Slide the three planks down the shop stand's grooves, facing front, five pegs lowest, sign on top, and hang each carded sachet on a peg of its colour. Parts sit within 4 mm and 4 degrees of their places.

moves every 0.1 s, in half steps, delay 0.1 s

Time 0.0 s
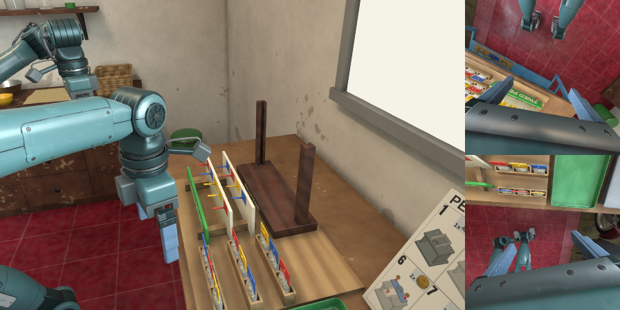C529 R467595354501600500553500415110e424532293 L407581439500600501447500585110e361539498

hold
R500496500 L500494500
R500482500e500482500 L500482500e500482500
R500466500e500464500 L500466500e500464500
R500454500e500456500 L500454500e500456500
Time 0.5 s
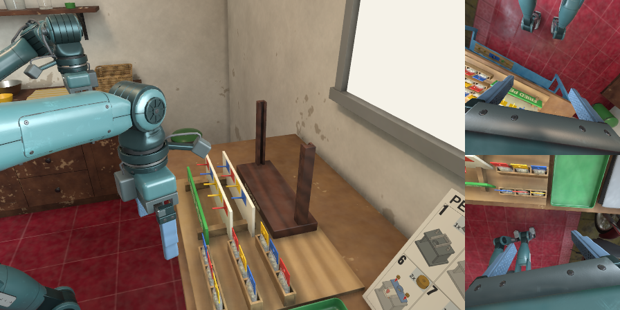C529 R468591354501600500553500415110e424528293 L407577439500600501447500585110e361535498

R500448500e497456500 L500448500e500454497
R500456500e499460502 L500456500e500460500
R500460500e500462500 L500462500e500462500
R500462500e500462500 L500464500e500462500
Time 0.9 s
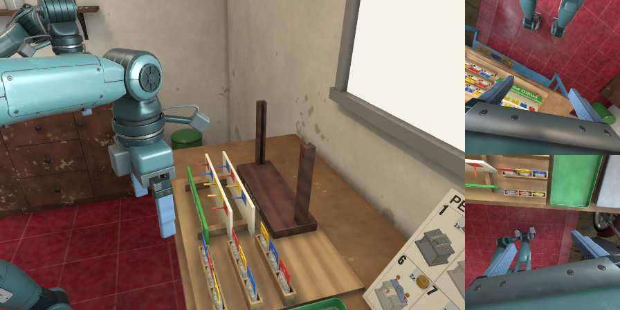C529 R467580354501600500553500415110e424519293 L407566439500600501447500585110e361526497

R500468500e501462498 L500468500e500464503
R500482500e503470500 L500480500e500472503
hold
hold
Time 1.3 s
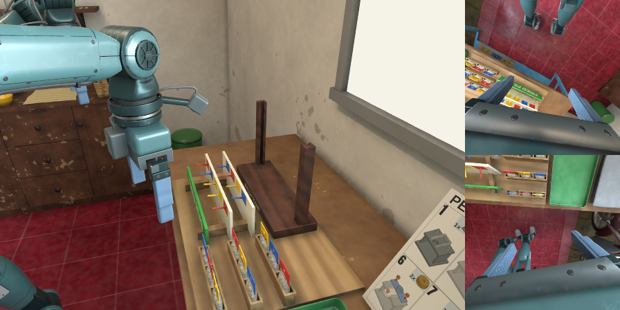C529 R468576354501600500553499415110e425512293 L407562439500600501447500585110e361520498

L500500500
hold
hold
B501501499
B504504494
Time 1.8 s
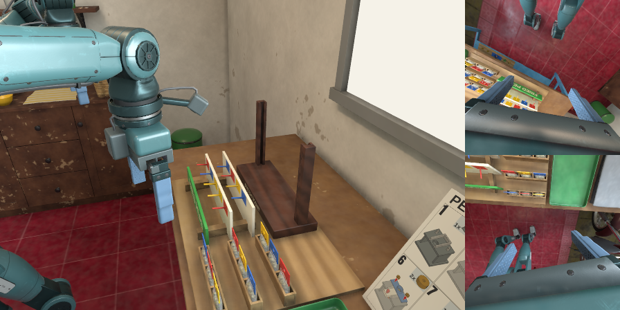C529 R467576354501600500553500415110e424513293 L407562439500600501447500585110e361520498

B508508488
B512513482
B516517476
B520521470
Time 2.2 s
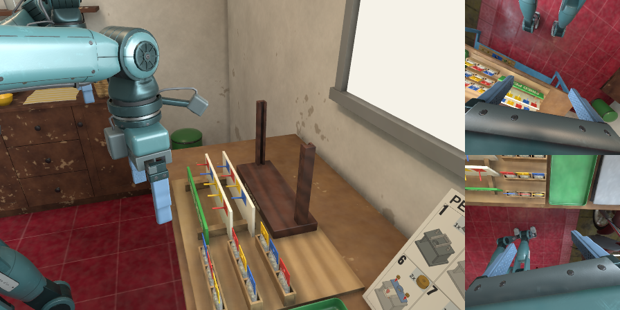C529 R467576355501600500548500412110e421513296 L411562443500600501452500587110e368520503

B524524465
B527527461
B530529457
B532532453
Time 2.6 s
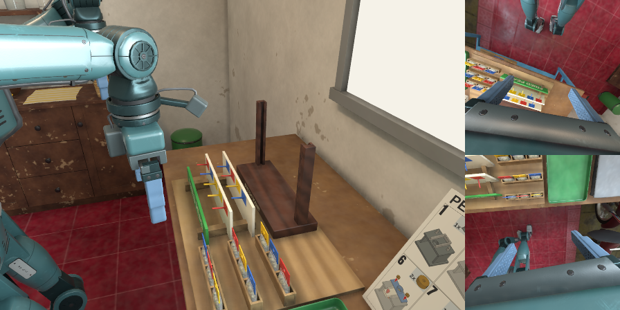C529 R467576355501600500538500407110e414513303 L422562450500600501462500593110e386520515

B534533451
B535534449
B536535448
B536536448
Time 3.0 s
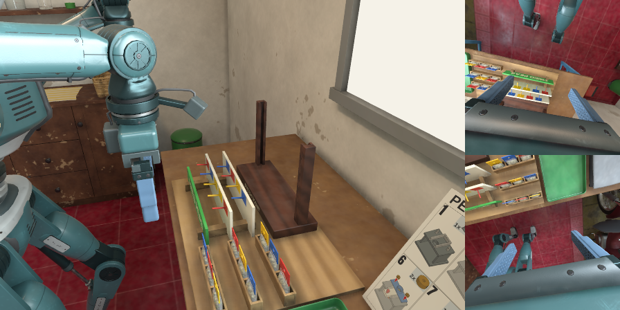C529 R466576357501600500523500403110e405513313 L436562457500600500477500597110e411520527

B536535448
B535534449
B533532452
B531531455
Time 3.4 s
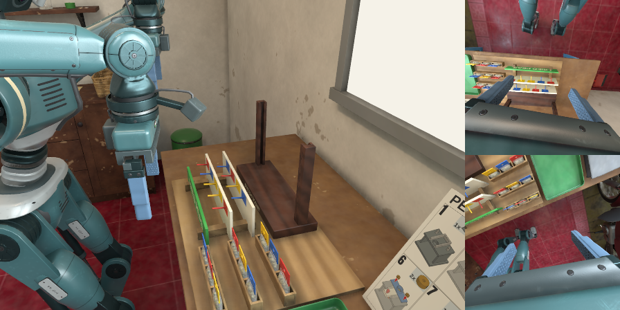C529 R466576358501600500507500400110e399513324 L452562461500600500493500600110e438520534

B529529458
B526526462
B522522467
B519519472
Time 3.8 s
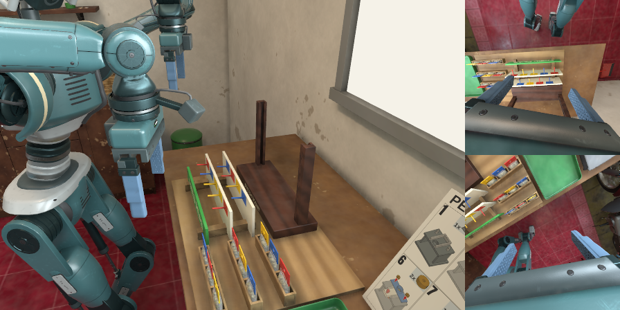C529 R466576359501600500495500400110e395513333 L464562463500600500505500600110e459520537

B515516477
B511511484
B507507490
B503503495
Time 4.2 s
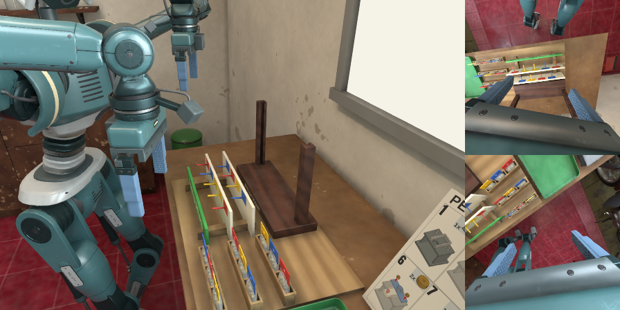C529 R466576359501600499490500401110e394513337 L470562464500600500510500599110e469520538

hold
hold
hold
hold
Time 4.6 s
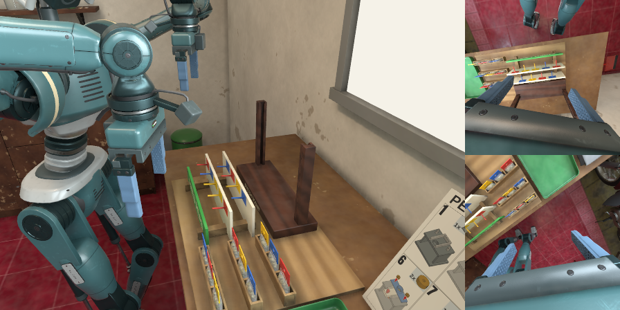C529 R465576359501600500490500401110e394513337 L470562463501600500510500599110e469520538

R509498516501494491500 L503512500500488500460
R519496533501486484500 L506524499500476500460
R525494542503482478500 L508530499500470500460
R528494547503480475500 L510532500500466500460
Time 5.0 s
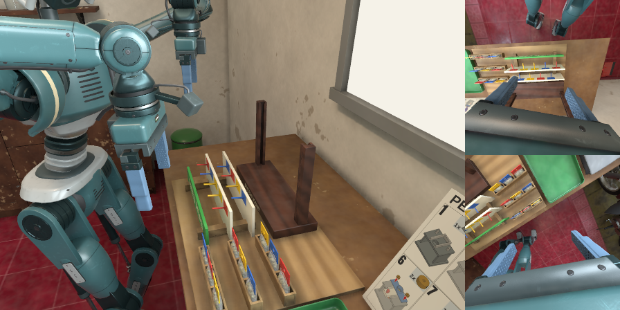C529 R469575365511599501498501400110e393514337 L471566463501600500495500600086e470521538

R529494549504478473500 L508534499500464500460
R529492549504478473500 L508534499500464500460
R528492551504478473500 L510534497500466500460
R526494550504478476500 L508534499500466500460
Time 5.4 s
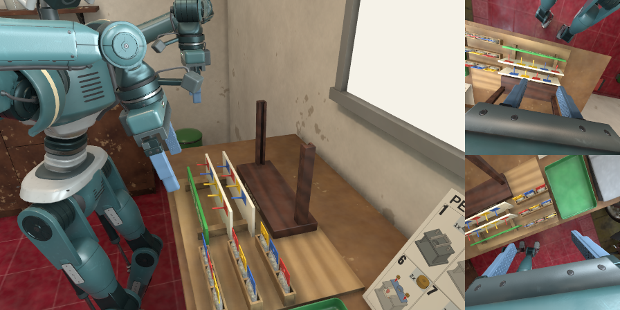C529 R475574376530595507516502401110e393515336 L473574463500600501468500595050e471524538

R527494548504478476500 L508534499500464500468
R525492544504480476500 L508532499500466500500e501502498
R519494535504484481500 L510532497500466500500
R513496524502490487500 L510532497500466500500
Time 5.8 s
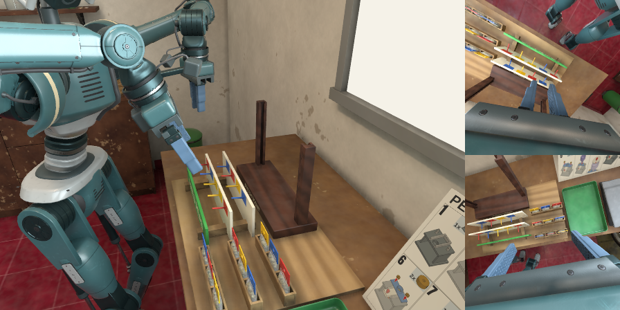C529 R480572386544589515531501405110e394516336 L475581462500600501444500583018e471525538

R509496516501494491500 L508534499500466500500
R506498509501496496500 L508534499500466500500
R502500504 L508534499500466500500
L508534499500464500500
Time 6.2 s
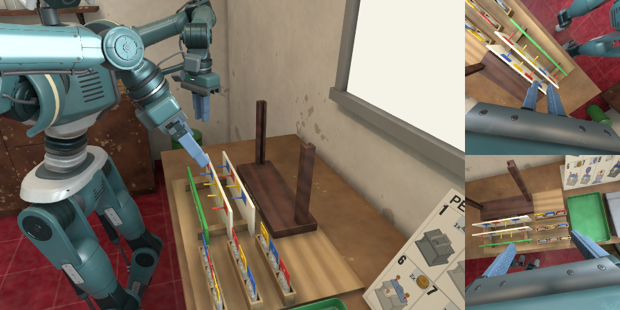C529 R482572388547587517534500406110e395516336 L477589462500600501424499565018e472528537

R500500500 L508532499500466500500
L510532497498466499500
L508534499501466498500
L508534499501466498500
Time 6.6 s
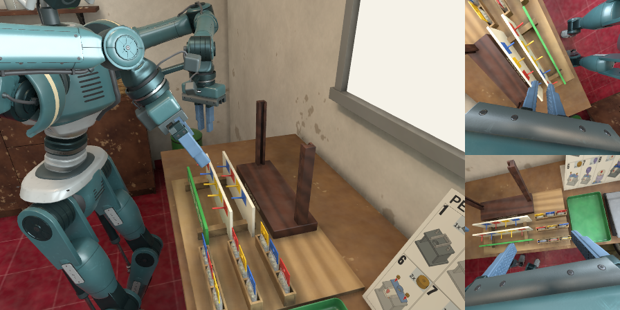C529 R482572388547587517534500406110e395516336 L479596462500600501409500542018e473531536

L508534499500466500500
L510532497500464500500e503508495
L508534499500464500500e503506492
L508532499500466500500
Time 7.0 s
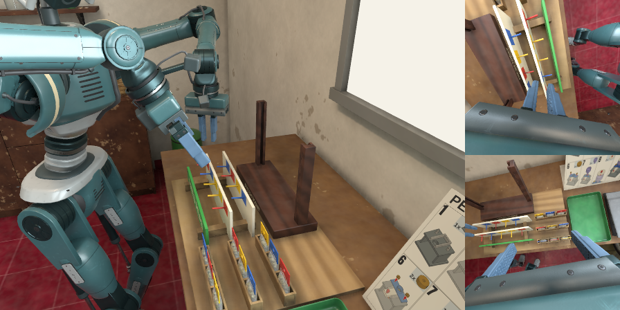C529 R482572388547587517534500406110e395516336 L481604461500600501401500516018e474533534

L508532499500466500500
L510534497500466500500
L508538499500466500500
L508542499498466499500
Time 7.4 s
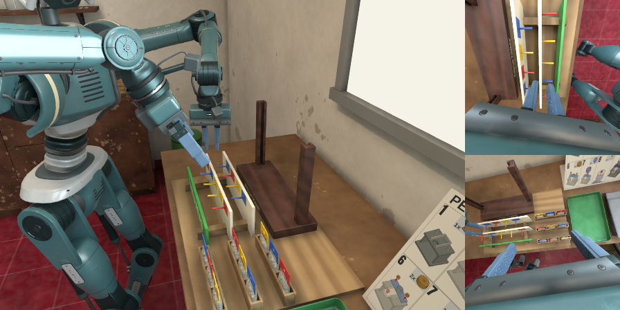C529 R482572388547587517534500406110e395516336 L483612461500600501401500489018e475536533

L507548500500472500500
L504552498500480500500
L503542500500488500500
L501528498
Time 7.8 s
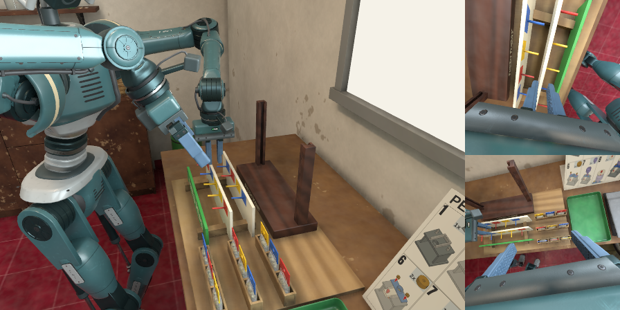C529 R482572388547587517534500406110e395516336 L484622460500600501404500473018e476542531

L500518500
L500510500
L500504500
hold
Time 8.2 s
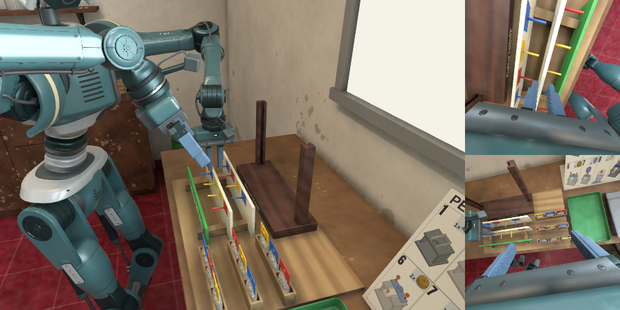C529 R482572388547587517534500406110e395516336 L484625460500600501404500473018e477544531

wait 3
L502510497
L502520494500500497500
L500526493
L501528496
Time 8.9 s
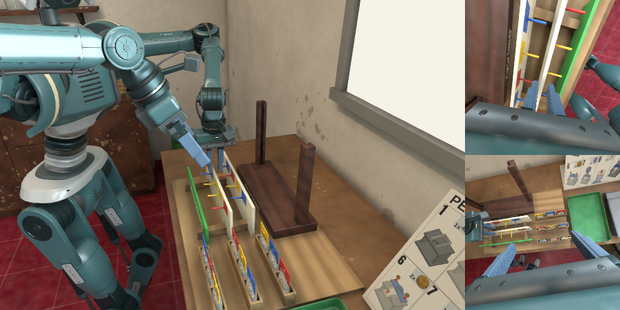C529 R482572388547587517534500406110e395516336 L485628460501600500404501473018e477546529

L501530498
L498534499
L500530500
L500526500
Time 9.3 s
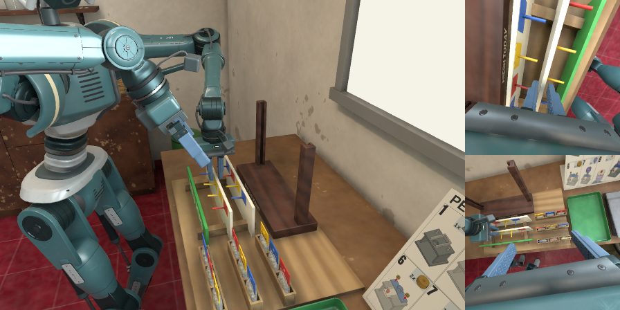C529 R482572388547587517534500406110e395516336 L485635459501600500404501473018e477550528

L500514500
hold
L500500500
L500500500500502500482
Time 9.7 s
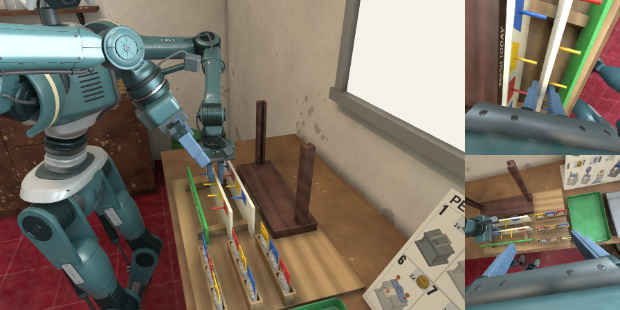C529 R482572388547587517534500406110e395516336 L485637459501600500404501473018e477551527

hold
hold
hold
hold
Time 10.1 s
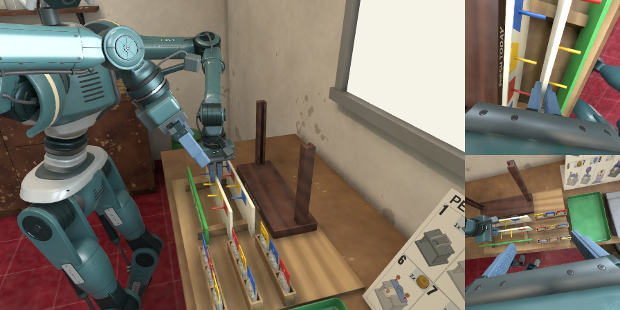C529 R482572388547587517534500406110e395516336 L485637459501600500403501474008e477551527

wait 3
L500484500e502486501
L500464500e499472504
L501442498
L500426500
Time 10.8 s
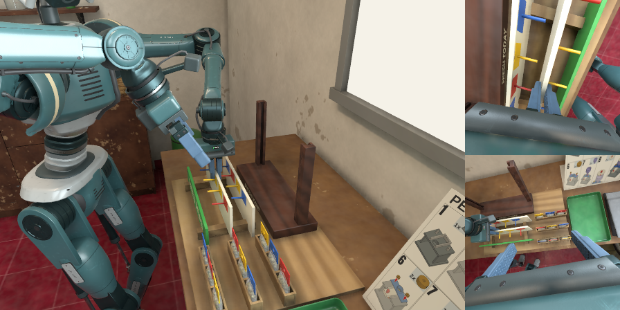C529 R482572388547587517534500406110e395515336 L485630459501600500403501474008e477546528

L502412501
L502400501
L506396502
L515398503
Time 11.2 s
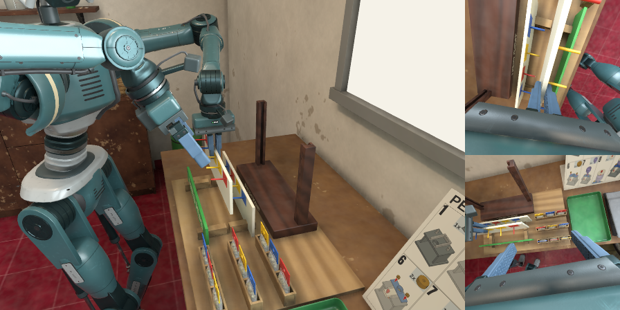C529 R482572388547587517534500406110e395515336 L485609459501600500403501474008e475535532

L529404508
L545412512
L562422516
L572430519
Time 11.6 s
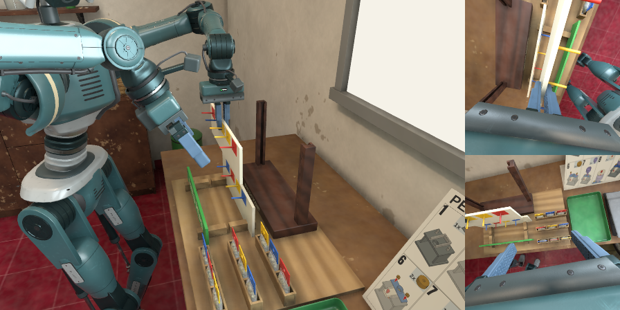C529 R482572388547587517534500406110e395515336 L495589462501600500403501474008e473528534

L580438522
L583442524e496484485
L583444521e497486476
L578446521e499488470
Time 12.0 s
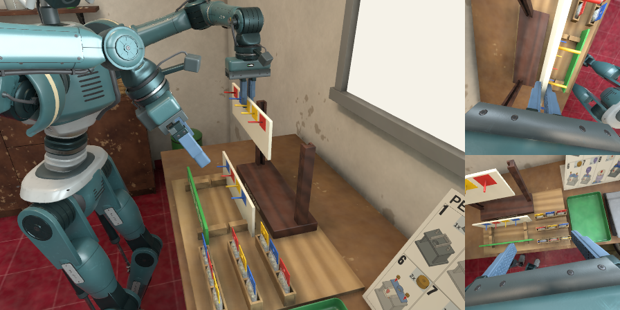C529 R482572388547587517534500406110e395516336 L513576467500600500403500474008e473525531

L563456517
L549468514
L530480509
L515490503
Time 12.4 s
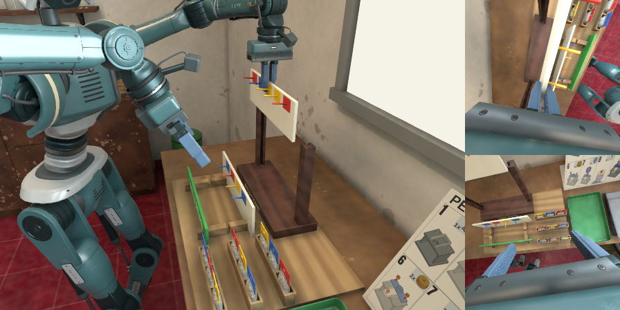C529 R482572388547587517534500406110e395516336 L523568470500600500403500474008e473523525

L507496500
hold
L500500500500498500500
hold
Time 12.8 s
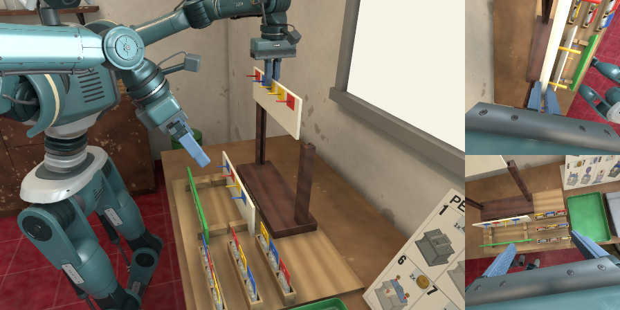C529 R482572388547587517534500406110e395516336 L524568470501600500404501473008e473523524

hold
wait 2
L510498502
L523498506500502500500
L529500508
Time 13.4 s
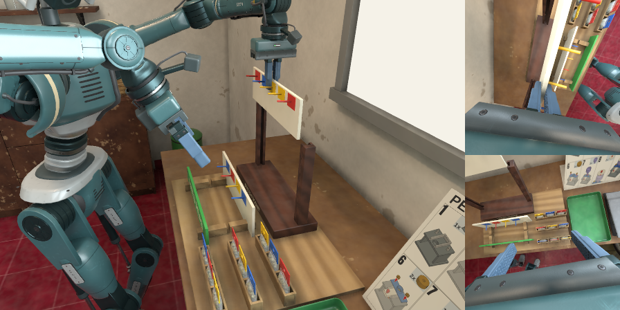C529 R482572388547587517534500406110e395516336 L526568471500600500404501473008e473524523

L526502508
L518508505
L509512504
L504514501
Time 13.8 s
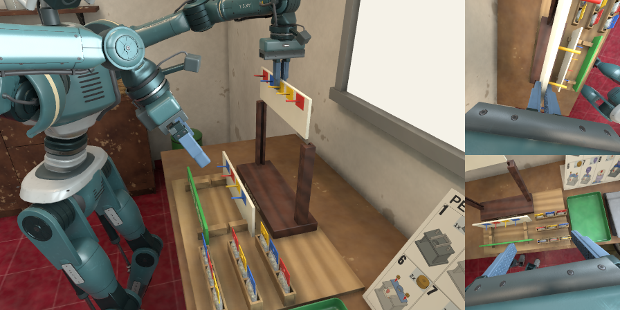C529 R482572388547587517534500406110e395516336 L531569472500600500403500474008e474526520

L500516500
L500518500
L500520500
L500518500499500502500
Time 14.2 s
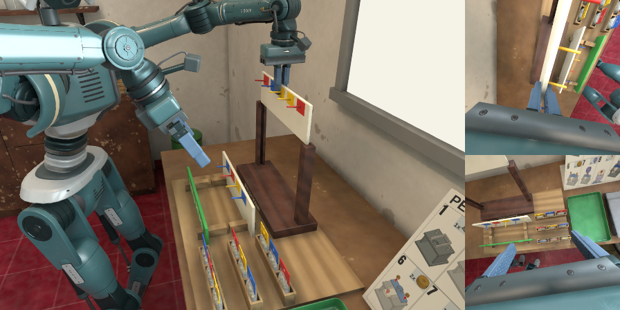C529 R482572388547587517534500406110e395516336 L531573472500600500403501474008e474528521

L500514500
L500508500
hold
hold
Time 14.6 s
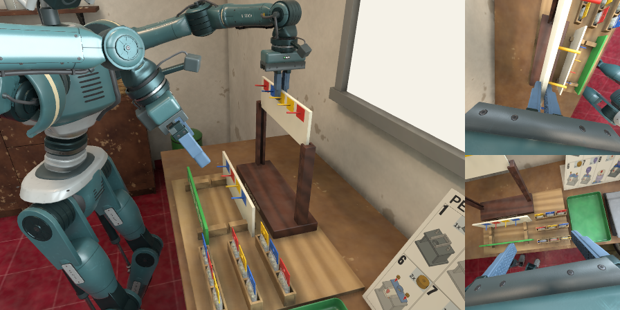C529 R482572388547587517534500406110e395516336 L531576472500600500403500474008e475529521

hold
L500518500
L500538500
L500558500
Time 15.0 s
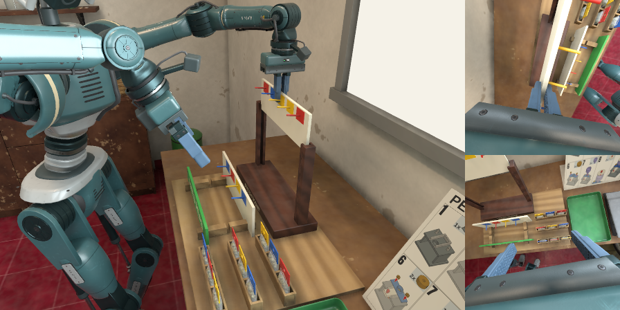C529 R482572388547587517534500406110e395516336 L531580472500600500403500474008e475531522

L500570500
L498578499
L500578500
L500578500
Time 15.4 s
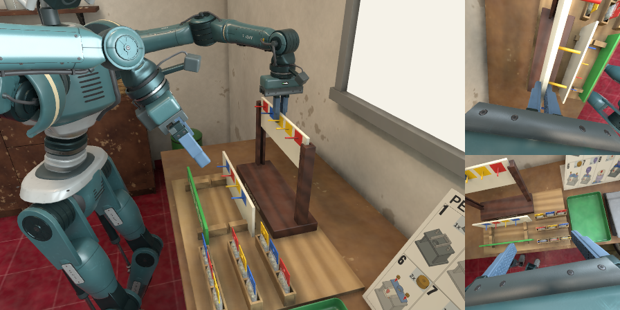C529 R482572388547587517534500406110e395516336 L531597472500600500403500474008e477539524

L500578500
L500578500
L500576500
L500576500
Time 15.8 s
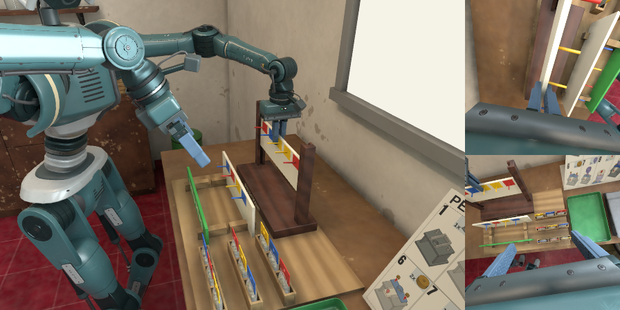C529 R482572388547587517534500406110e395516336 L531615472500600500403500474008e477548523

L500572500
L500556500
L500538500
L498528499
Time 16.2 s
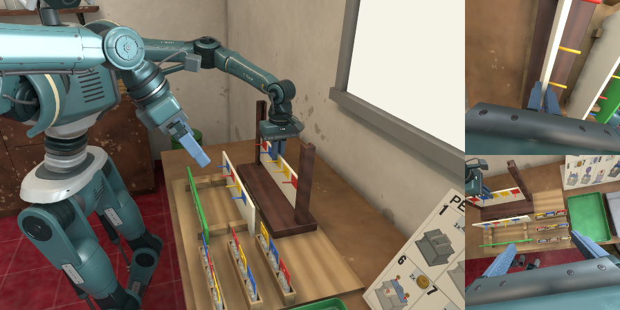C529 R482572388547587517534500406110e395516336 L532628472500600500403500474008e477555521

L500520500
L501510498
L500502500500500500522
hold
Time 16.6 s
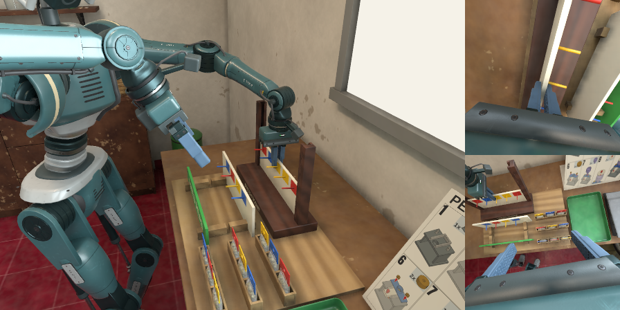C529 R482572388547587517534500406110e395516336 L532630472500600500403500474012e477556520

L500500500
hold
hold
hold
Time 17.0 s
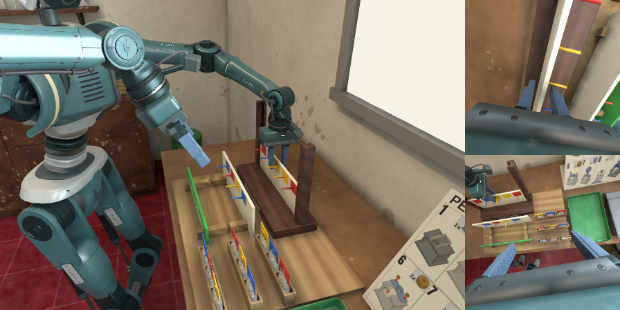C529 R482572388547587517534500406110e395516336 L532631472500600500403500474030e477556520

hold
L500484500
L500464500
L498450499e499466512
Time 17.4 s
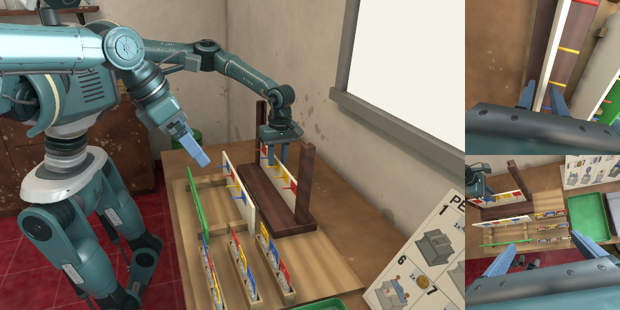C529 R482572388547587517534500406110e395516336 L532627472500600500403500474030e477554521

L492444497e501462513
L469454488e498462520
L443470477500500500500
L421486469
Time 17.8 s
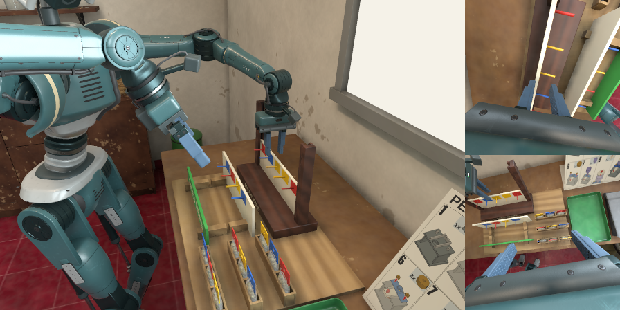C529 R482572388547587517534500406110e395516336 L525617469500600500403500474030e477546526

L410494464
L408500465
L415504468500498500500
L435520474
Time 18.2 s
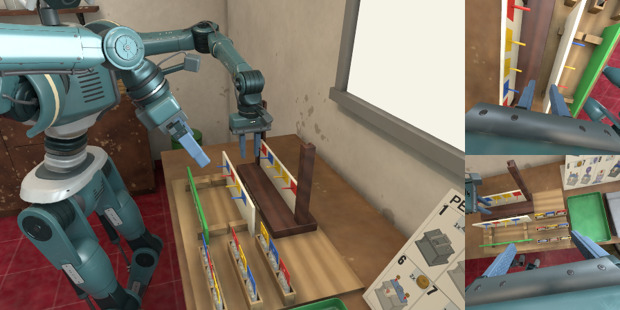C529 R482572388547587517534500406110e395516336 L505617462501600500404501473030e477542529

L461534482
L481534492
L494526498
L500516500
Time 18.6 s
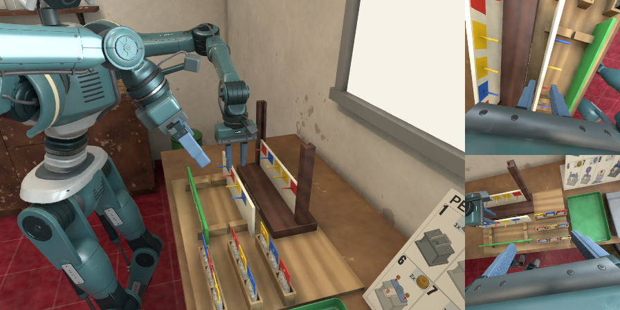C529 R482572388547587517534500406110e395516336 L500623459501600500404501473030e477545528

L500510500
hold
L500502500
hold
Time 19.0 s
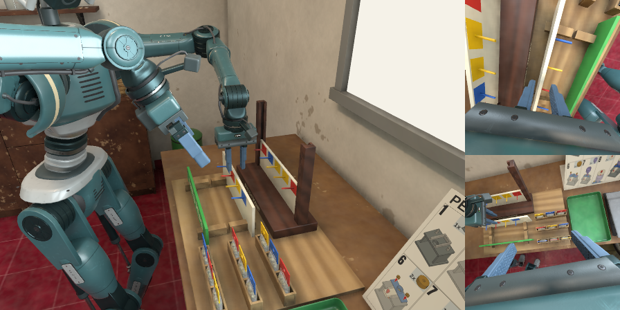C529 R482572388547587517534500406110e395516336 L500625459501600500404501473030e477546527

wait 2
L500510500
L501520498
L503526500
L502528501500502500500
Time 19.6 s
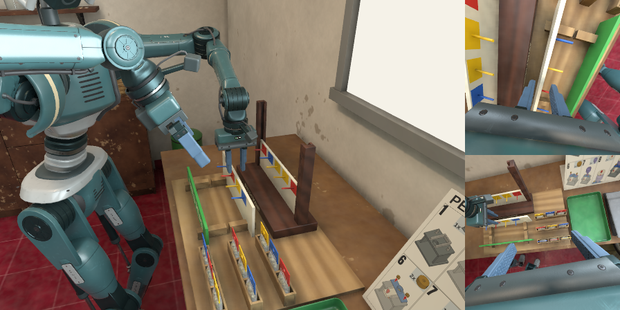C529 R482572388547587517534500406110e395516336 L500628459501600500404501473030e477548527

L500532500
L500532500
L500530500
L500524500
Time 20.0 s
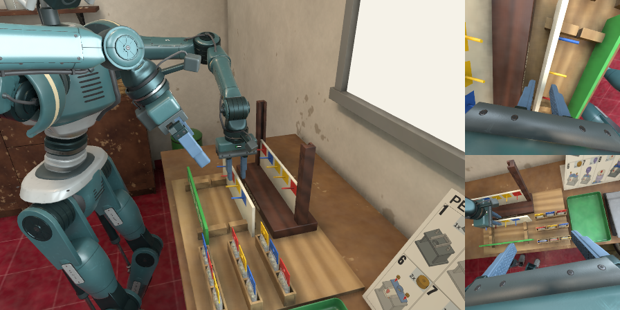C529 R482572388547587517534500406110e395516336 L500635459500600500403500474030e477552526

L500514500
hold
hold
L500500500500500500470
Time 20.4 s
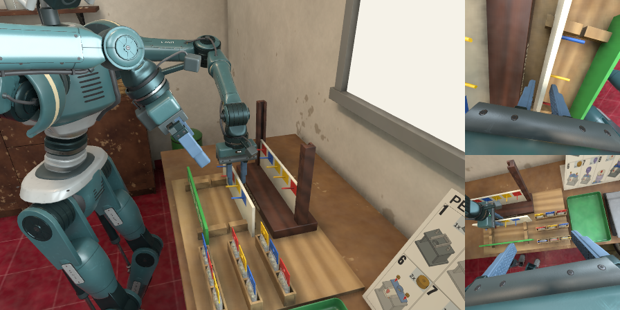C529 R482572388547587517534500406110e395516336 L500637459501600500403501474030e477553525

hold
hold
hold
hold
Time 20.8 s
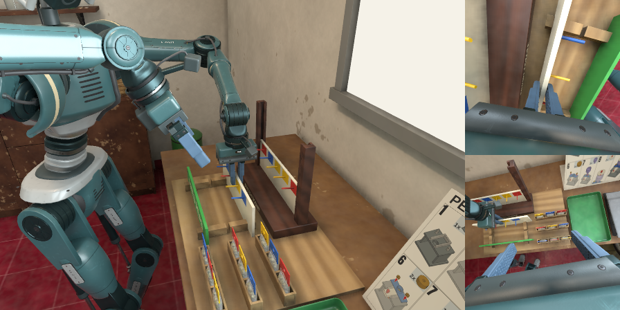C529 R482572388547587517534500406110e395516336 L500637459501600500403501474008e477553525

hold
hold
hold
L500482500
L500464500
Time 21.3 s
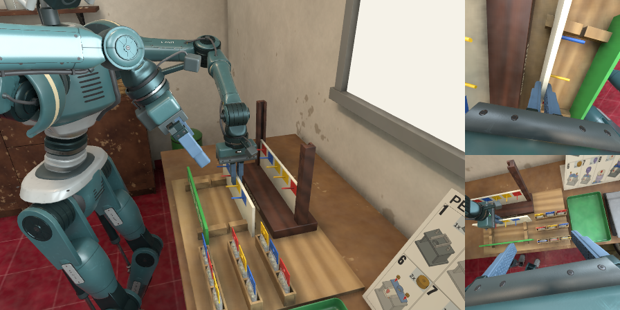C529 R482572388547587517534500406110e395516336 L500636459501600500403501474008e477553526

L500444500
L502428501
L506414502e496450512
L513404502e494442508
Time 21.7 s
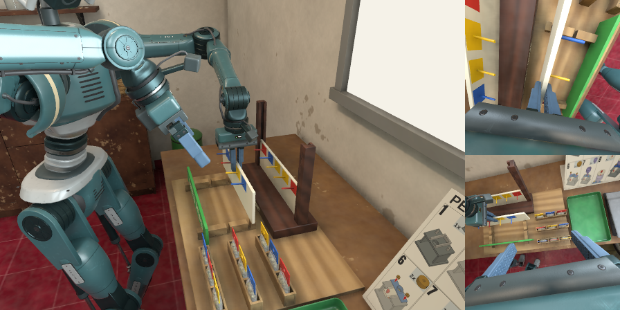C529 R482572388547587517534500406110e395516336 L501621460501600500403501474008e477544528

L521400505e494448505
L529402508
L538406512
L545410512
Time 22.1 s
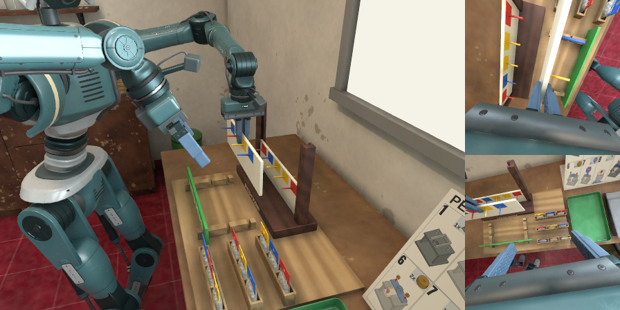C529 R482572388547587517534500406110e395516336 L507599461500600500403500474008e475534529

L550410513
L551412514
L551414514
L549418514
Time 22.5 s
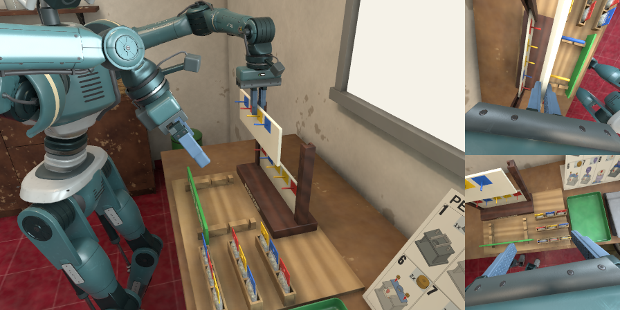C529 R482572388547587517534500406110e395516336 L518580464500600500403500474008e474528526

L538434512
L529452508
L519470504
L509484501500498500500
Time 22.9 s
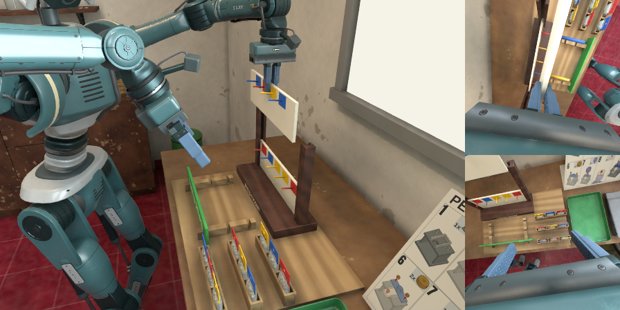C529 R482572388547587517534500406110e395516336 L524568466500600500403500474008e473524521

L504492501
hold
hold
hold
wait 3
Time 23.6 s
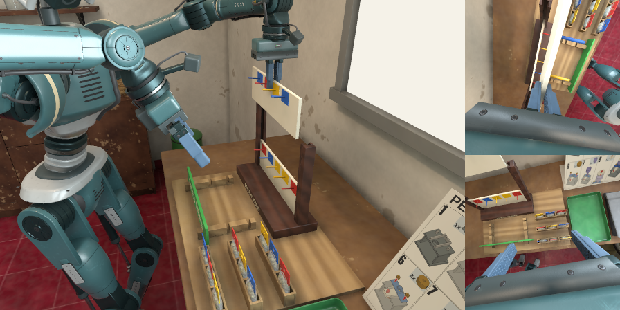C529 R482572388547587517534500406110e395516336 L525567466500600500404500473008e473524520

L511500505
L524502507
L529502508501502498500
L527502507
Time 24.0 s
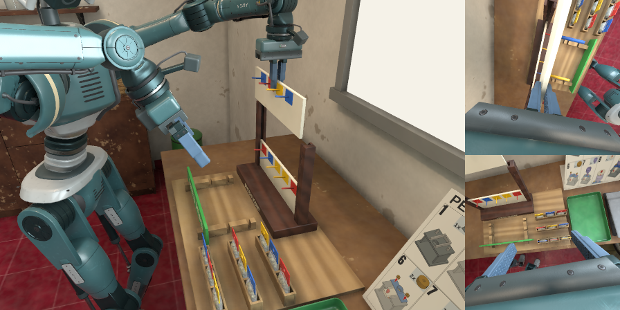C529 R482572388547587517534500406110e395516336 L529568468500600500403500474008e474525517

L521506505
L510512502
L504516501
L502518501
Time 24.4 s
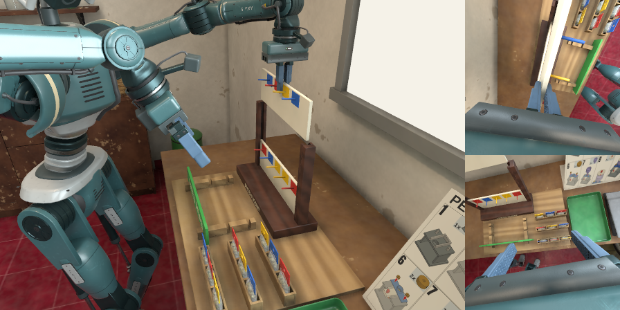C529 R482572388547587517534500406110e395516336 L532570468501600500403501474008e474527515

L500518500
L500518500
L500518500
L499516502
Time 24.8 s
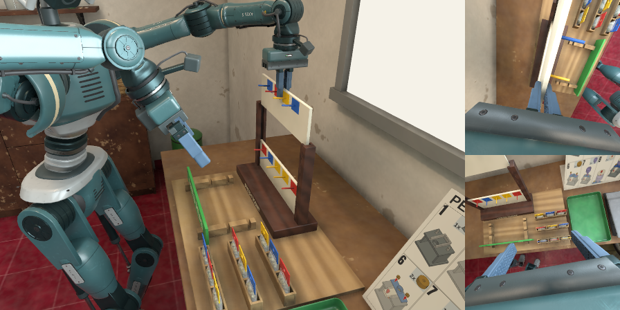C529 R482572388547587517534500406110e395516336 L532575468501600500403501474008e475529517

L499510502
hold
hold
L500512497
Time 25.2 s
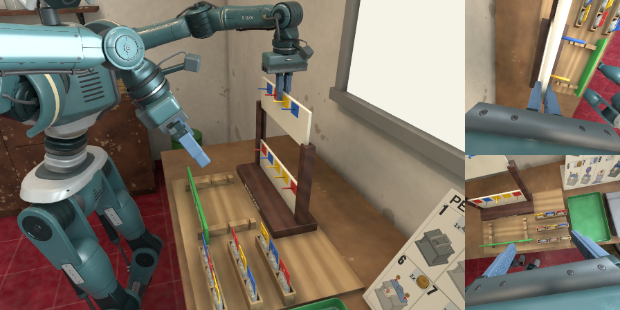C529 R482572388547587517534500406110e395516336 L532576468501600500403501474008e475530517

L500530497
L500548500
L500560500
L500566500
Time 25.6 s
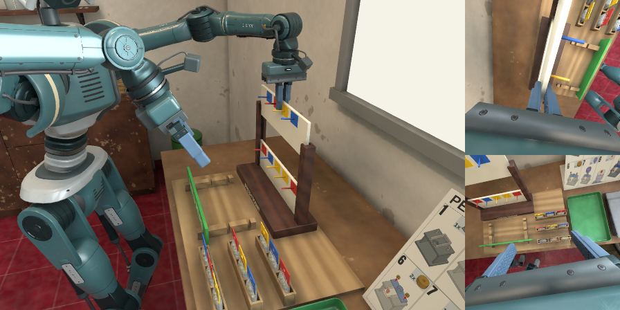C529 R482572388547587517534500406110e395516336 L532586468501600500403501474008e476534519

L500566500
L500562500
L498556499
L500542500
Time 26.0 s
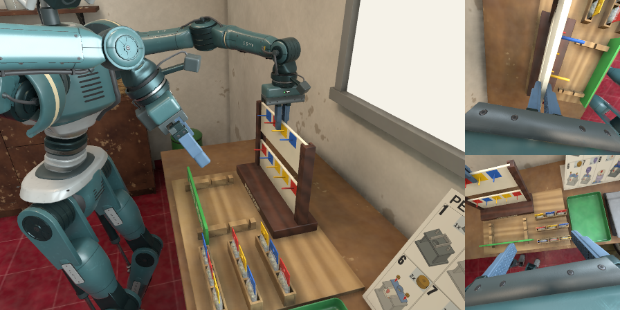C529 R482572388547587517534500406110e395516336 L532600468501600500403501474008e477541520

L500526500
L500518500
L498516499
hold
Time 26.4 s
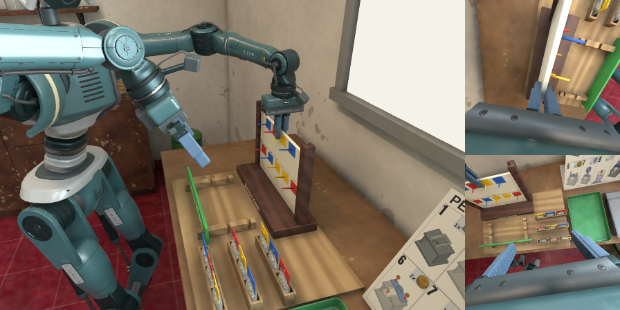C529 R482572388547587517534500406110e395516336 L532606468501600500403501474008e477544520

L500502500500500500522
hold
hold
hold
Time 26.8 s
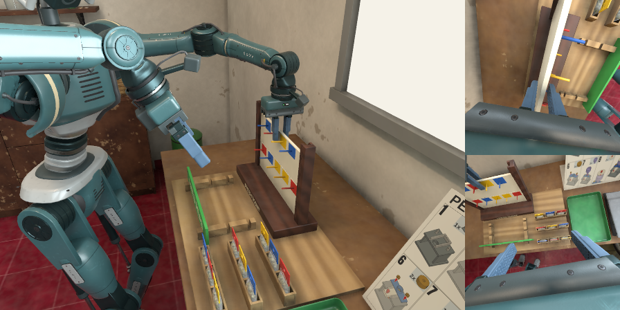C529 R482572388547587517534500406110e395516336 L532606468501600500403501474029e477544520

hold
hold
L500482500
L500462500
L497446500e496466502
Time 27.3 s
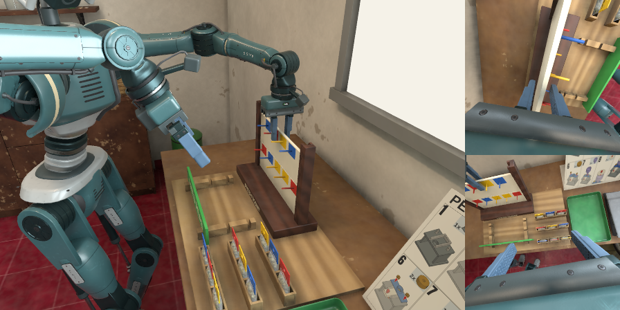C529 R482572388547587517534500406110e395516336 L532603468501600500403501474030e477542520

L490446498
L462476488
L431516481
L416538478
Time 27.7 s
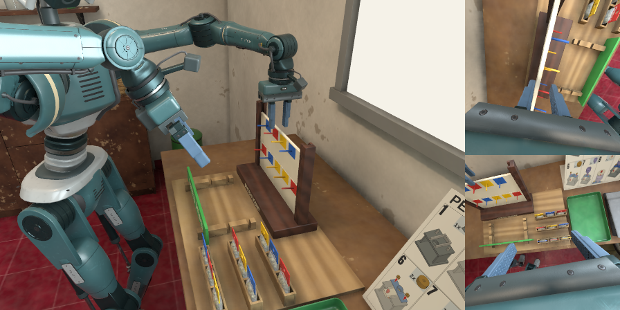C529 R482572388547587517534500406110e395516336 L526596466501600500403501474030e476536524

L411546477
L410548476
L409548473499500502500
L411548474
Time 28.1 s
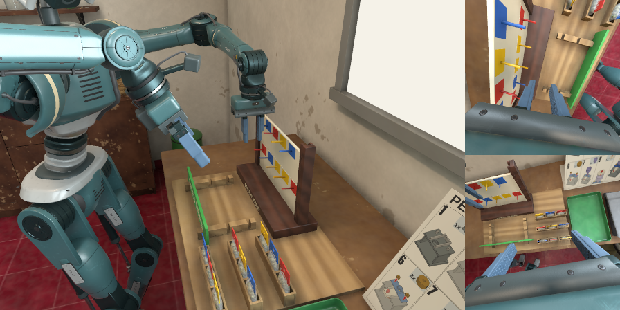C529 R482572388547587517534500406110e395516336 L507606461501600500403501474030e476538529

L410550476e502508494
L408550475e503510485
L411546474e504512481
L412550475499498502500e504516473
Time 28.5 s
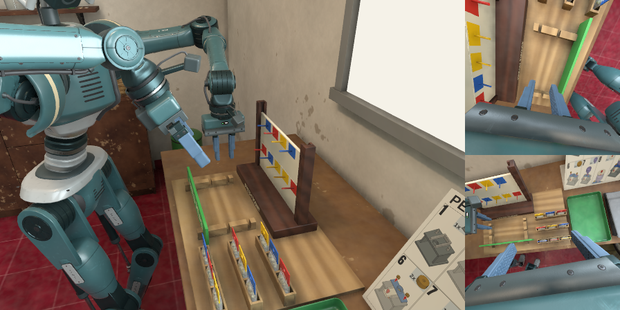C529 R482572388547587517534500406110e395516336 L487617455501600500403501474030e477540526

L418552477
L440552485
L465550490
L482542495
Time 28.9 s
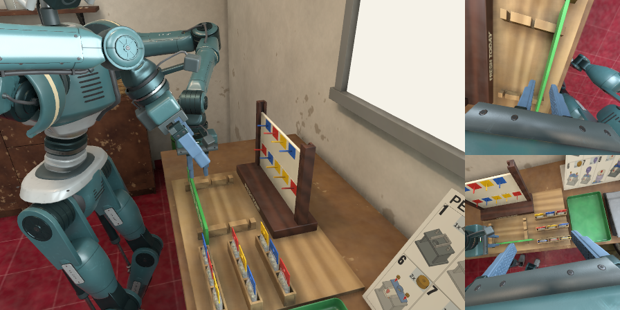C529 R482572388547587517534500406110e395516336 L471629451501600500404501473030e477546520

L496528499
L500518500
L500510500
hold
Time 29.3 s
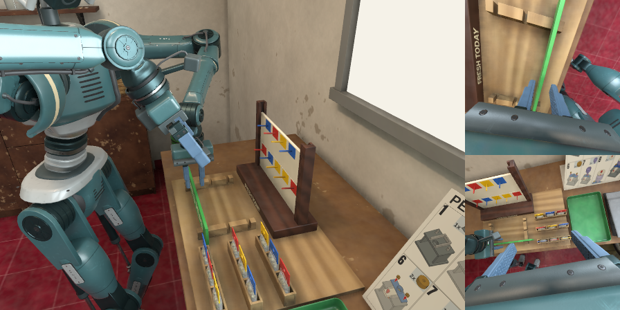C529 R482572388547587517534500406110e395516336 L470635451501600500404501473030e478549519

hold
hold
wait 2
L502510501
L502522501
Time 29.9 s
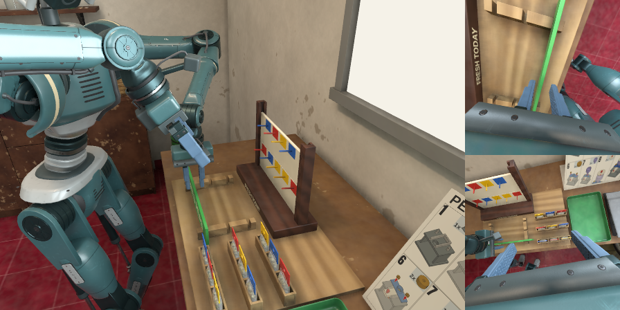C529 R482572388547587517534500406110e395516336 L470636451501600500404501473030e478549519

L500528500
L500528500
L500530500
L502532501
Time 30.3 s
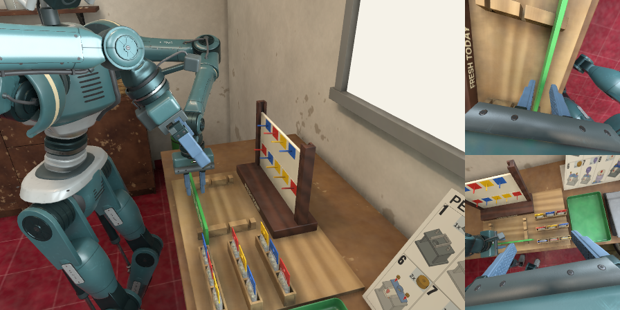C529 R482572388547587517534500406110e395516336 L470642451501600500404501473030e478553518

L502530501
L500526500
L500514500501500498500
L498504499
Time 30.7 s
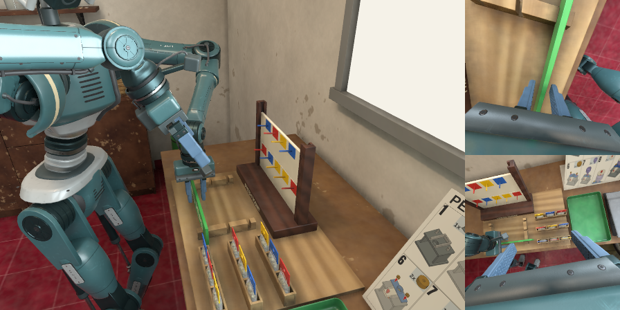C529 R482572388547587517534500406110e395516336 L470647451501600500404501473030e477557517

hold
L500500500
L500500500500500500470
hold
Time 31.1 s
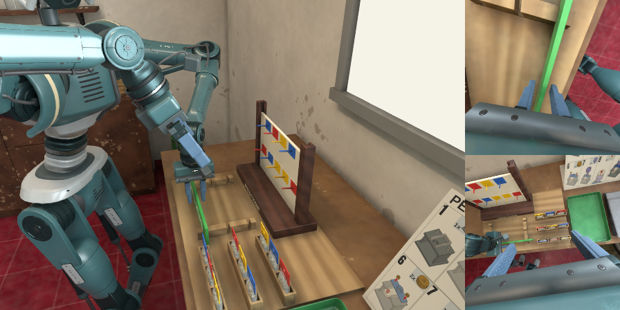C529 R482572388547587517534500406110e395516336 L470647451501600500404501473026e477557517

hold
hold
hold
hold
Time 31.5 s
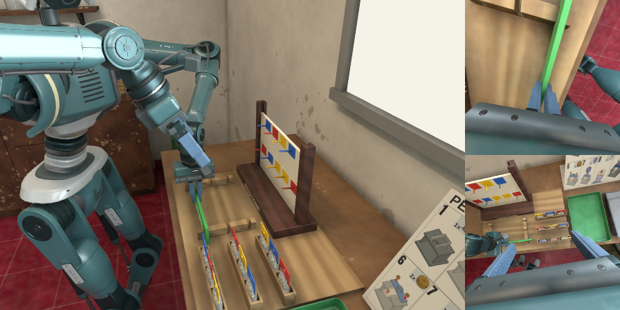C529 R482572388547587517534500406110e395516336 L470647451501600500404501473007e477557517

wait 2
L500484500
L500466500
L500448500
L503432500
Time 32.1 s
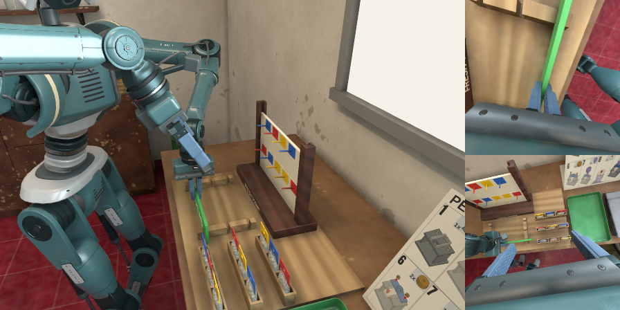C529 R482572388547587517534500406110e395516336 L470643451501600500404501473007e478553518

L509416501e500446514
L518408505e497440518
L532410510
L545414512
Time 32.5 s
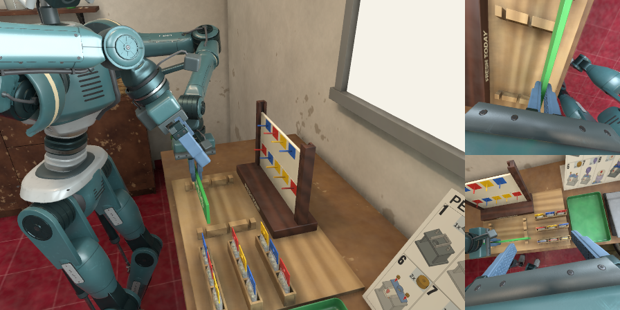C529 R482572388547587517534500406110e395515336 L473624452501600500404501473007e477541523

L560424515
L569432519
L576438521
L578440521
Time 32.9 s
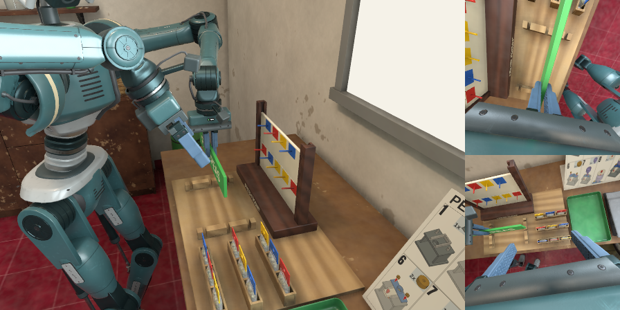C529 R482572388547587517534500406110e395515336 L487607455501600500404501473007e476534529

L580440522500500500500
L578442521
L577442522
L578440521
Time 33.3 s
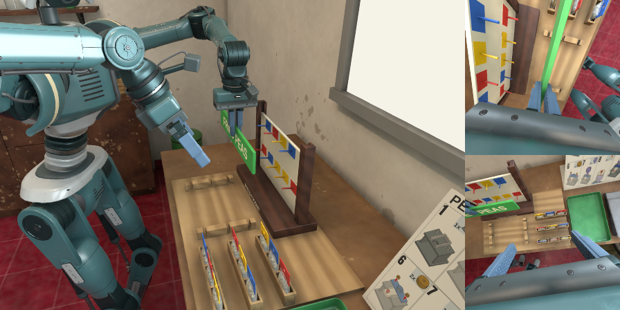C529 R482572388547587517534500406110e395515336 L504594460500600500404500473007e475531530

L577442519
L572446519
L556458517
L542468513
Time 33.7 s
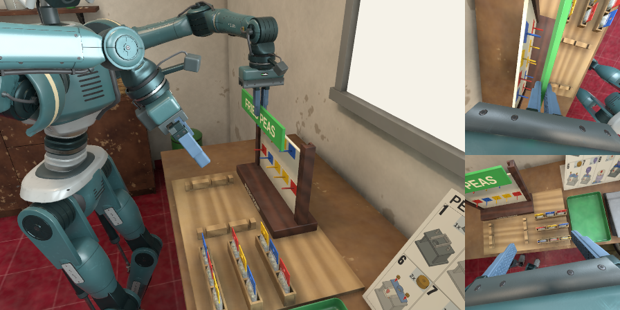C529 R482572388547587517534500406110e395515336 L520582465500600500404500473007e475529525

L527480507
L513488502
L506494502500500500500
L502498501
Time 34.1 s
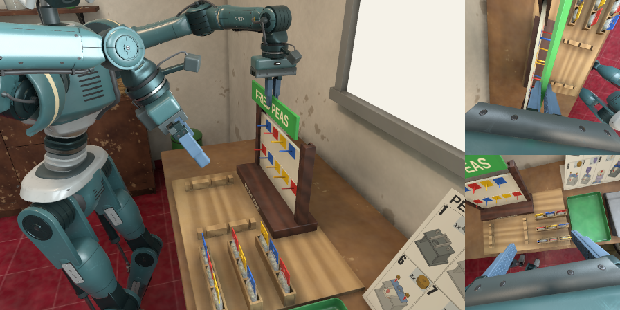C529 R482572388547587517534500406110e395515336 L525578466500600500404500473007e475528522

hold
hold
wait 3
L512500504
L524500507
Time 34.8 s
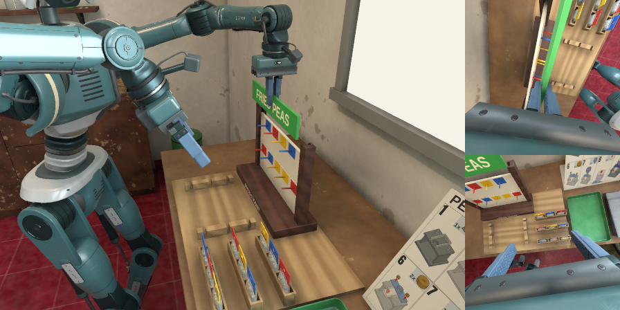C529 R482572388547587517534500406110e395515336 L525578466500600500404500473007e475529522

L529500508501500498500
L528500509
L518506505
L510512502
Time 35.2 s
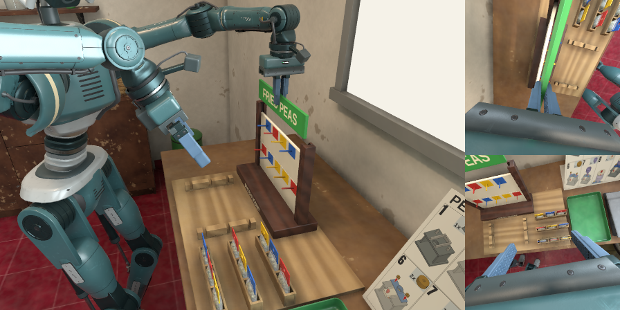C529 R482572388547587517534500406110e395515336 L531578468501600500404501474007e475530518

L504516501
L502518501
L500520500
L500518500
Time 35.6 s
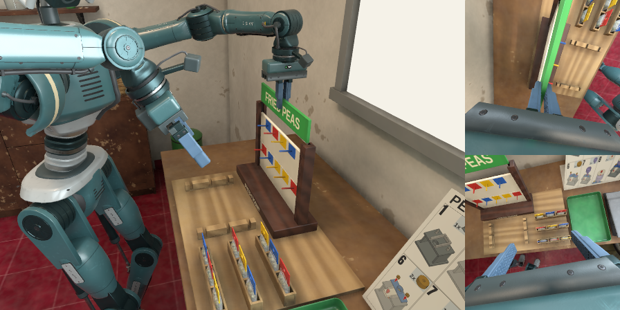C529 R482572388547587517534500406110e395515336 L532582468501600500404501474007e476532518

L500518500
L499516502
L500510500
hold
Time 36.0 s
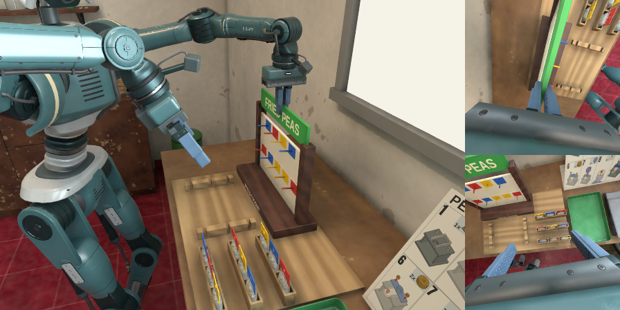C529 R482572388547587517534500406110e395515336 L532586468501600501404501473007e476534519

hold
hold
hold
L499508502
L499518502
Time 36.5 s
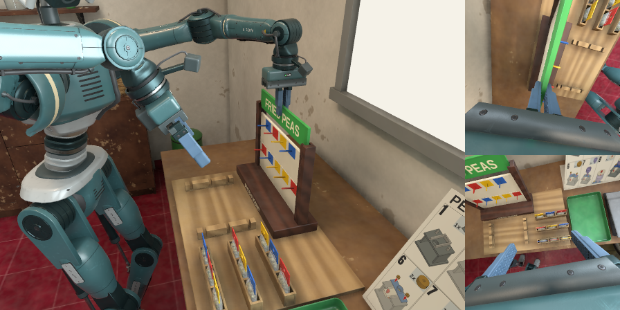C529 R482572388547587517534500406110e395515336 L532587468501600500404501474007e476534519

L499522502
L500518500
L500512500
L498504499500502500522
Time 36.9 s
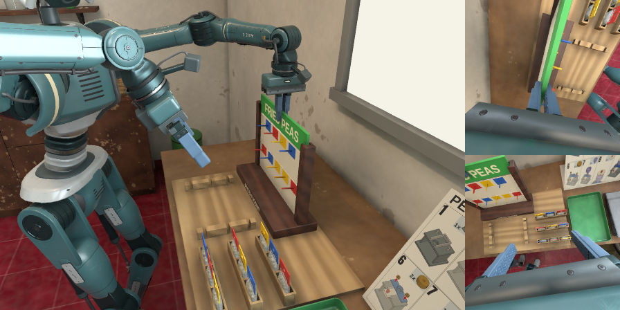C529 R482572388547587517534500406110e395515336 L532591468501600500404501473007e476536520

hold
L500500500
hold
hold
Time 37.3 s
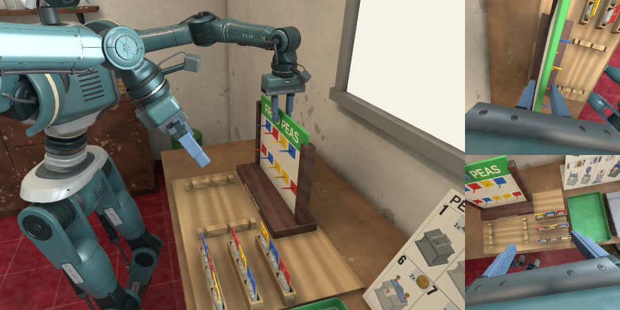C529 R482572388547587517534500406110e395515336 L532591468501600500403501474029e476536520

hold
R499516492500500497460 L500482500
R497538483501502496460 L500464500
R495560472502502497460 L498448499
R494578464501502496460 L495444507500500500540
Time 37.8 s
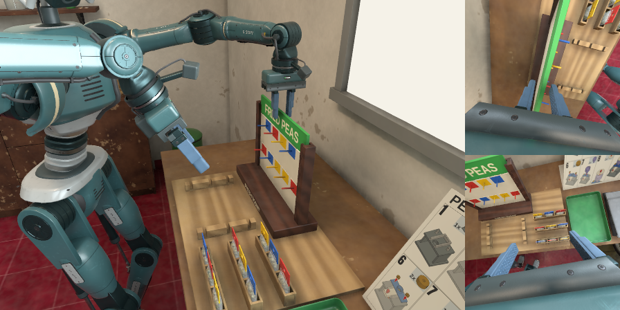C529 R481577386549586517533500406094e393522333 L532585468501600500403501474029e476533519

R493588458502504494468 L484452530500500500540
R491588457502504494500 L472468554500500500540
R494574467501504496500 L468482560500500500540e486476573
R496560475501504496500e482524497 L469490554502500501540
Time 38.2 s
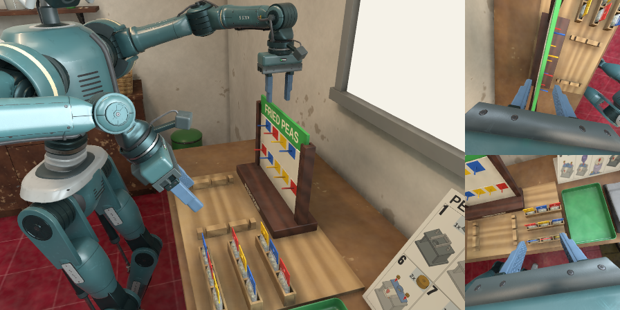C529 R480596377552583517531500405058e387544328 L528576476501600500403501474052e473527531

R496552475e495470504 L474494550502500501540
R495558469500502497500 L472494558499500502540
R492580463501504496500 L460492575499500502536
R495590458502506494500 L452490586
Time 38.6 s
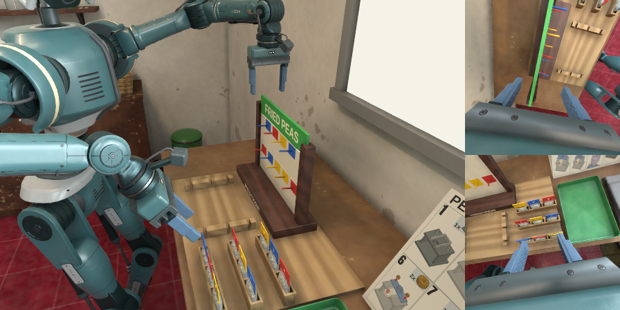C529 R479610370555582516529499404058e386540328 L521575489501600501403501475088e468525547

R501594464501504496500 L451490588
R508590474502502497500 L453490589
R519574487501502498500 L453490589
R524550497 L453490589
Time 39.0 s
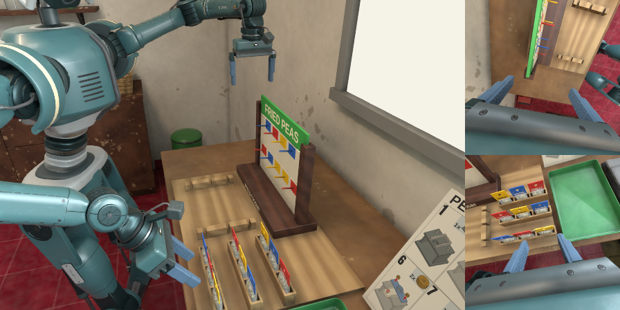C529 R480630363558580516527500404058e385558328 L511572509501600500403501474110e458527566

R520530502 L451490590
R515520503 L453490589
R509512504 L457492582
R504506501 L464492570
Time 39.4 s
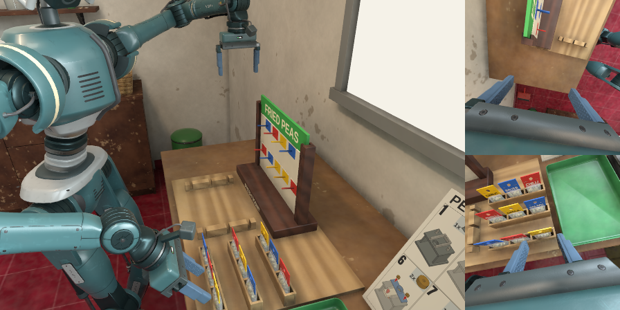C529 R484637364558580516526500404058e386569330 L500570529501600500403501474110e444531581

L472494551
R500500500 L484496530
hold
L499500502
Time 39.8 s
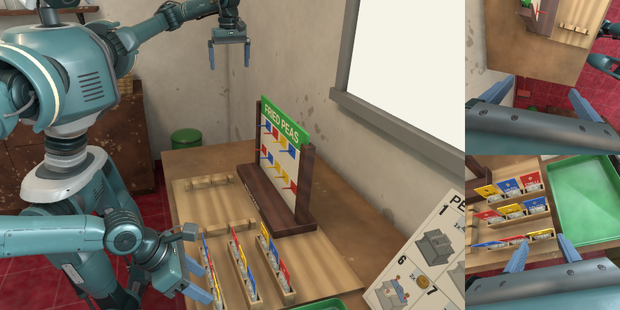C529 R484637364558580516526500404058e386569330 L495569538501600500403501474110e438533585

hold
hold
R505510503500500500497
R513520506
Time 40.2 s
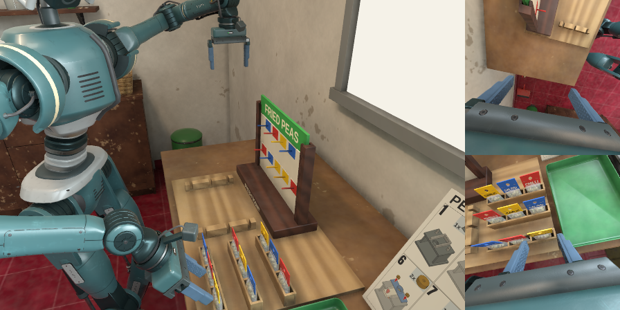C529 R485638364558580516526500404057e386571331 L495569538501600501403501474110e438533585

R515522506500502500496
R515520503
R512518504
R512516504
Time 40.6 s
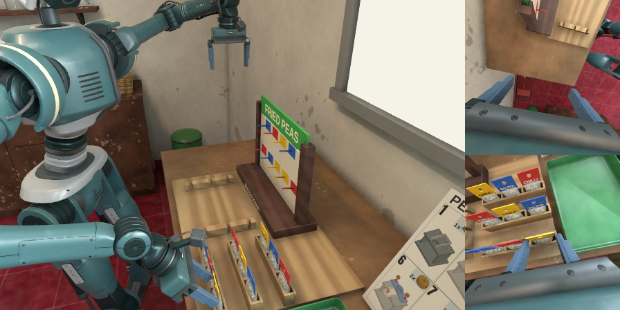C529 R488643365558580515526500403053e388578333 L495569538500600501403501474110e438533585

R508510503
hold
hold
R500498500501498498497
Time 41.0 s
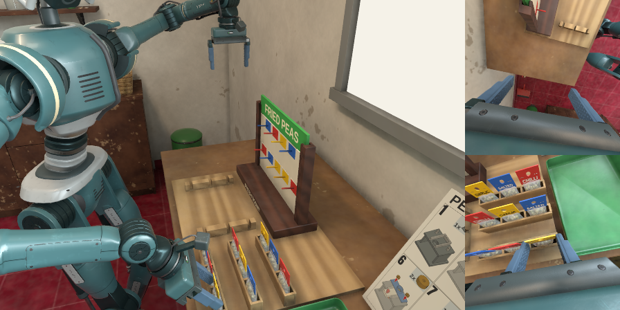C529 R489644366558580515526500403053e388580334 L495569538500600501403501474110e438533585

R500500500500498500496
R498500499500500500500
hold
hold
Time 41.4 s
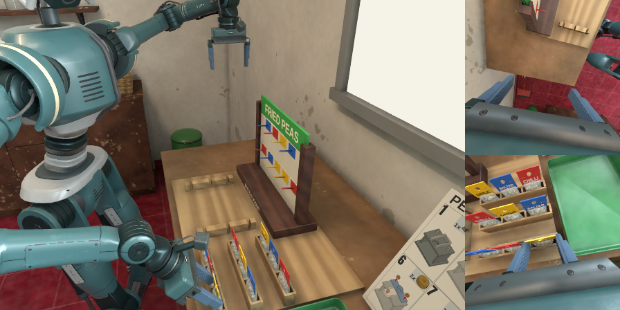C529 R489644366559579516526500403050e388579334 L495569538500600501403501474110e438533585

hold
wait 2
R500482500
R500462500500500500497
R501446498500500500509
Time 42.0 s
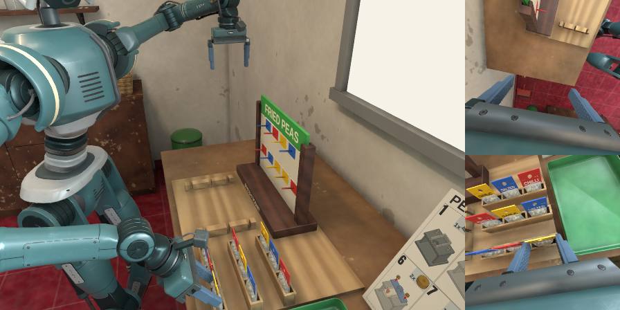C529 R489640365559579516526500403049e388577333 L495569538500600501403501474110e438533585

R502434501
R500418503500500500497
R502410511
R511432544
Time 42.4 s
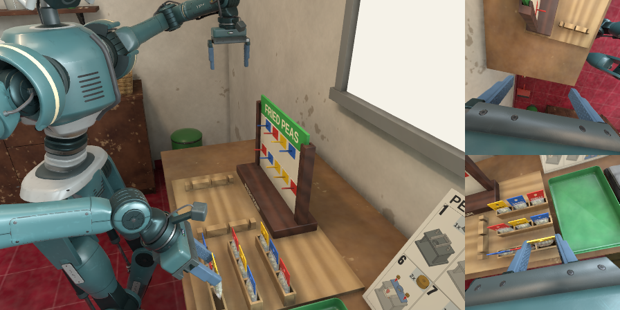C529 R489622367559579516526500403047e388567330 L495569538500600501403501474110e438533585

R520464580
R527488597
R530496604
R529500605
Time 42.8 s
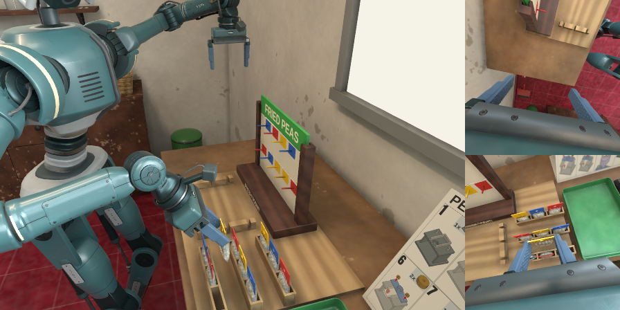C529 R494618387559579516526500403046e400584337 L495569538500600501403501474110e438533585

R527500604e576572563
R525502603e574564569
R527504602e573550570 Le497494500
R527510602e569540575
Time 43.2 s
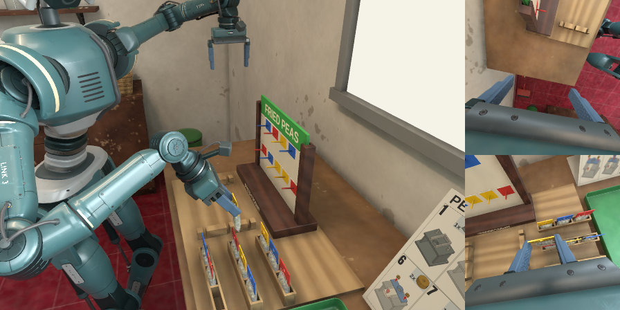C529 R501618410559579515526500403046e417598352 L495569538500600501403501474110e438533585

R525518603499498502500e568524570
R525524600e566510566
R526528599500500503500e561508567
R526530599499500504500e561498567
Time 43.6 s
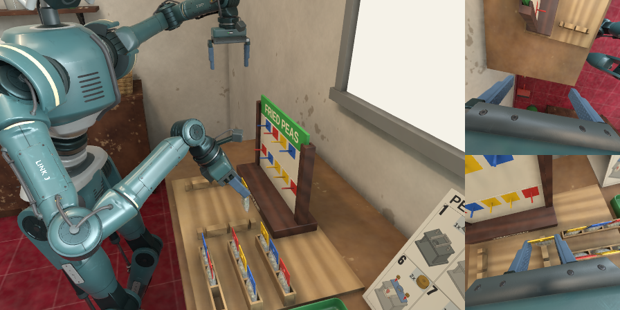C529 R507623432557581515526499404046e432602367 L495569538501600501403501474110e438532585

R524530598499500504500e557494569
R526530599e556486571
R528528596500500503500e555476568
R533520579e549472559
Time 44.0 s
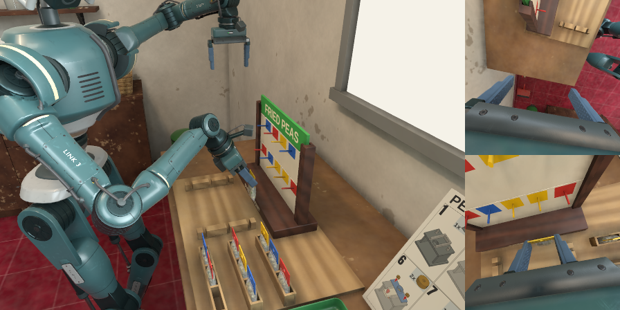C529 R513630454555582514526499403046e444599383 L495569538501600501403501474110e438532585

R532514559e540472547
R527508538500498500500e529476532
R518504523e518482520
R511502512
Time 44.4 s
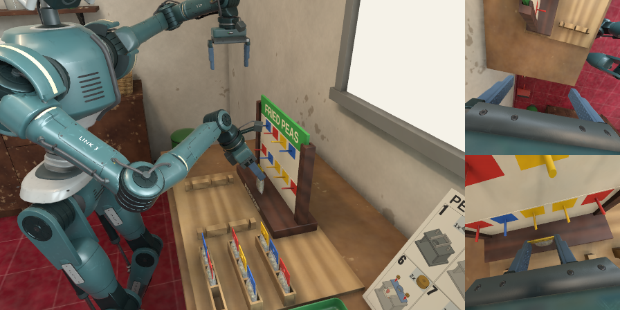C529 R519632464555582514527499404046e451593391 L495569538500600501403501474110e438532585

R507502507
hold
R502500501
hold
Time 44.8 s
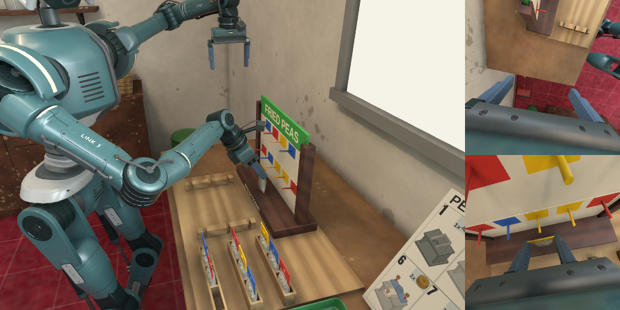C529 R520632465555582515527499404046e452593392 L495569538500600501403501474110e438532585

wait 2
R500494500
R501488498500502503500
R501488498
R500492500
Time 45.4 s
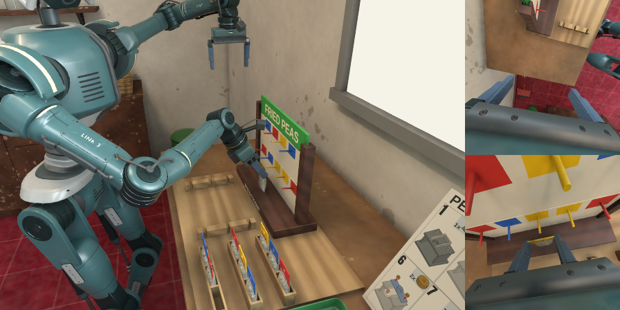C529 R520630464554583514526500403046e452592392 L495569538500600501403501474110e438532585

hold
R500498500
hold
hold
hold
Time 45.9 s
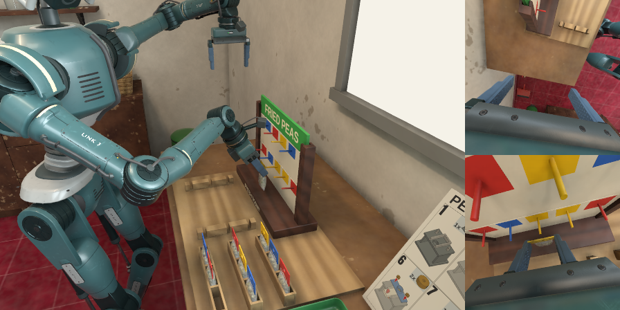C529 R520630465554583514526500403046e453592392 L495569538500600501403501474110e438532585

R509502501
R518502505500502500500
R521502508
R521504505
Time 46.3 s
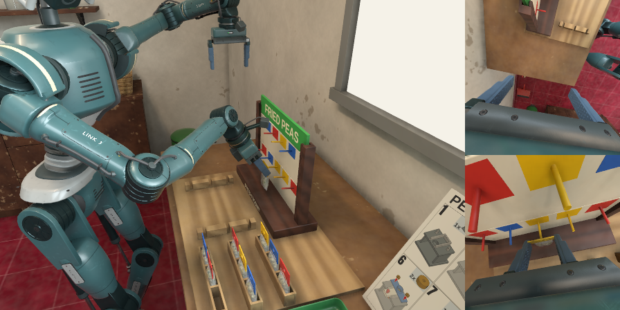C529 R523630465554583514525500403046e454591395 L495569538500600501403501474110e438532585

R519504504
R515504503
R508502503
R502500501500500500508
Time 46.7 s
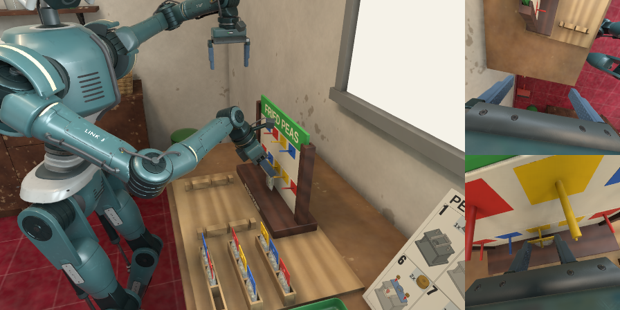C529 R526631466554583514525500403046e454590397 L495569538500600501403501474110e438532585

hold
hold
hold
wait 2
R486496495
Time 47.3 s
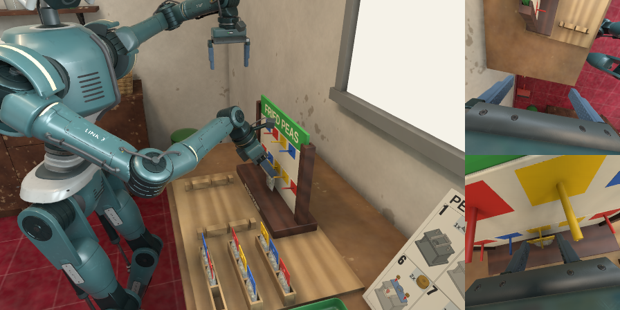C529 R526631466554583514525500403054e454590397 L495569538500600501403501474110e438532585

R470492491500500500504
R452488481
R440486470e478516451
R443490445e469516432
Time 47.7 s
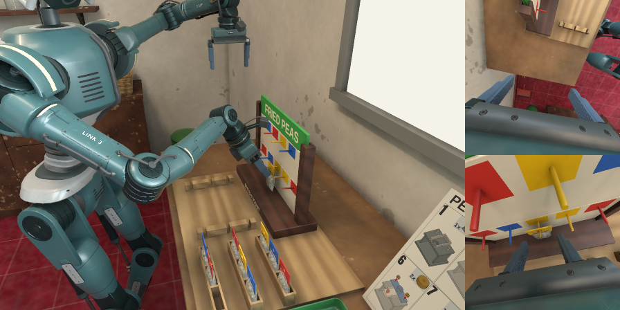C529 R518629463554583514525500403058e451592389 L495569538500600501403501474110e438532585

R451496420501500498500e462510415
R458498407e455504407
R462500405500500497500
R462502405
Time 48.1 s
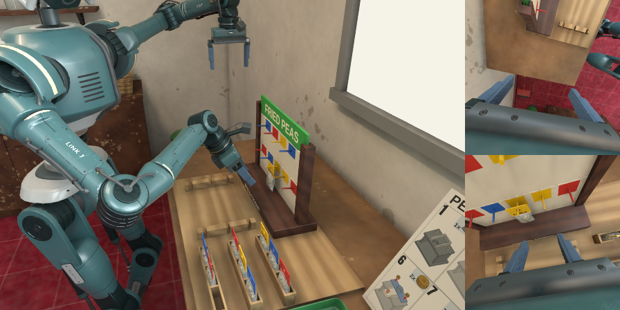C529 R507627446555582515525500403058e442593369 L495569538500600501403501474110e438532585

R462500408501498498500
R460500406
R460500406500500497500
R462502408
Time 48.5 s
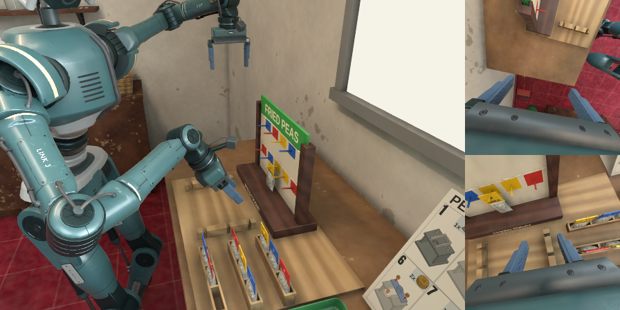C529 R498627425557581515526500403058e427588350 L495569538500600501403501474110e438532585

R463502406
R468508407501500498500
R474516416
R496528446
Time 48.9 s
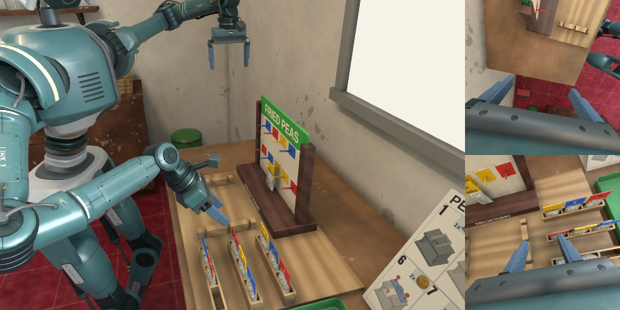C529 R491629404558580516526500403058e410578336 L495569538500600501403501474110e438532585

R517540475
R521536495
R513524502
R508514503
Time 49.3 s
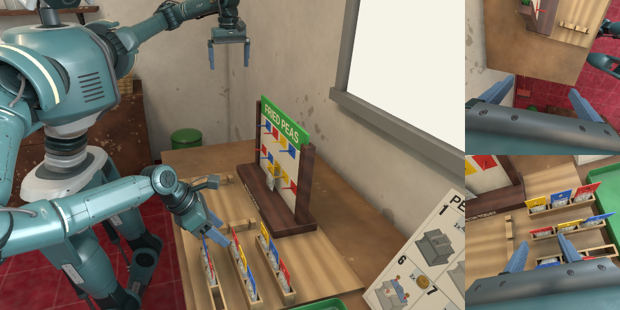C529 R493636399558580516526500403058e410580337 L495569538500600501403501474110e438532585

R506508502 L500500500
hold
hold
hold
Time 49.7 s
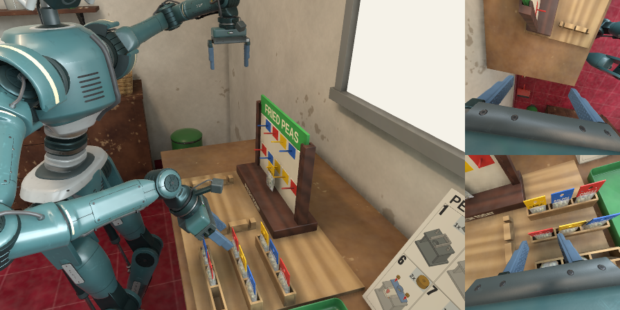C529 R494637400558580516526500403058e411581338 L495569538500600501403501474110e438532585

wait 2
R506510502500498497497
R514518505500498497496
R514522505
R514520505
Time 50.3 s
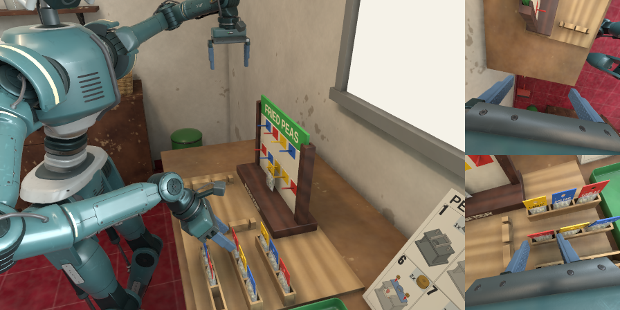C529 R496640400559579516527499404054e412583339 L495569538500600501403501474110e438532585

R512518504
R512514504
R508510503
hold
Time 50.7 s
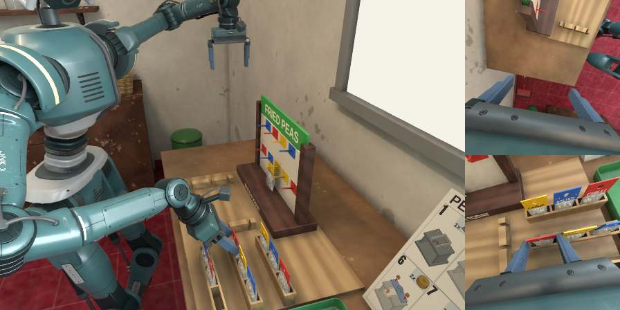C529 R499644401559579516527499404054e414585341 L495569538500600501403501474110e438532585

hold
R500498500500500500497
hold
R500500500500500500496
hold
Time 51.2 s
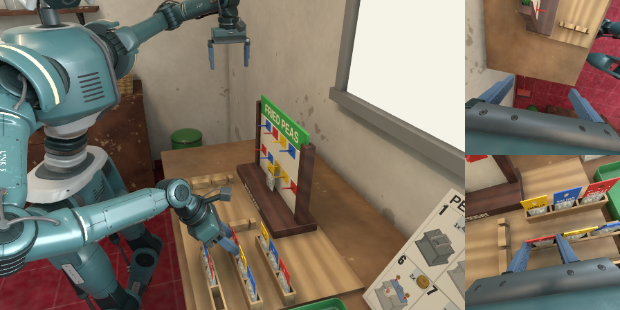C529 R499644401559579516527499404050e414585341 L495569538500600501403501474110e438532585

hold
hold
hold
R500500500500500500497
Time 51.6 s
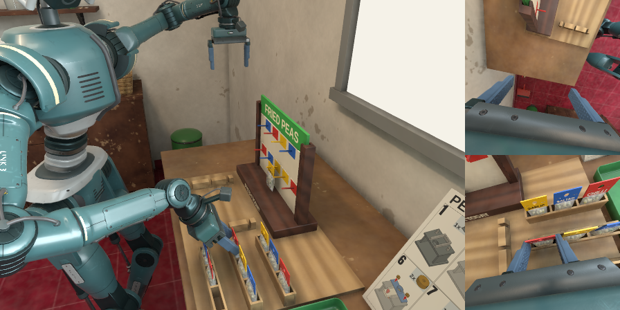C529 R499644401559579516527499404050e414585341 L495569538500600501403501474110e438532585

R500500500500500500509
R500500500500500500497
hold
hold
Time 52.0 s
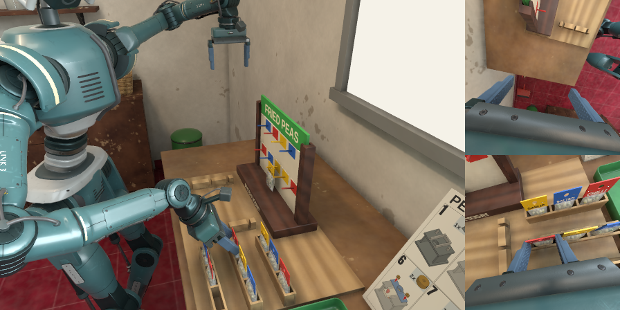C529 R499644401559579516527499404047e414585341 L495569538500600501403501474110e438532585

hold
hold
R500484500
R500466500
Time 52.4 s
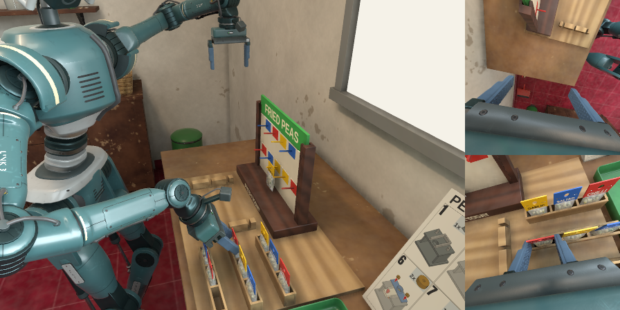C529 R499643401559579516527499404046e414584341 L495569538500600501403501474110e438532585

R500450500
R501444506
R503446531
R505454559
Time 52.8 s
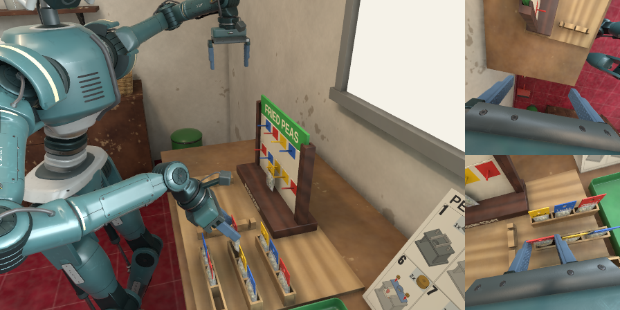C529 R499631404559579516527499404046e416581340 L495569538500600501403501474110e438532585

R508474583500500503500
R508494596
R509504599
R506506599499500502500e555542575
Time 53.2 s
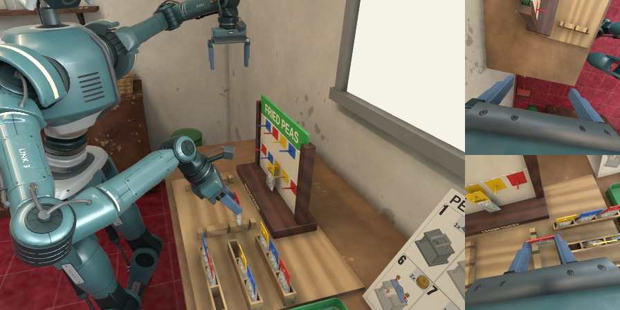C529 R501628424558580516527500404046e429589352 L495569538500600501403501474110e438532585

R507504598
R507504598
R506504599500500500500
R506502599499500502500
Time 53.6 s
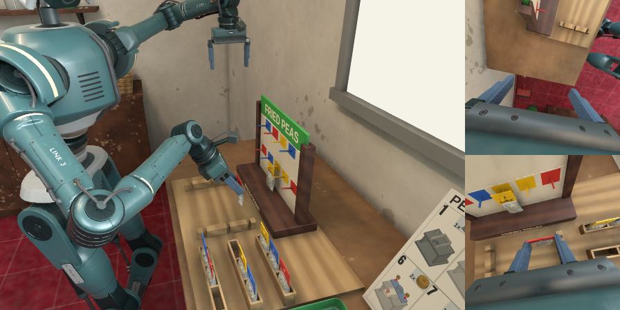C529 R502629446557581515527500404046e440595370 L495569538500600501403501474110e438532585

R506504599500500503500e539516591
R506504599e535508590
R506504599e543482586
R509502599499500502500e552456580
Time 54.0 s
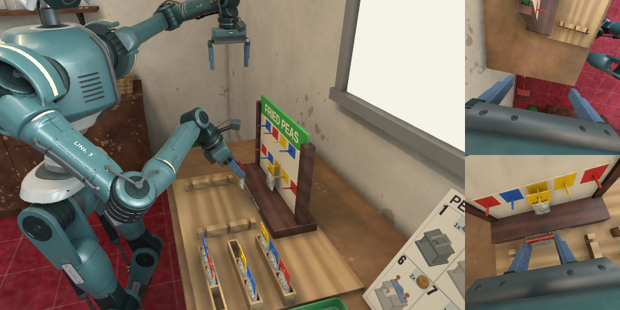C529 R504630468556581515526500404046e449595389 L495569538501600501403501474110e438532585

R513504597e549448583
R516506589e536452581
R521504571502500501500e523460568
R523502550
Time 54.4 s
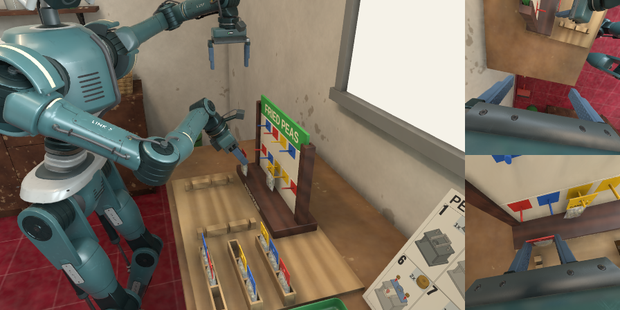C529 R508631488555582514526499403046e458585407 L495569538501600501403501474110e438532585

R521502532
R515504520
R511502512
R505500506
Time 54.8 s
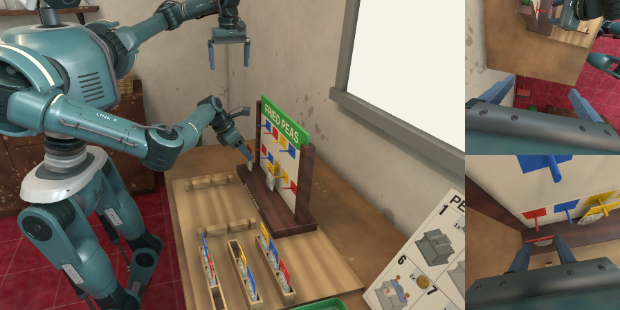C529 R511632493555582515526500403046e458583413 L495569538500600501403501474110e438532585

R503500502
R502500501
hold
hold
hold
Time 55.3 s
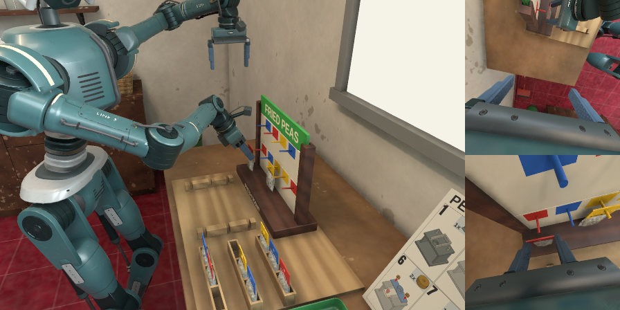C529 R512632493555582515526500403046e458583414 L495569538500600501403501474110e438532585

R508502503
R518504505
R521504508
R521504508
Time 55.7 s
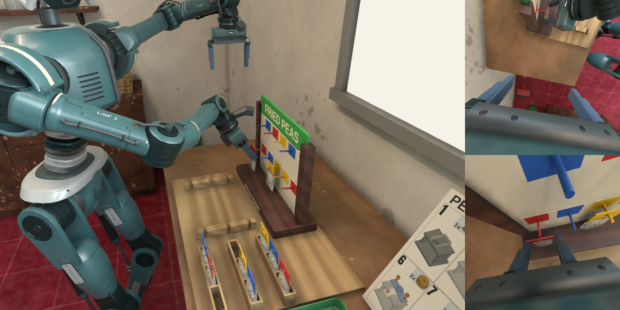C529 R515632494555582515526500403046e458583416 L495569538500600501403501474110e438532585

R520504507
R515504503
R509502501
R503500500500500500508
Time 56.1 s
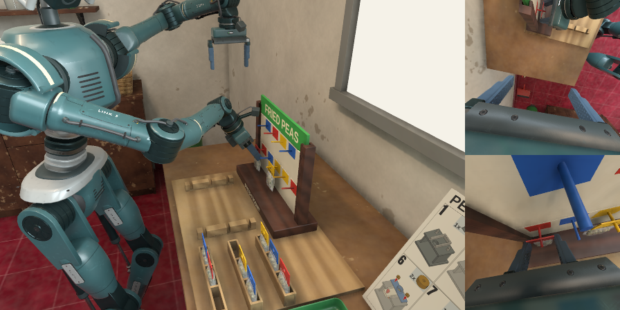C529 R518633495555582515526500403046e458582419 L495569538500600501403501474110e438532585

hold
hold
R500500500
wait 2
R485494497
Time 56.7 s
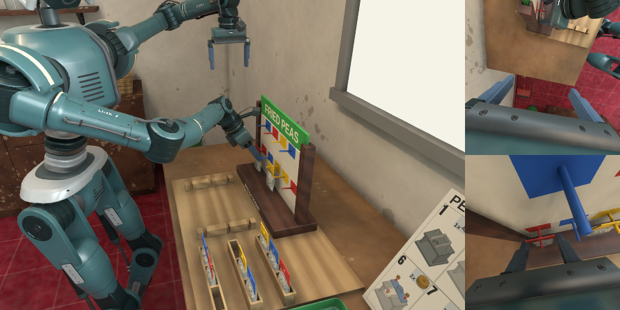C529 R518633495555582515526500403054e458582419 L495569538500600501403501474110e438532585

R470488491500500500504
R452478481
R442474467
R448480442e499510428
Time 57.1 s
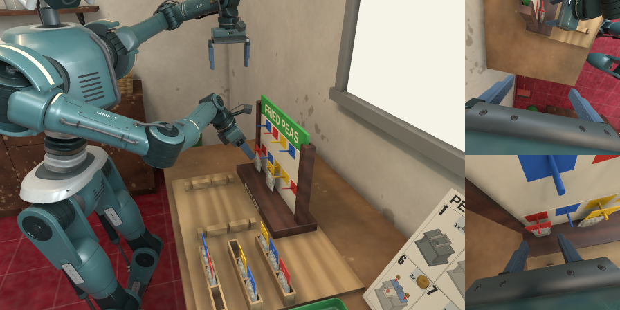C529 R509629491555582515526500403058e459582410 L495569538500600501403501474110e438532585

R461492416500500500500e493512409
R468498402e488508399
R470500396e480506396
R472502397500500500500
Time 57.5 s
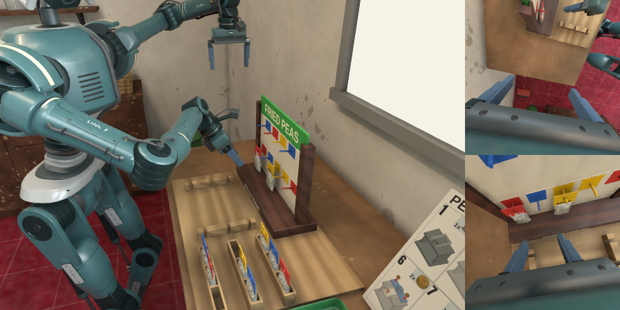C529 R501627471555582515526500404058e456584389 L495569538500600501403501474110e438532585

R472502400
R471502399498500499500
R472502397
R473500398500500500500
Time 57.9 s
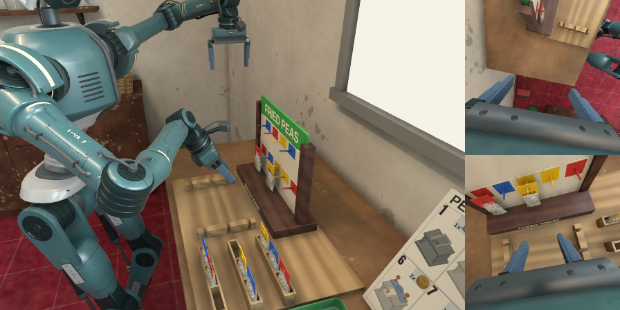C529 R494628449556581515527500404058e448582367 L495569538500600501403501474110e438532585

R472500400501500498500
R471500402
R471500402
R473502403
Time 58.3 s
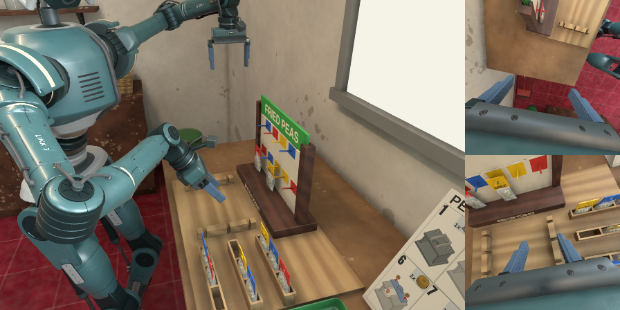C529 R488627427557581516527500404058e432576347 L495569538500600501403501474110e438532585

R472502400500500500500
R472500400
R472500400500500497500
R471500402
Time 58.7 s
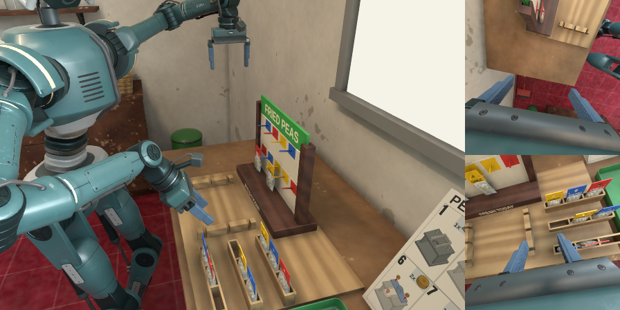C529 R481627404558580516527500404058e411567333 L495569538500600501403501474110e438532585

R471502402
R476506402
R484514408
R504530439
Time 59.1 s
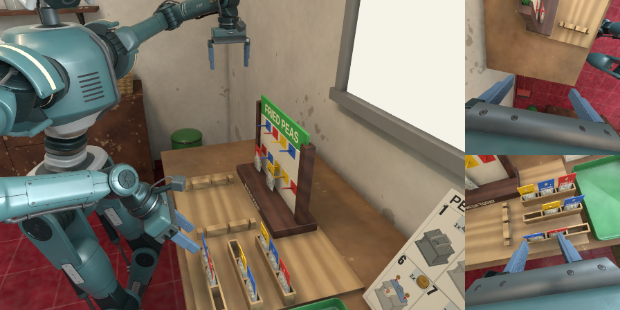C529 R476629383558580516527500404058e392556328 L495569538500600501403501474110e438532585

R521540470
R523536492
R516524501
R509514504
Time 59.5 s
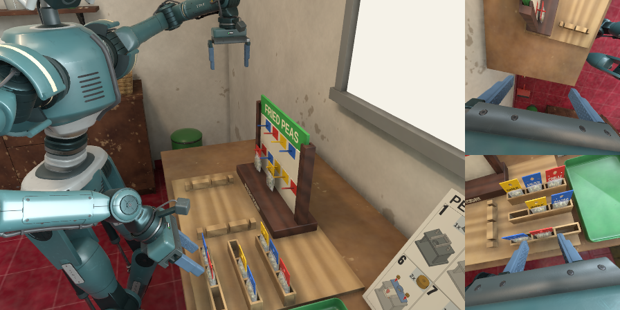C529 R480636379558580516527500404058e395559329 L495569538500600501403501474110e438532585

R506508502501500498500
hold
hold
R500500500
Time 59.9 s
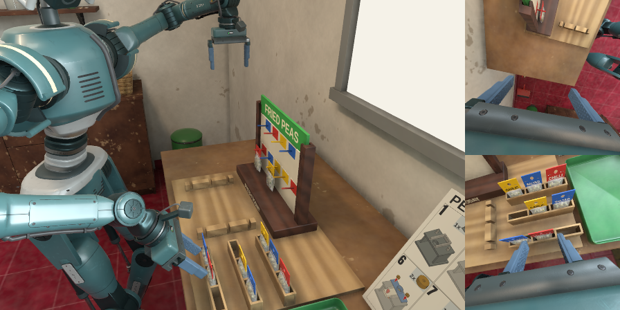C529 R481637380558579516527500404058e396560329 L495569538500600501403501474110e438532585

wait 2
R506510502500502500497
R510518502
R513520502499500502496
R513520502
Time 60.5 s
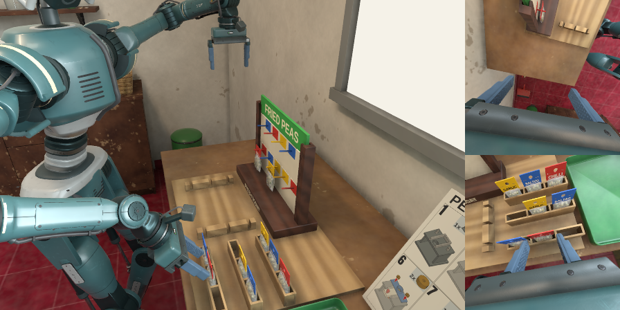C529 R483640380558580516526500404053e399562329 L495569538500600501403501474110e438532585

R512518504
R511516505
R508510503
hold
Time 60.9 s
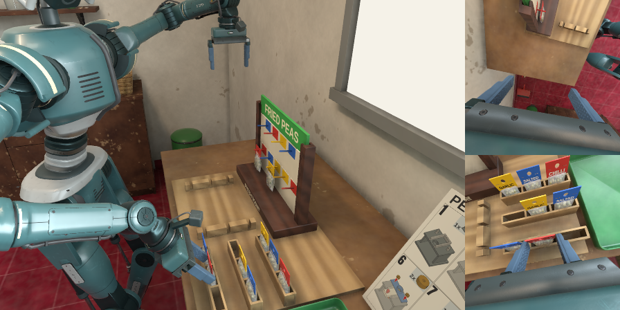C529 R485644381558580516527500404053e401565330 L495569538500600501403501474110e438532585

hold
R498500499500500500497
R500500500500500500496
R500500500
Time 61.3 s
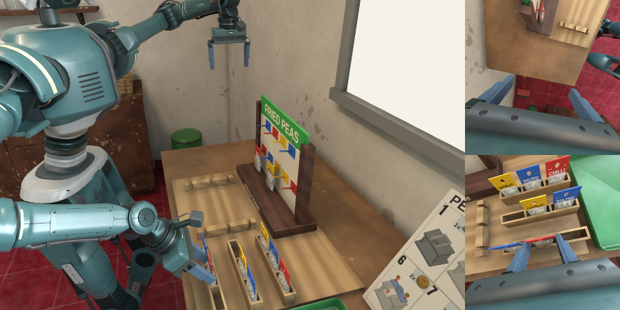C529 R485644381558580516527500404050e401565330 L495569538500600501403501474110e438532585

hold
hold
R500500500500500500497
R500500500500500500509
R500500500500500500497
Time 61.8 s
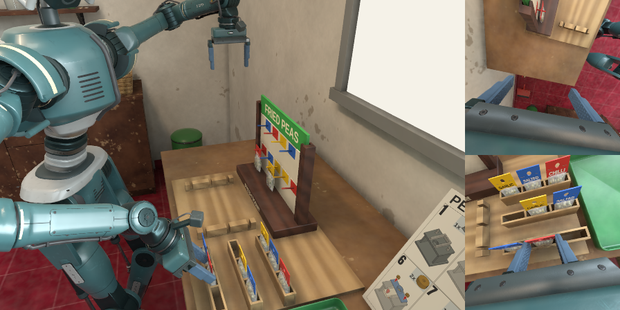C529 R485644381558580516527500404048e401565330 L495569538500600501403501474110e438532585

hold
hold
R500500500500500500496
R500500500500500500509
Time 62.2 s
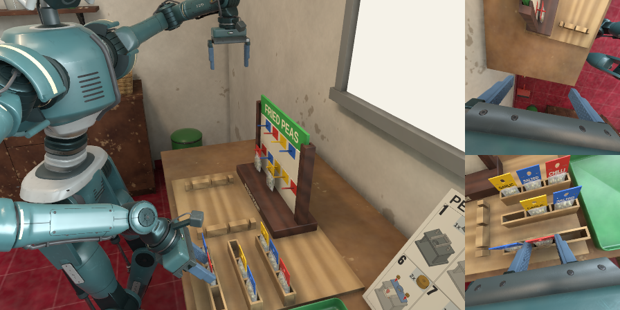C529 R485644381558580516527500404045e401565330 L495569538500600501403501474110e438532585

R500500500500500500497
hold
hold
R500484500500500500496
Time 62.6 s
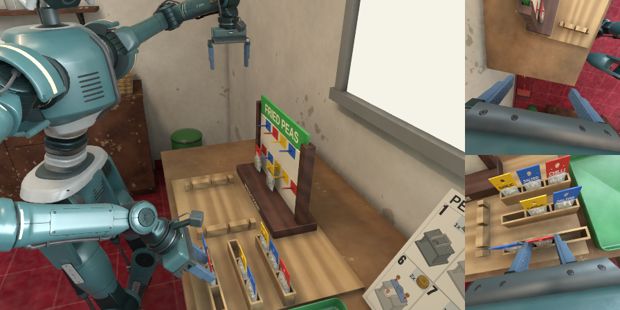C529 R485644381558580516527500404044e401565330 L495569538500600501403501474110e438532585

R500466500500500500509
R500450500500500500497
R500440500
R500424500
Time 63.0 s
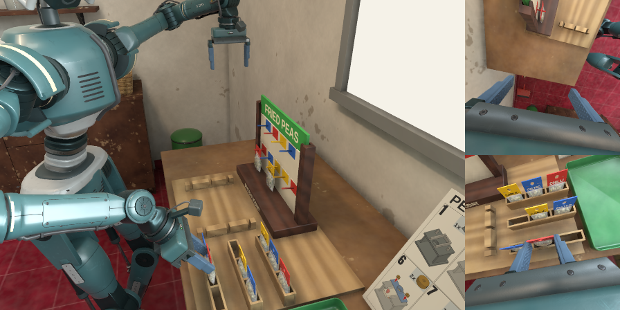C529 R485634381558580516526500404043e399561329 L495569538500600501403501474110e438532585

R504414505500500500509
R522428528500500500497
R541454553500500500496
R553478571500500500509e587522522
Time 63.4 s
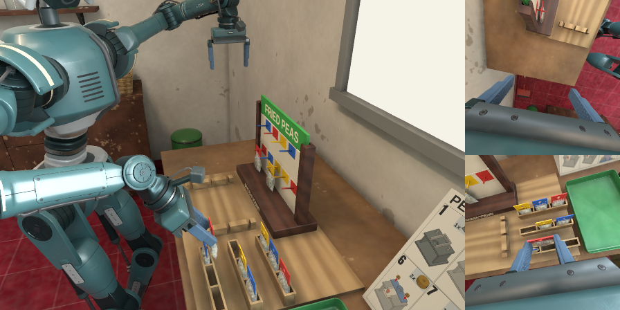C529 R489618387558580516526500404042e402559330 L495569538501600501403501474110e438532585

R560494578500500500497e599524530
R562498580
R560500581500500500509
R560500581
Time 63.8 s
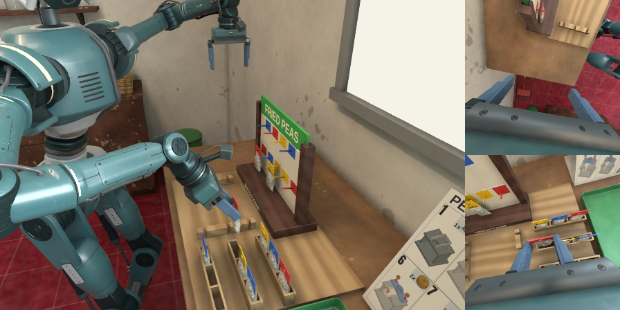C529 R503617404558580516526500404041e424565338 L495569538500600501403501474110e438532585

R560502581
R558516577
R554532572499500502509
R549550563498500503500
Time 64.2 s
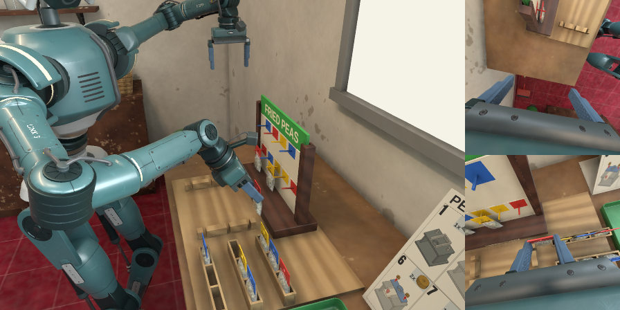C529 R516621422557581515526500404042e441570352 L495569538501600501403501474110e438532585

R544558555499500504509
R540546547
R532528537499500502500
R523516526
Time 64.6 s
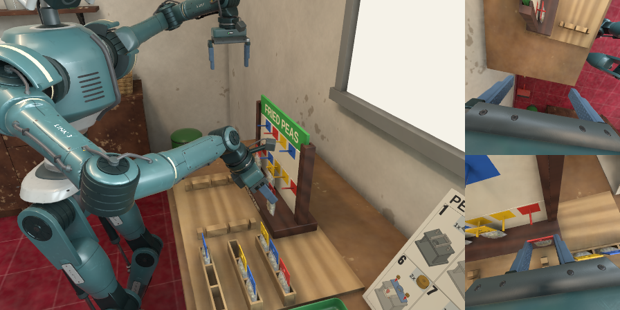C529 R525631432555582514526500403043e450575365 L495569538501600501403501474110e438532585

R516508519
R510502510
R507500505
R504500505
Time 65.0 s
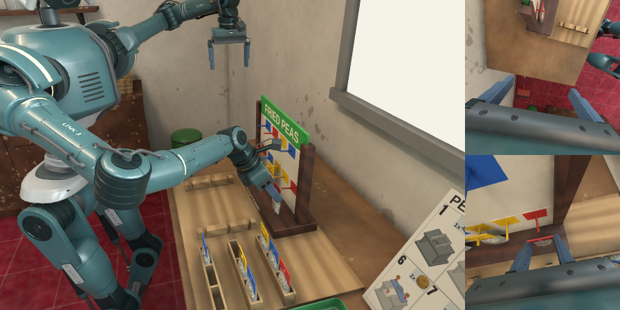C529 R528632435555582514526499403043e452576369 L495569538500600501403501474110e438532585

hold
hold
R500500497
hold
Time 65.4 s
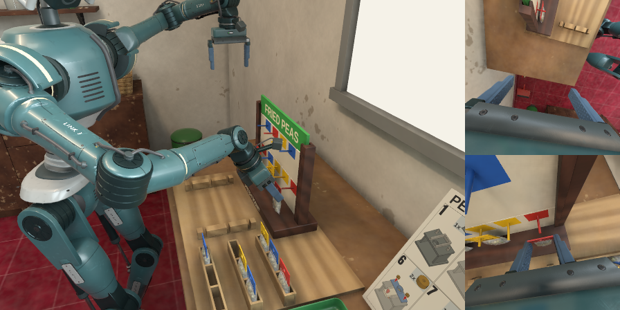C529 R528632435555582514526499403043e452576369 L495569538500600501403501474110e438532585

hold
hold
R510502502
R518502505501500498500
R523502506
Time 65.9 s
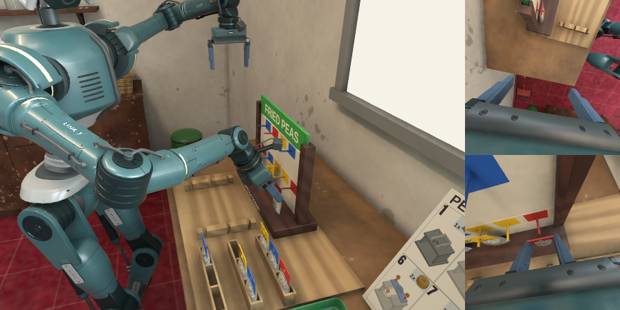C529 R529632436555582514526500403043e453576370 L495569538500600501403501474110e438532585

R521504505
R518504505
R515504506
R509502504
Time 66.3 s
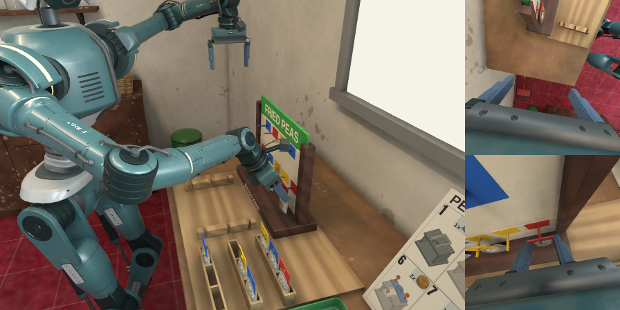C529 R534633437556582515526500403043e454576374 L495569538500600501403501474110e438532585

R503500500500500500512
hold
hold
hold
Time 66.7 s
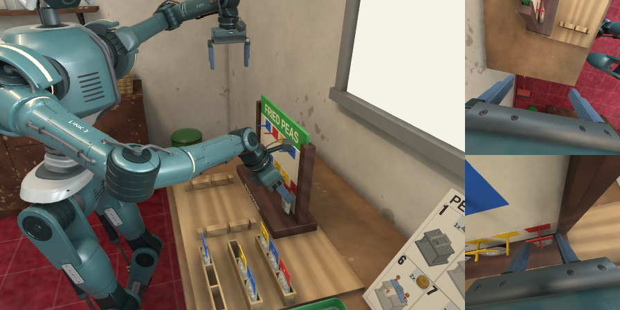C529 R534633437555582515526500404055e454576374 L495569538500600501403501474110e438532585

hold
hold
R485494497
R468488490500500500503
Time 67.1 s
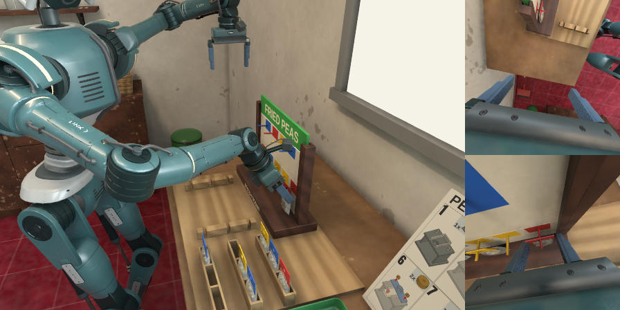C529 R534633437555582515526500404055e454576373 L495569538500600501403501474110e438532585

R448478483
R434474476
R424480459
R418492443
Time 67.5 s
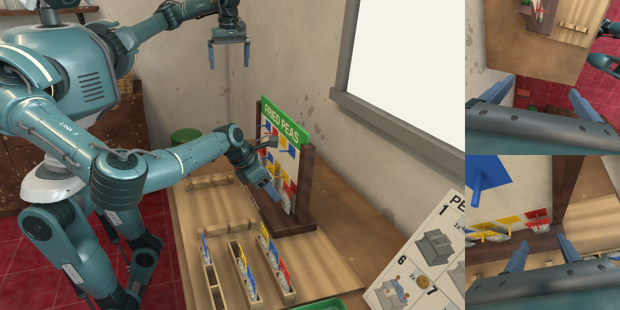C529 R522628433556582515526500404058e447574361 L495569538500600501403501474110e438532585

R415500436501500498500
R415502436
R417500437
R417500434500500500500
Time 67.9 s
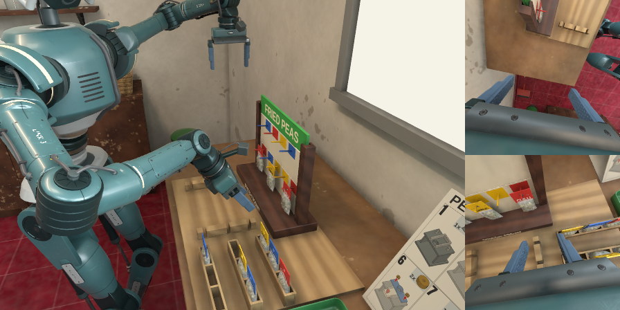C529 R503627419557581515526500404058e432572345 L495569538500600501403501474110e438532585

R418500436501500498500
R418502436
R418502436501500498500
R423504439
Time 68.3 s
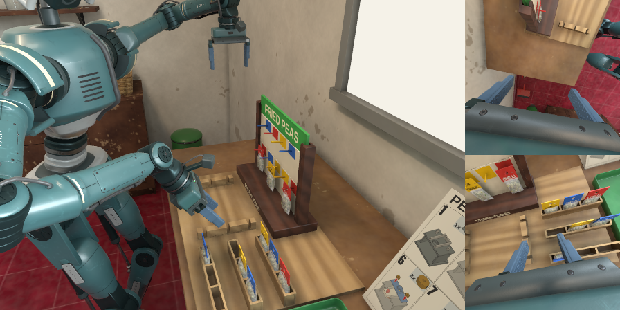C529 R484627404558580516526500404058e410566333 L495569538500600501403501474110e438532585

R446518452
R472532466
R493532483
R506524495498500499500
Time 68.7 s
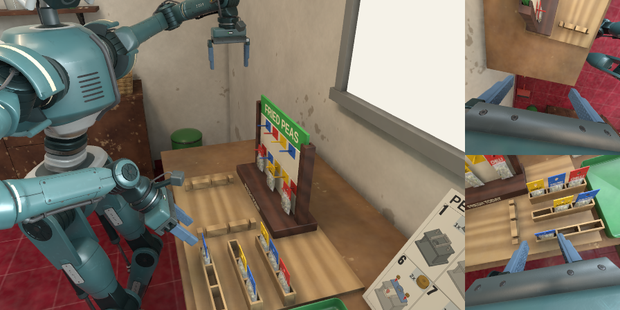C529 R474632395558580516526500404058e400563330 L495569538500600501403501474110e438532585

R509516501
R506510502500500500500
R504504501
hold
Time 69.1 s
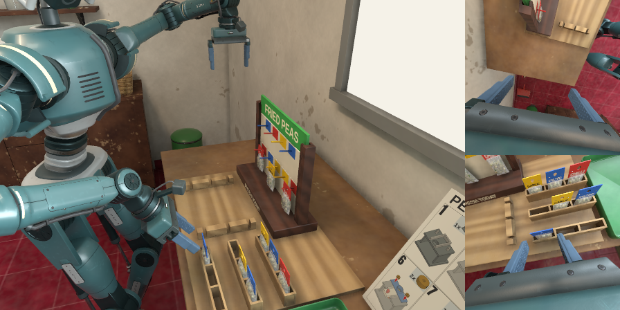C529 R476635395558580516527500404058e401564330 L495569538500600501403501474110e438532585

hold
hold
hold
R506510502500500500497
R514518505
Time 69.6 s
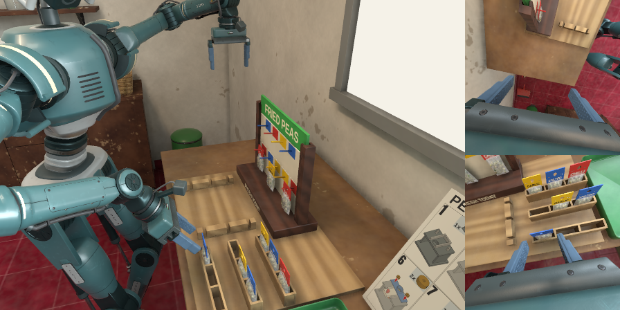C529 R476636395558580516527500404058e402565330 L495569538501600501403501474110e438532585

R517520504
R515520503
R512518504
R511516505
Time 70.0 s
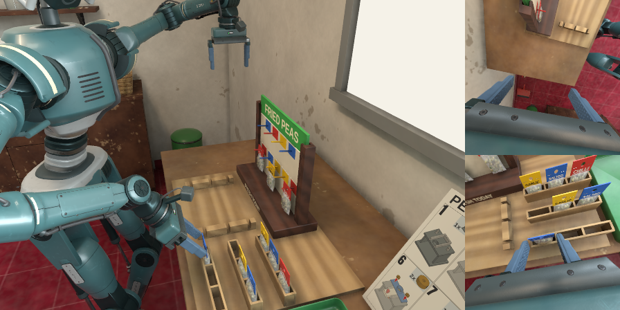C529 R480640396558580516527500404055e405568332 L495569538500600501403501474110e438532585

R507510500
hold
hold
R500500500500502500497
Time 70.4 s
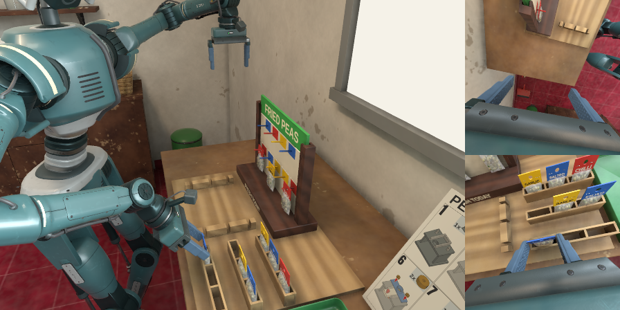C529 R481642396558580516527500404055e406569332 L495569538500600501403501474110e438532585

R500500500500502500496
hold
R500500500500500500497
hold
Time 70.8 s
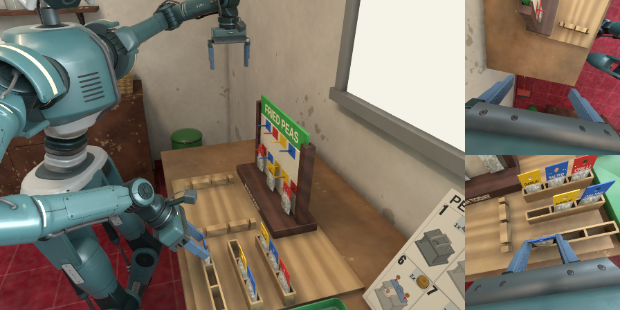C529 R481641396559580515526500403049e406569332 L495569538500600501403501474110e438532585

hold
hold
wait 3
R500482500
R500462500
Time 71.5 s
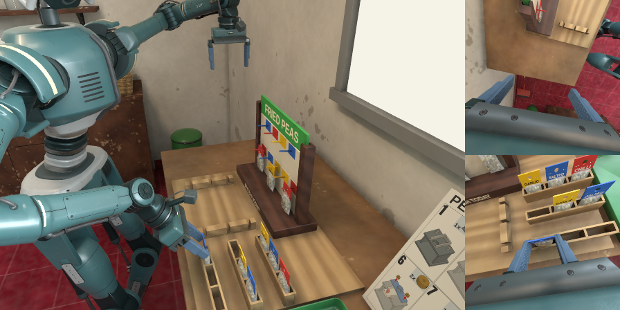C529 R481640396558580515526500403048e406568332 L495569538500600501403501474110e438532585

R500448503
R504442508
R514446536
R525460569e568510521
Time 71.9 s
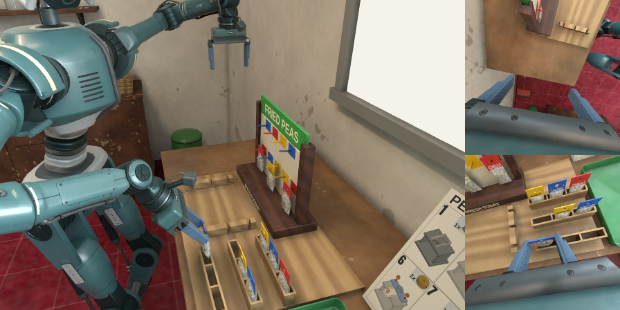C529 R482628399559580515526500403048e408566332 L495569538501600501403501474110e438532585

R533480589500500503500e595526539
R537496594
R536504596499500502500
R536504598
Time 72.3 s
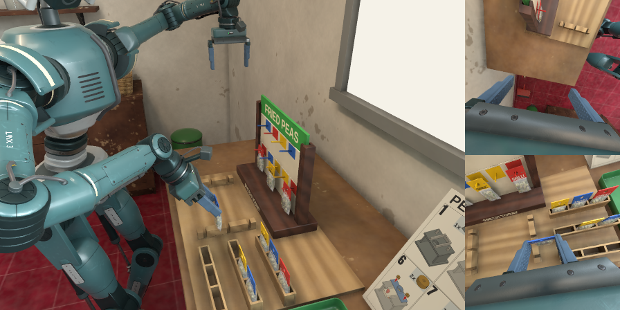C529 R490626420557581515526500403048e429573343 L495569538500600501403501474110e438532585

R536504598499498502500
R535504600
R536504598
R536504598502500501500
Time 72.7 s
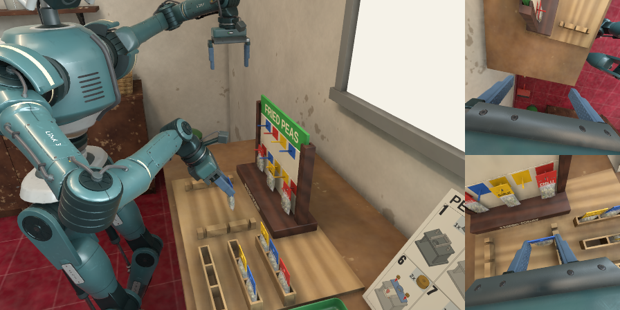C529 R498627442556581515526500404048e446579362 L495569538501600501403501474110e438532585

R536504598500500503500
R536504598
R537504597
R539506591500500500500
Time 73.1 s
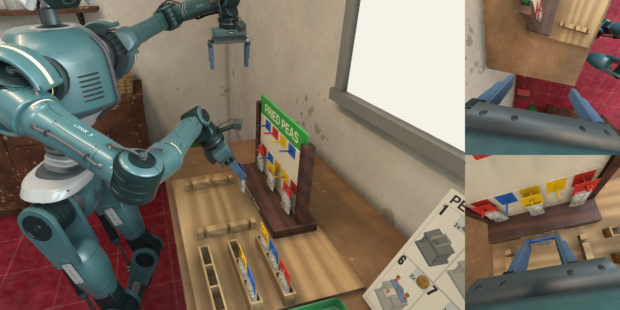C529 R506628464555582515526500403048e456581383 L495569538501600501403501474110e438532585

R539506576
R536504557
R526502536
R520502521
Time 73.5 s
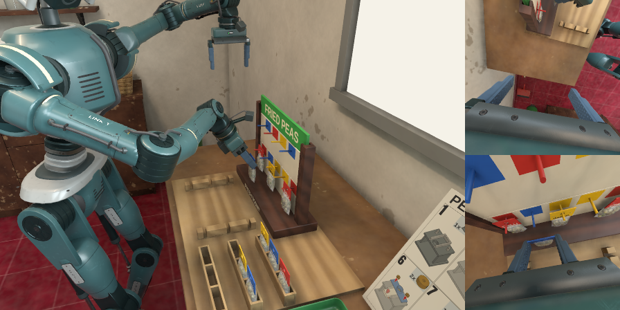C529 R514629477555582515526500403048e460580398 L495569538500600501403501474110e438532585

R512502511
R507502507
hold
hold
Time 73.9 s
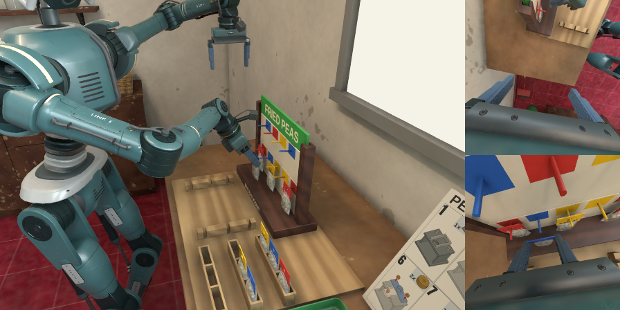C529 R516630479555582515526500403048e460580400 L495569538500600501403501474110e438532585

hold
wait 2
R510502502500500503500
R519504504
R521502505
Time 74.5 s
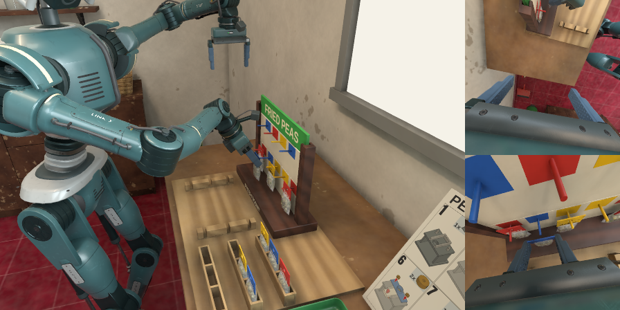C529 R518630479554583515526501403048e460579402 L495569538500600501403501474110e438532585

R517504504
hold
R502500501500500500505
hold
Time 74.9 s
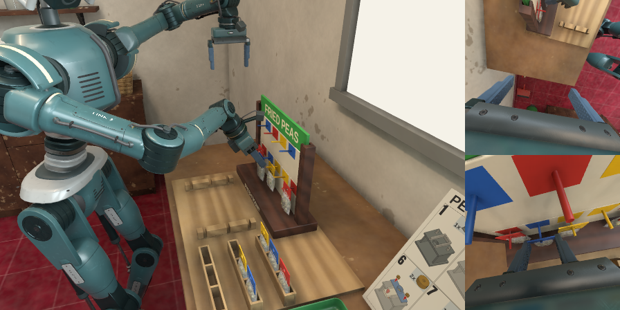C529 R520631480554583515526501403048e461579403 L495569538500600501403501474110e438532585

R500500500
hold
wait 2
R496496499
R490494498
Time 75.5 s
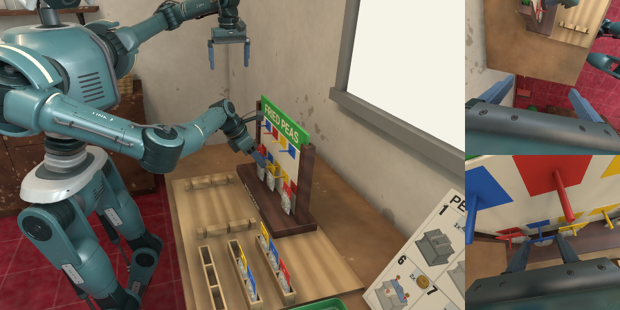C529 R519630480554583515526501403053e461579403 L495569538500600501403501474110e438532585

R491494496
R492494497e497504493
R494496498e497506498
hold
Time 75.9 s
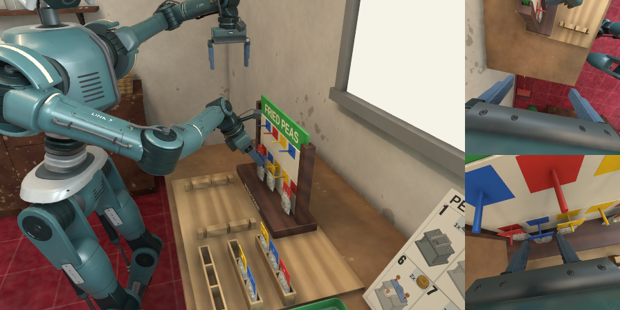C529 R518629479554583515526501403053e460580401 L495569538500600501403501474110e438532585

hold
R500500500500500500488
hold
R500500500
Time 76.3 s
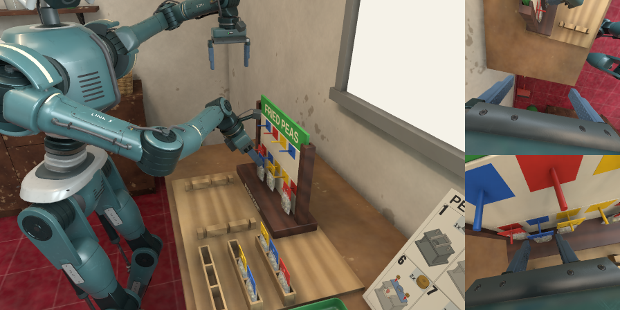C529 R518629479554583515526501403042e460580401 L495569538500600501403501474110e438532585

hold
hold
R504502501
R509502504
R509500504
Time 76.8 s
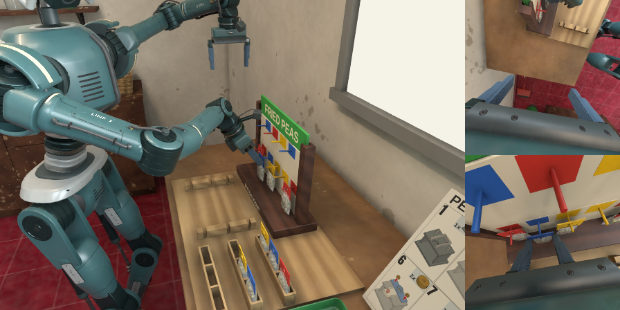C529 R519629480554583515526501403041e460580402 L495569538500600501403501474110e438532585

R509500501
R509502501
R508502503
hold
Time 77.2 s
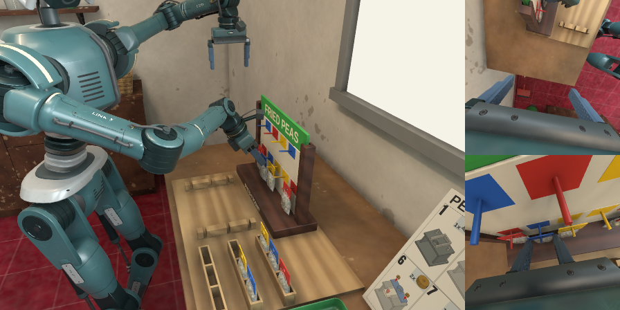C529 R520630480554583515526501403041e460579403 L495569538500600501403501474110e438532585

hold
hold
R488494496
R471490489500500500517
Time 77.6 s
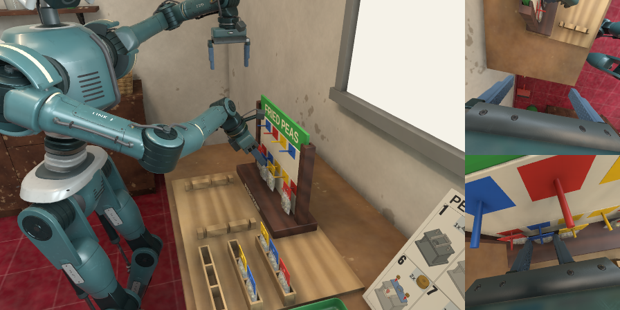C529 R519629480554583515526501403041e460579403 L495569538500600501403501474110e438532585

R457488475
R452488457
R467492433500500500500
R485498409
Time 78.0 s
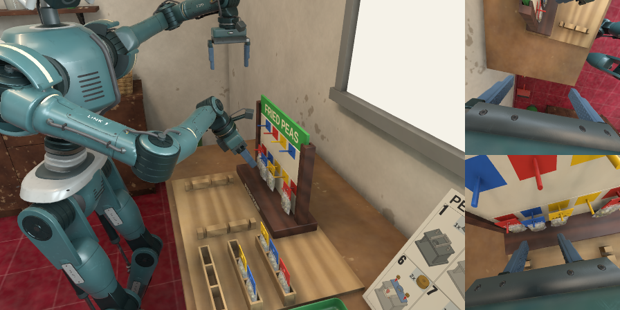C529 R511627471554583515526501404058e459579390 L495569538500600501403501474110e438532585

R495502399501500498500e470502403
R495502399
R494502401500500497500
R495502399
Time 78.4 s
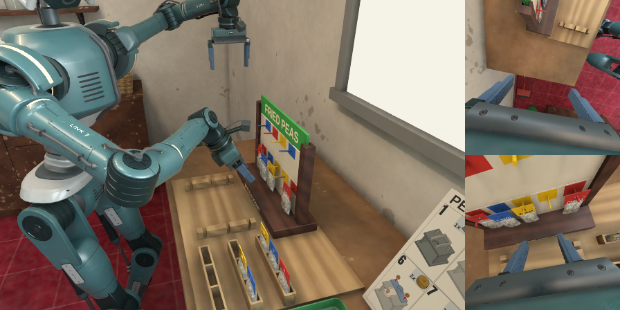C529 R509627448556581516526501404058e451578370 L495569538500600501403501474110e438532585

R497502400
R497502400501500498500
R495500399
R494502401500500497500
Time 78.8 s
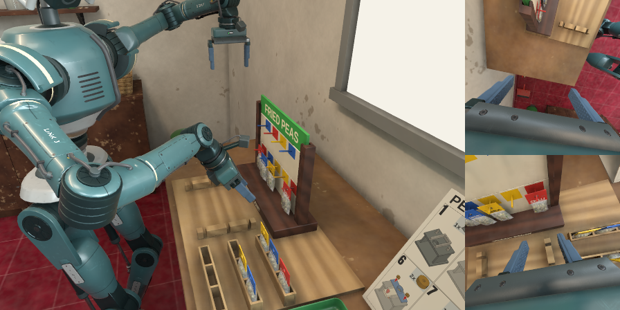C529 R508627426557581516526501404058e439574352 L495569538500600501403501474110e438532585

R497504403
R503510409
R513522433501500498500
R519532462
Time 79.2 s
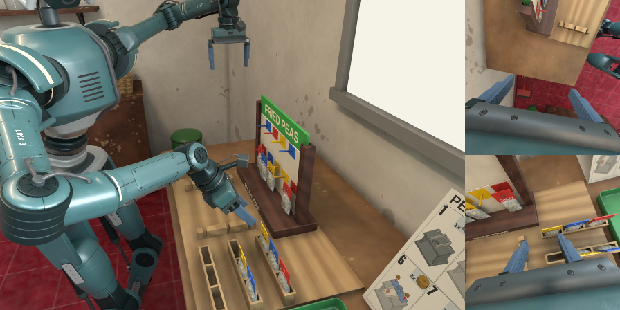C529 R508629407558580517527501404058e428571342 L495569538501600501403501474110e438532585

R520530482
R515520496
R509512501
R506508502
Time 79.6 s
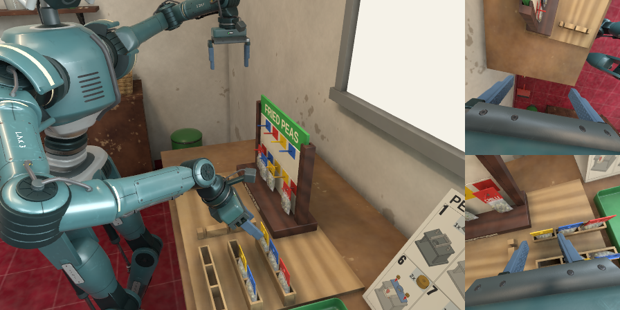C529 R512634405558580517527501404058e429573343 L495569538500600501403501474110e438532585

hold
R500502500
hold
hold
hold
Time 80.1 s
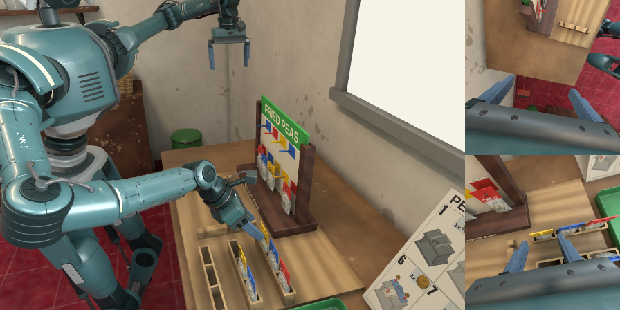C529 R512635405558580517527501404058e429573344 L495569538500600501403501474110e438532585

R506510502498502499497
R511518505
R513520506
R514520505
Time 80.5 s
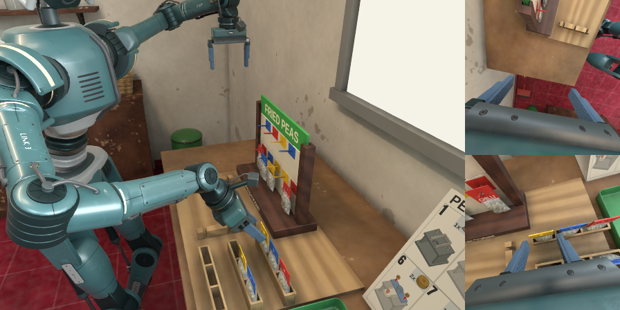C529 R514638405559580515526500403055e431575345 L495569538500600501403501474110e438532585

R515518503
R512516504
R506510502
hold
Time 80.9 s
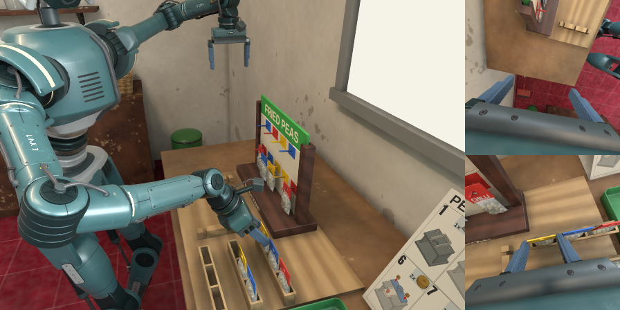C529 R517642406559580515526500403055e433576347 L495569538500600501403501474110e438532585

hold
R500500500500500500497
hold
R500500500500500500497
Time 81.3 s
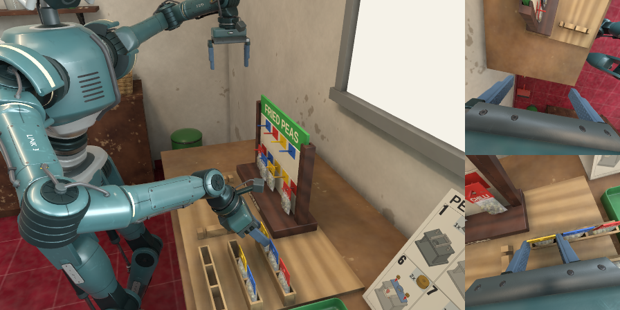C529 R517642406559580515526500403052e433577347 L495569538500600501403501474110e438532585

hold
hold
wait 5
R500482500
R500462500
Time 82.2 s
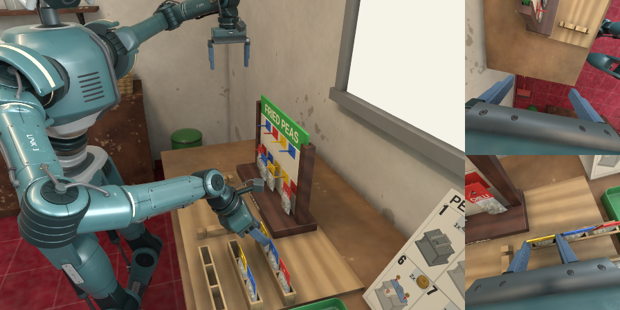C529 R516641406558580515526500403049e433576347 L495569538500600501403501474110e438532585

R500446503
R500438510
R500448542499500502500
R502468577499500504500
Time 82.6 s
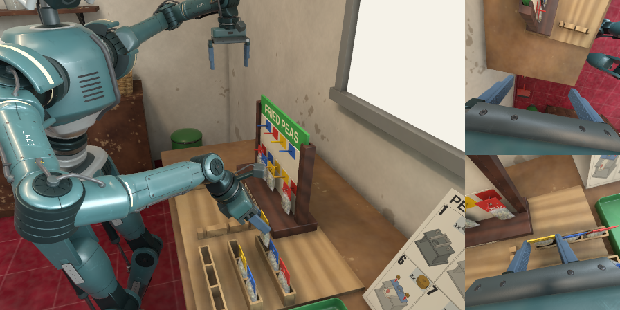C529 R516629408559580515526499403049e435572347 L495569538500600501403501474110e438532585

R502488599
R503504604498500503500
R505510604498500503500
R511510603500500503500
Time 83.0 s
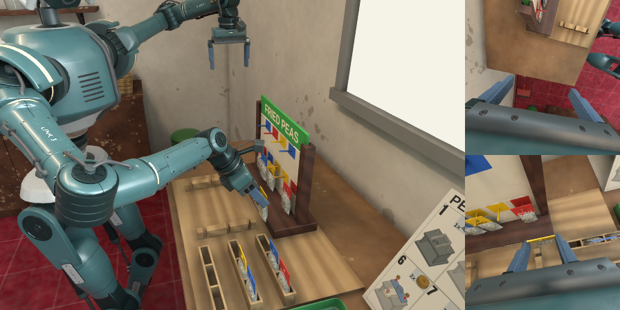C529 R517627430556581515526499403049e447575361 L495569538500600501403501474110e438532585

R518508586
R523506565499498502500
R520504541
R517504524
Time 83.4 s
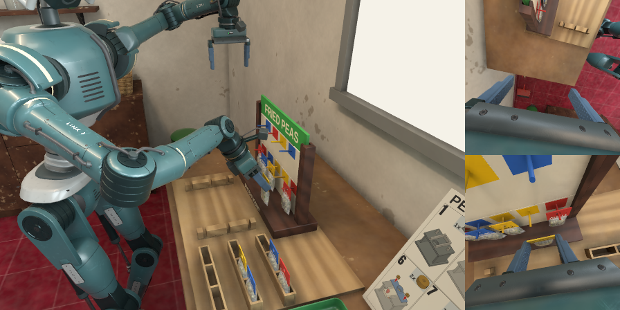C529 R521629447555582514526499404049e455577375 L495569538500600501403501474110e438532585

R512502514
R507500507
R503500502
R502500501
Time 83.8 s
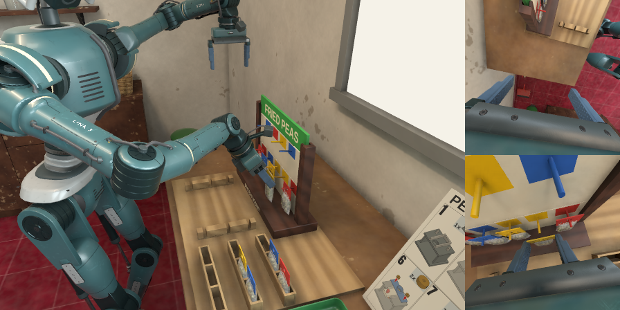C529 R524629450555582514526499404049e456577378 L495569538500600501403501474110e438532585

hold
hold
hold
R508502503
R517506507
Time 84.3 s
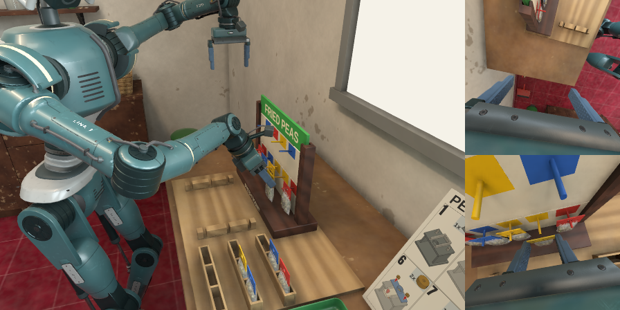C529 R525630450555582515527499404049e456577378 L495569538500600501403501474110e438532585

R520506507
R515504503
R508502503501500498500
R502502501501500498504
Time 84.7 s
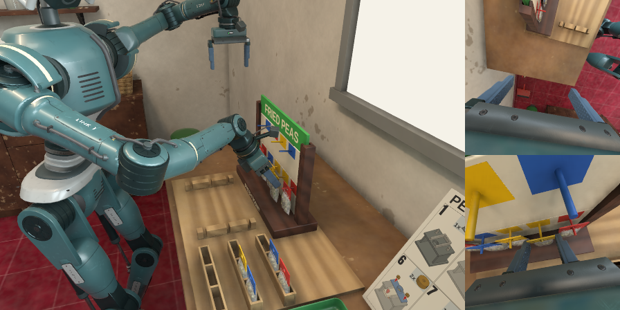C529 R528631451555582515527500404049e457577381 L495569538500600501403501474110e438532585

R500502500
hold
hold
hold
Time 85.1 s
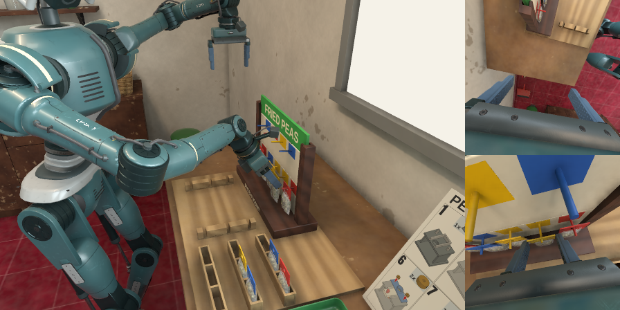C529 R528631451555582515527500404053e457577381 L495569538500600501403501474110e438532585

hold
hold
R494496498
R491492496
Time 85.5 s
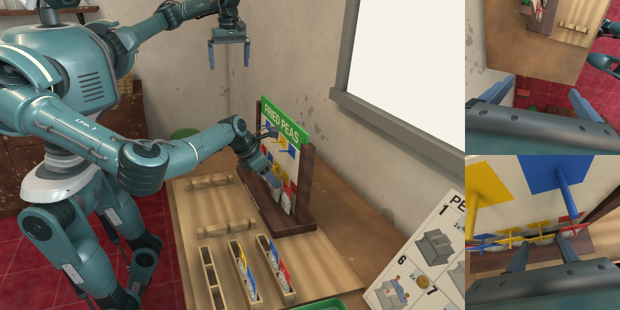C529 R527631451555582515527500404053e457577380 L495569538500600501403501474110e438532585

R491490496
R491492499
R494496498
hold
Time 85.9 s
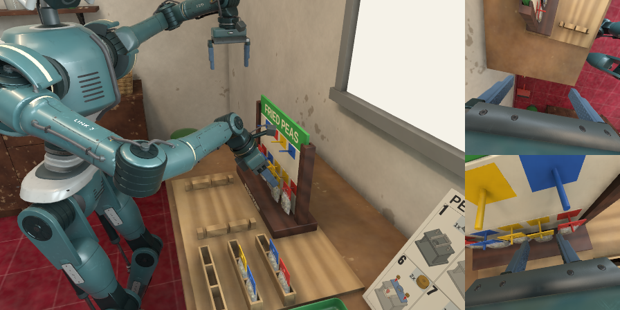C529 R526629451555582515527500404053e456577378 L495569538500600501403501474110e438532585

hold
R500500500500500500488
hold
hold
hold
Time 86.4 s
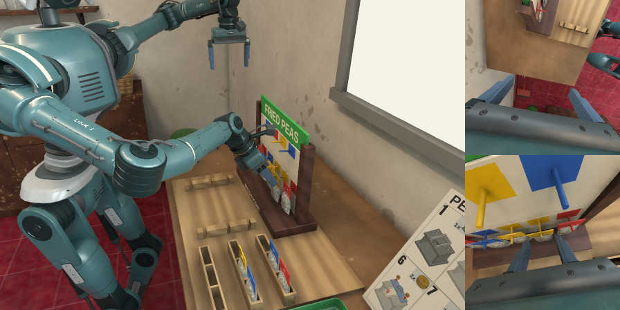C529 R525629450555582515527500404041e456577378 L495569538500600501403501474110e438532585

hold
R503502502
R509502504
R510502502
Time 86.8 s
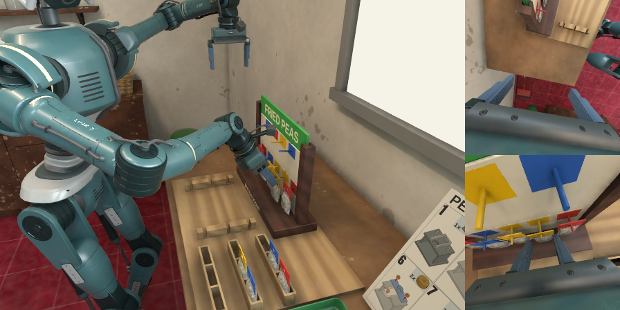C529 R526629451555582515527500404041e457577379 L495569538500600501403501474110e438532585

R509500501
R508500503
R508500503
hold
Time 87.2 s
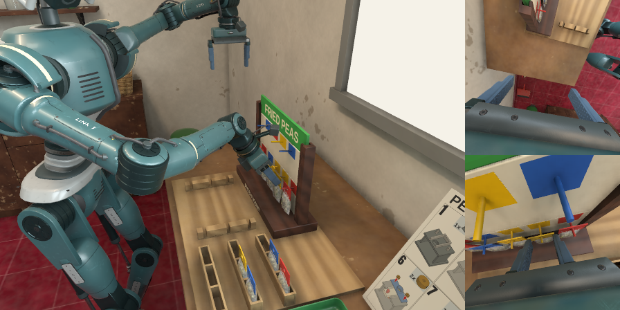C529 R528629451555582515527500404041e457576380 L495569538500600501403501474110e438532585

R502500501
hold
hold
hold
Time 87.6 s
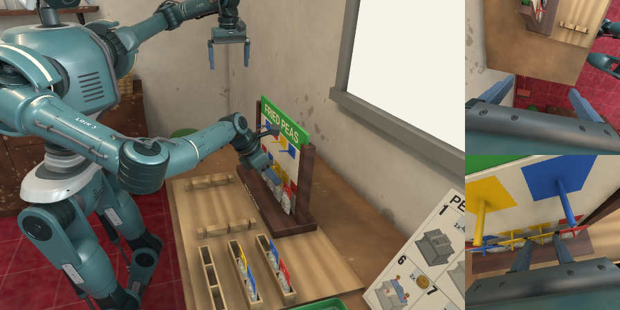C529 R529629451555582515527500404041e457576381 L495569538500600501403501474110e438532585

R486496495
R471490489500500500517
R456488476
R448488459
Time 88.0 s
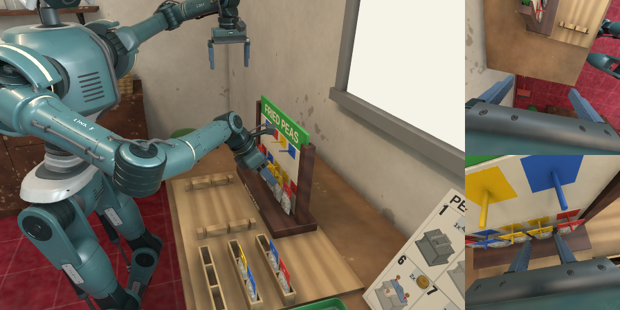C529 R523627449556582515527500404055e455576375 L495569538500600501403501474110e438532585

R460492431
R475498410501502498500
R482502400
R485504399
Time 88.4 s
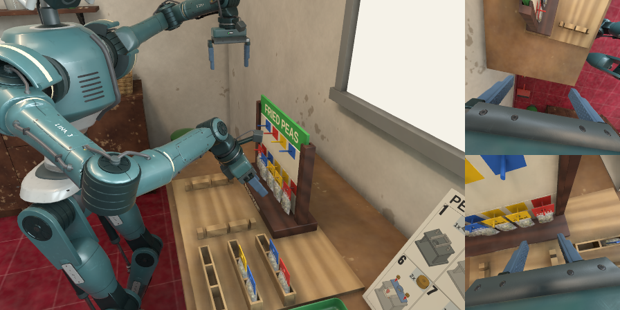C529 R516626430557581515526500403058e446574359 L495569538500600501403501474110e438532585

R486502402501500498500
R485502399
R485502399
R486502402500500497500
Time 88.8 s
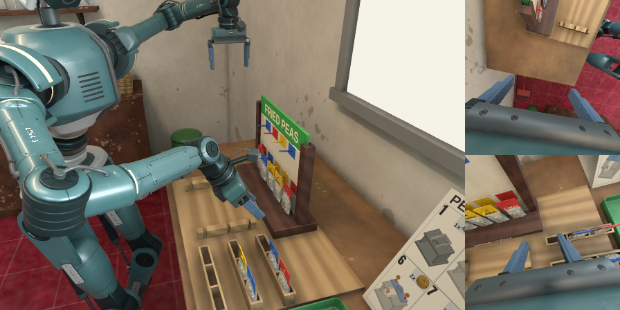C529 R512627408557581516526500403058e432570344 L495569538500600501403501474110e438532585

R490510403
R496520412
R512532440
R524540473500502500500
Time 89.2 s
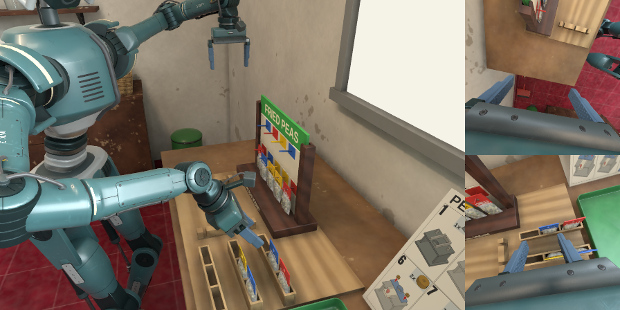C529 R512631390558580515526500403058e422568338 L495569538501600501403501474110e438532585

R522532496
R516522501
R510512502
R506508502
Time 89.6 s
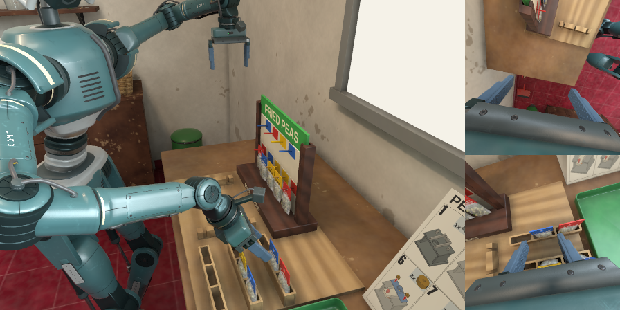C529 R516637389558580515525500403058e425570340 L495569538500600501403501474110e438532585

hold
hold
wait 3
R507510500501498498497
R515518503501498498496
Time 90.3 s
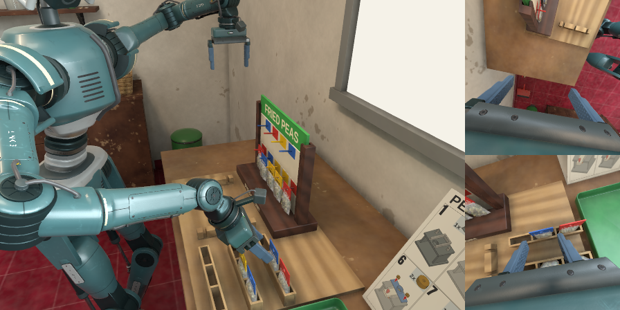C529 R516637390559580515525500403058e426571341 L495569538500600501403501474110e438532585

R517520504
R515520503
R512520504
R510516502
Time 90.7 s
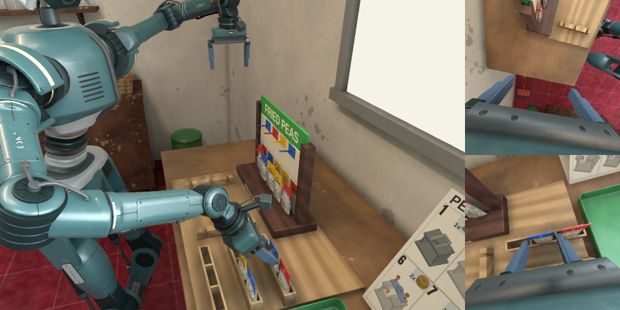C529 R520642390559579516526500403054e429573343 L495569538500600501403501474110e438532585

R508510503
hold
hold
R498500499498500499497
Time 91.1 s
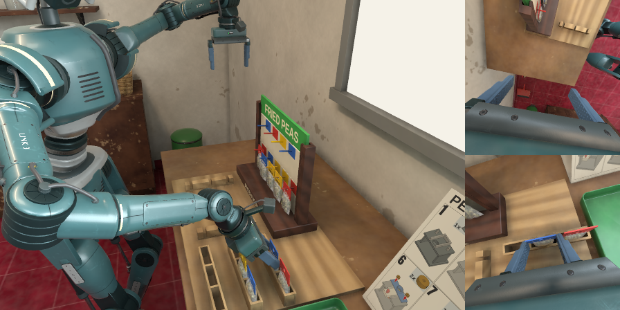C529 R521644391559579516526500403054e429574344 L495569538500600501403501474110e438532585

R498500499498500499496
hold
R501498498500500500497
hold
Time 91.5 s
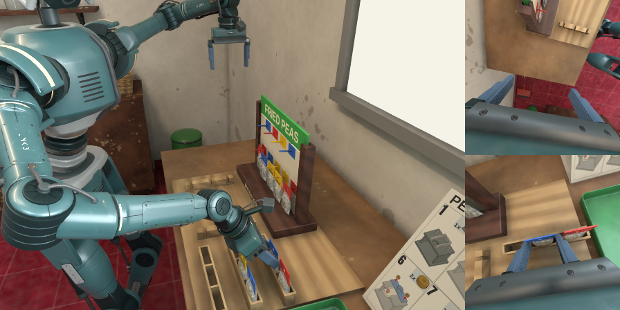C529 R521644391559579516526499403050e429574344 L495569538500600501403501474110e438532585

R500500500
hold
hold
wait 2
R500484500
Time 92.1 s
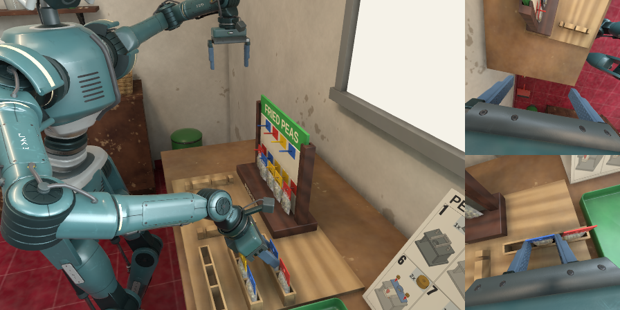C529 R521643391559579516526499403048e429574344 L495569538500600501403501474110e438532585

R500464500
R502446501
R499440509
R496436534
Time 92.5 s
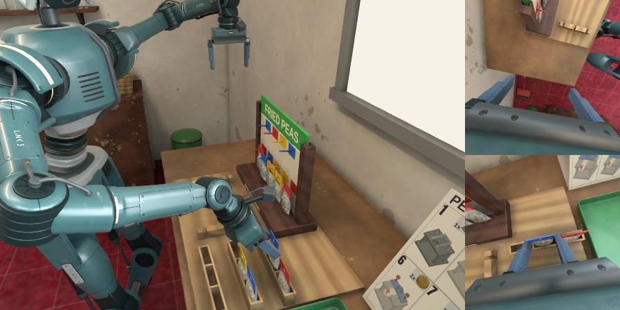C529 R521633392559579515526499403048e428570342 L495569538500600501403501474110e438532585

R491440562
R488456584500500503500
R485470595
R485476599499500502500
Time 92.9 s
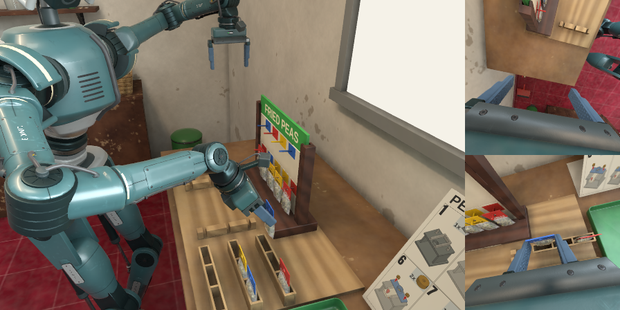C529 R518623409558580516526500403048e435569346 L495569538500600501403501474110e438532585

R485476599499500502500
R486476600
R485476602500500503500
R483476601
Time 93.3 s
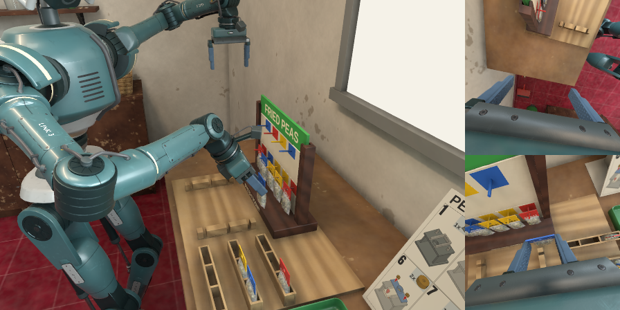C529 R515617431557581515526500403048e446570358 L495569538500600501403501474110e438532585

R485476599
R485476599499498502500
R483476601
R485476599500500503500
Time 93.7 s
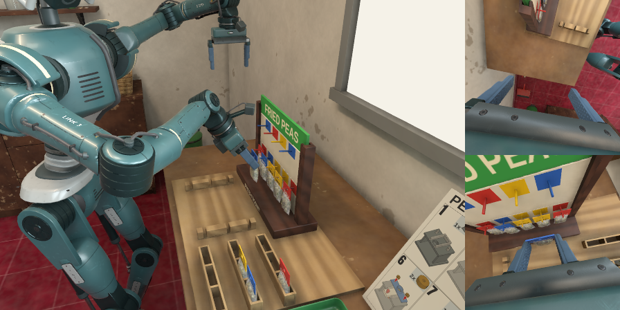C529 R511612453556581515526500404048e457570374 L495569538500600501403501474110e438532585

R485478599
R489478600
R496480597
R507486581499500502500
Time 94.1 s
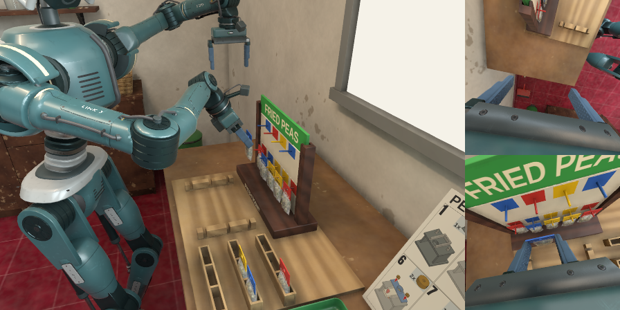C529 R509607476555582515526500403048e463567394 L495569538500600501403501474110e438532585

R516494560
R519498540
R516502523
R512502514
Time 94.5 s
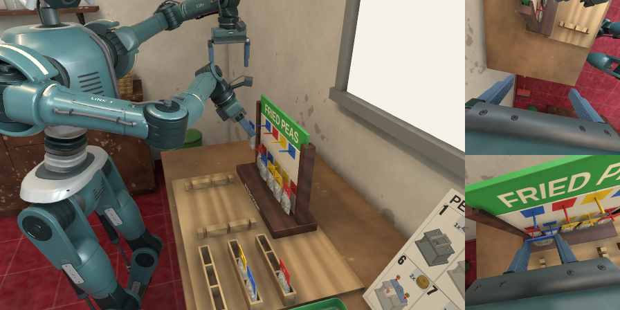C529 R513606485555583514526500403048e465566405 L495569538500600501403501474110e438532585

R509500509
hold
hold
hold
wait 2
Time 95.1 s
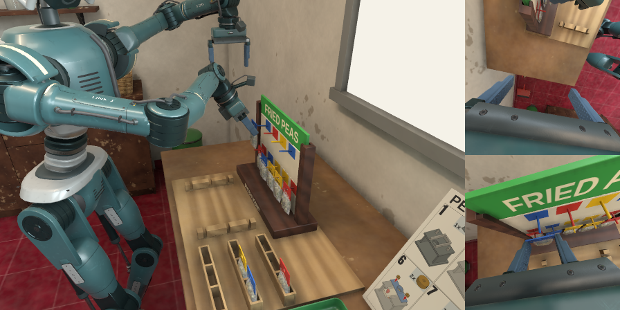C529 R514606486555582515526500403048e465566406 L495569538500600501403501474110e438532585

R509504501
R519506504502500501500
R523506506
R521504505
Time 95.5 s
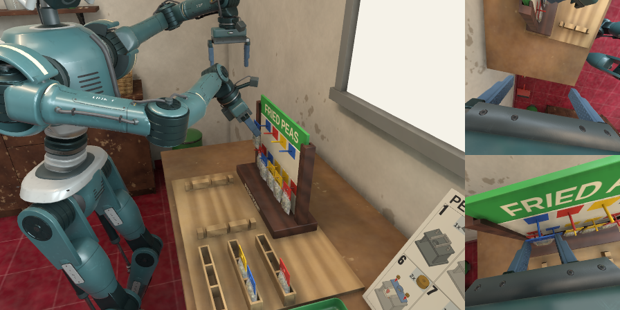C529 R517607487554583515526501403048e465566407 L495569538500600501403501474110e438532585

R518504505
R514502505
R508502503
R503500500500500500506
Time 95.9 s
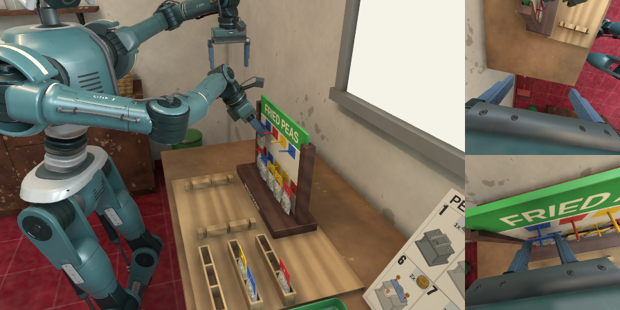C529 R520608488554583515526501403048e465566409 L495569538500600501403501474110e438532585

R500500500
hold
hold
hold
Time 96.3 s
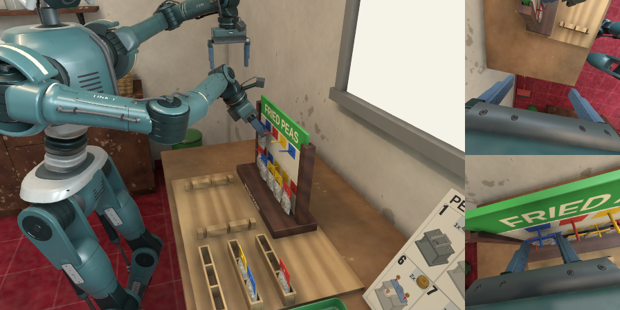C529 R520608488554583515526501403054e465566409 L495569538500600501403501474110e438532585

hold
R486496495
R470492491500500500504
R452488478e498508467
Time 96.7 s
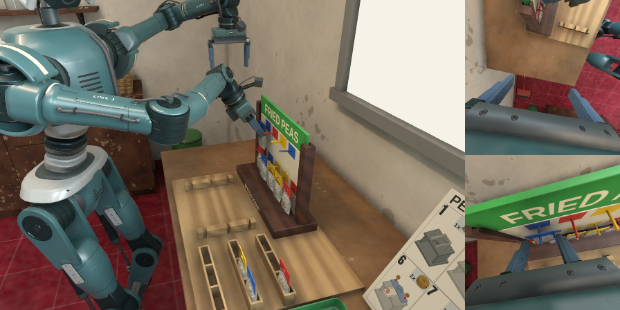C529 R517607487554583515526501403058e465565407 L495569538500600501403501474110e438532585

R442490464
R453504438
R470516413501500498500
R481522401
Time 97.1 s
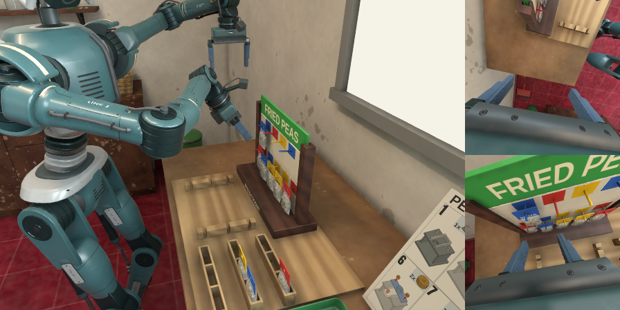C529 R507607474555582516526501403058e463568392 L495569538500600501403501474110e438532585

R483522398498500499500
R482522400e463512406
R482522400
R483522403500500500500
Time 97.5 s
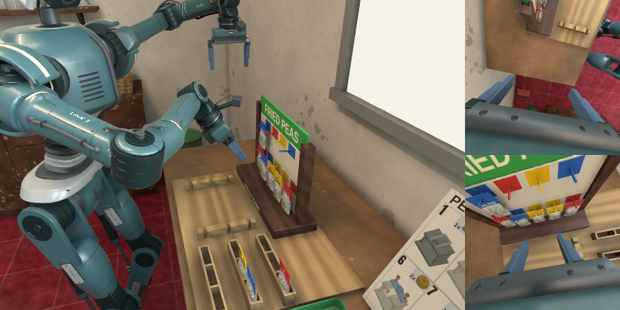C529 R503612452556582516526500404058e455570370 L495569538500600501403501474110e438532585

R484522401501500498500
R484522401
R483522403
R484522404498500499500
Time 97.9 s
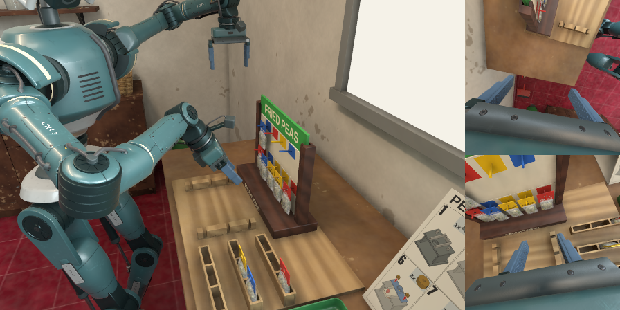C529 R499617430556581516526501404058e440569351 L495569538500600501403501474110e438532585

R483522403
R483522403501502498500
R484522401
R484522401498500499500
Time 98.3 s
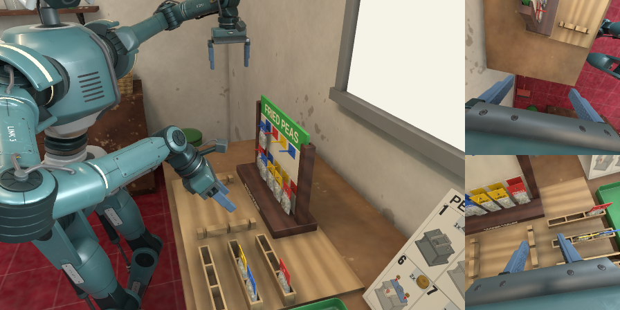C529 R495622408558580516526501403058e422566337 L495569538500600501403501474110e438532585

R484522404
R490530405501500498500
R498536416
R512544445
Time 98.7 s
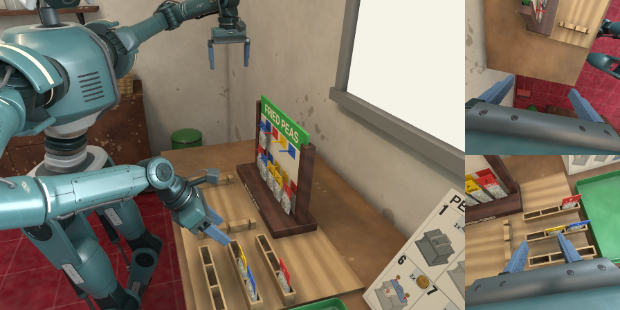C529 R493629387558580516526500404058e407562331 L495569538500600501403501474110e438532585

R523544477
R522536496
R516522501
R510514502
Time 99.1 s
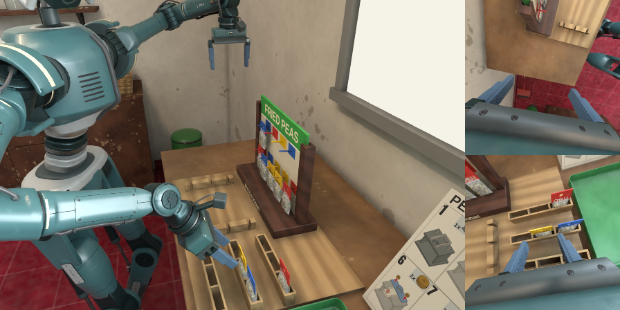C529 R497636384558580516526500404058e410565332 L495569538500600501403501474110e438532585

R506508502
hold
hold
R500500500
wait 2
R506510502498500499497
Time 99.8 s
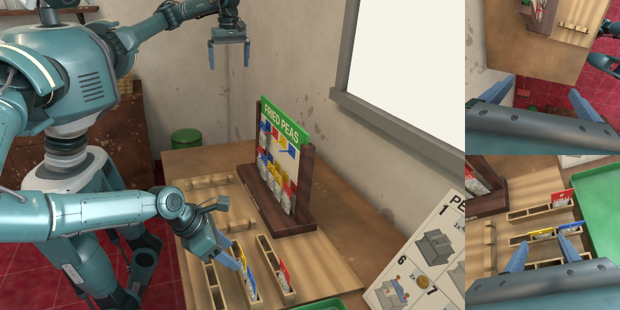C529 R498637384558580516526500403058e411566333 L495569538500600501403501474110e438532585

R514518505498500499496
R515520506
R515520503
R513518502
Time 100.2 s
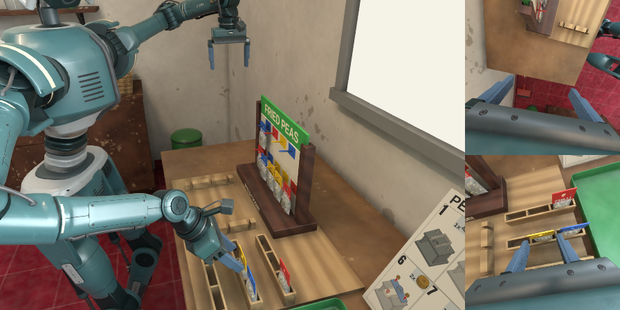C529 R501641385559579516526499404054e414569335 L495569538500600501403501474110e438532585

R510516502
R506510502
hold
hold
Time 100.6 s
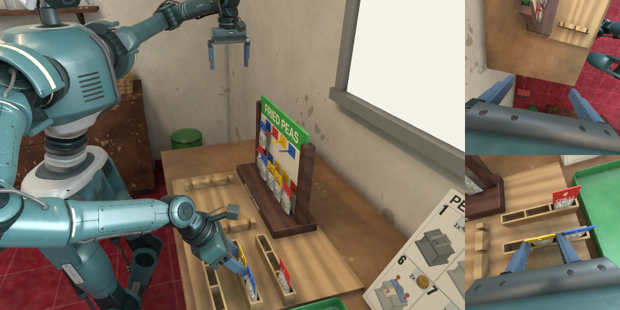C529 R503644386559579515526499403054e416570336 L495569538500600501403501474110e438532585

R500500500500500500497
R500500500500500500496
hold
hold
R500500500500500500497
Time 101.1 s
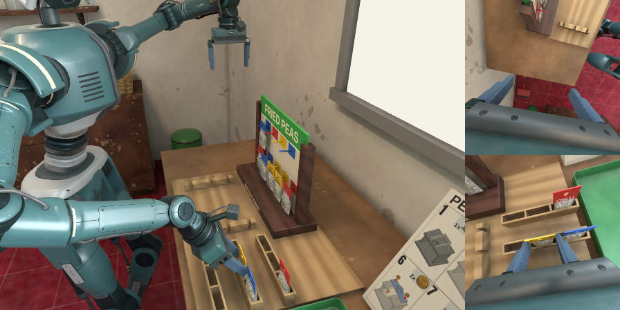C529 R503644386559579515526499403050e416570336 L495569538500600501403501474110e438532585

R500500500500500500509
R500500500500500500497
hold
hold
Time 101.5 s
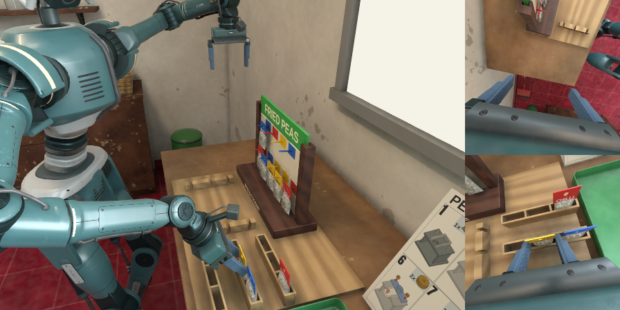C529 R503644386559579515526499403048e416570336 L495569538500600501403501474110e438532585

hold
hold
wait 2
R500482500
R500464500
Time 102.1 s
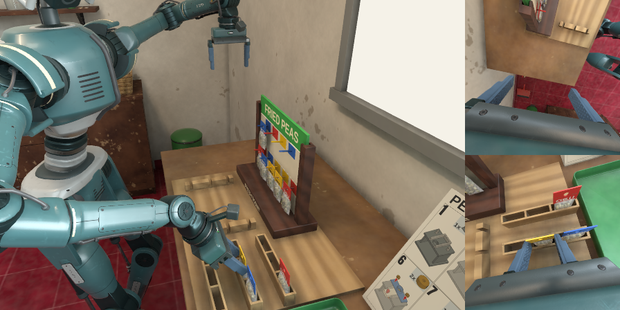C529 R503642386559579515526499403046e416569335 L495569538500600501403501474110e438532585

R500448503
R503438507
R507434532e514478500
R512436560
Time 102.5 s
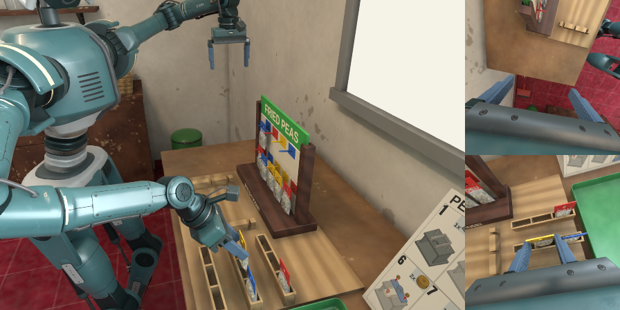C529 R503629389559579515526500403046e416565334 L495569538500600501403501474110e438532585

R515448584499500502500
R517462595
R519468599500500503500
R520468597500500503500
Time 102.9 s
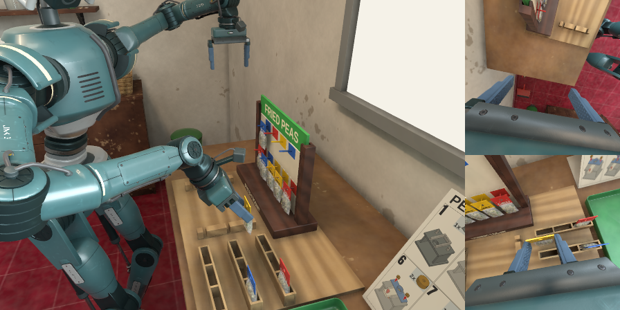C529 R507620409558580515526500403046e430566342 L495569538500600501403501474110e438532585

R519466599
R519468599499500502500
R518468596
R520468597500500503500
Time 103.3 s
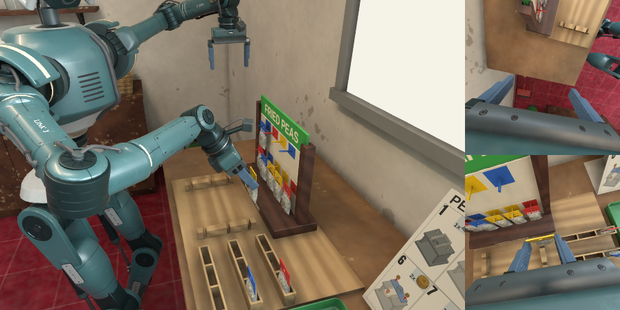C529 R511612431557581515526499403046e446566356 L495569538500600501403501474110e438532585

R520470597
R525472593
R528482578
R529492557
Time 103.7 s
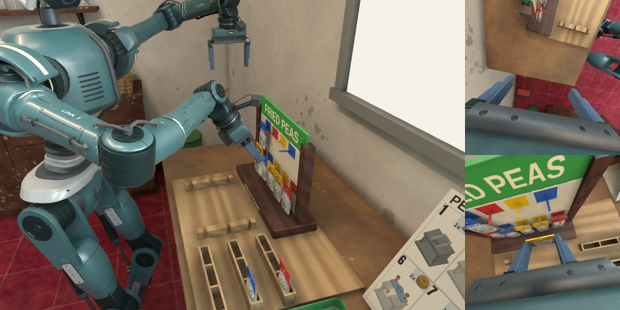C529 R517607451556582515526500403046e458565373 L495569538500600501403501474110e438532585

R524498536
R518500523500498500500
R512500514
R507500507500500500500
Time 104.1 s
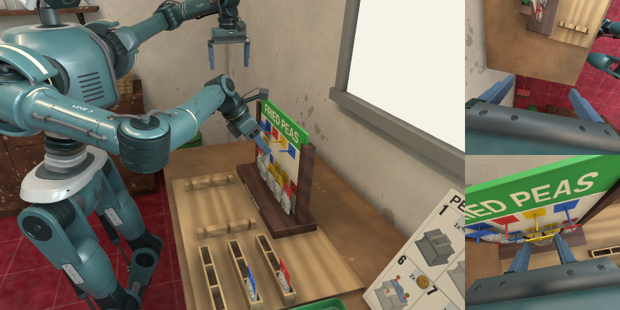C529 R521607457555582515526500404046e460564380 L495569538500600501403501474110e438532585

hold
hold
R500500500
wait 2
R510504502
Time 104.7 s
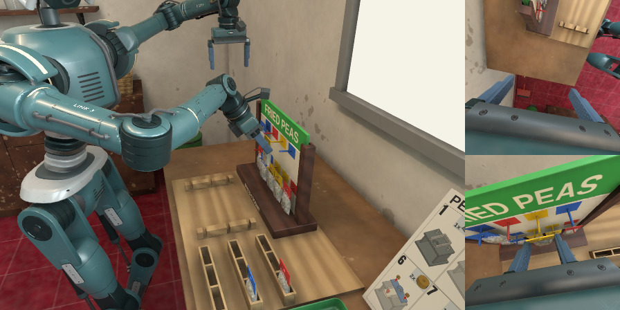C529 R522607457555582515526500404046e461564380 L495569538500600501403501474110e438532585

R518506505499500502500
R523506506
R523502506
R519504504
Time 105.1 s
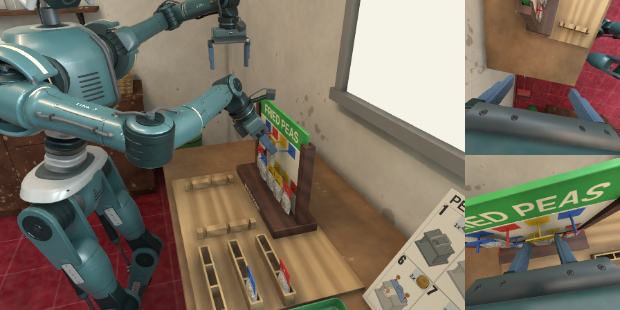C529 R526608458555583514526499404046e462564384 L495569538500600501403501474110e438532585

R514504505
R508502503
R504500501500500500508
R500500500
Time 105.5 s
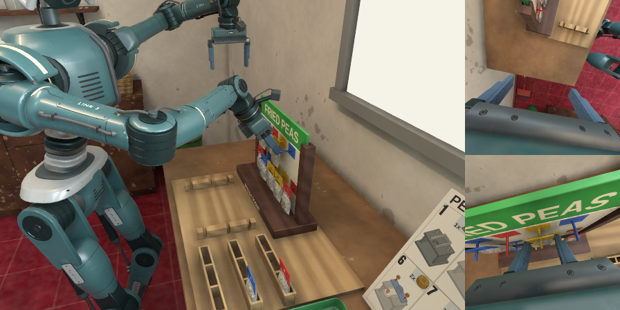C529 R528608459555583514526499404047e462564385 L495569538500600501403501474110e438532585

hold
hold
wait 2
R486496495
R470492491500500500504
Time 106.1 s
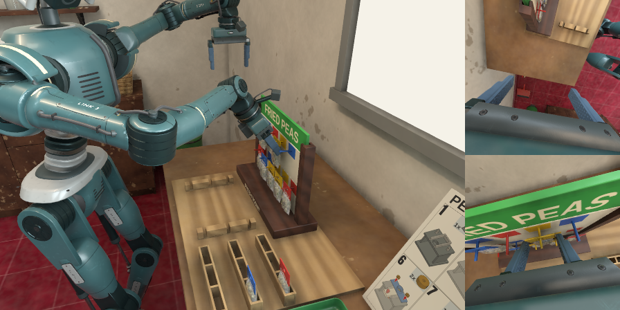C529 R528608459555583514526500404054e462564384 L495569538500600501403501474110e438532585

R452488478
R443492463
R461504436
R483520413501500498500
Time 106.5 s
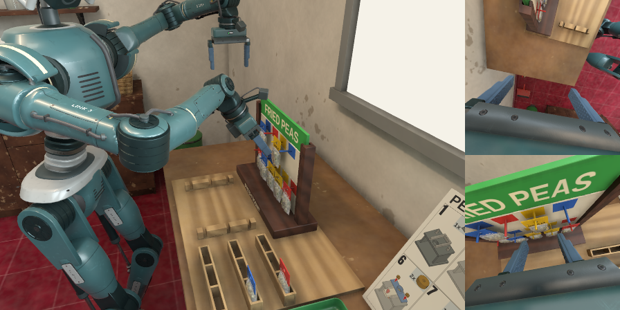C529 R517606453555582515526499404058e458564373 L495569538500600501403501474110e438532585

R495528402
R497528400
R498526401500502500500
R498526401501502498500
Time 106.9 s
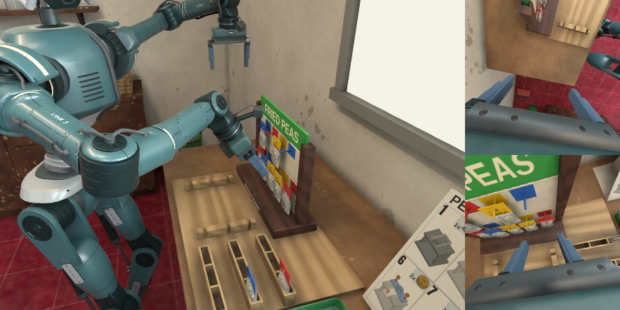C529 R516612431556582515526500403058e446565356 L495569538500600501403501474110e438532585

R497526403
R498526401500500497500
R498526401
R498526401
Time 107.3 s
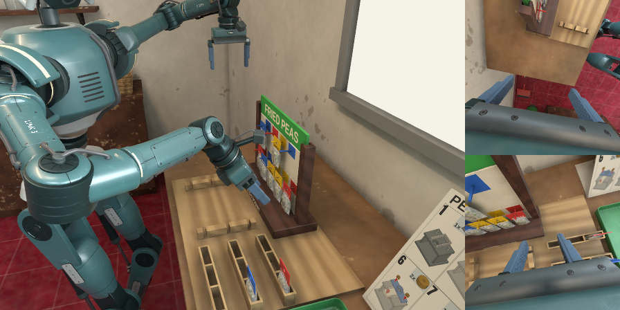C529 R515618409557581515526500403058e433565344 L495569538500600501403501474110e438532585

R498526401501502498500
R498528401
R500530402
R504534410501500498500
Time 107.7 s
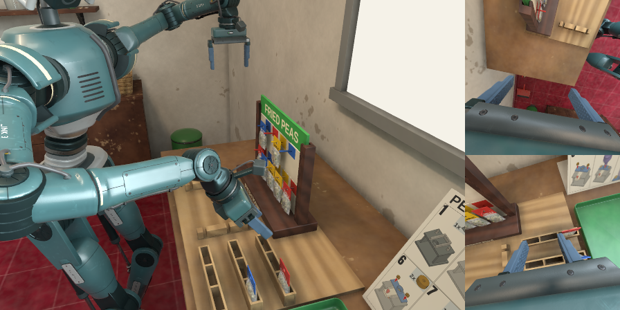C529 R515624387558580515525500403058e421564337 L495569538500600501403501474110e438532585

R513538436
R521540463
R519532487
R515522496
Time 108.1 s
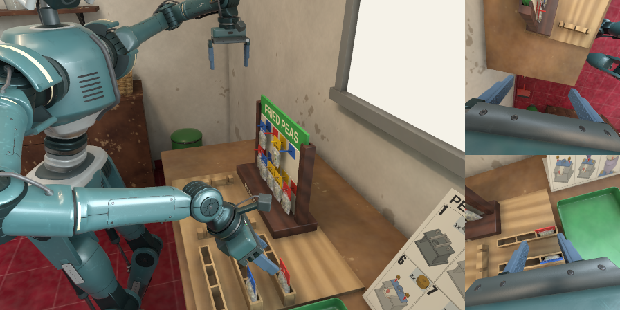C529 R518632374559580516525500403058e421566337 L495569538500600501403501474110e438532585

R509514501
R506508502
hold
hold
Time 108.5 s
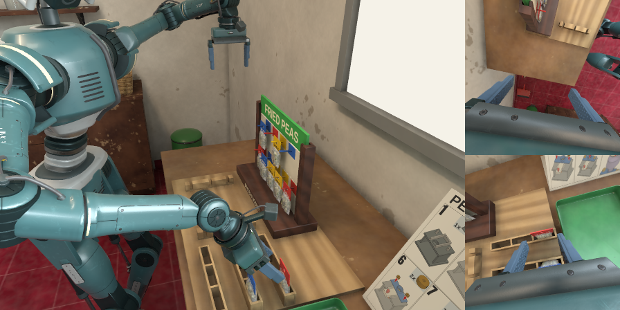C529 R520635374559580515525500403058e422567338 L495569538500600501403501474110e438532585

hold
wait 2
R509510501500500500497
R515518503498498499496
R514522505
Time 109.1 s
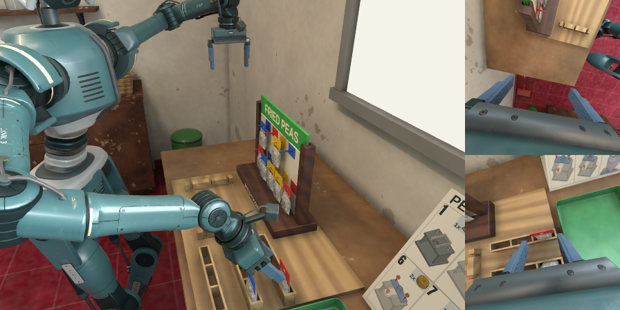C529 R521636375559579516526500403054e424568339 L495569538501600501403501474110e438532585

R514520505500500500500
R515518503
R512516504
R506510502
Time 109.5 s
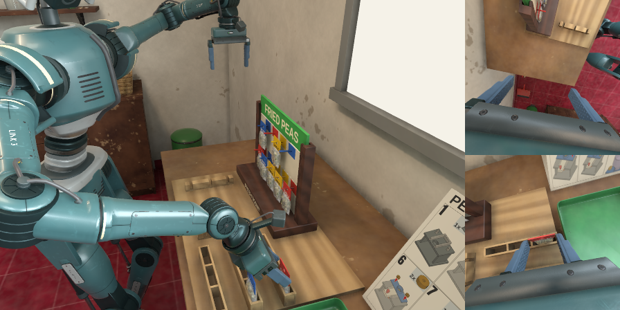C529 R525640376559579516526500403054e427571341 L495569538500600501403501474110e438532585

hold
hold
R500500500500500500497
R500500500500500500496
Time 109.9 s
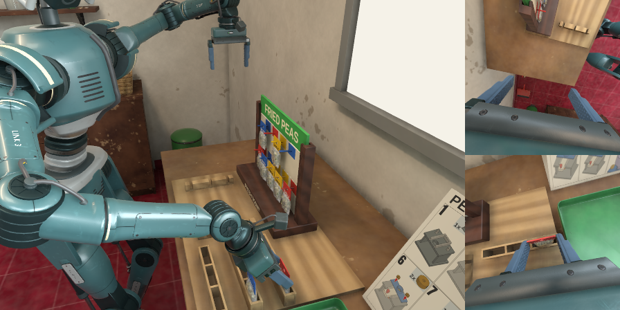C529 R525641376559579515526500403051e427571342 L495569538500600501403501474110e438532585

hold
R500500500500500500497
hold
hold
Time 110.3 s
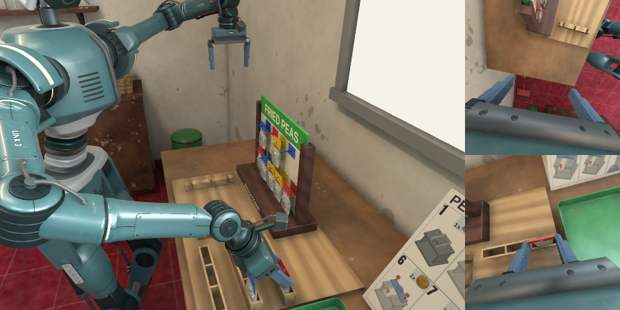C529 R525641376559579515526500403048e427571342 L495569538500600501403501474110e438532585

hold
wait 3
R500482500
R500464500
R500448500
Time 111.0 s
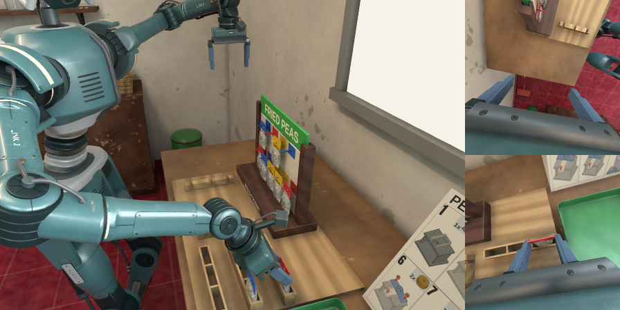C529 R525637376559580515526500403048e427569341 L495569538500600501403501474110e438532585

R500438507e495470489
R496436534
R490442564
R486456586499500502500
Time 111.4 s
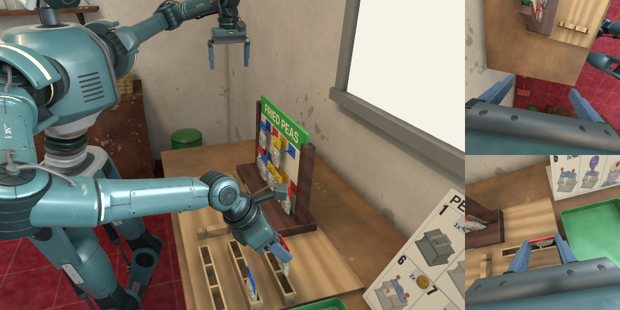C529 R524624383559579515526500403048e427564340 L495569538500600501403501474110e438532585

R485468595
R485476599500500503500
R485476602
R485476602
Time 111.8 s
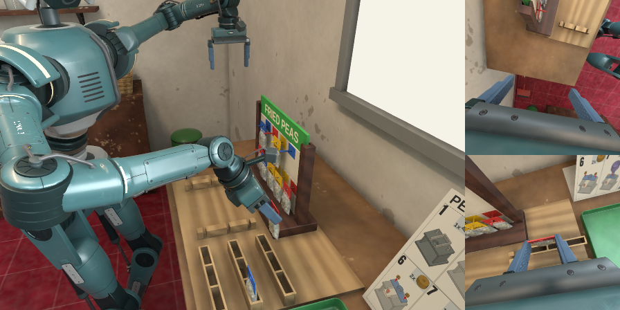C529 R520618405558580515526500403048e435564345 L495569538500600501403501474110e438532585

R485478602499498502500
R483478601
R483476601
R485476602500500503500
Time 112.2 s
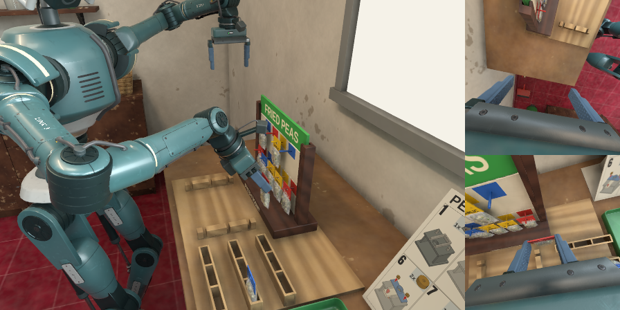C529 R517613427557581515526499404048e446565355 L495569538500600501403501474110e438532585

R483476601
R485476599
R486476600
R489478600499500502500
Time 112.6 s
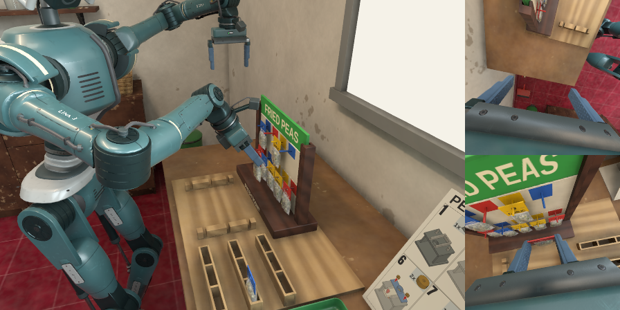C529 R514607450556582515526500403048e457564371 L495569538500600501403501474110e438532585

R494480596
R507488581
R517496563
R519498540
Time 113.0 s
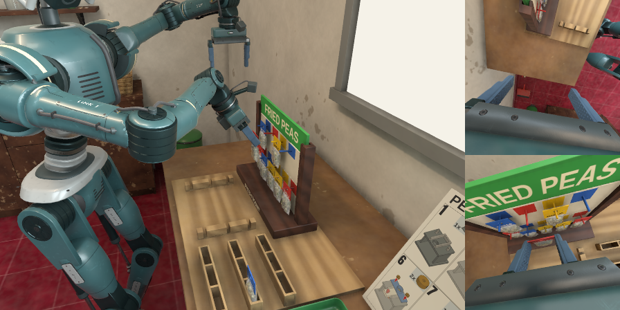C529 R515605468555582514526499403048e463563388 L495569538500600501403501474110e438532585

R516500523
R512500514
R507500507
R505500503
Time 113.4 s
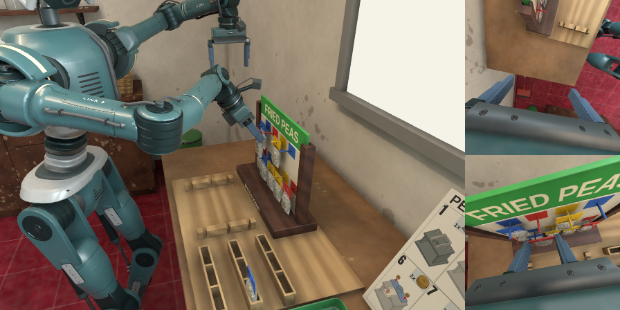C529 R518605472555582514526500403047e464562392 L495569538500600501403501474110e438532585

hold
hold
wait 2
R509502501502500501500
R518502503
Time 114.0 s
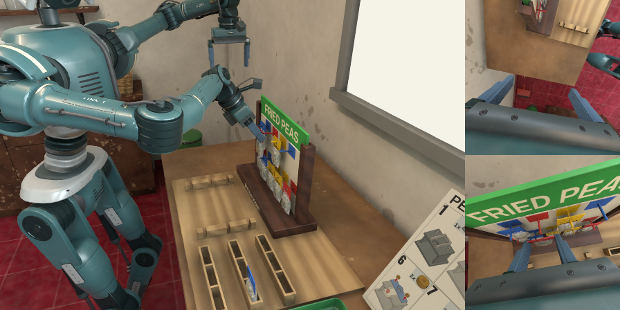C529 R518605472555582515526500404048e464562393 L495569538500600501403501474110e438532585

R518504505500500503500
R515504506
hold
R503500500500500500506
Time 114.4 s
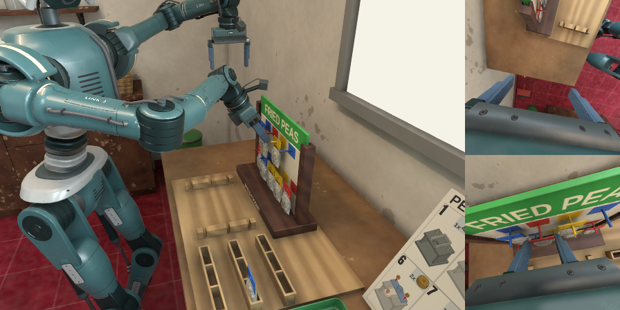C529 R522605473554583515526501404048e464562395 L495569538500600501403501474110e438532585

hold
hold
hold
hold
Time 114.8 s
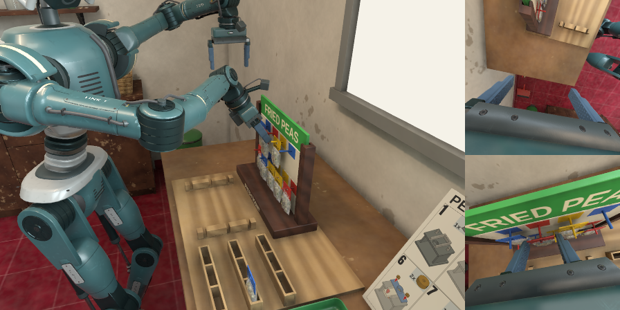C529 R522605473554583515526501404054e464562395 L495569538500600501403501474110e438532585

hold
R494498498
R490494498
R490492498
R491494499
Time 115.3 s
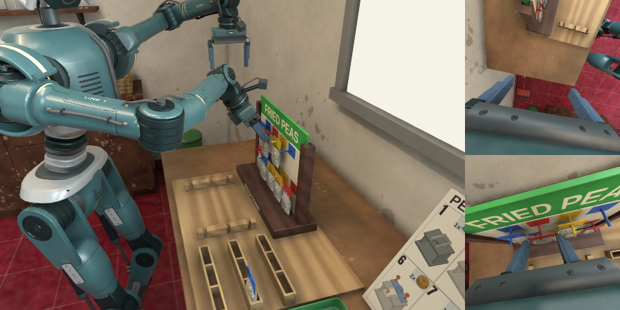C529 R520604472554583515526501404054e464562394 L495569538500600501403501474110e438532585

R494496498
hold
R500500500
R499502502500500500488
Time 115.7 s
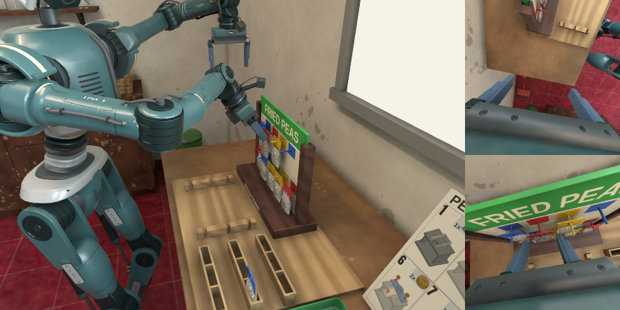C529 R519604472554583515526501404054e464562393 L495569538500600501403501474110e438532585

hold
R500500500
hold
hold
R504500501
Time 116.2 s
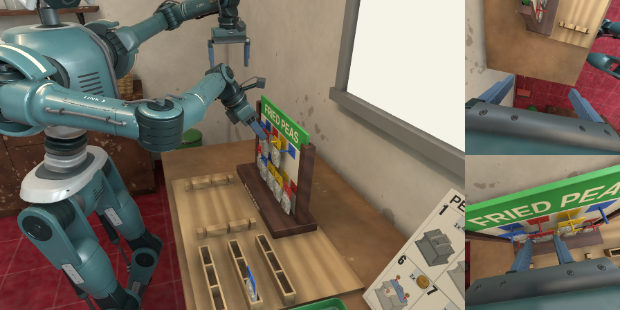C529 R519604472554583515526501404042e464562393 L495569538500600501403501474110e438532585

R509502501
R509502504
R509502504
R508502503
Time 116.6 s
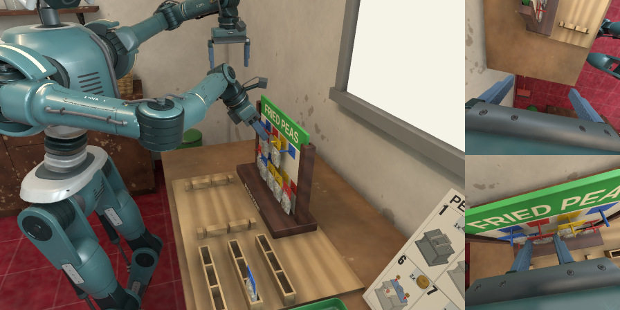C529 R521604473554583515526501404042e465562395 L495569538500600501403501474110e438532585

R509500501
hold
R502500501
hold
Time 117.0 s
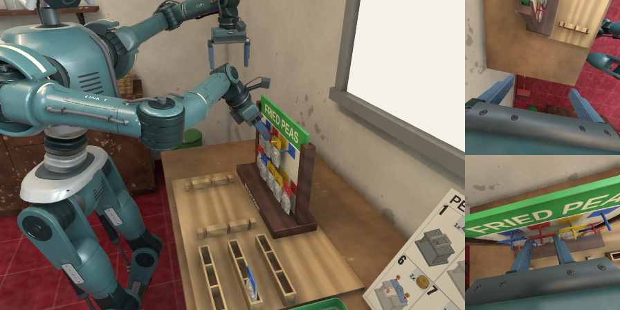C529 R522604473554583515526501404042e465562395 L495569538500600501403501474110e438532585

hold
hold
R486496495
R471490489500500500517
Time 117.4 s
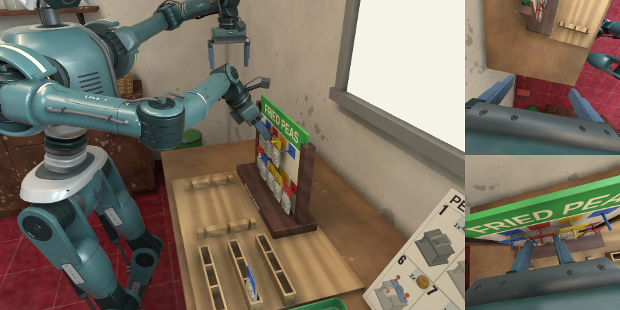C529 R522604473554583515526501404042e465562394 L495569538500600501403501474110e438532585

R456488476
R449492462
R461506436
R476520412500500500500
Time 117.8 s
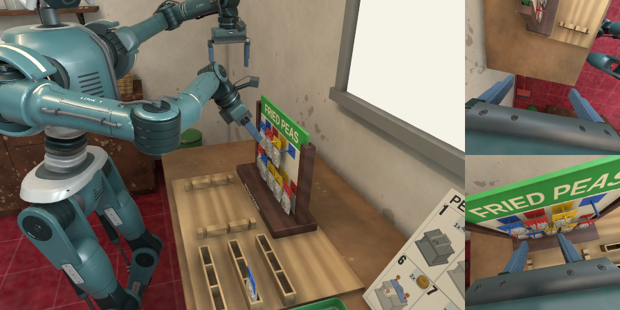C529 R512602467554583516526501404059e462561383 L495569538500600501403501474110e438532585

R483526403501500498500
R486524402
R486526405
R486526405498502499500
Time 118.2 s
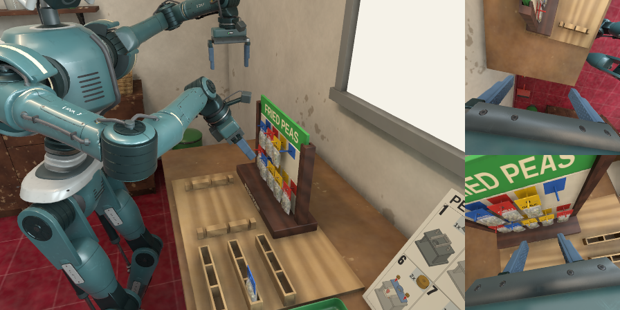C529 R509608445555582516526501404059e452563363 L495569538500600501403501474110e438532585

R486524405
R484524404501500498500
R486526405501500498500
R486526405
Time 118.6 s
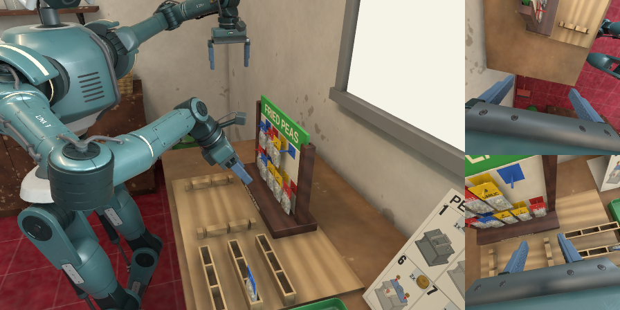C529 R505613424556581516526501403059e438564347 L495569538500600501403501474110e438532585

R486524405
R486524405498500499500
R484526404500500497500
R486524405
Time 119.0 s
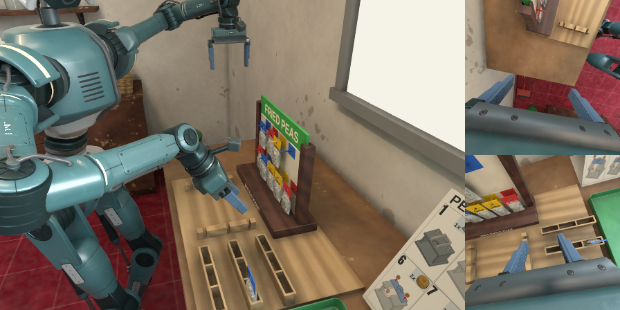C529 R502619402557581515526500403059e421562336 L495569538500600501403501474110e438532585

R486524405501502498500
R488524406
R489530404
R494532415
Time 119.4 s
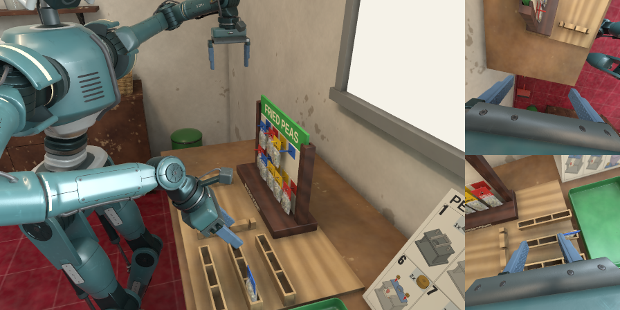C529 R499624381558580516525500403059e406559331 L495569538500600501403501474110e438532585

R505536440498500499500
R516538467
R518532485
R512522496
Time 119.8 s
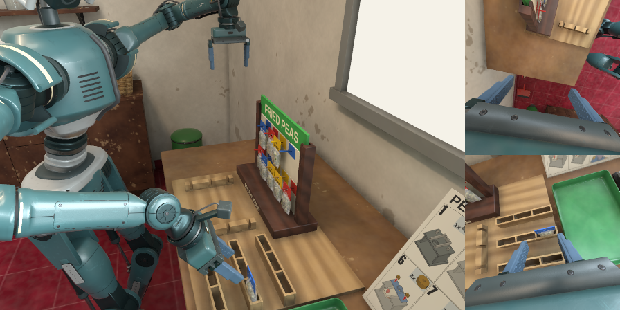C529 R500632369559580515526500403059e406561331 L495569538500600501403501474110e438532585

R509514501
R506508502
hold
hold
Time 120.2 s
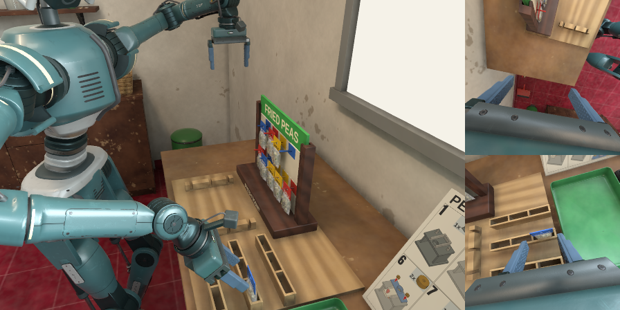C529 R502635369558580515525500403059e408562331 L495569538500600501403501474110e438532585

hold
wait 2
R509508501501500498497
R515518503501500498496
R515522503
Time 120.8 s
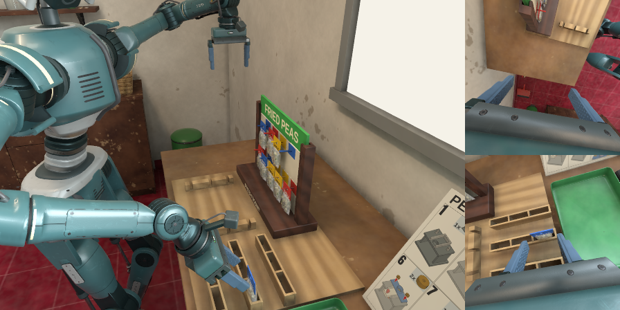C529 R503636370559579515525500403054e409563332 L495569538501600501403501474110e438532585

R515520503
R514518505
R512516504
hold
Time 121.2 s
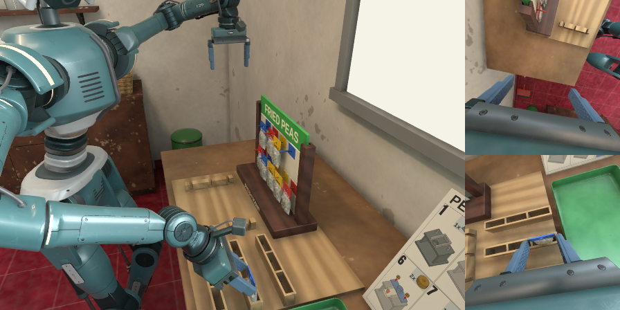C529 R506641371559579515525500403055e413565333 L495569538500600501403501474110e438532585

hold
R500500500500500500497
hold
R500500500500500500497
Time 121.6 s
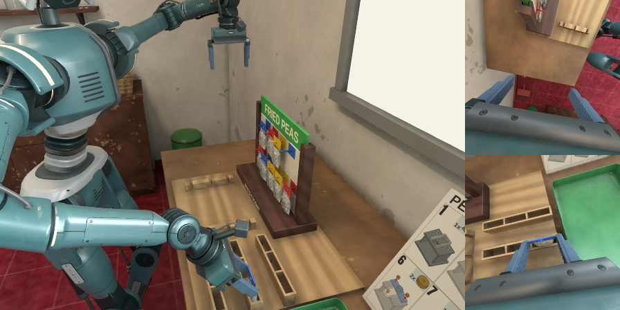C529 R507641371559579515525500403052e413566334 L495569538500600501403501474110e438532585

R500500500
hold
hold
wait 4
R500484500
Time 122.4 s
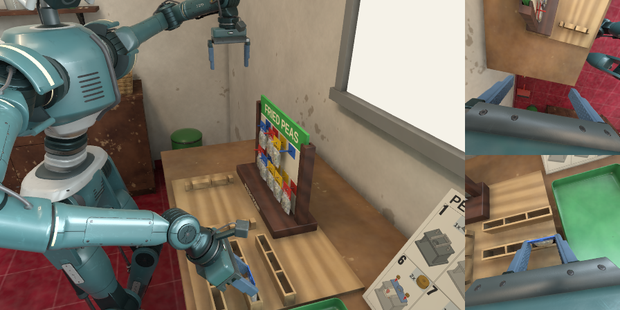C529 R507641371559579515525500403049e413566333 L495569538500600501403501474110e438532585

R500464500
R502446501
R501436508
R506434533e510476500
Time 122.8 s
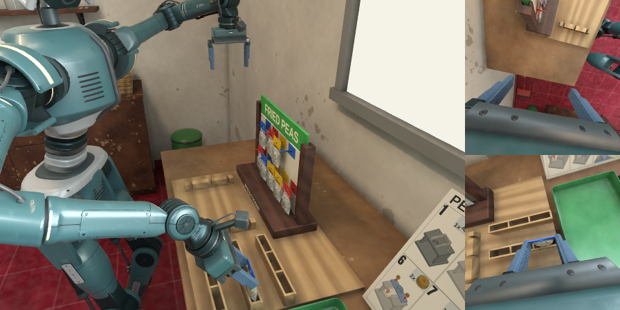C529 R507632371559579515525500403049e411562332 L495569538500600501403501474110e438532585

R511438561500500503500e527484507
R516448585
R517462595
R520468597499500502500
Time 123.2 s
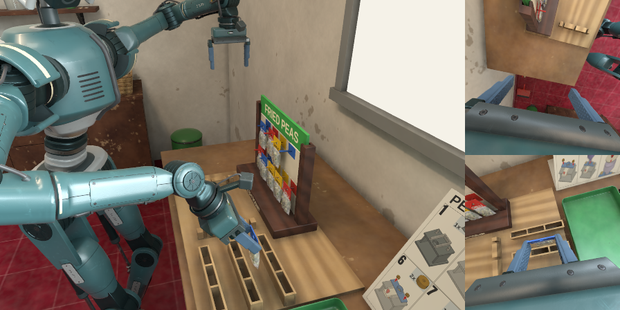C529 R510620386558580515525500403049e420561335 L495569538500600501403501474110e438532585

R520468597
R518468600500498503500
R518468600500498503500
R519468599499500502500e573492556
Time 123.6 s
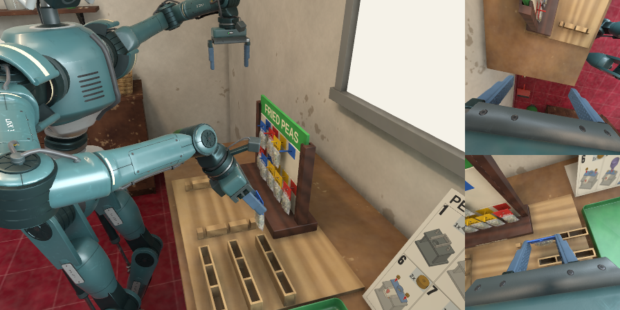C529 R514613408557581516526501403049e435562345 L495569538500600501403501474110e438532585

R519468599499500502500
R521470595
R524474595
R528482578499500502500
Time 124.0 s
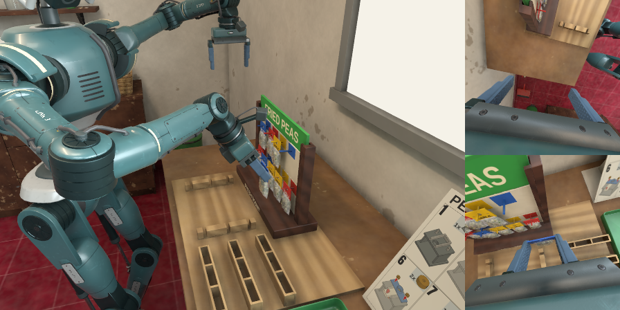C529 R519606429556582515526500403049e450560359 L495569538500600501403501474110e438532585

R529490559
R524498539
R518502523
R512502514
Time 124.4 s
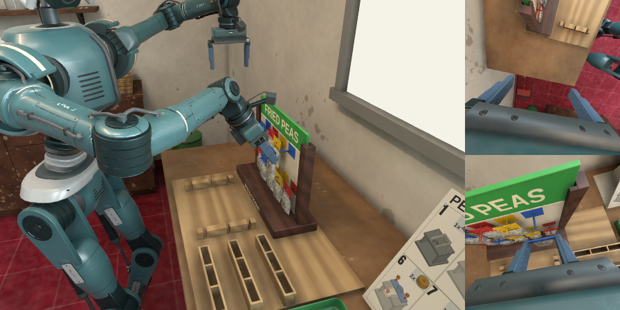C529 R524604441555582514526500403049e457559369 L495569538500600501403501474110e438532585

R507500507
hold
hold
R500500500
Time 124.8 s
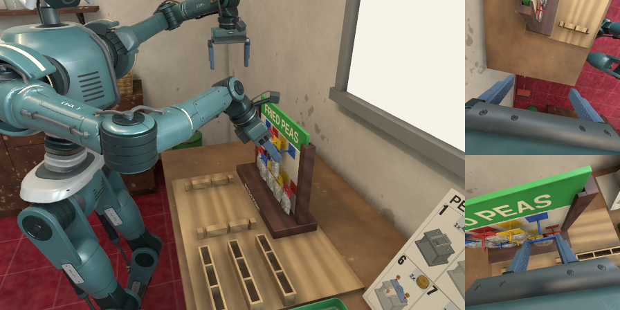C529 R526604443555582515526500403049e457559370 L495569538500600501403501474110e438532585

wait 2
R509502504502500501500
R517502507
R518504505500500503500
R517504504
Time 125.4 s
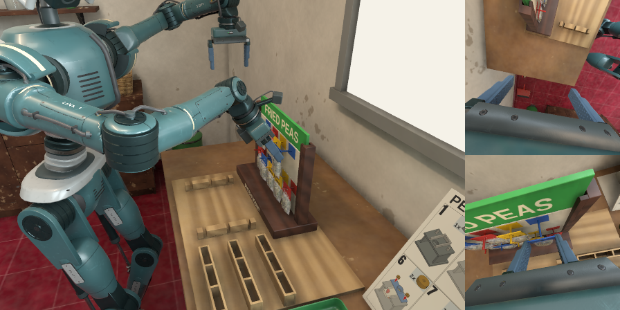C529 R528605444554583515526501403049e458559372 L495569538500600501403501474110e438532585

hold
R503502500500500500504
hold
R500500500
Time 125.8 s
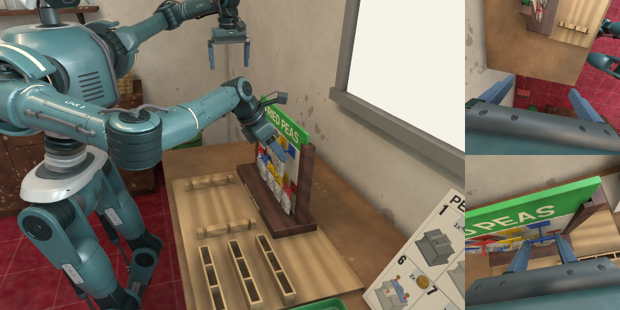C529 R530605444554583515526501403053e459560373 L495569538500600501403501474110e438532585

hold
hold
hold
R494498498
R490494498
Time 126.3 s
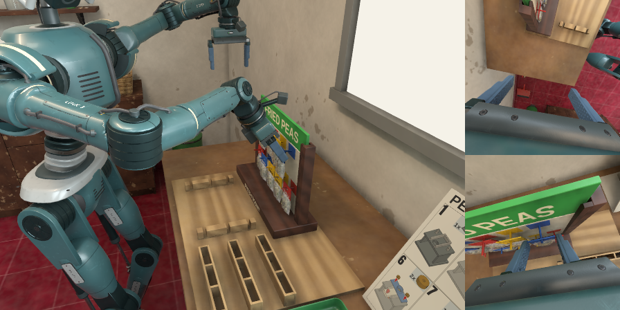C529 R529605444554583515526501403053e458559373 L495569538500600501403501474110e438532585

R489494495
R491494496
hold
hold
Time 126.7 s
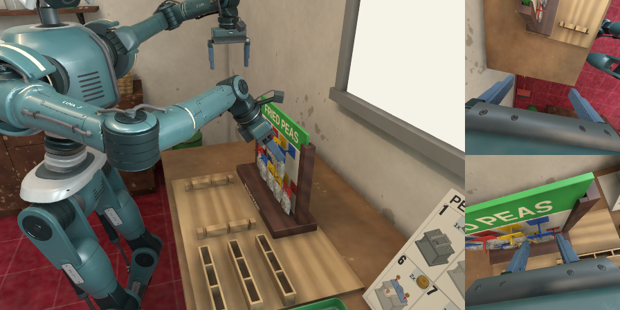C529 R528604443554583515526501403053e458559371 L495569538500600501403501474110e438532585

R499500502500500500488
hold
hold
hold
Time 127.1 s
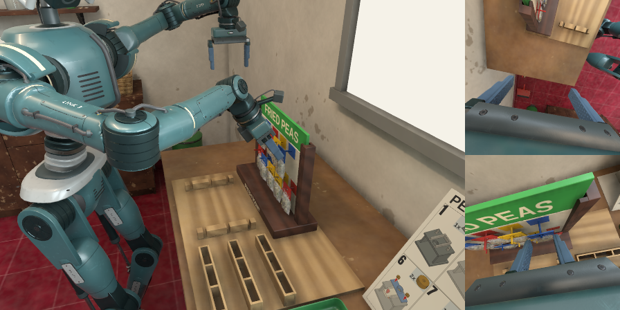C529 R527604443554583515526501403041e458559372 L495569538500600501403501474110e438532585

hold
R504502501
R509502501
R510502502
R509500504
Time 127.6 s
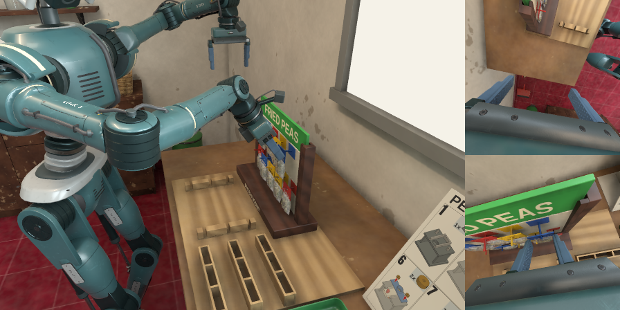C529 R529604443554583515526501403041e458559372 L495569538500600501403501474110e438532585

R508500503
R509500501
hold
hold
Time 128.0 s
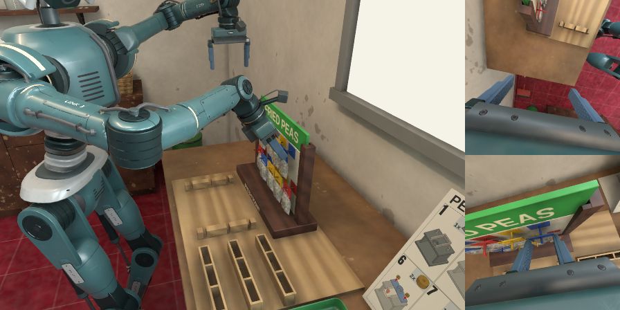C529 R530604444554583515526501403041e459559374 L495569538500600501403501474110e438532585

hold
R488496496
R471492492500500500540
R454486490500498500540
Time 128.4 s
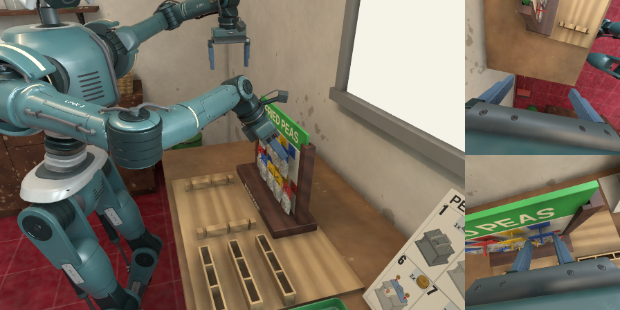C529 R529604444554583515526501403041e458559371 L495569538500600501403501474110e438532585

R437482495499494502540
R424482511497488505540
R414482525496482509540
R413482530496478509538
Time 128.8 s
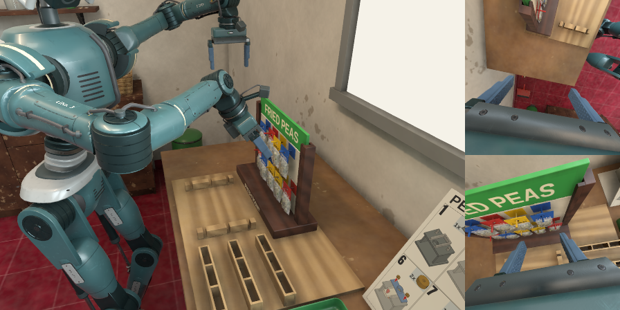C529 R514600444551584518532500405076e455556366 L495569538500600501403501474110e438532585

R418482530496478509500
R434486525497482508500
R455492520497488505500
R472496512498492503500
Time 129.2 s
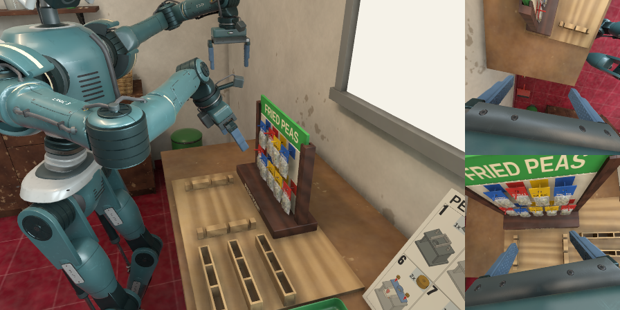C529 R498596450543587522545500411110e455554366 L495569538500600501403501474110e438532585

R485498507
R494498501499498502500
hold
hold
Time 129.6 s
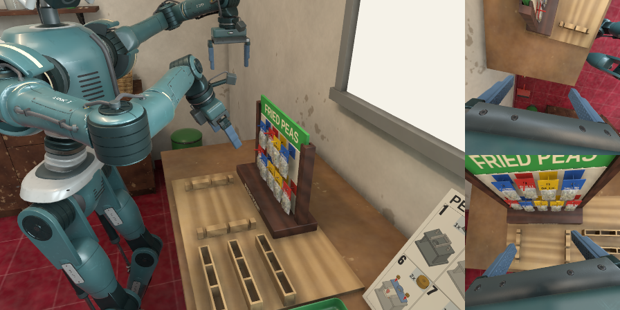C529 R495596452541588522548499412110e456553366 L495569538500600501403501474110e438532585

hold
hold
R504512512501502498460
R506526526503504495460
R511544540503506492460
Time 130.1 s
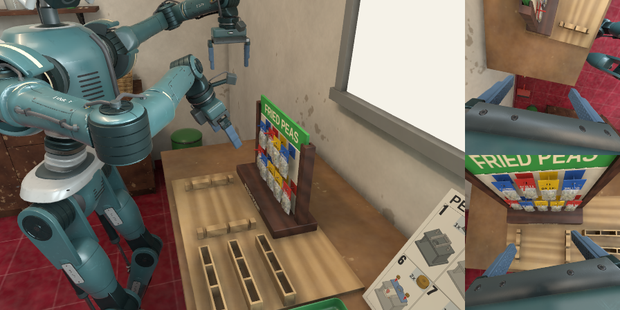C529 R495598453542588522547500412110e457555369 L495569538501600501403501474110e438532585

R515556552505508489500
R517566563506510487500
R517570566506512487500
R517570566505512486500
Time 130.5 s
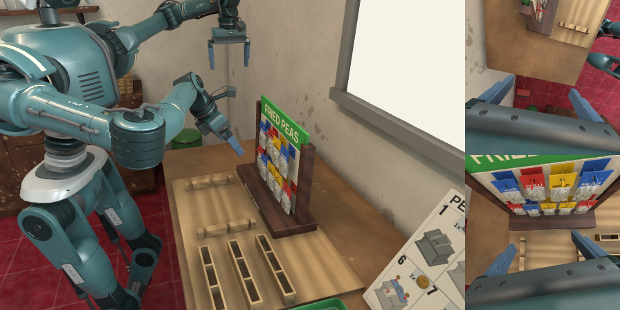C529 R499611465551583522541499409105e461564381 L495569538500600501403501474110e438532585

R519568564505510486460
R517568566508510486460
R517570566508510486466
R517568563505510486500
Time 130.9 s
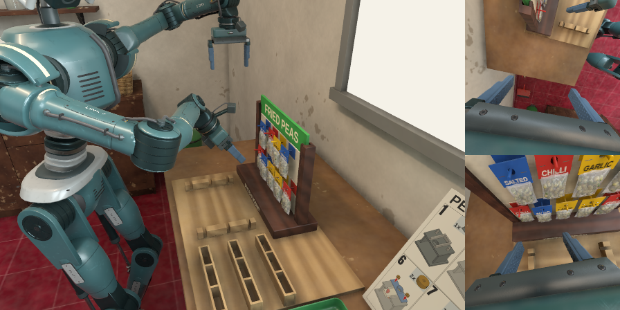C529 R503626480561577521533500406069e461575396 L495569538500600501403501474110e438532585

R516566560504510488500
R518552544504508491500e495516560
R521538529505504493500e502494546
R521524515502502497500e504488529
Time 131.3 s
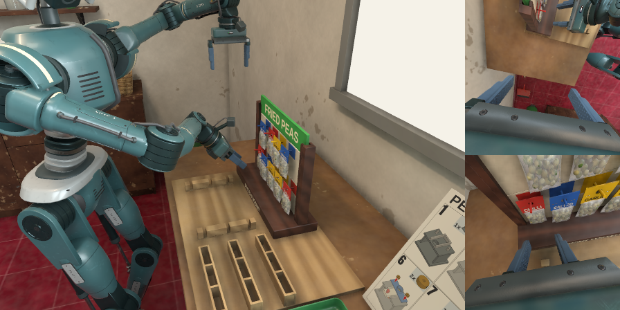C529 R507639491568571519527500404048e460580410 L495569538500600501403501474110e438532585

R519516508e502490518
R512508504
R506504502
R503502502
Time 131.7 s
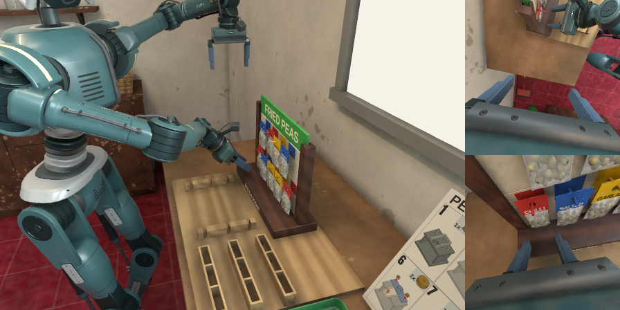C529 R510642493569570519527500404048e460579413 L495569538501600501403501474110e438532585

R502502501
hold
hold
hold
R510498502
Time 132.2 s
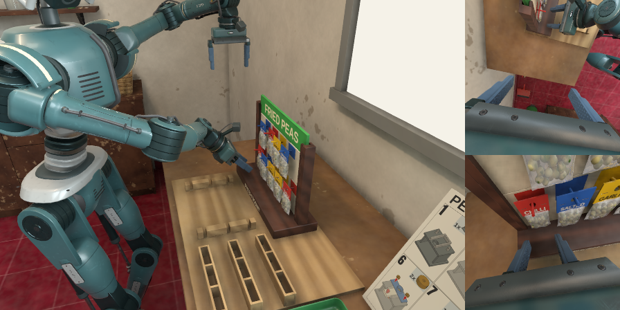C529 R510643493569570519527500404048e460579413 L495569538500600501403501474110e438532585

R523498506
R527496507
R527496507
R526498508
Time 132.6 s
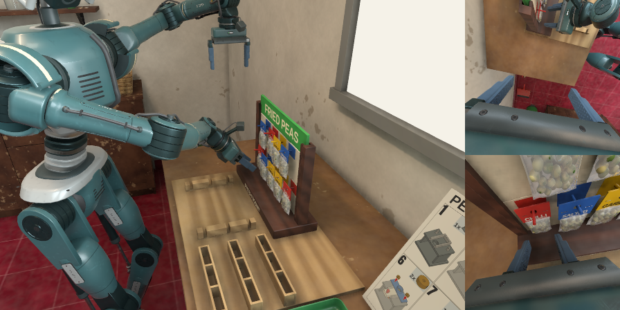C529 R515642494568570519527500404048e460578416 L495569538500600501403501474110e438532585

R524498507500500497500
R519498504
R514500505500500500500
R509500504
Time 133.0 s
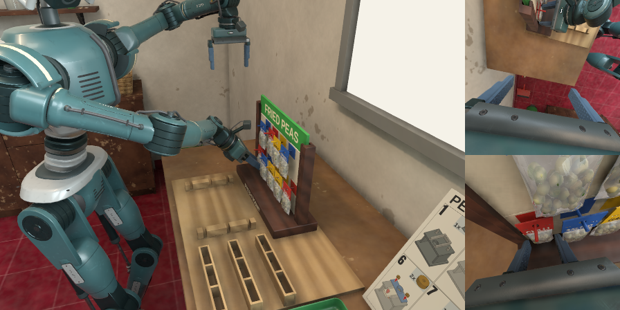C529 R520642496569570519527500404048e460578419 L495569538500600501403501474110e438532585

hold
hold
R498500499500500500497
hold
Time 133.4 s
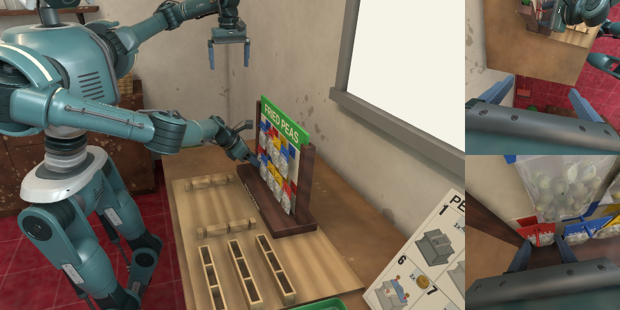C529 R520642496569570519527500404048e460578419 L495569538500600501403501474110e438532585

R501500498
R501500498500500500497
hold
hold
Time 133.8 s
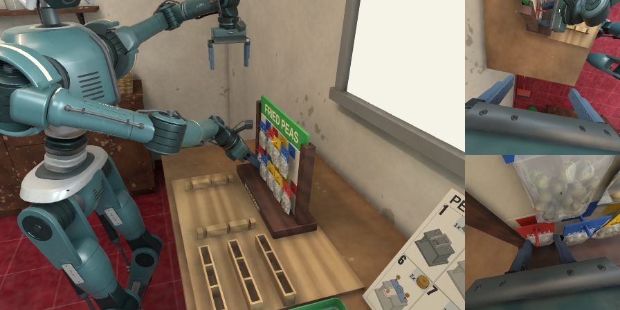C529 R521642496569570519527500404043e460578419 L495569538500600501403501474110e438532585

hold
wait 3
R500498500
R499496502
R493496500
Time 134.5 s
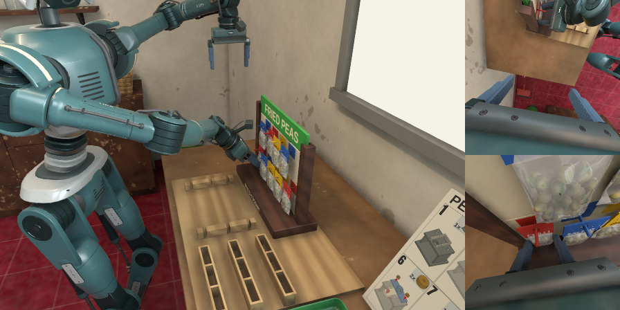C529 R521641496569570519527500404043e460577419 L495569538500600501403501474110e438532585

R488496496
R488500496
R491502499
hold
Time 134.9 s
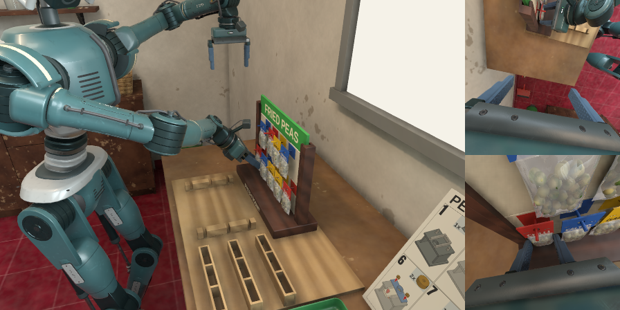C529 R518641495569570519527500404043e460577417 L495569538500600501403501474110e438532585

R498500499500500500505
hold
R500500500
hold
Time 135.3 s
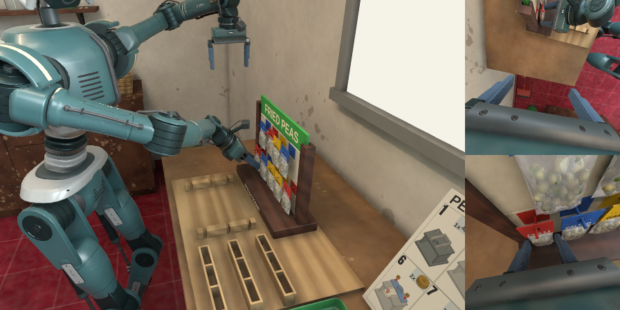C529 R518641495569570519527500404048e460577417 L495569538500600501403501474110e438532585

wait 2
R485500497
R468498490
R451490480
R446476469
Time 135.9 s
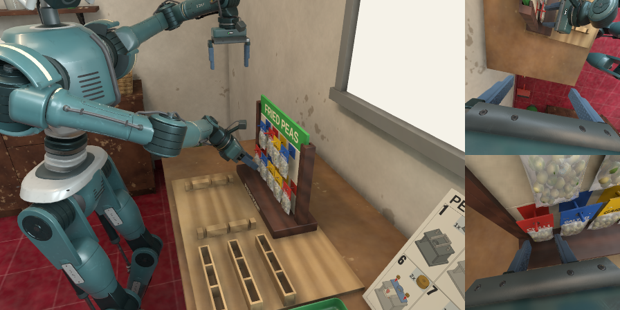C529 R513641494569570519527500404048e461577413 L495569538500600501403501474110e438532585

R472452453
R502430438
R518422432
R520424433
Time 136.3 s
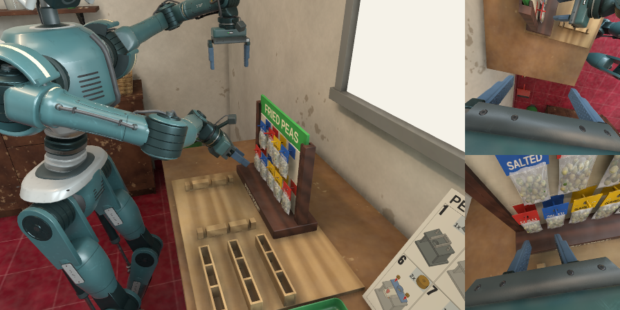C529 R508629483569570519527500404048e464568398 L495569538500600501403501474110e438532585

R522434444
R523452457e497476456
R523478477e498490482
R521502495
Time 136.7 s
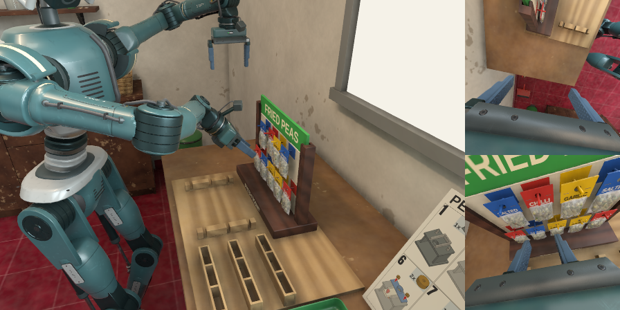C529 R513616471569570519527500404048e463562388 L495569538500600501403501474110e438532585

R518508503
R510508502
hold
hold
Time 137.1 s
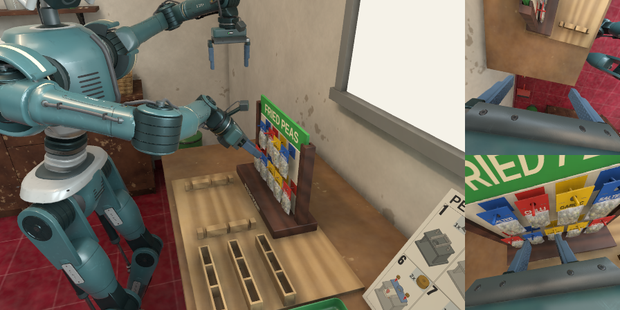C529 R516618472569570519527500404048e464562390 L495569538500600501403501474110e438532585

hold
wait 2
R512498504
R523496506500502500500
R527496507
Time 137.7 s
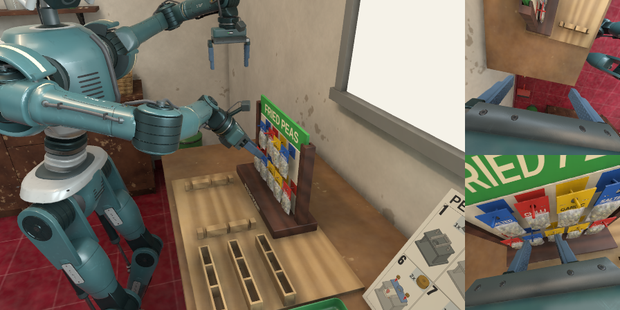C529 R519617472569570519526500403048e464562391 L495569538500600501403501474110e438532585

R528496509
R524496507
R523496506
R520498507
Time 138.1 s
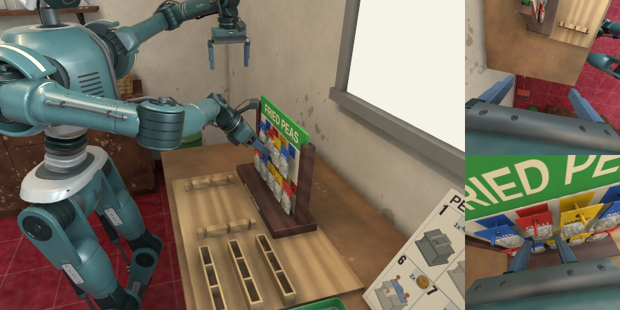C529 R524617474569570518526500403048e465562394 L495569538500600501403501474110e438532585

R517500504
R509500501
hold
hold
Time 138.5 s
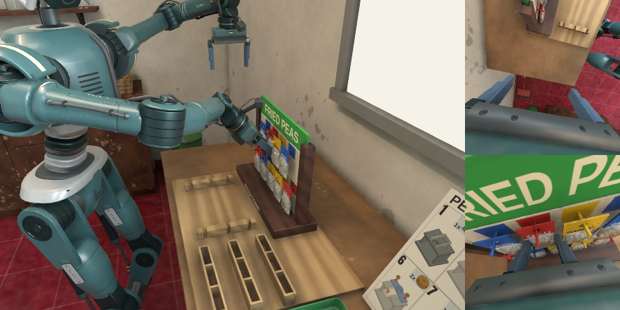C529 R526616474569570518526500403048e465561395 L495569538500600501403501474110e438532585

R500500500500500500497
hold
R500500500499500502496
hold
R500500500500500500500
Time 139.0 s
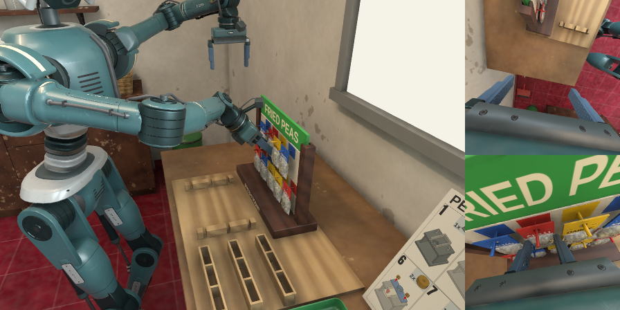C529 R526616474569570518526500403044e465561395 L495569538500600501403501474110e438532585

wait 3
R498498499
R496496499
R494496498500500500497
R491496496500500500496
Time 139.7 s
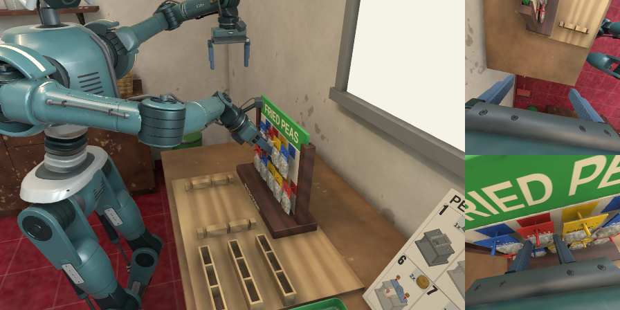C529 R526616474569570518526500403043e465561395 L495569538500600501403501474110e438532585

R491500496500500500509
R491502499500500500497
R494504498
R498502499500500500506
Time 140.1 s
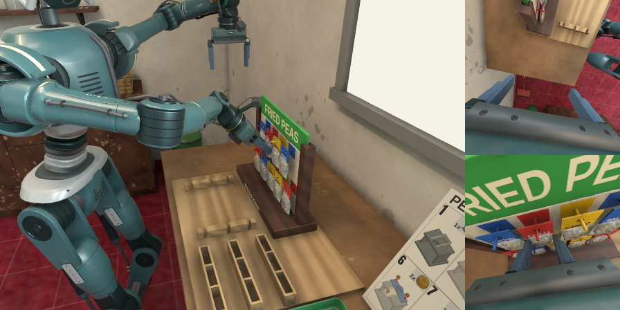C529 R524616474569570518526500403042e465561393 L495569538500600501403501474110e438532585

hold
hold
hold
hold
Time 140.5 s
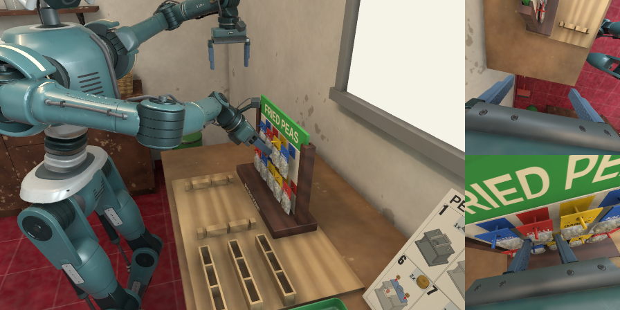C529 R524616473569570518526500403048e465561393 L495569538500600501403501474110e438532585

hold
R485500497
R467496492500500500540
R454484482499498502540
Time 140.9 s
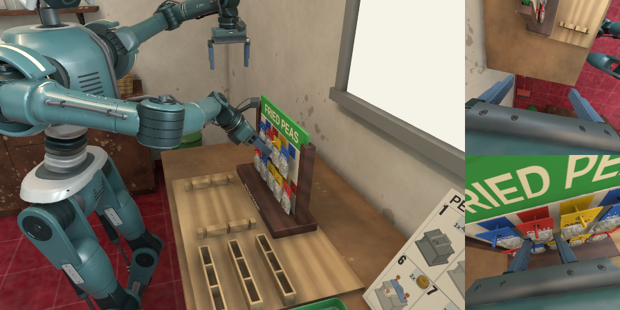C529 R521616473569570518526500403048e464561392 L495569538500600501403501474110e438532585

R443470473498494506540
R438456459495488514540
R439448445490482522540
R439446440489480526500
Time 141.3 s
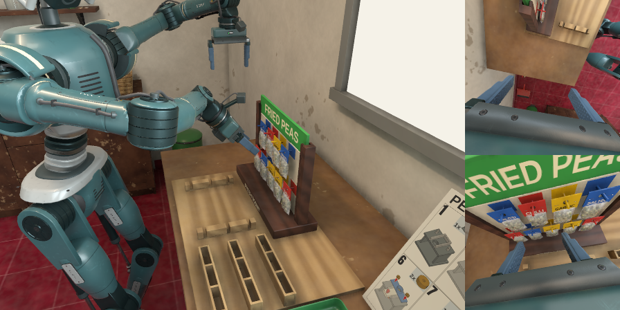C529 R509608466562575521532499405083e462552379 L495569538500600501403501474110e438532585

R441448442490480525500
R451456451492482521500
R464468465493486517500
R476480478495492511500
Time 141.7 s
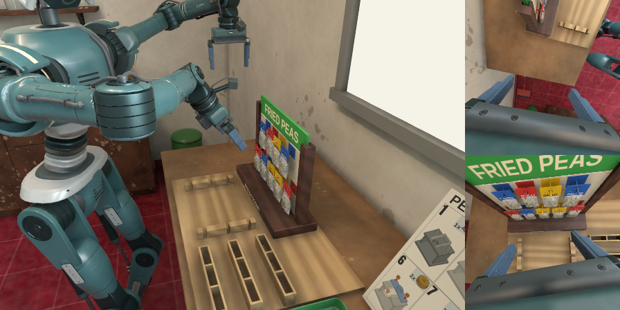C529 R497598454546586523545500411109e456544368 L495569538500600501403501474110e438532585

R489490488498496506500
R496496495
R498498499499498502500
hold
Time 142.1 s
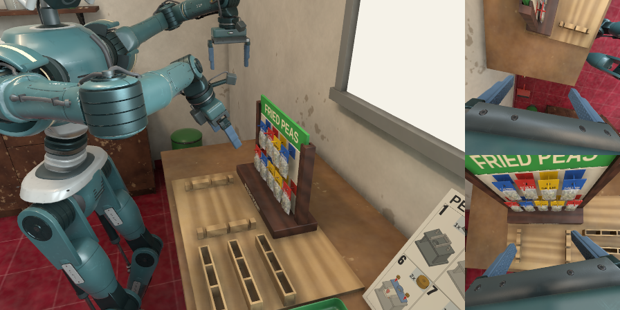C529 R494596452541588523548500412109e455543366 L495569538500600501403501474110e438532585

R502500501
hold
hold
hold
R509510511502504494460
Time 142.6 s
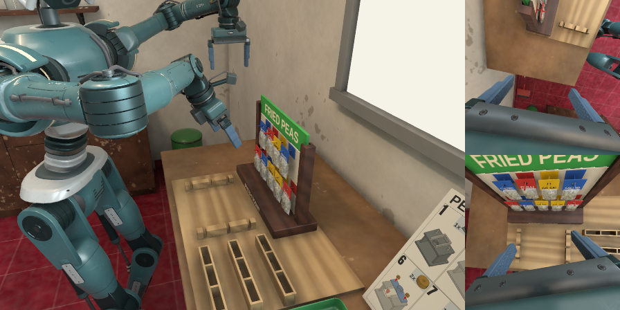C529 R495596452541588523549500413109e455542366 L495569538500600501403501474110e438532585

R522524525505510489460
R537538538507514483460
R548548550509518480460
R551552556512520476460
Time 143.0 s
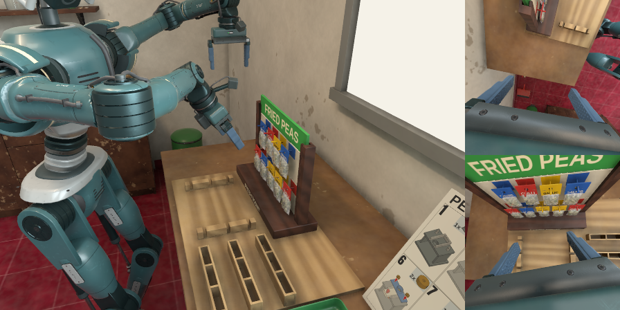C529 R501602458551583522541499409085e460549375 L495569538500600501403501474110e438532585

R553554557510520475468
R547546548508516479500
R539536535506512485500
R531526519
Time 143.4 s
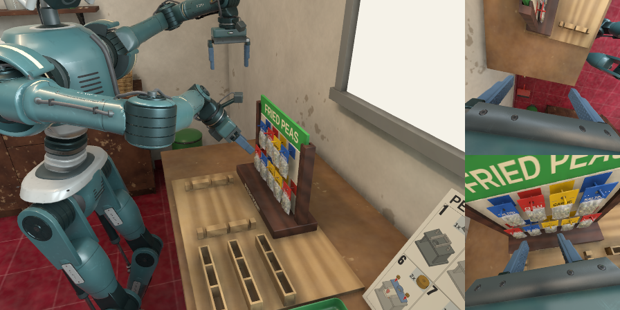C529 R512613469567572519528500404049e464559387 L495569538500600501403501474110e438532585

R521516508502502497500
R512510504
R508506503
hold
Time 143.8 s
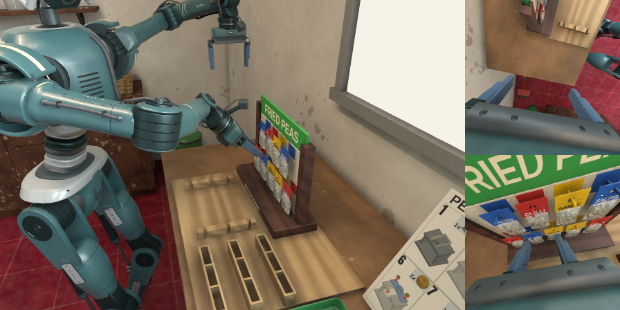C529 R516616471569570519527500404048e464561389 L495569538500600501403501474110e438532585

hold
hold
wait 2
R510500502
R523500506
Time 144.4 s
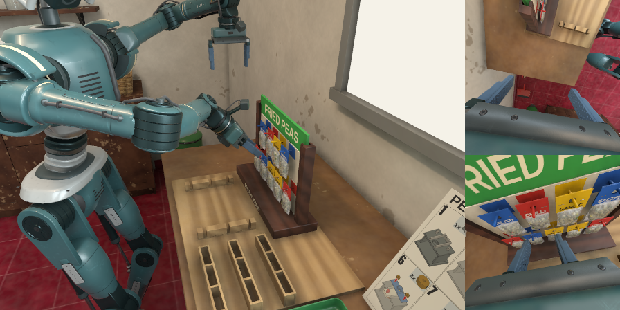C529 R517616472569570519527500404048e464561390 L495569538500600501403501474110e438532585

R526500508
R526500508
R524500507
R521498505
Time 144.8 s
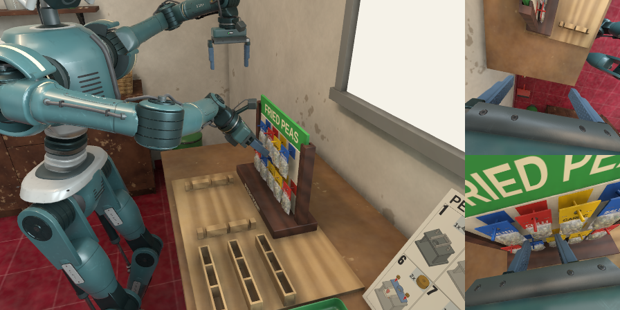C529 R523617473569570519527500404048e464561393 L495569538500600501403501474110e438532585

R518498505
R514500505
R509500501
hold
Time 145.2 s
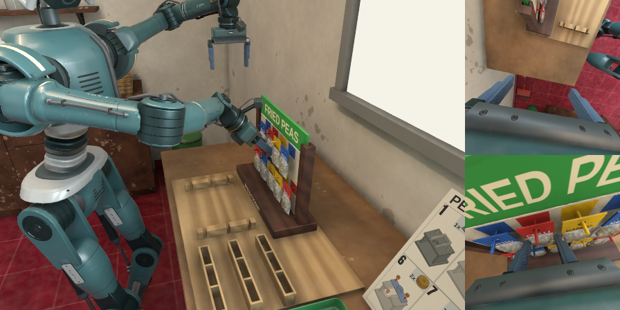C529 R526616474569570519527500404048e465561394 L495569538500600501403501474110e438532585

R500500500
R500500500500500500497
hold
hold
R500500500500500500497
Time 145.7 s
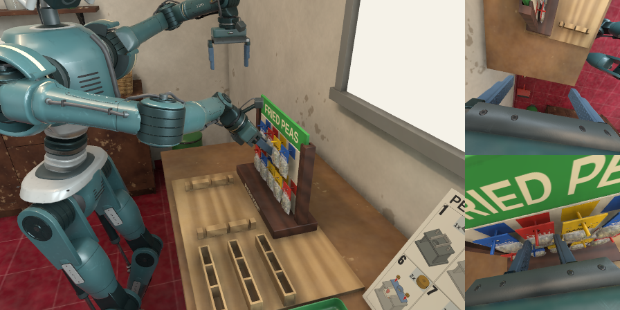C529 R526616474569570519527500404045e465561394 L495569538500600501403501474110e438532585

hold
hold
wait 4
R498498499
R498496499
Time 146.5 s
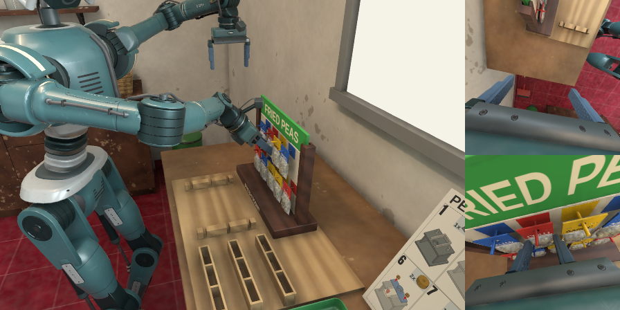C529 R526616474569570519527500404042e465561394 L495569538500600501403501474110e438532585

R494496498
R490498498
R492500497
R494502498499502502500
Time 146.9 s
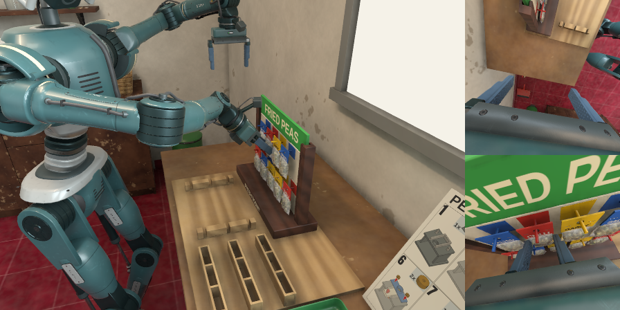C529 R524616473569570519527500404042e465560393 L495569538500600501403501474110e438532585

hold
R497500500500500500506
hold
hold
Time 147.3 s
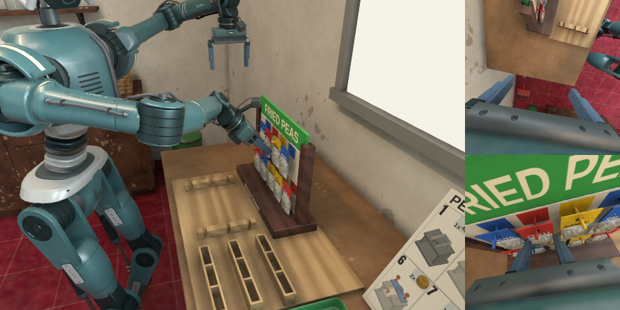C529 R524616473568570519526500403048e465560393 L495569538500600501403501474110e438532585

hold
hold
hold
R486500495
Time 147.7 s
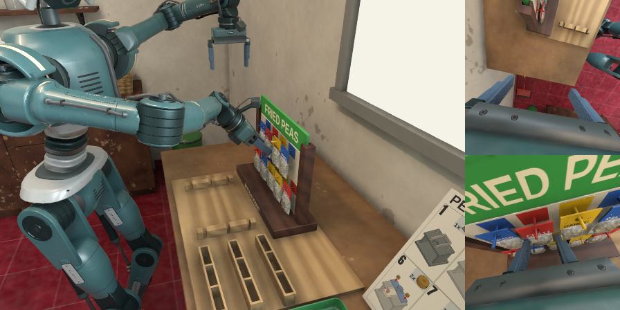C529 R524616473568570519526500403048e465560393 L495569538500600501403501474110e438532585

R471500492
R455496491
R445492495
R449490528
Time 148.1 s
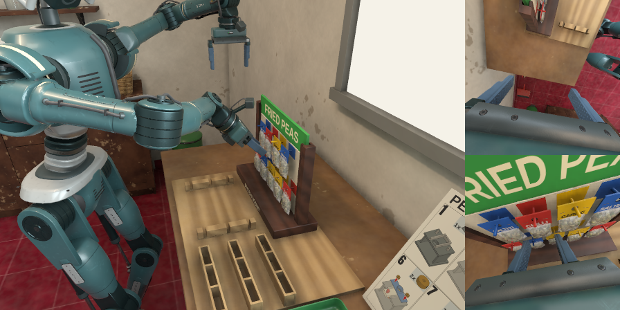C529 R516615472569570519526500403048e464560390 L495569538500600501403501474110e438532585

R463492560
R481500565e506514558
R499506550
R509510529
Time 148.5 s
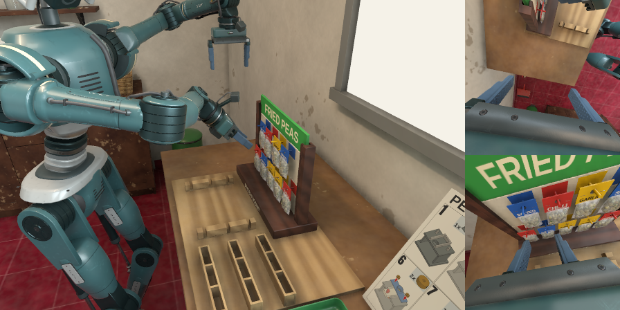C529 R510615483568571518526500403048e465562401 L495569539500600501403501474110e438532585

R514510512
R512508504
R508506503
hold
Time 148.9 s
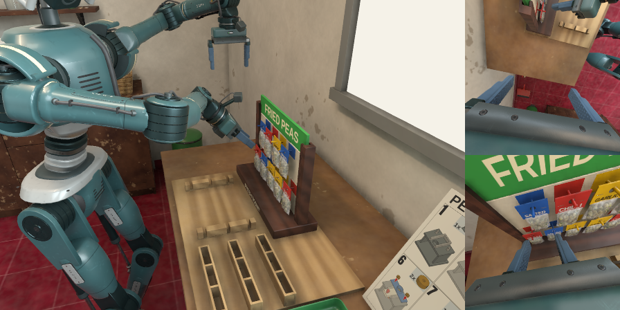C529 R512616486568571518526500403048e465563403 L495569538500600501403501474110e438532585

hold
hold
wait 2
R510500502
R521500505501498498500
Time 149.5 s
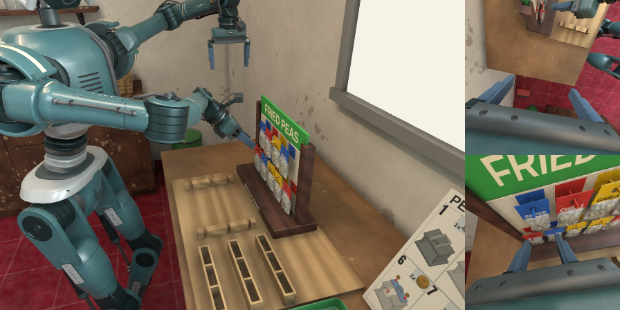C529 R513617486568571519526500403048e465563403 L495569538500600501403501474110e438532585

R524498507
R525498506
R524498507
R521500505
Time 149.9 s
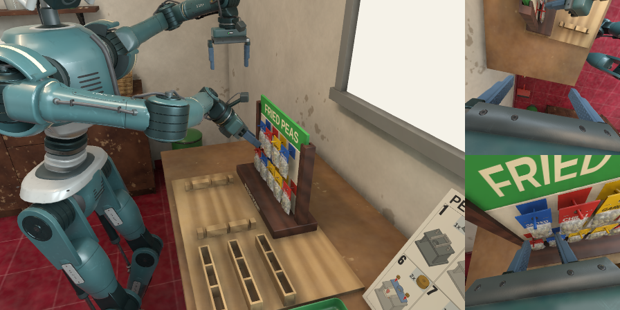C529 R518616487569570519527500404048e465563405 L495569538500600501403501474110e438532585

R517500504
R514500505
R508500503
hold
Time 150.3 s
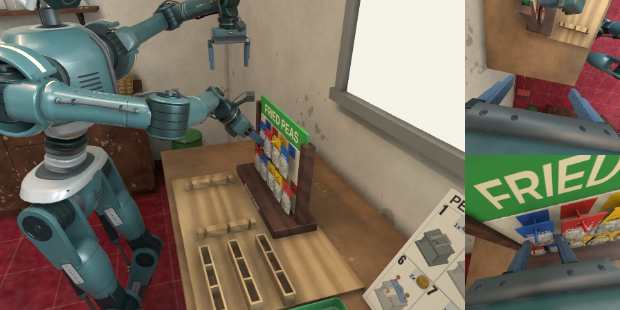C529 R522616488569570520527500404048e465562407 L495569538500600501403501474110e438532585

hold
R500500500500500500497
R500500500500500500496
hold
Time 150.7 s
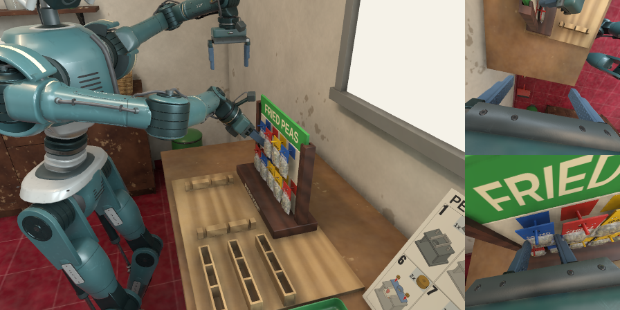C529 R522616488569570520527500404045e465563407 L495569538500600501403501474110e438532585

hold
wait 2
R500500500500500500497
R500500500500500500496
hold
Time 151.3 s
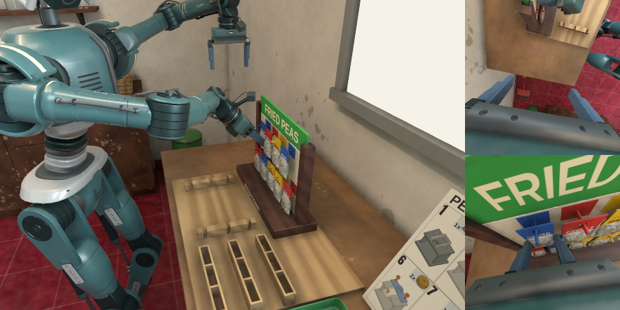C529 R522616488569570520527500404042e465563407 L495569538500600501403501474110e438532585

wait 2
R500498500
R498496499497500500500
R496496499
R491498499500500500500
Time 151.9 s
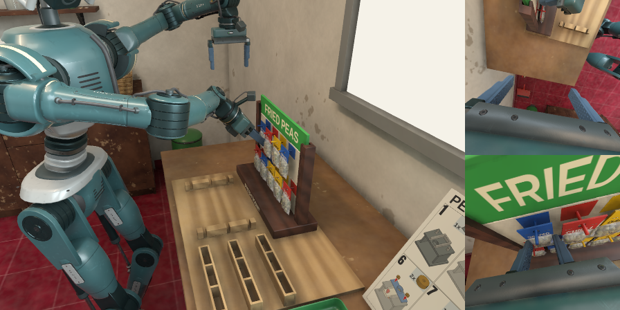C529 R521616488569570519527499404041e465562407 L495569538500600501403501474110e438532585

R492500497
R495502497
hold
R497500500500500500507
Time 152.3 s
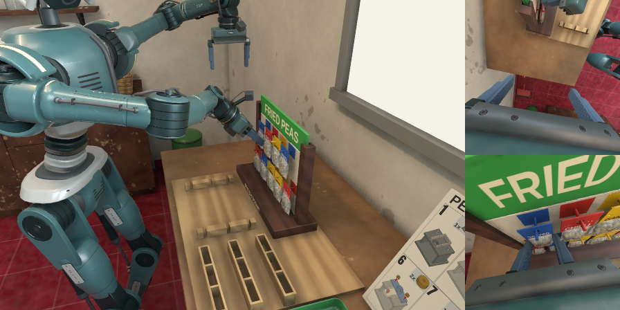C529 R520616488569570519527500404041e465562406 L495569538500600501403501474110e438532585

hold
R500500500
hold
hold
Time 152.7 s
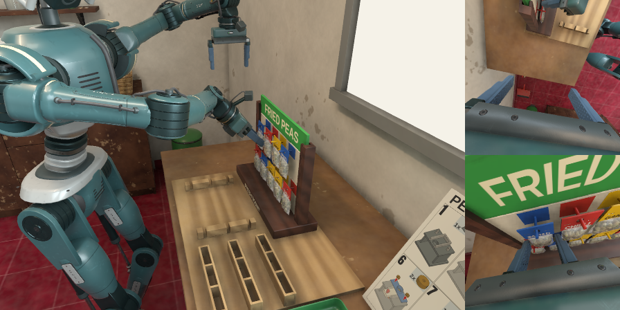C529 R520616488569570519527500404048e465562406 L495569538500600501403501474110e438532585

hold
R486500495
R470498491500500500540
R458486483499500502540
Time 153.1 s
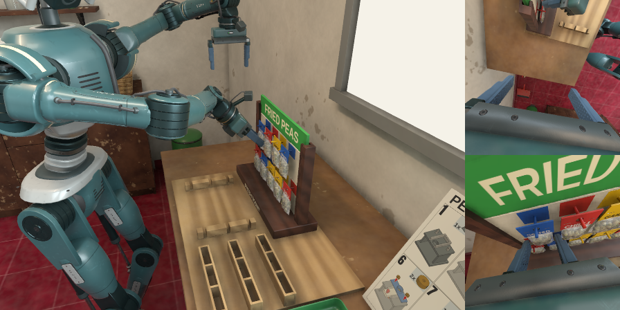C529 R518616487569570519527500404048e465562404 L495569538500600501403501474110e438532585

R452474471498498503540
R454464451496492509540
R456460430493486517540
R461458419492484521534
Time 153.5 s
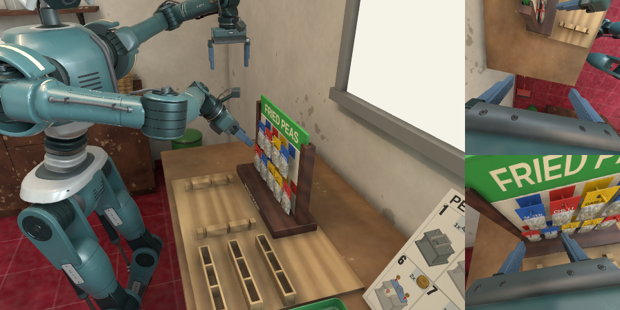C529 R507610479564574520531499405080e465555391 L495569538500600501403501474110e438532585

R462458418492484521500
R463458420491484520500
R467462425492486519500
R473468437494488515500
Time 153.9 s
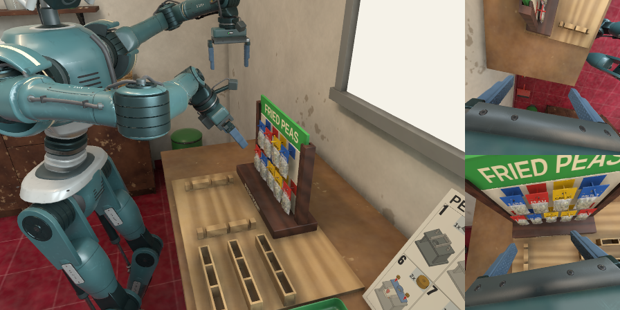C529 R499601461550584522542499409110e459547373 L495569538500600501403501474110e438532585

R480476455496490512500
R488486472496494509500
R495492487
R499496494
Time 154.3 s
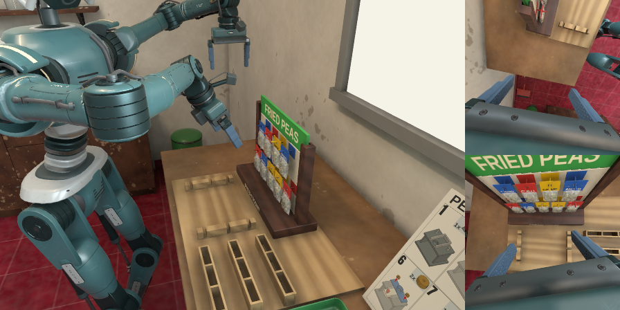C529 R495596452541588522548500412110e456544367 L495569538500600501403501474110e438532585

hold
hold
hold
hold
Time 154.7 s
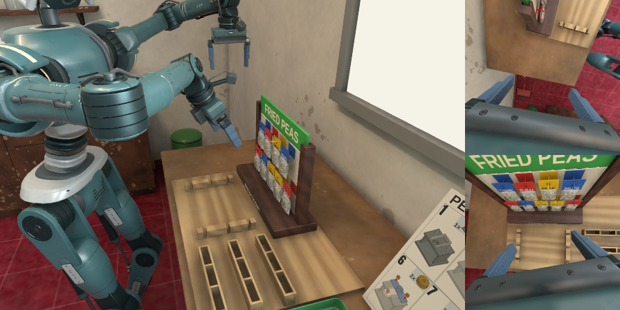C529 R495596452541588522548500412110e456544367 L495569538500600501403501474110e438532585

hold
hold
hold
hold
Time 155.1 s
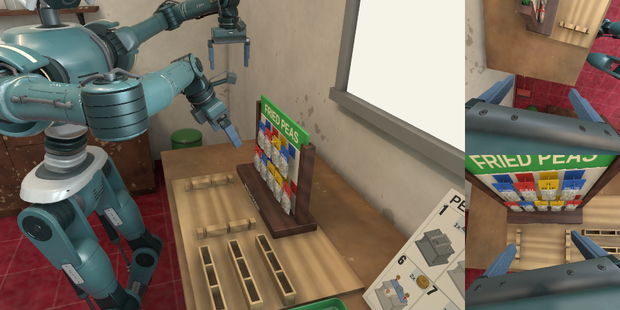C529 R495596452541588522548500412110e456544367 L495569538500600501403501474110e438532585

hold
hold
hold
hold
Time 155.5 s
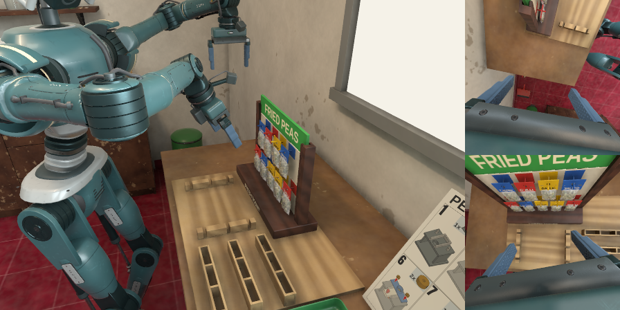C529 R495596452541588522548500412110e456544367 L495569538500600501403501474110e438532585

done
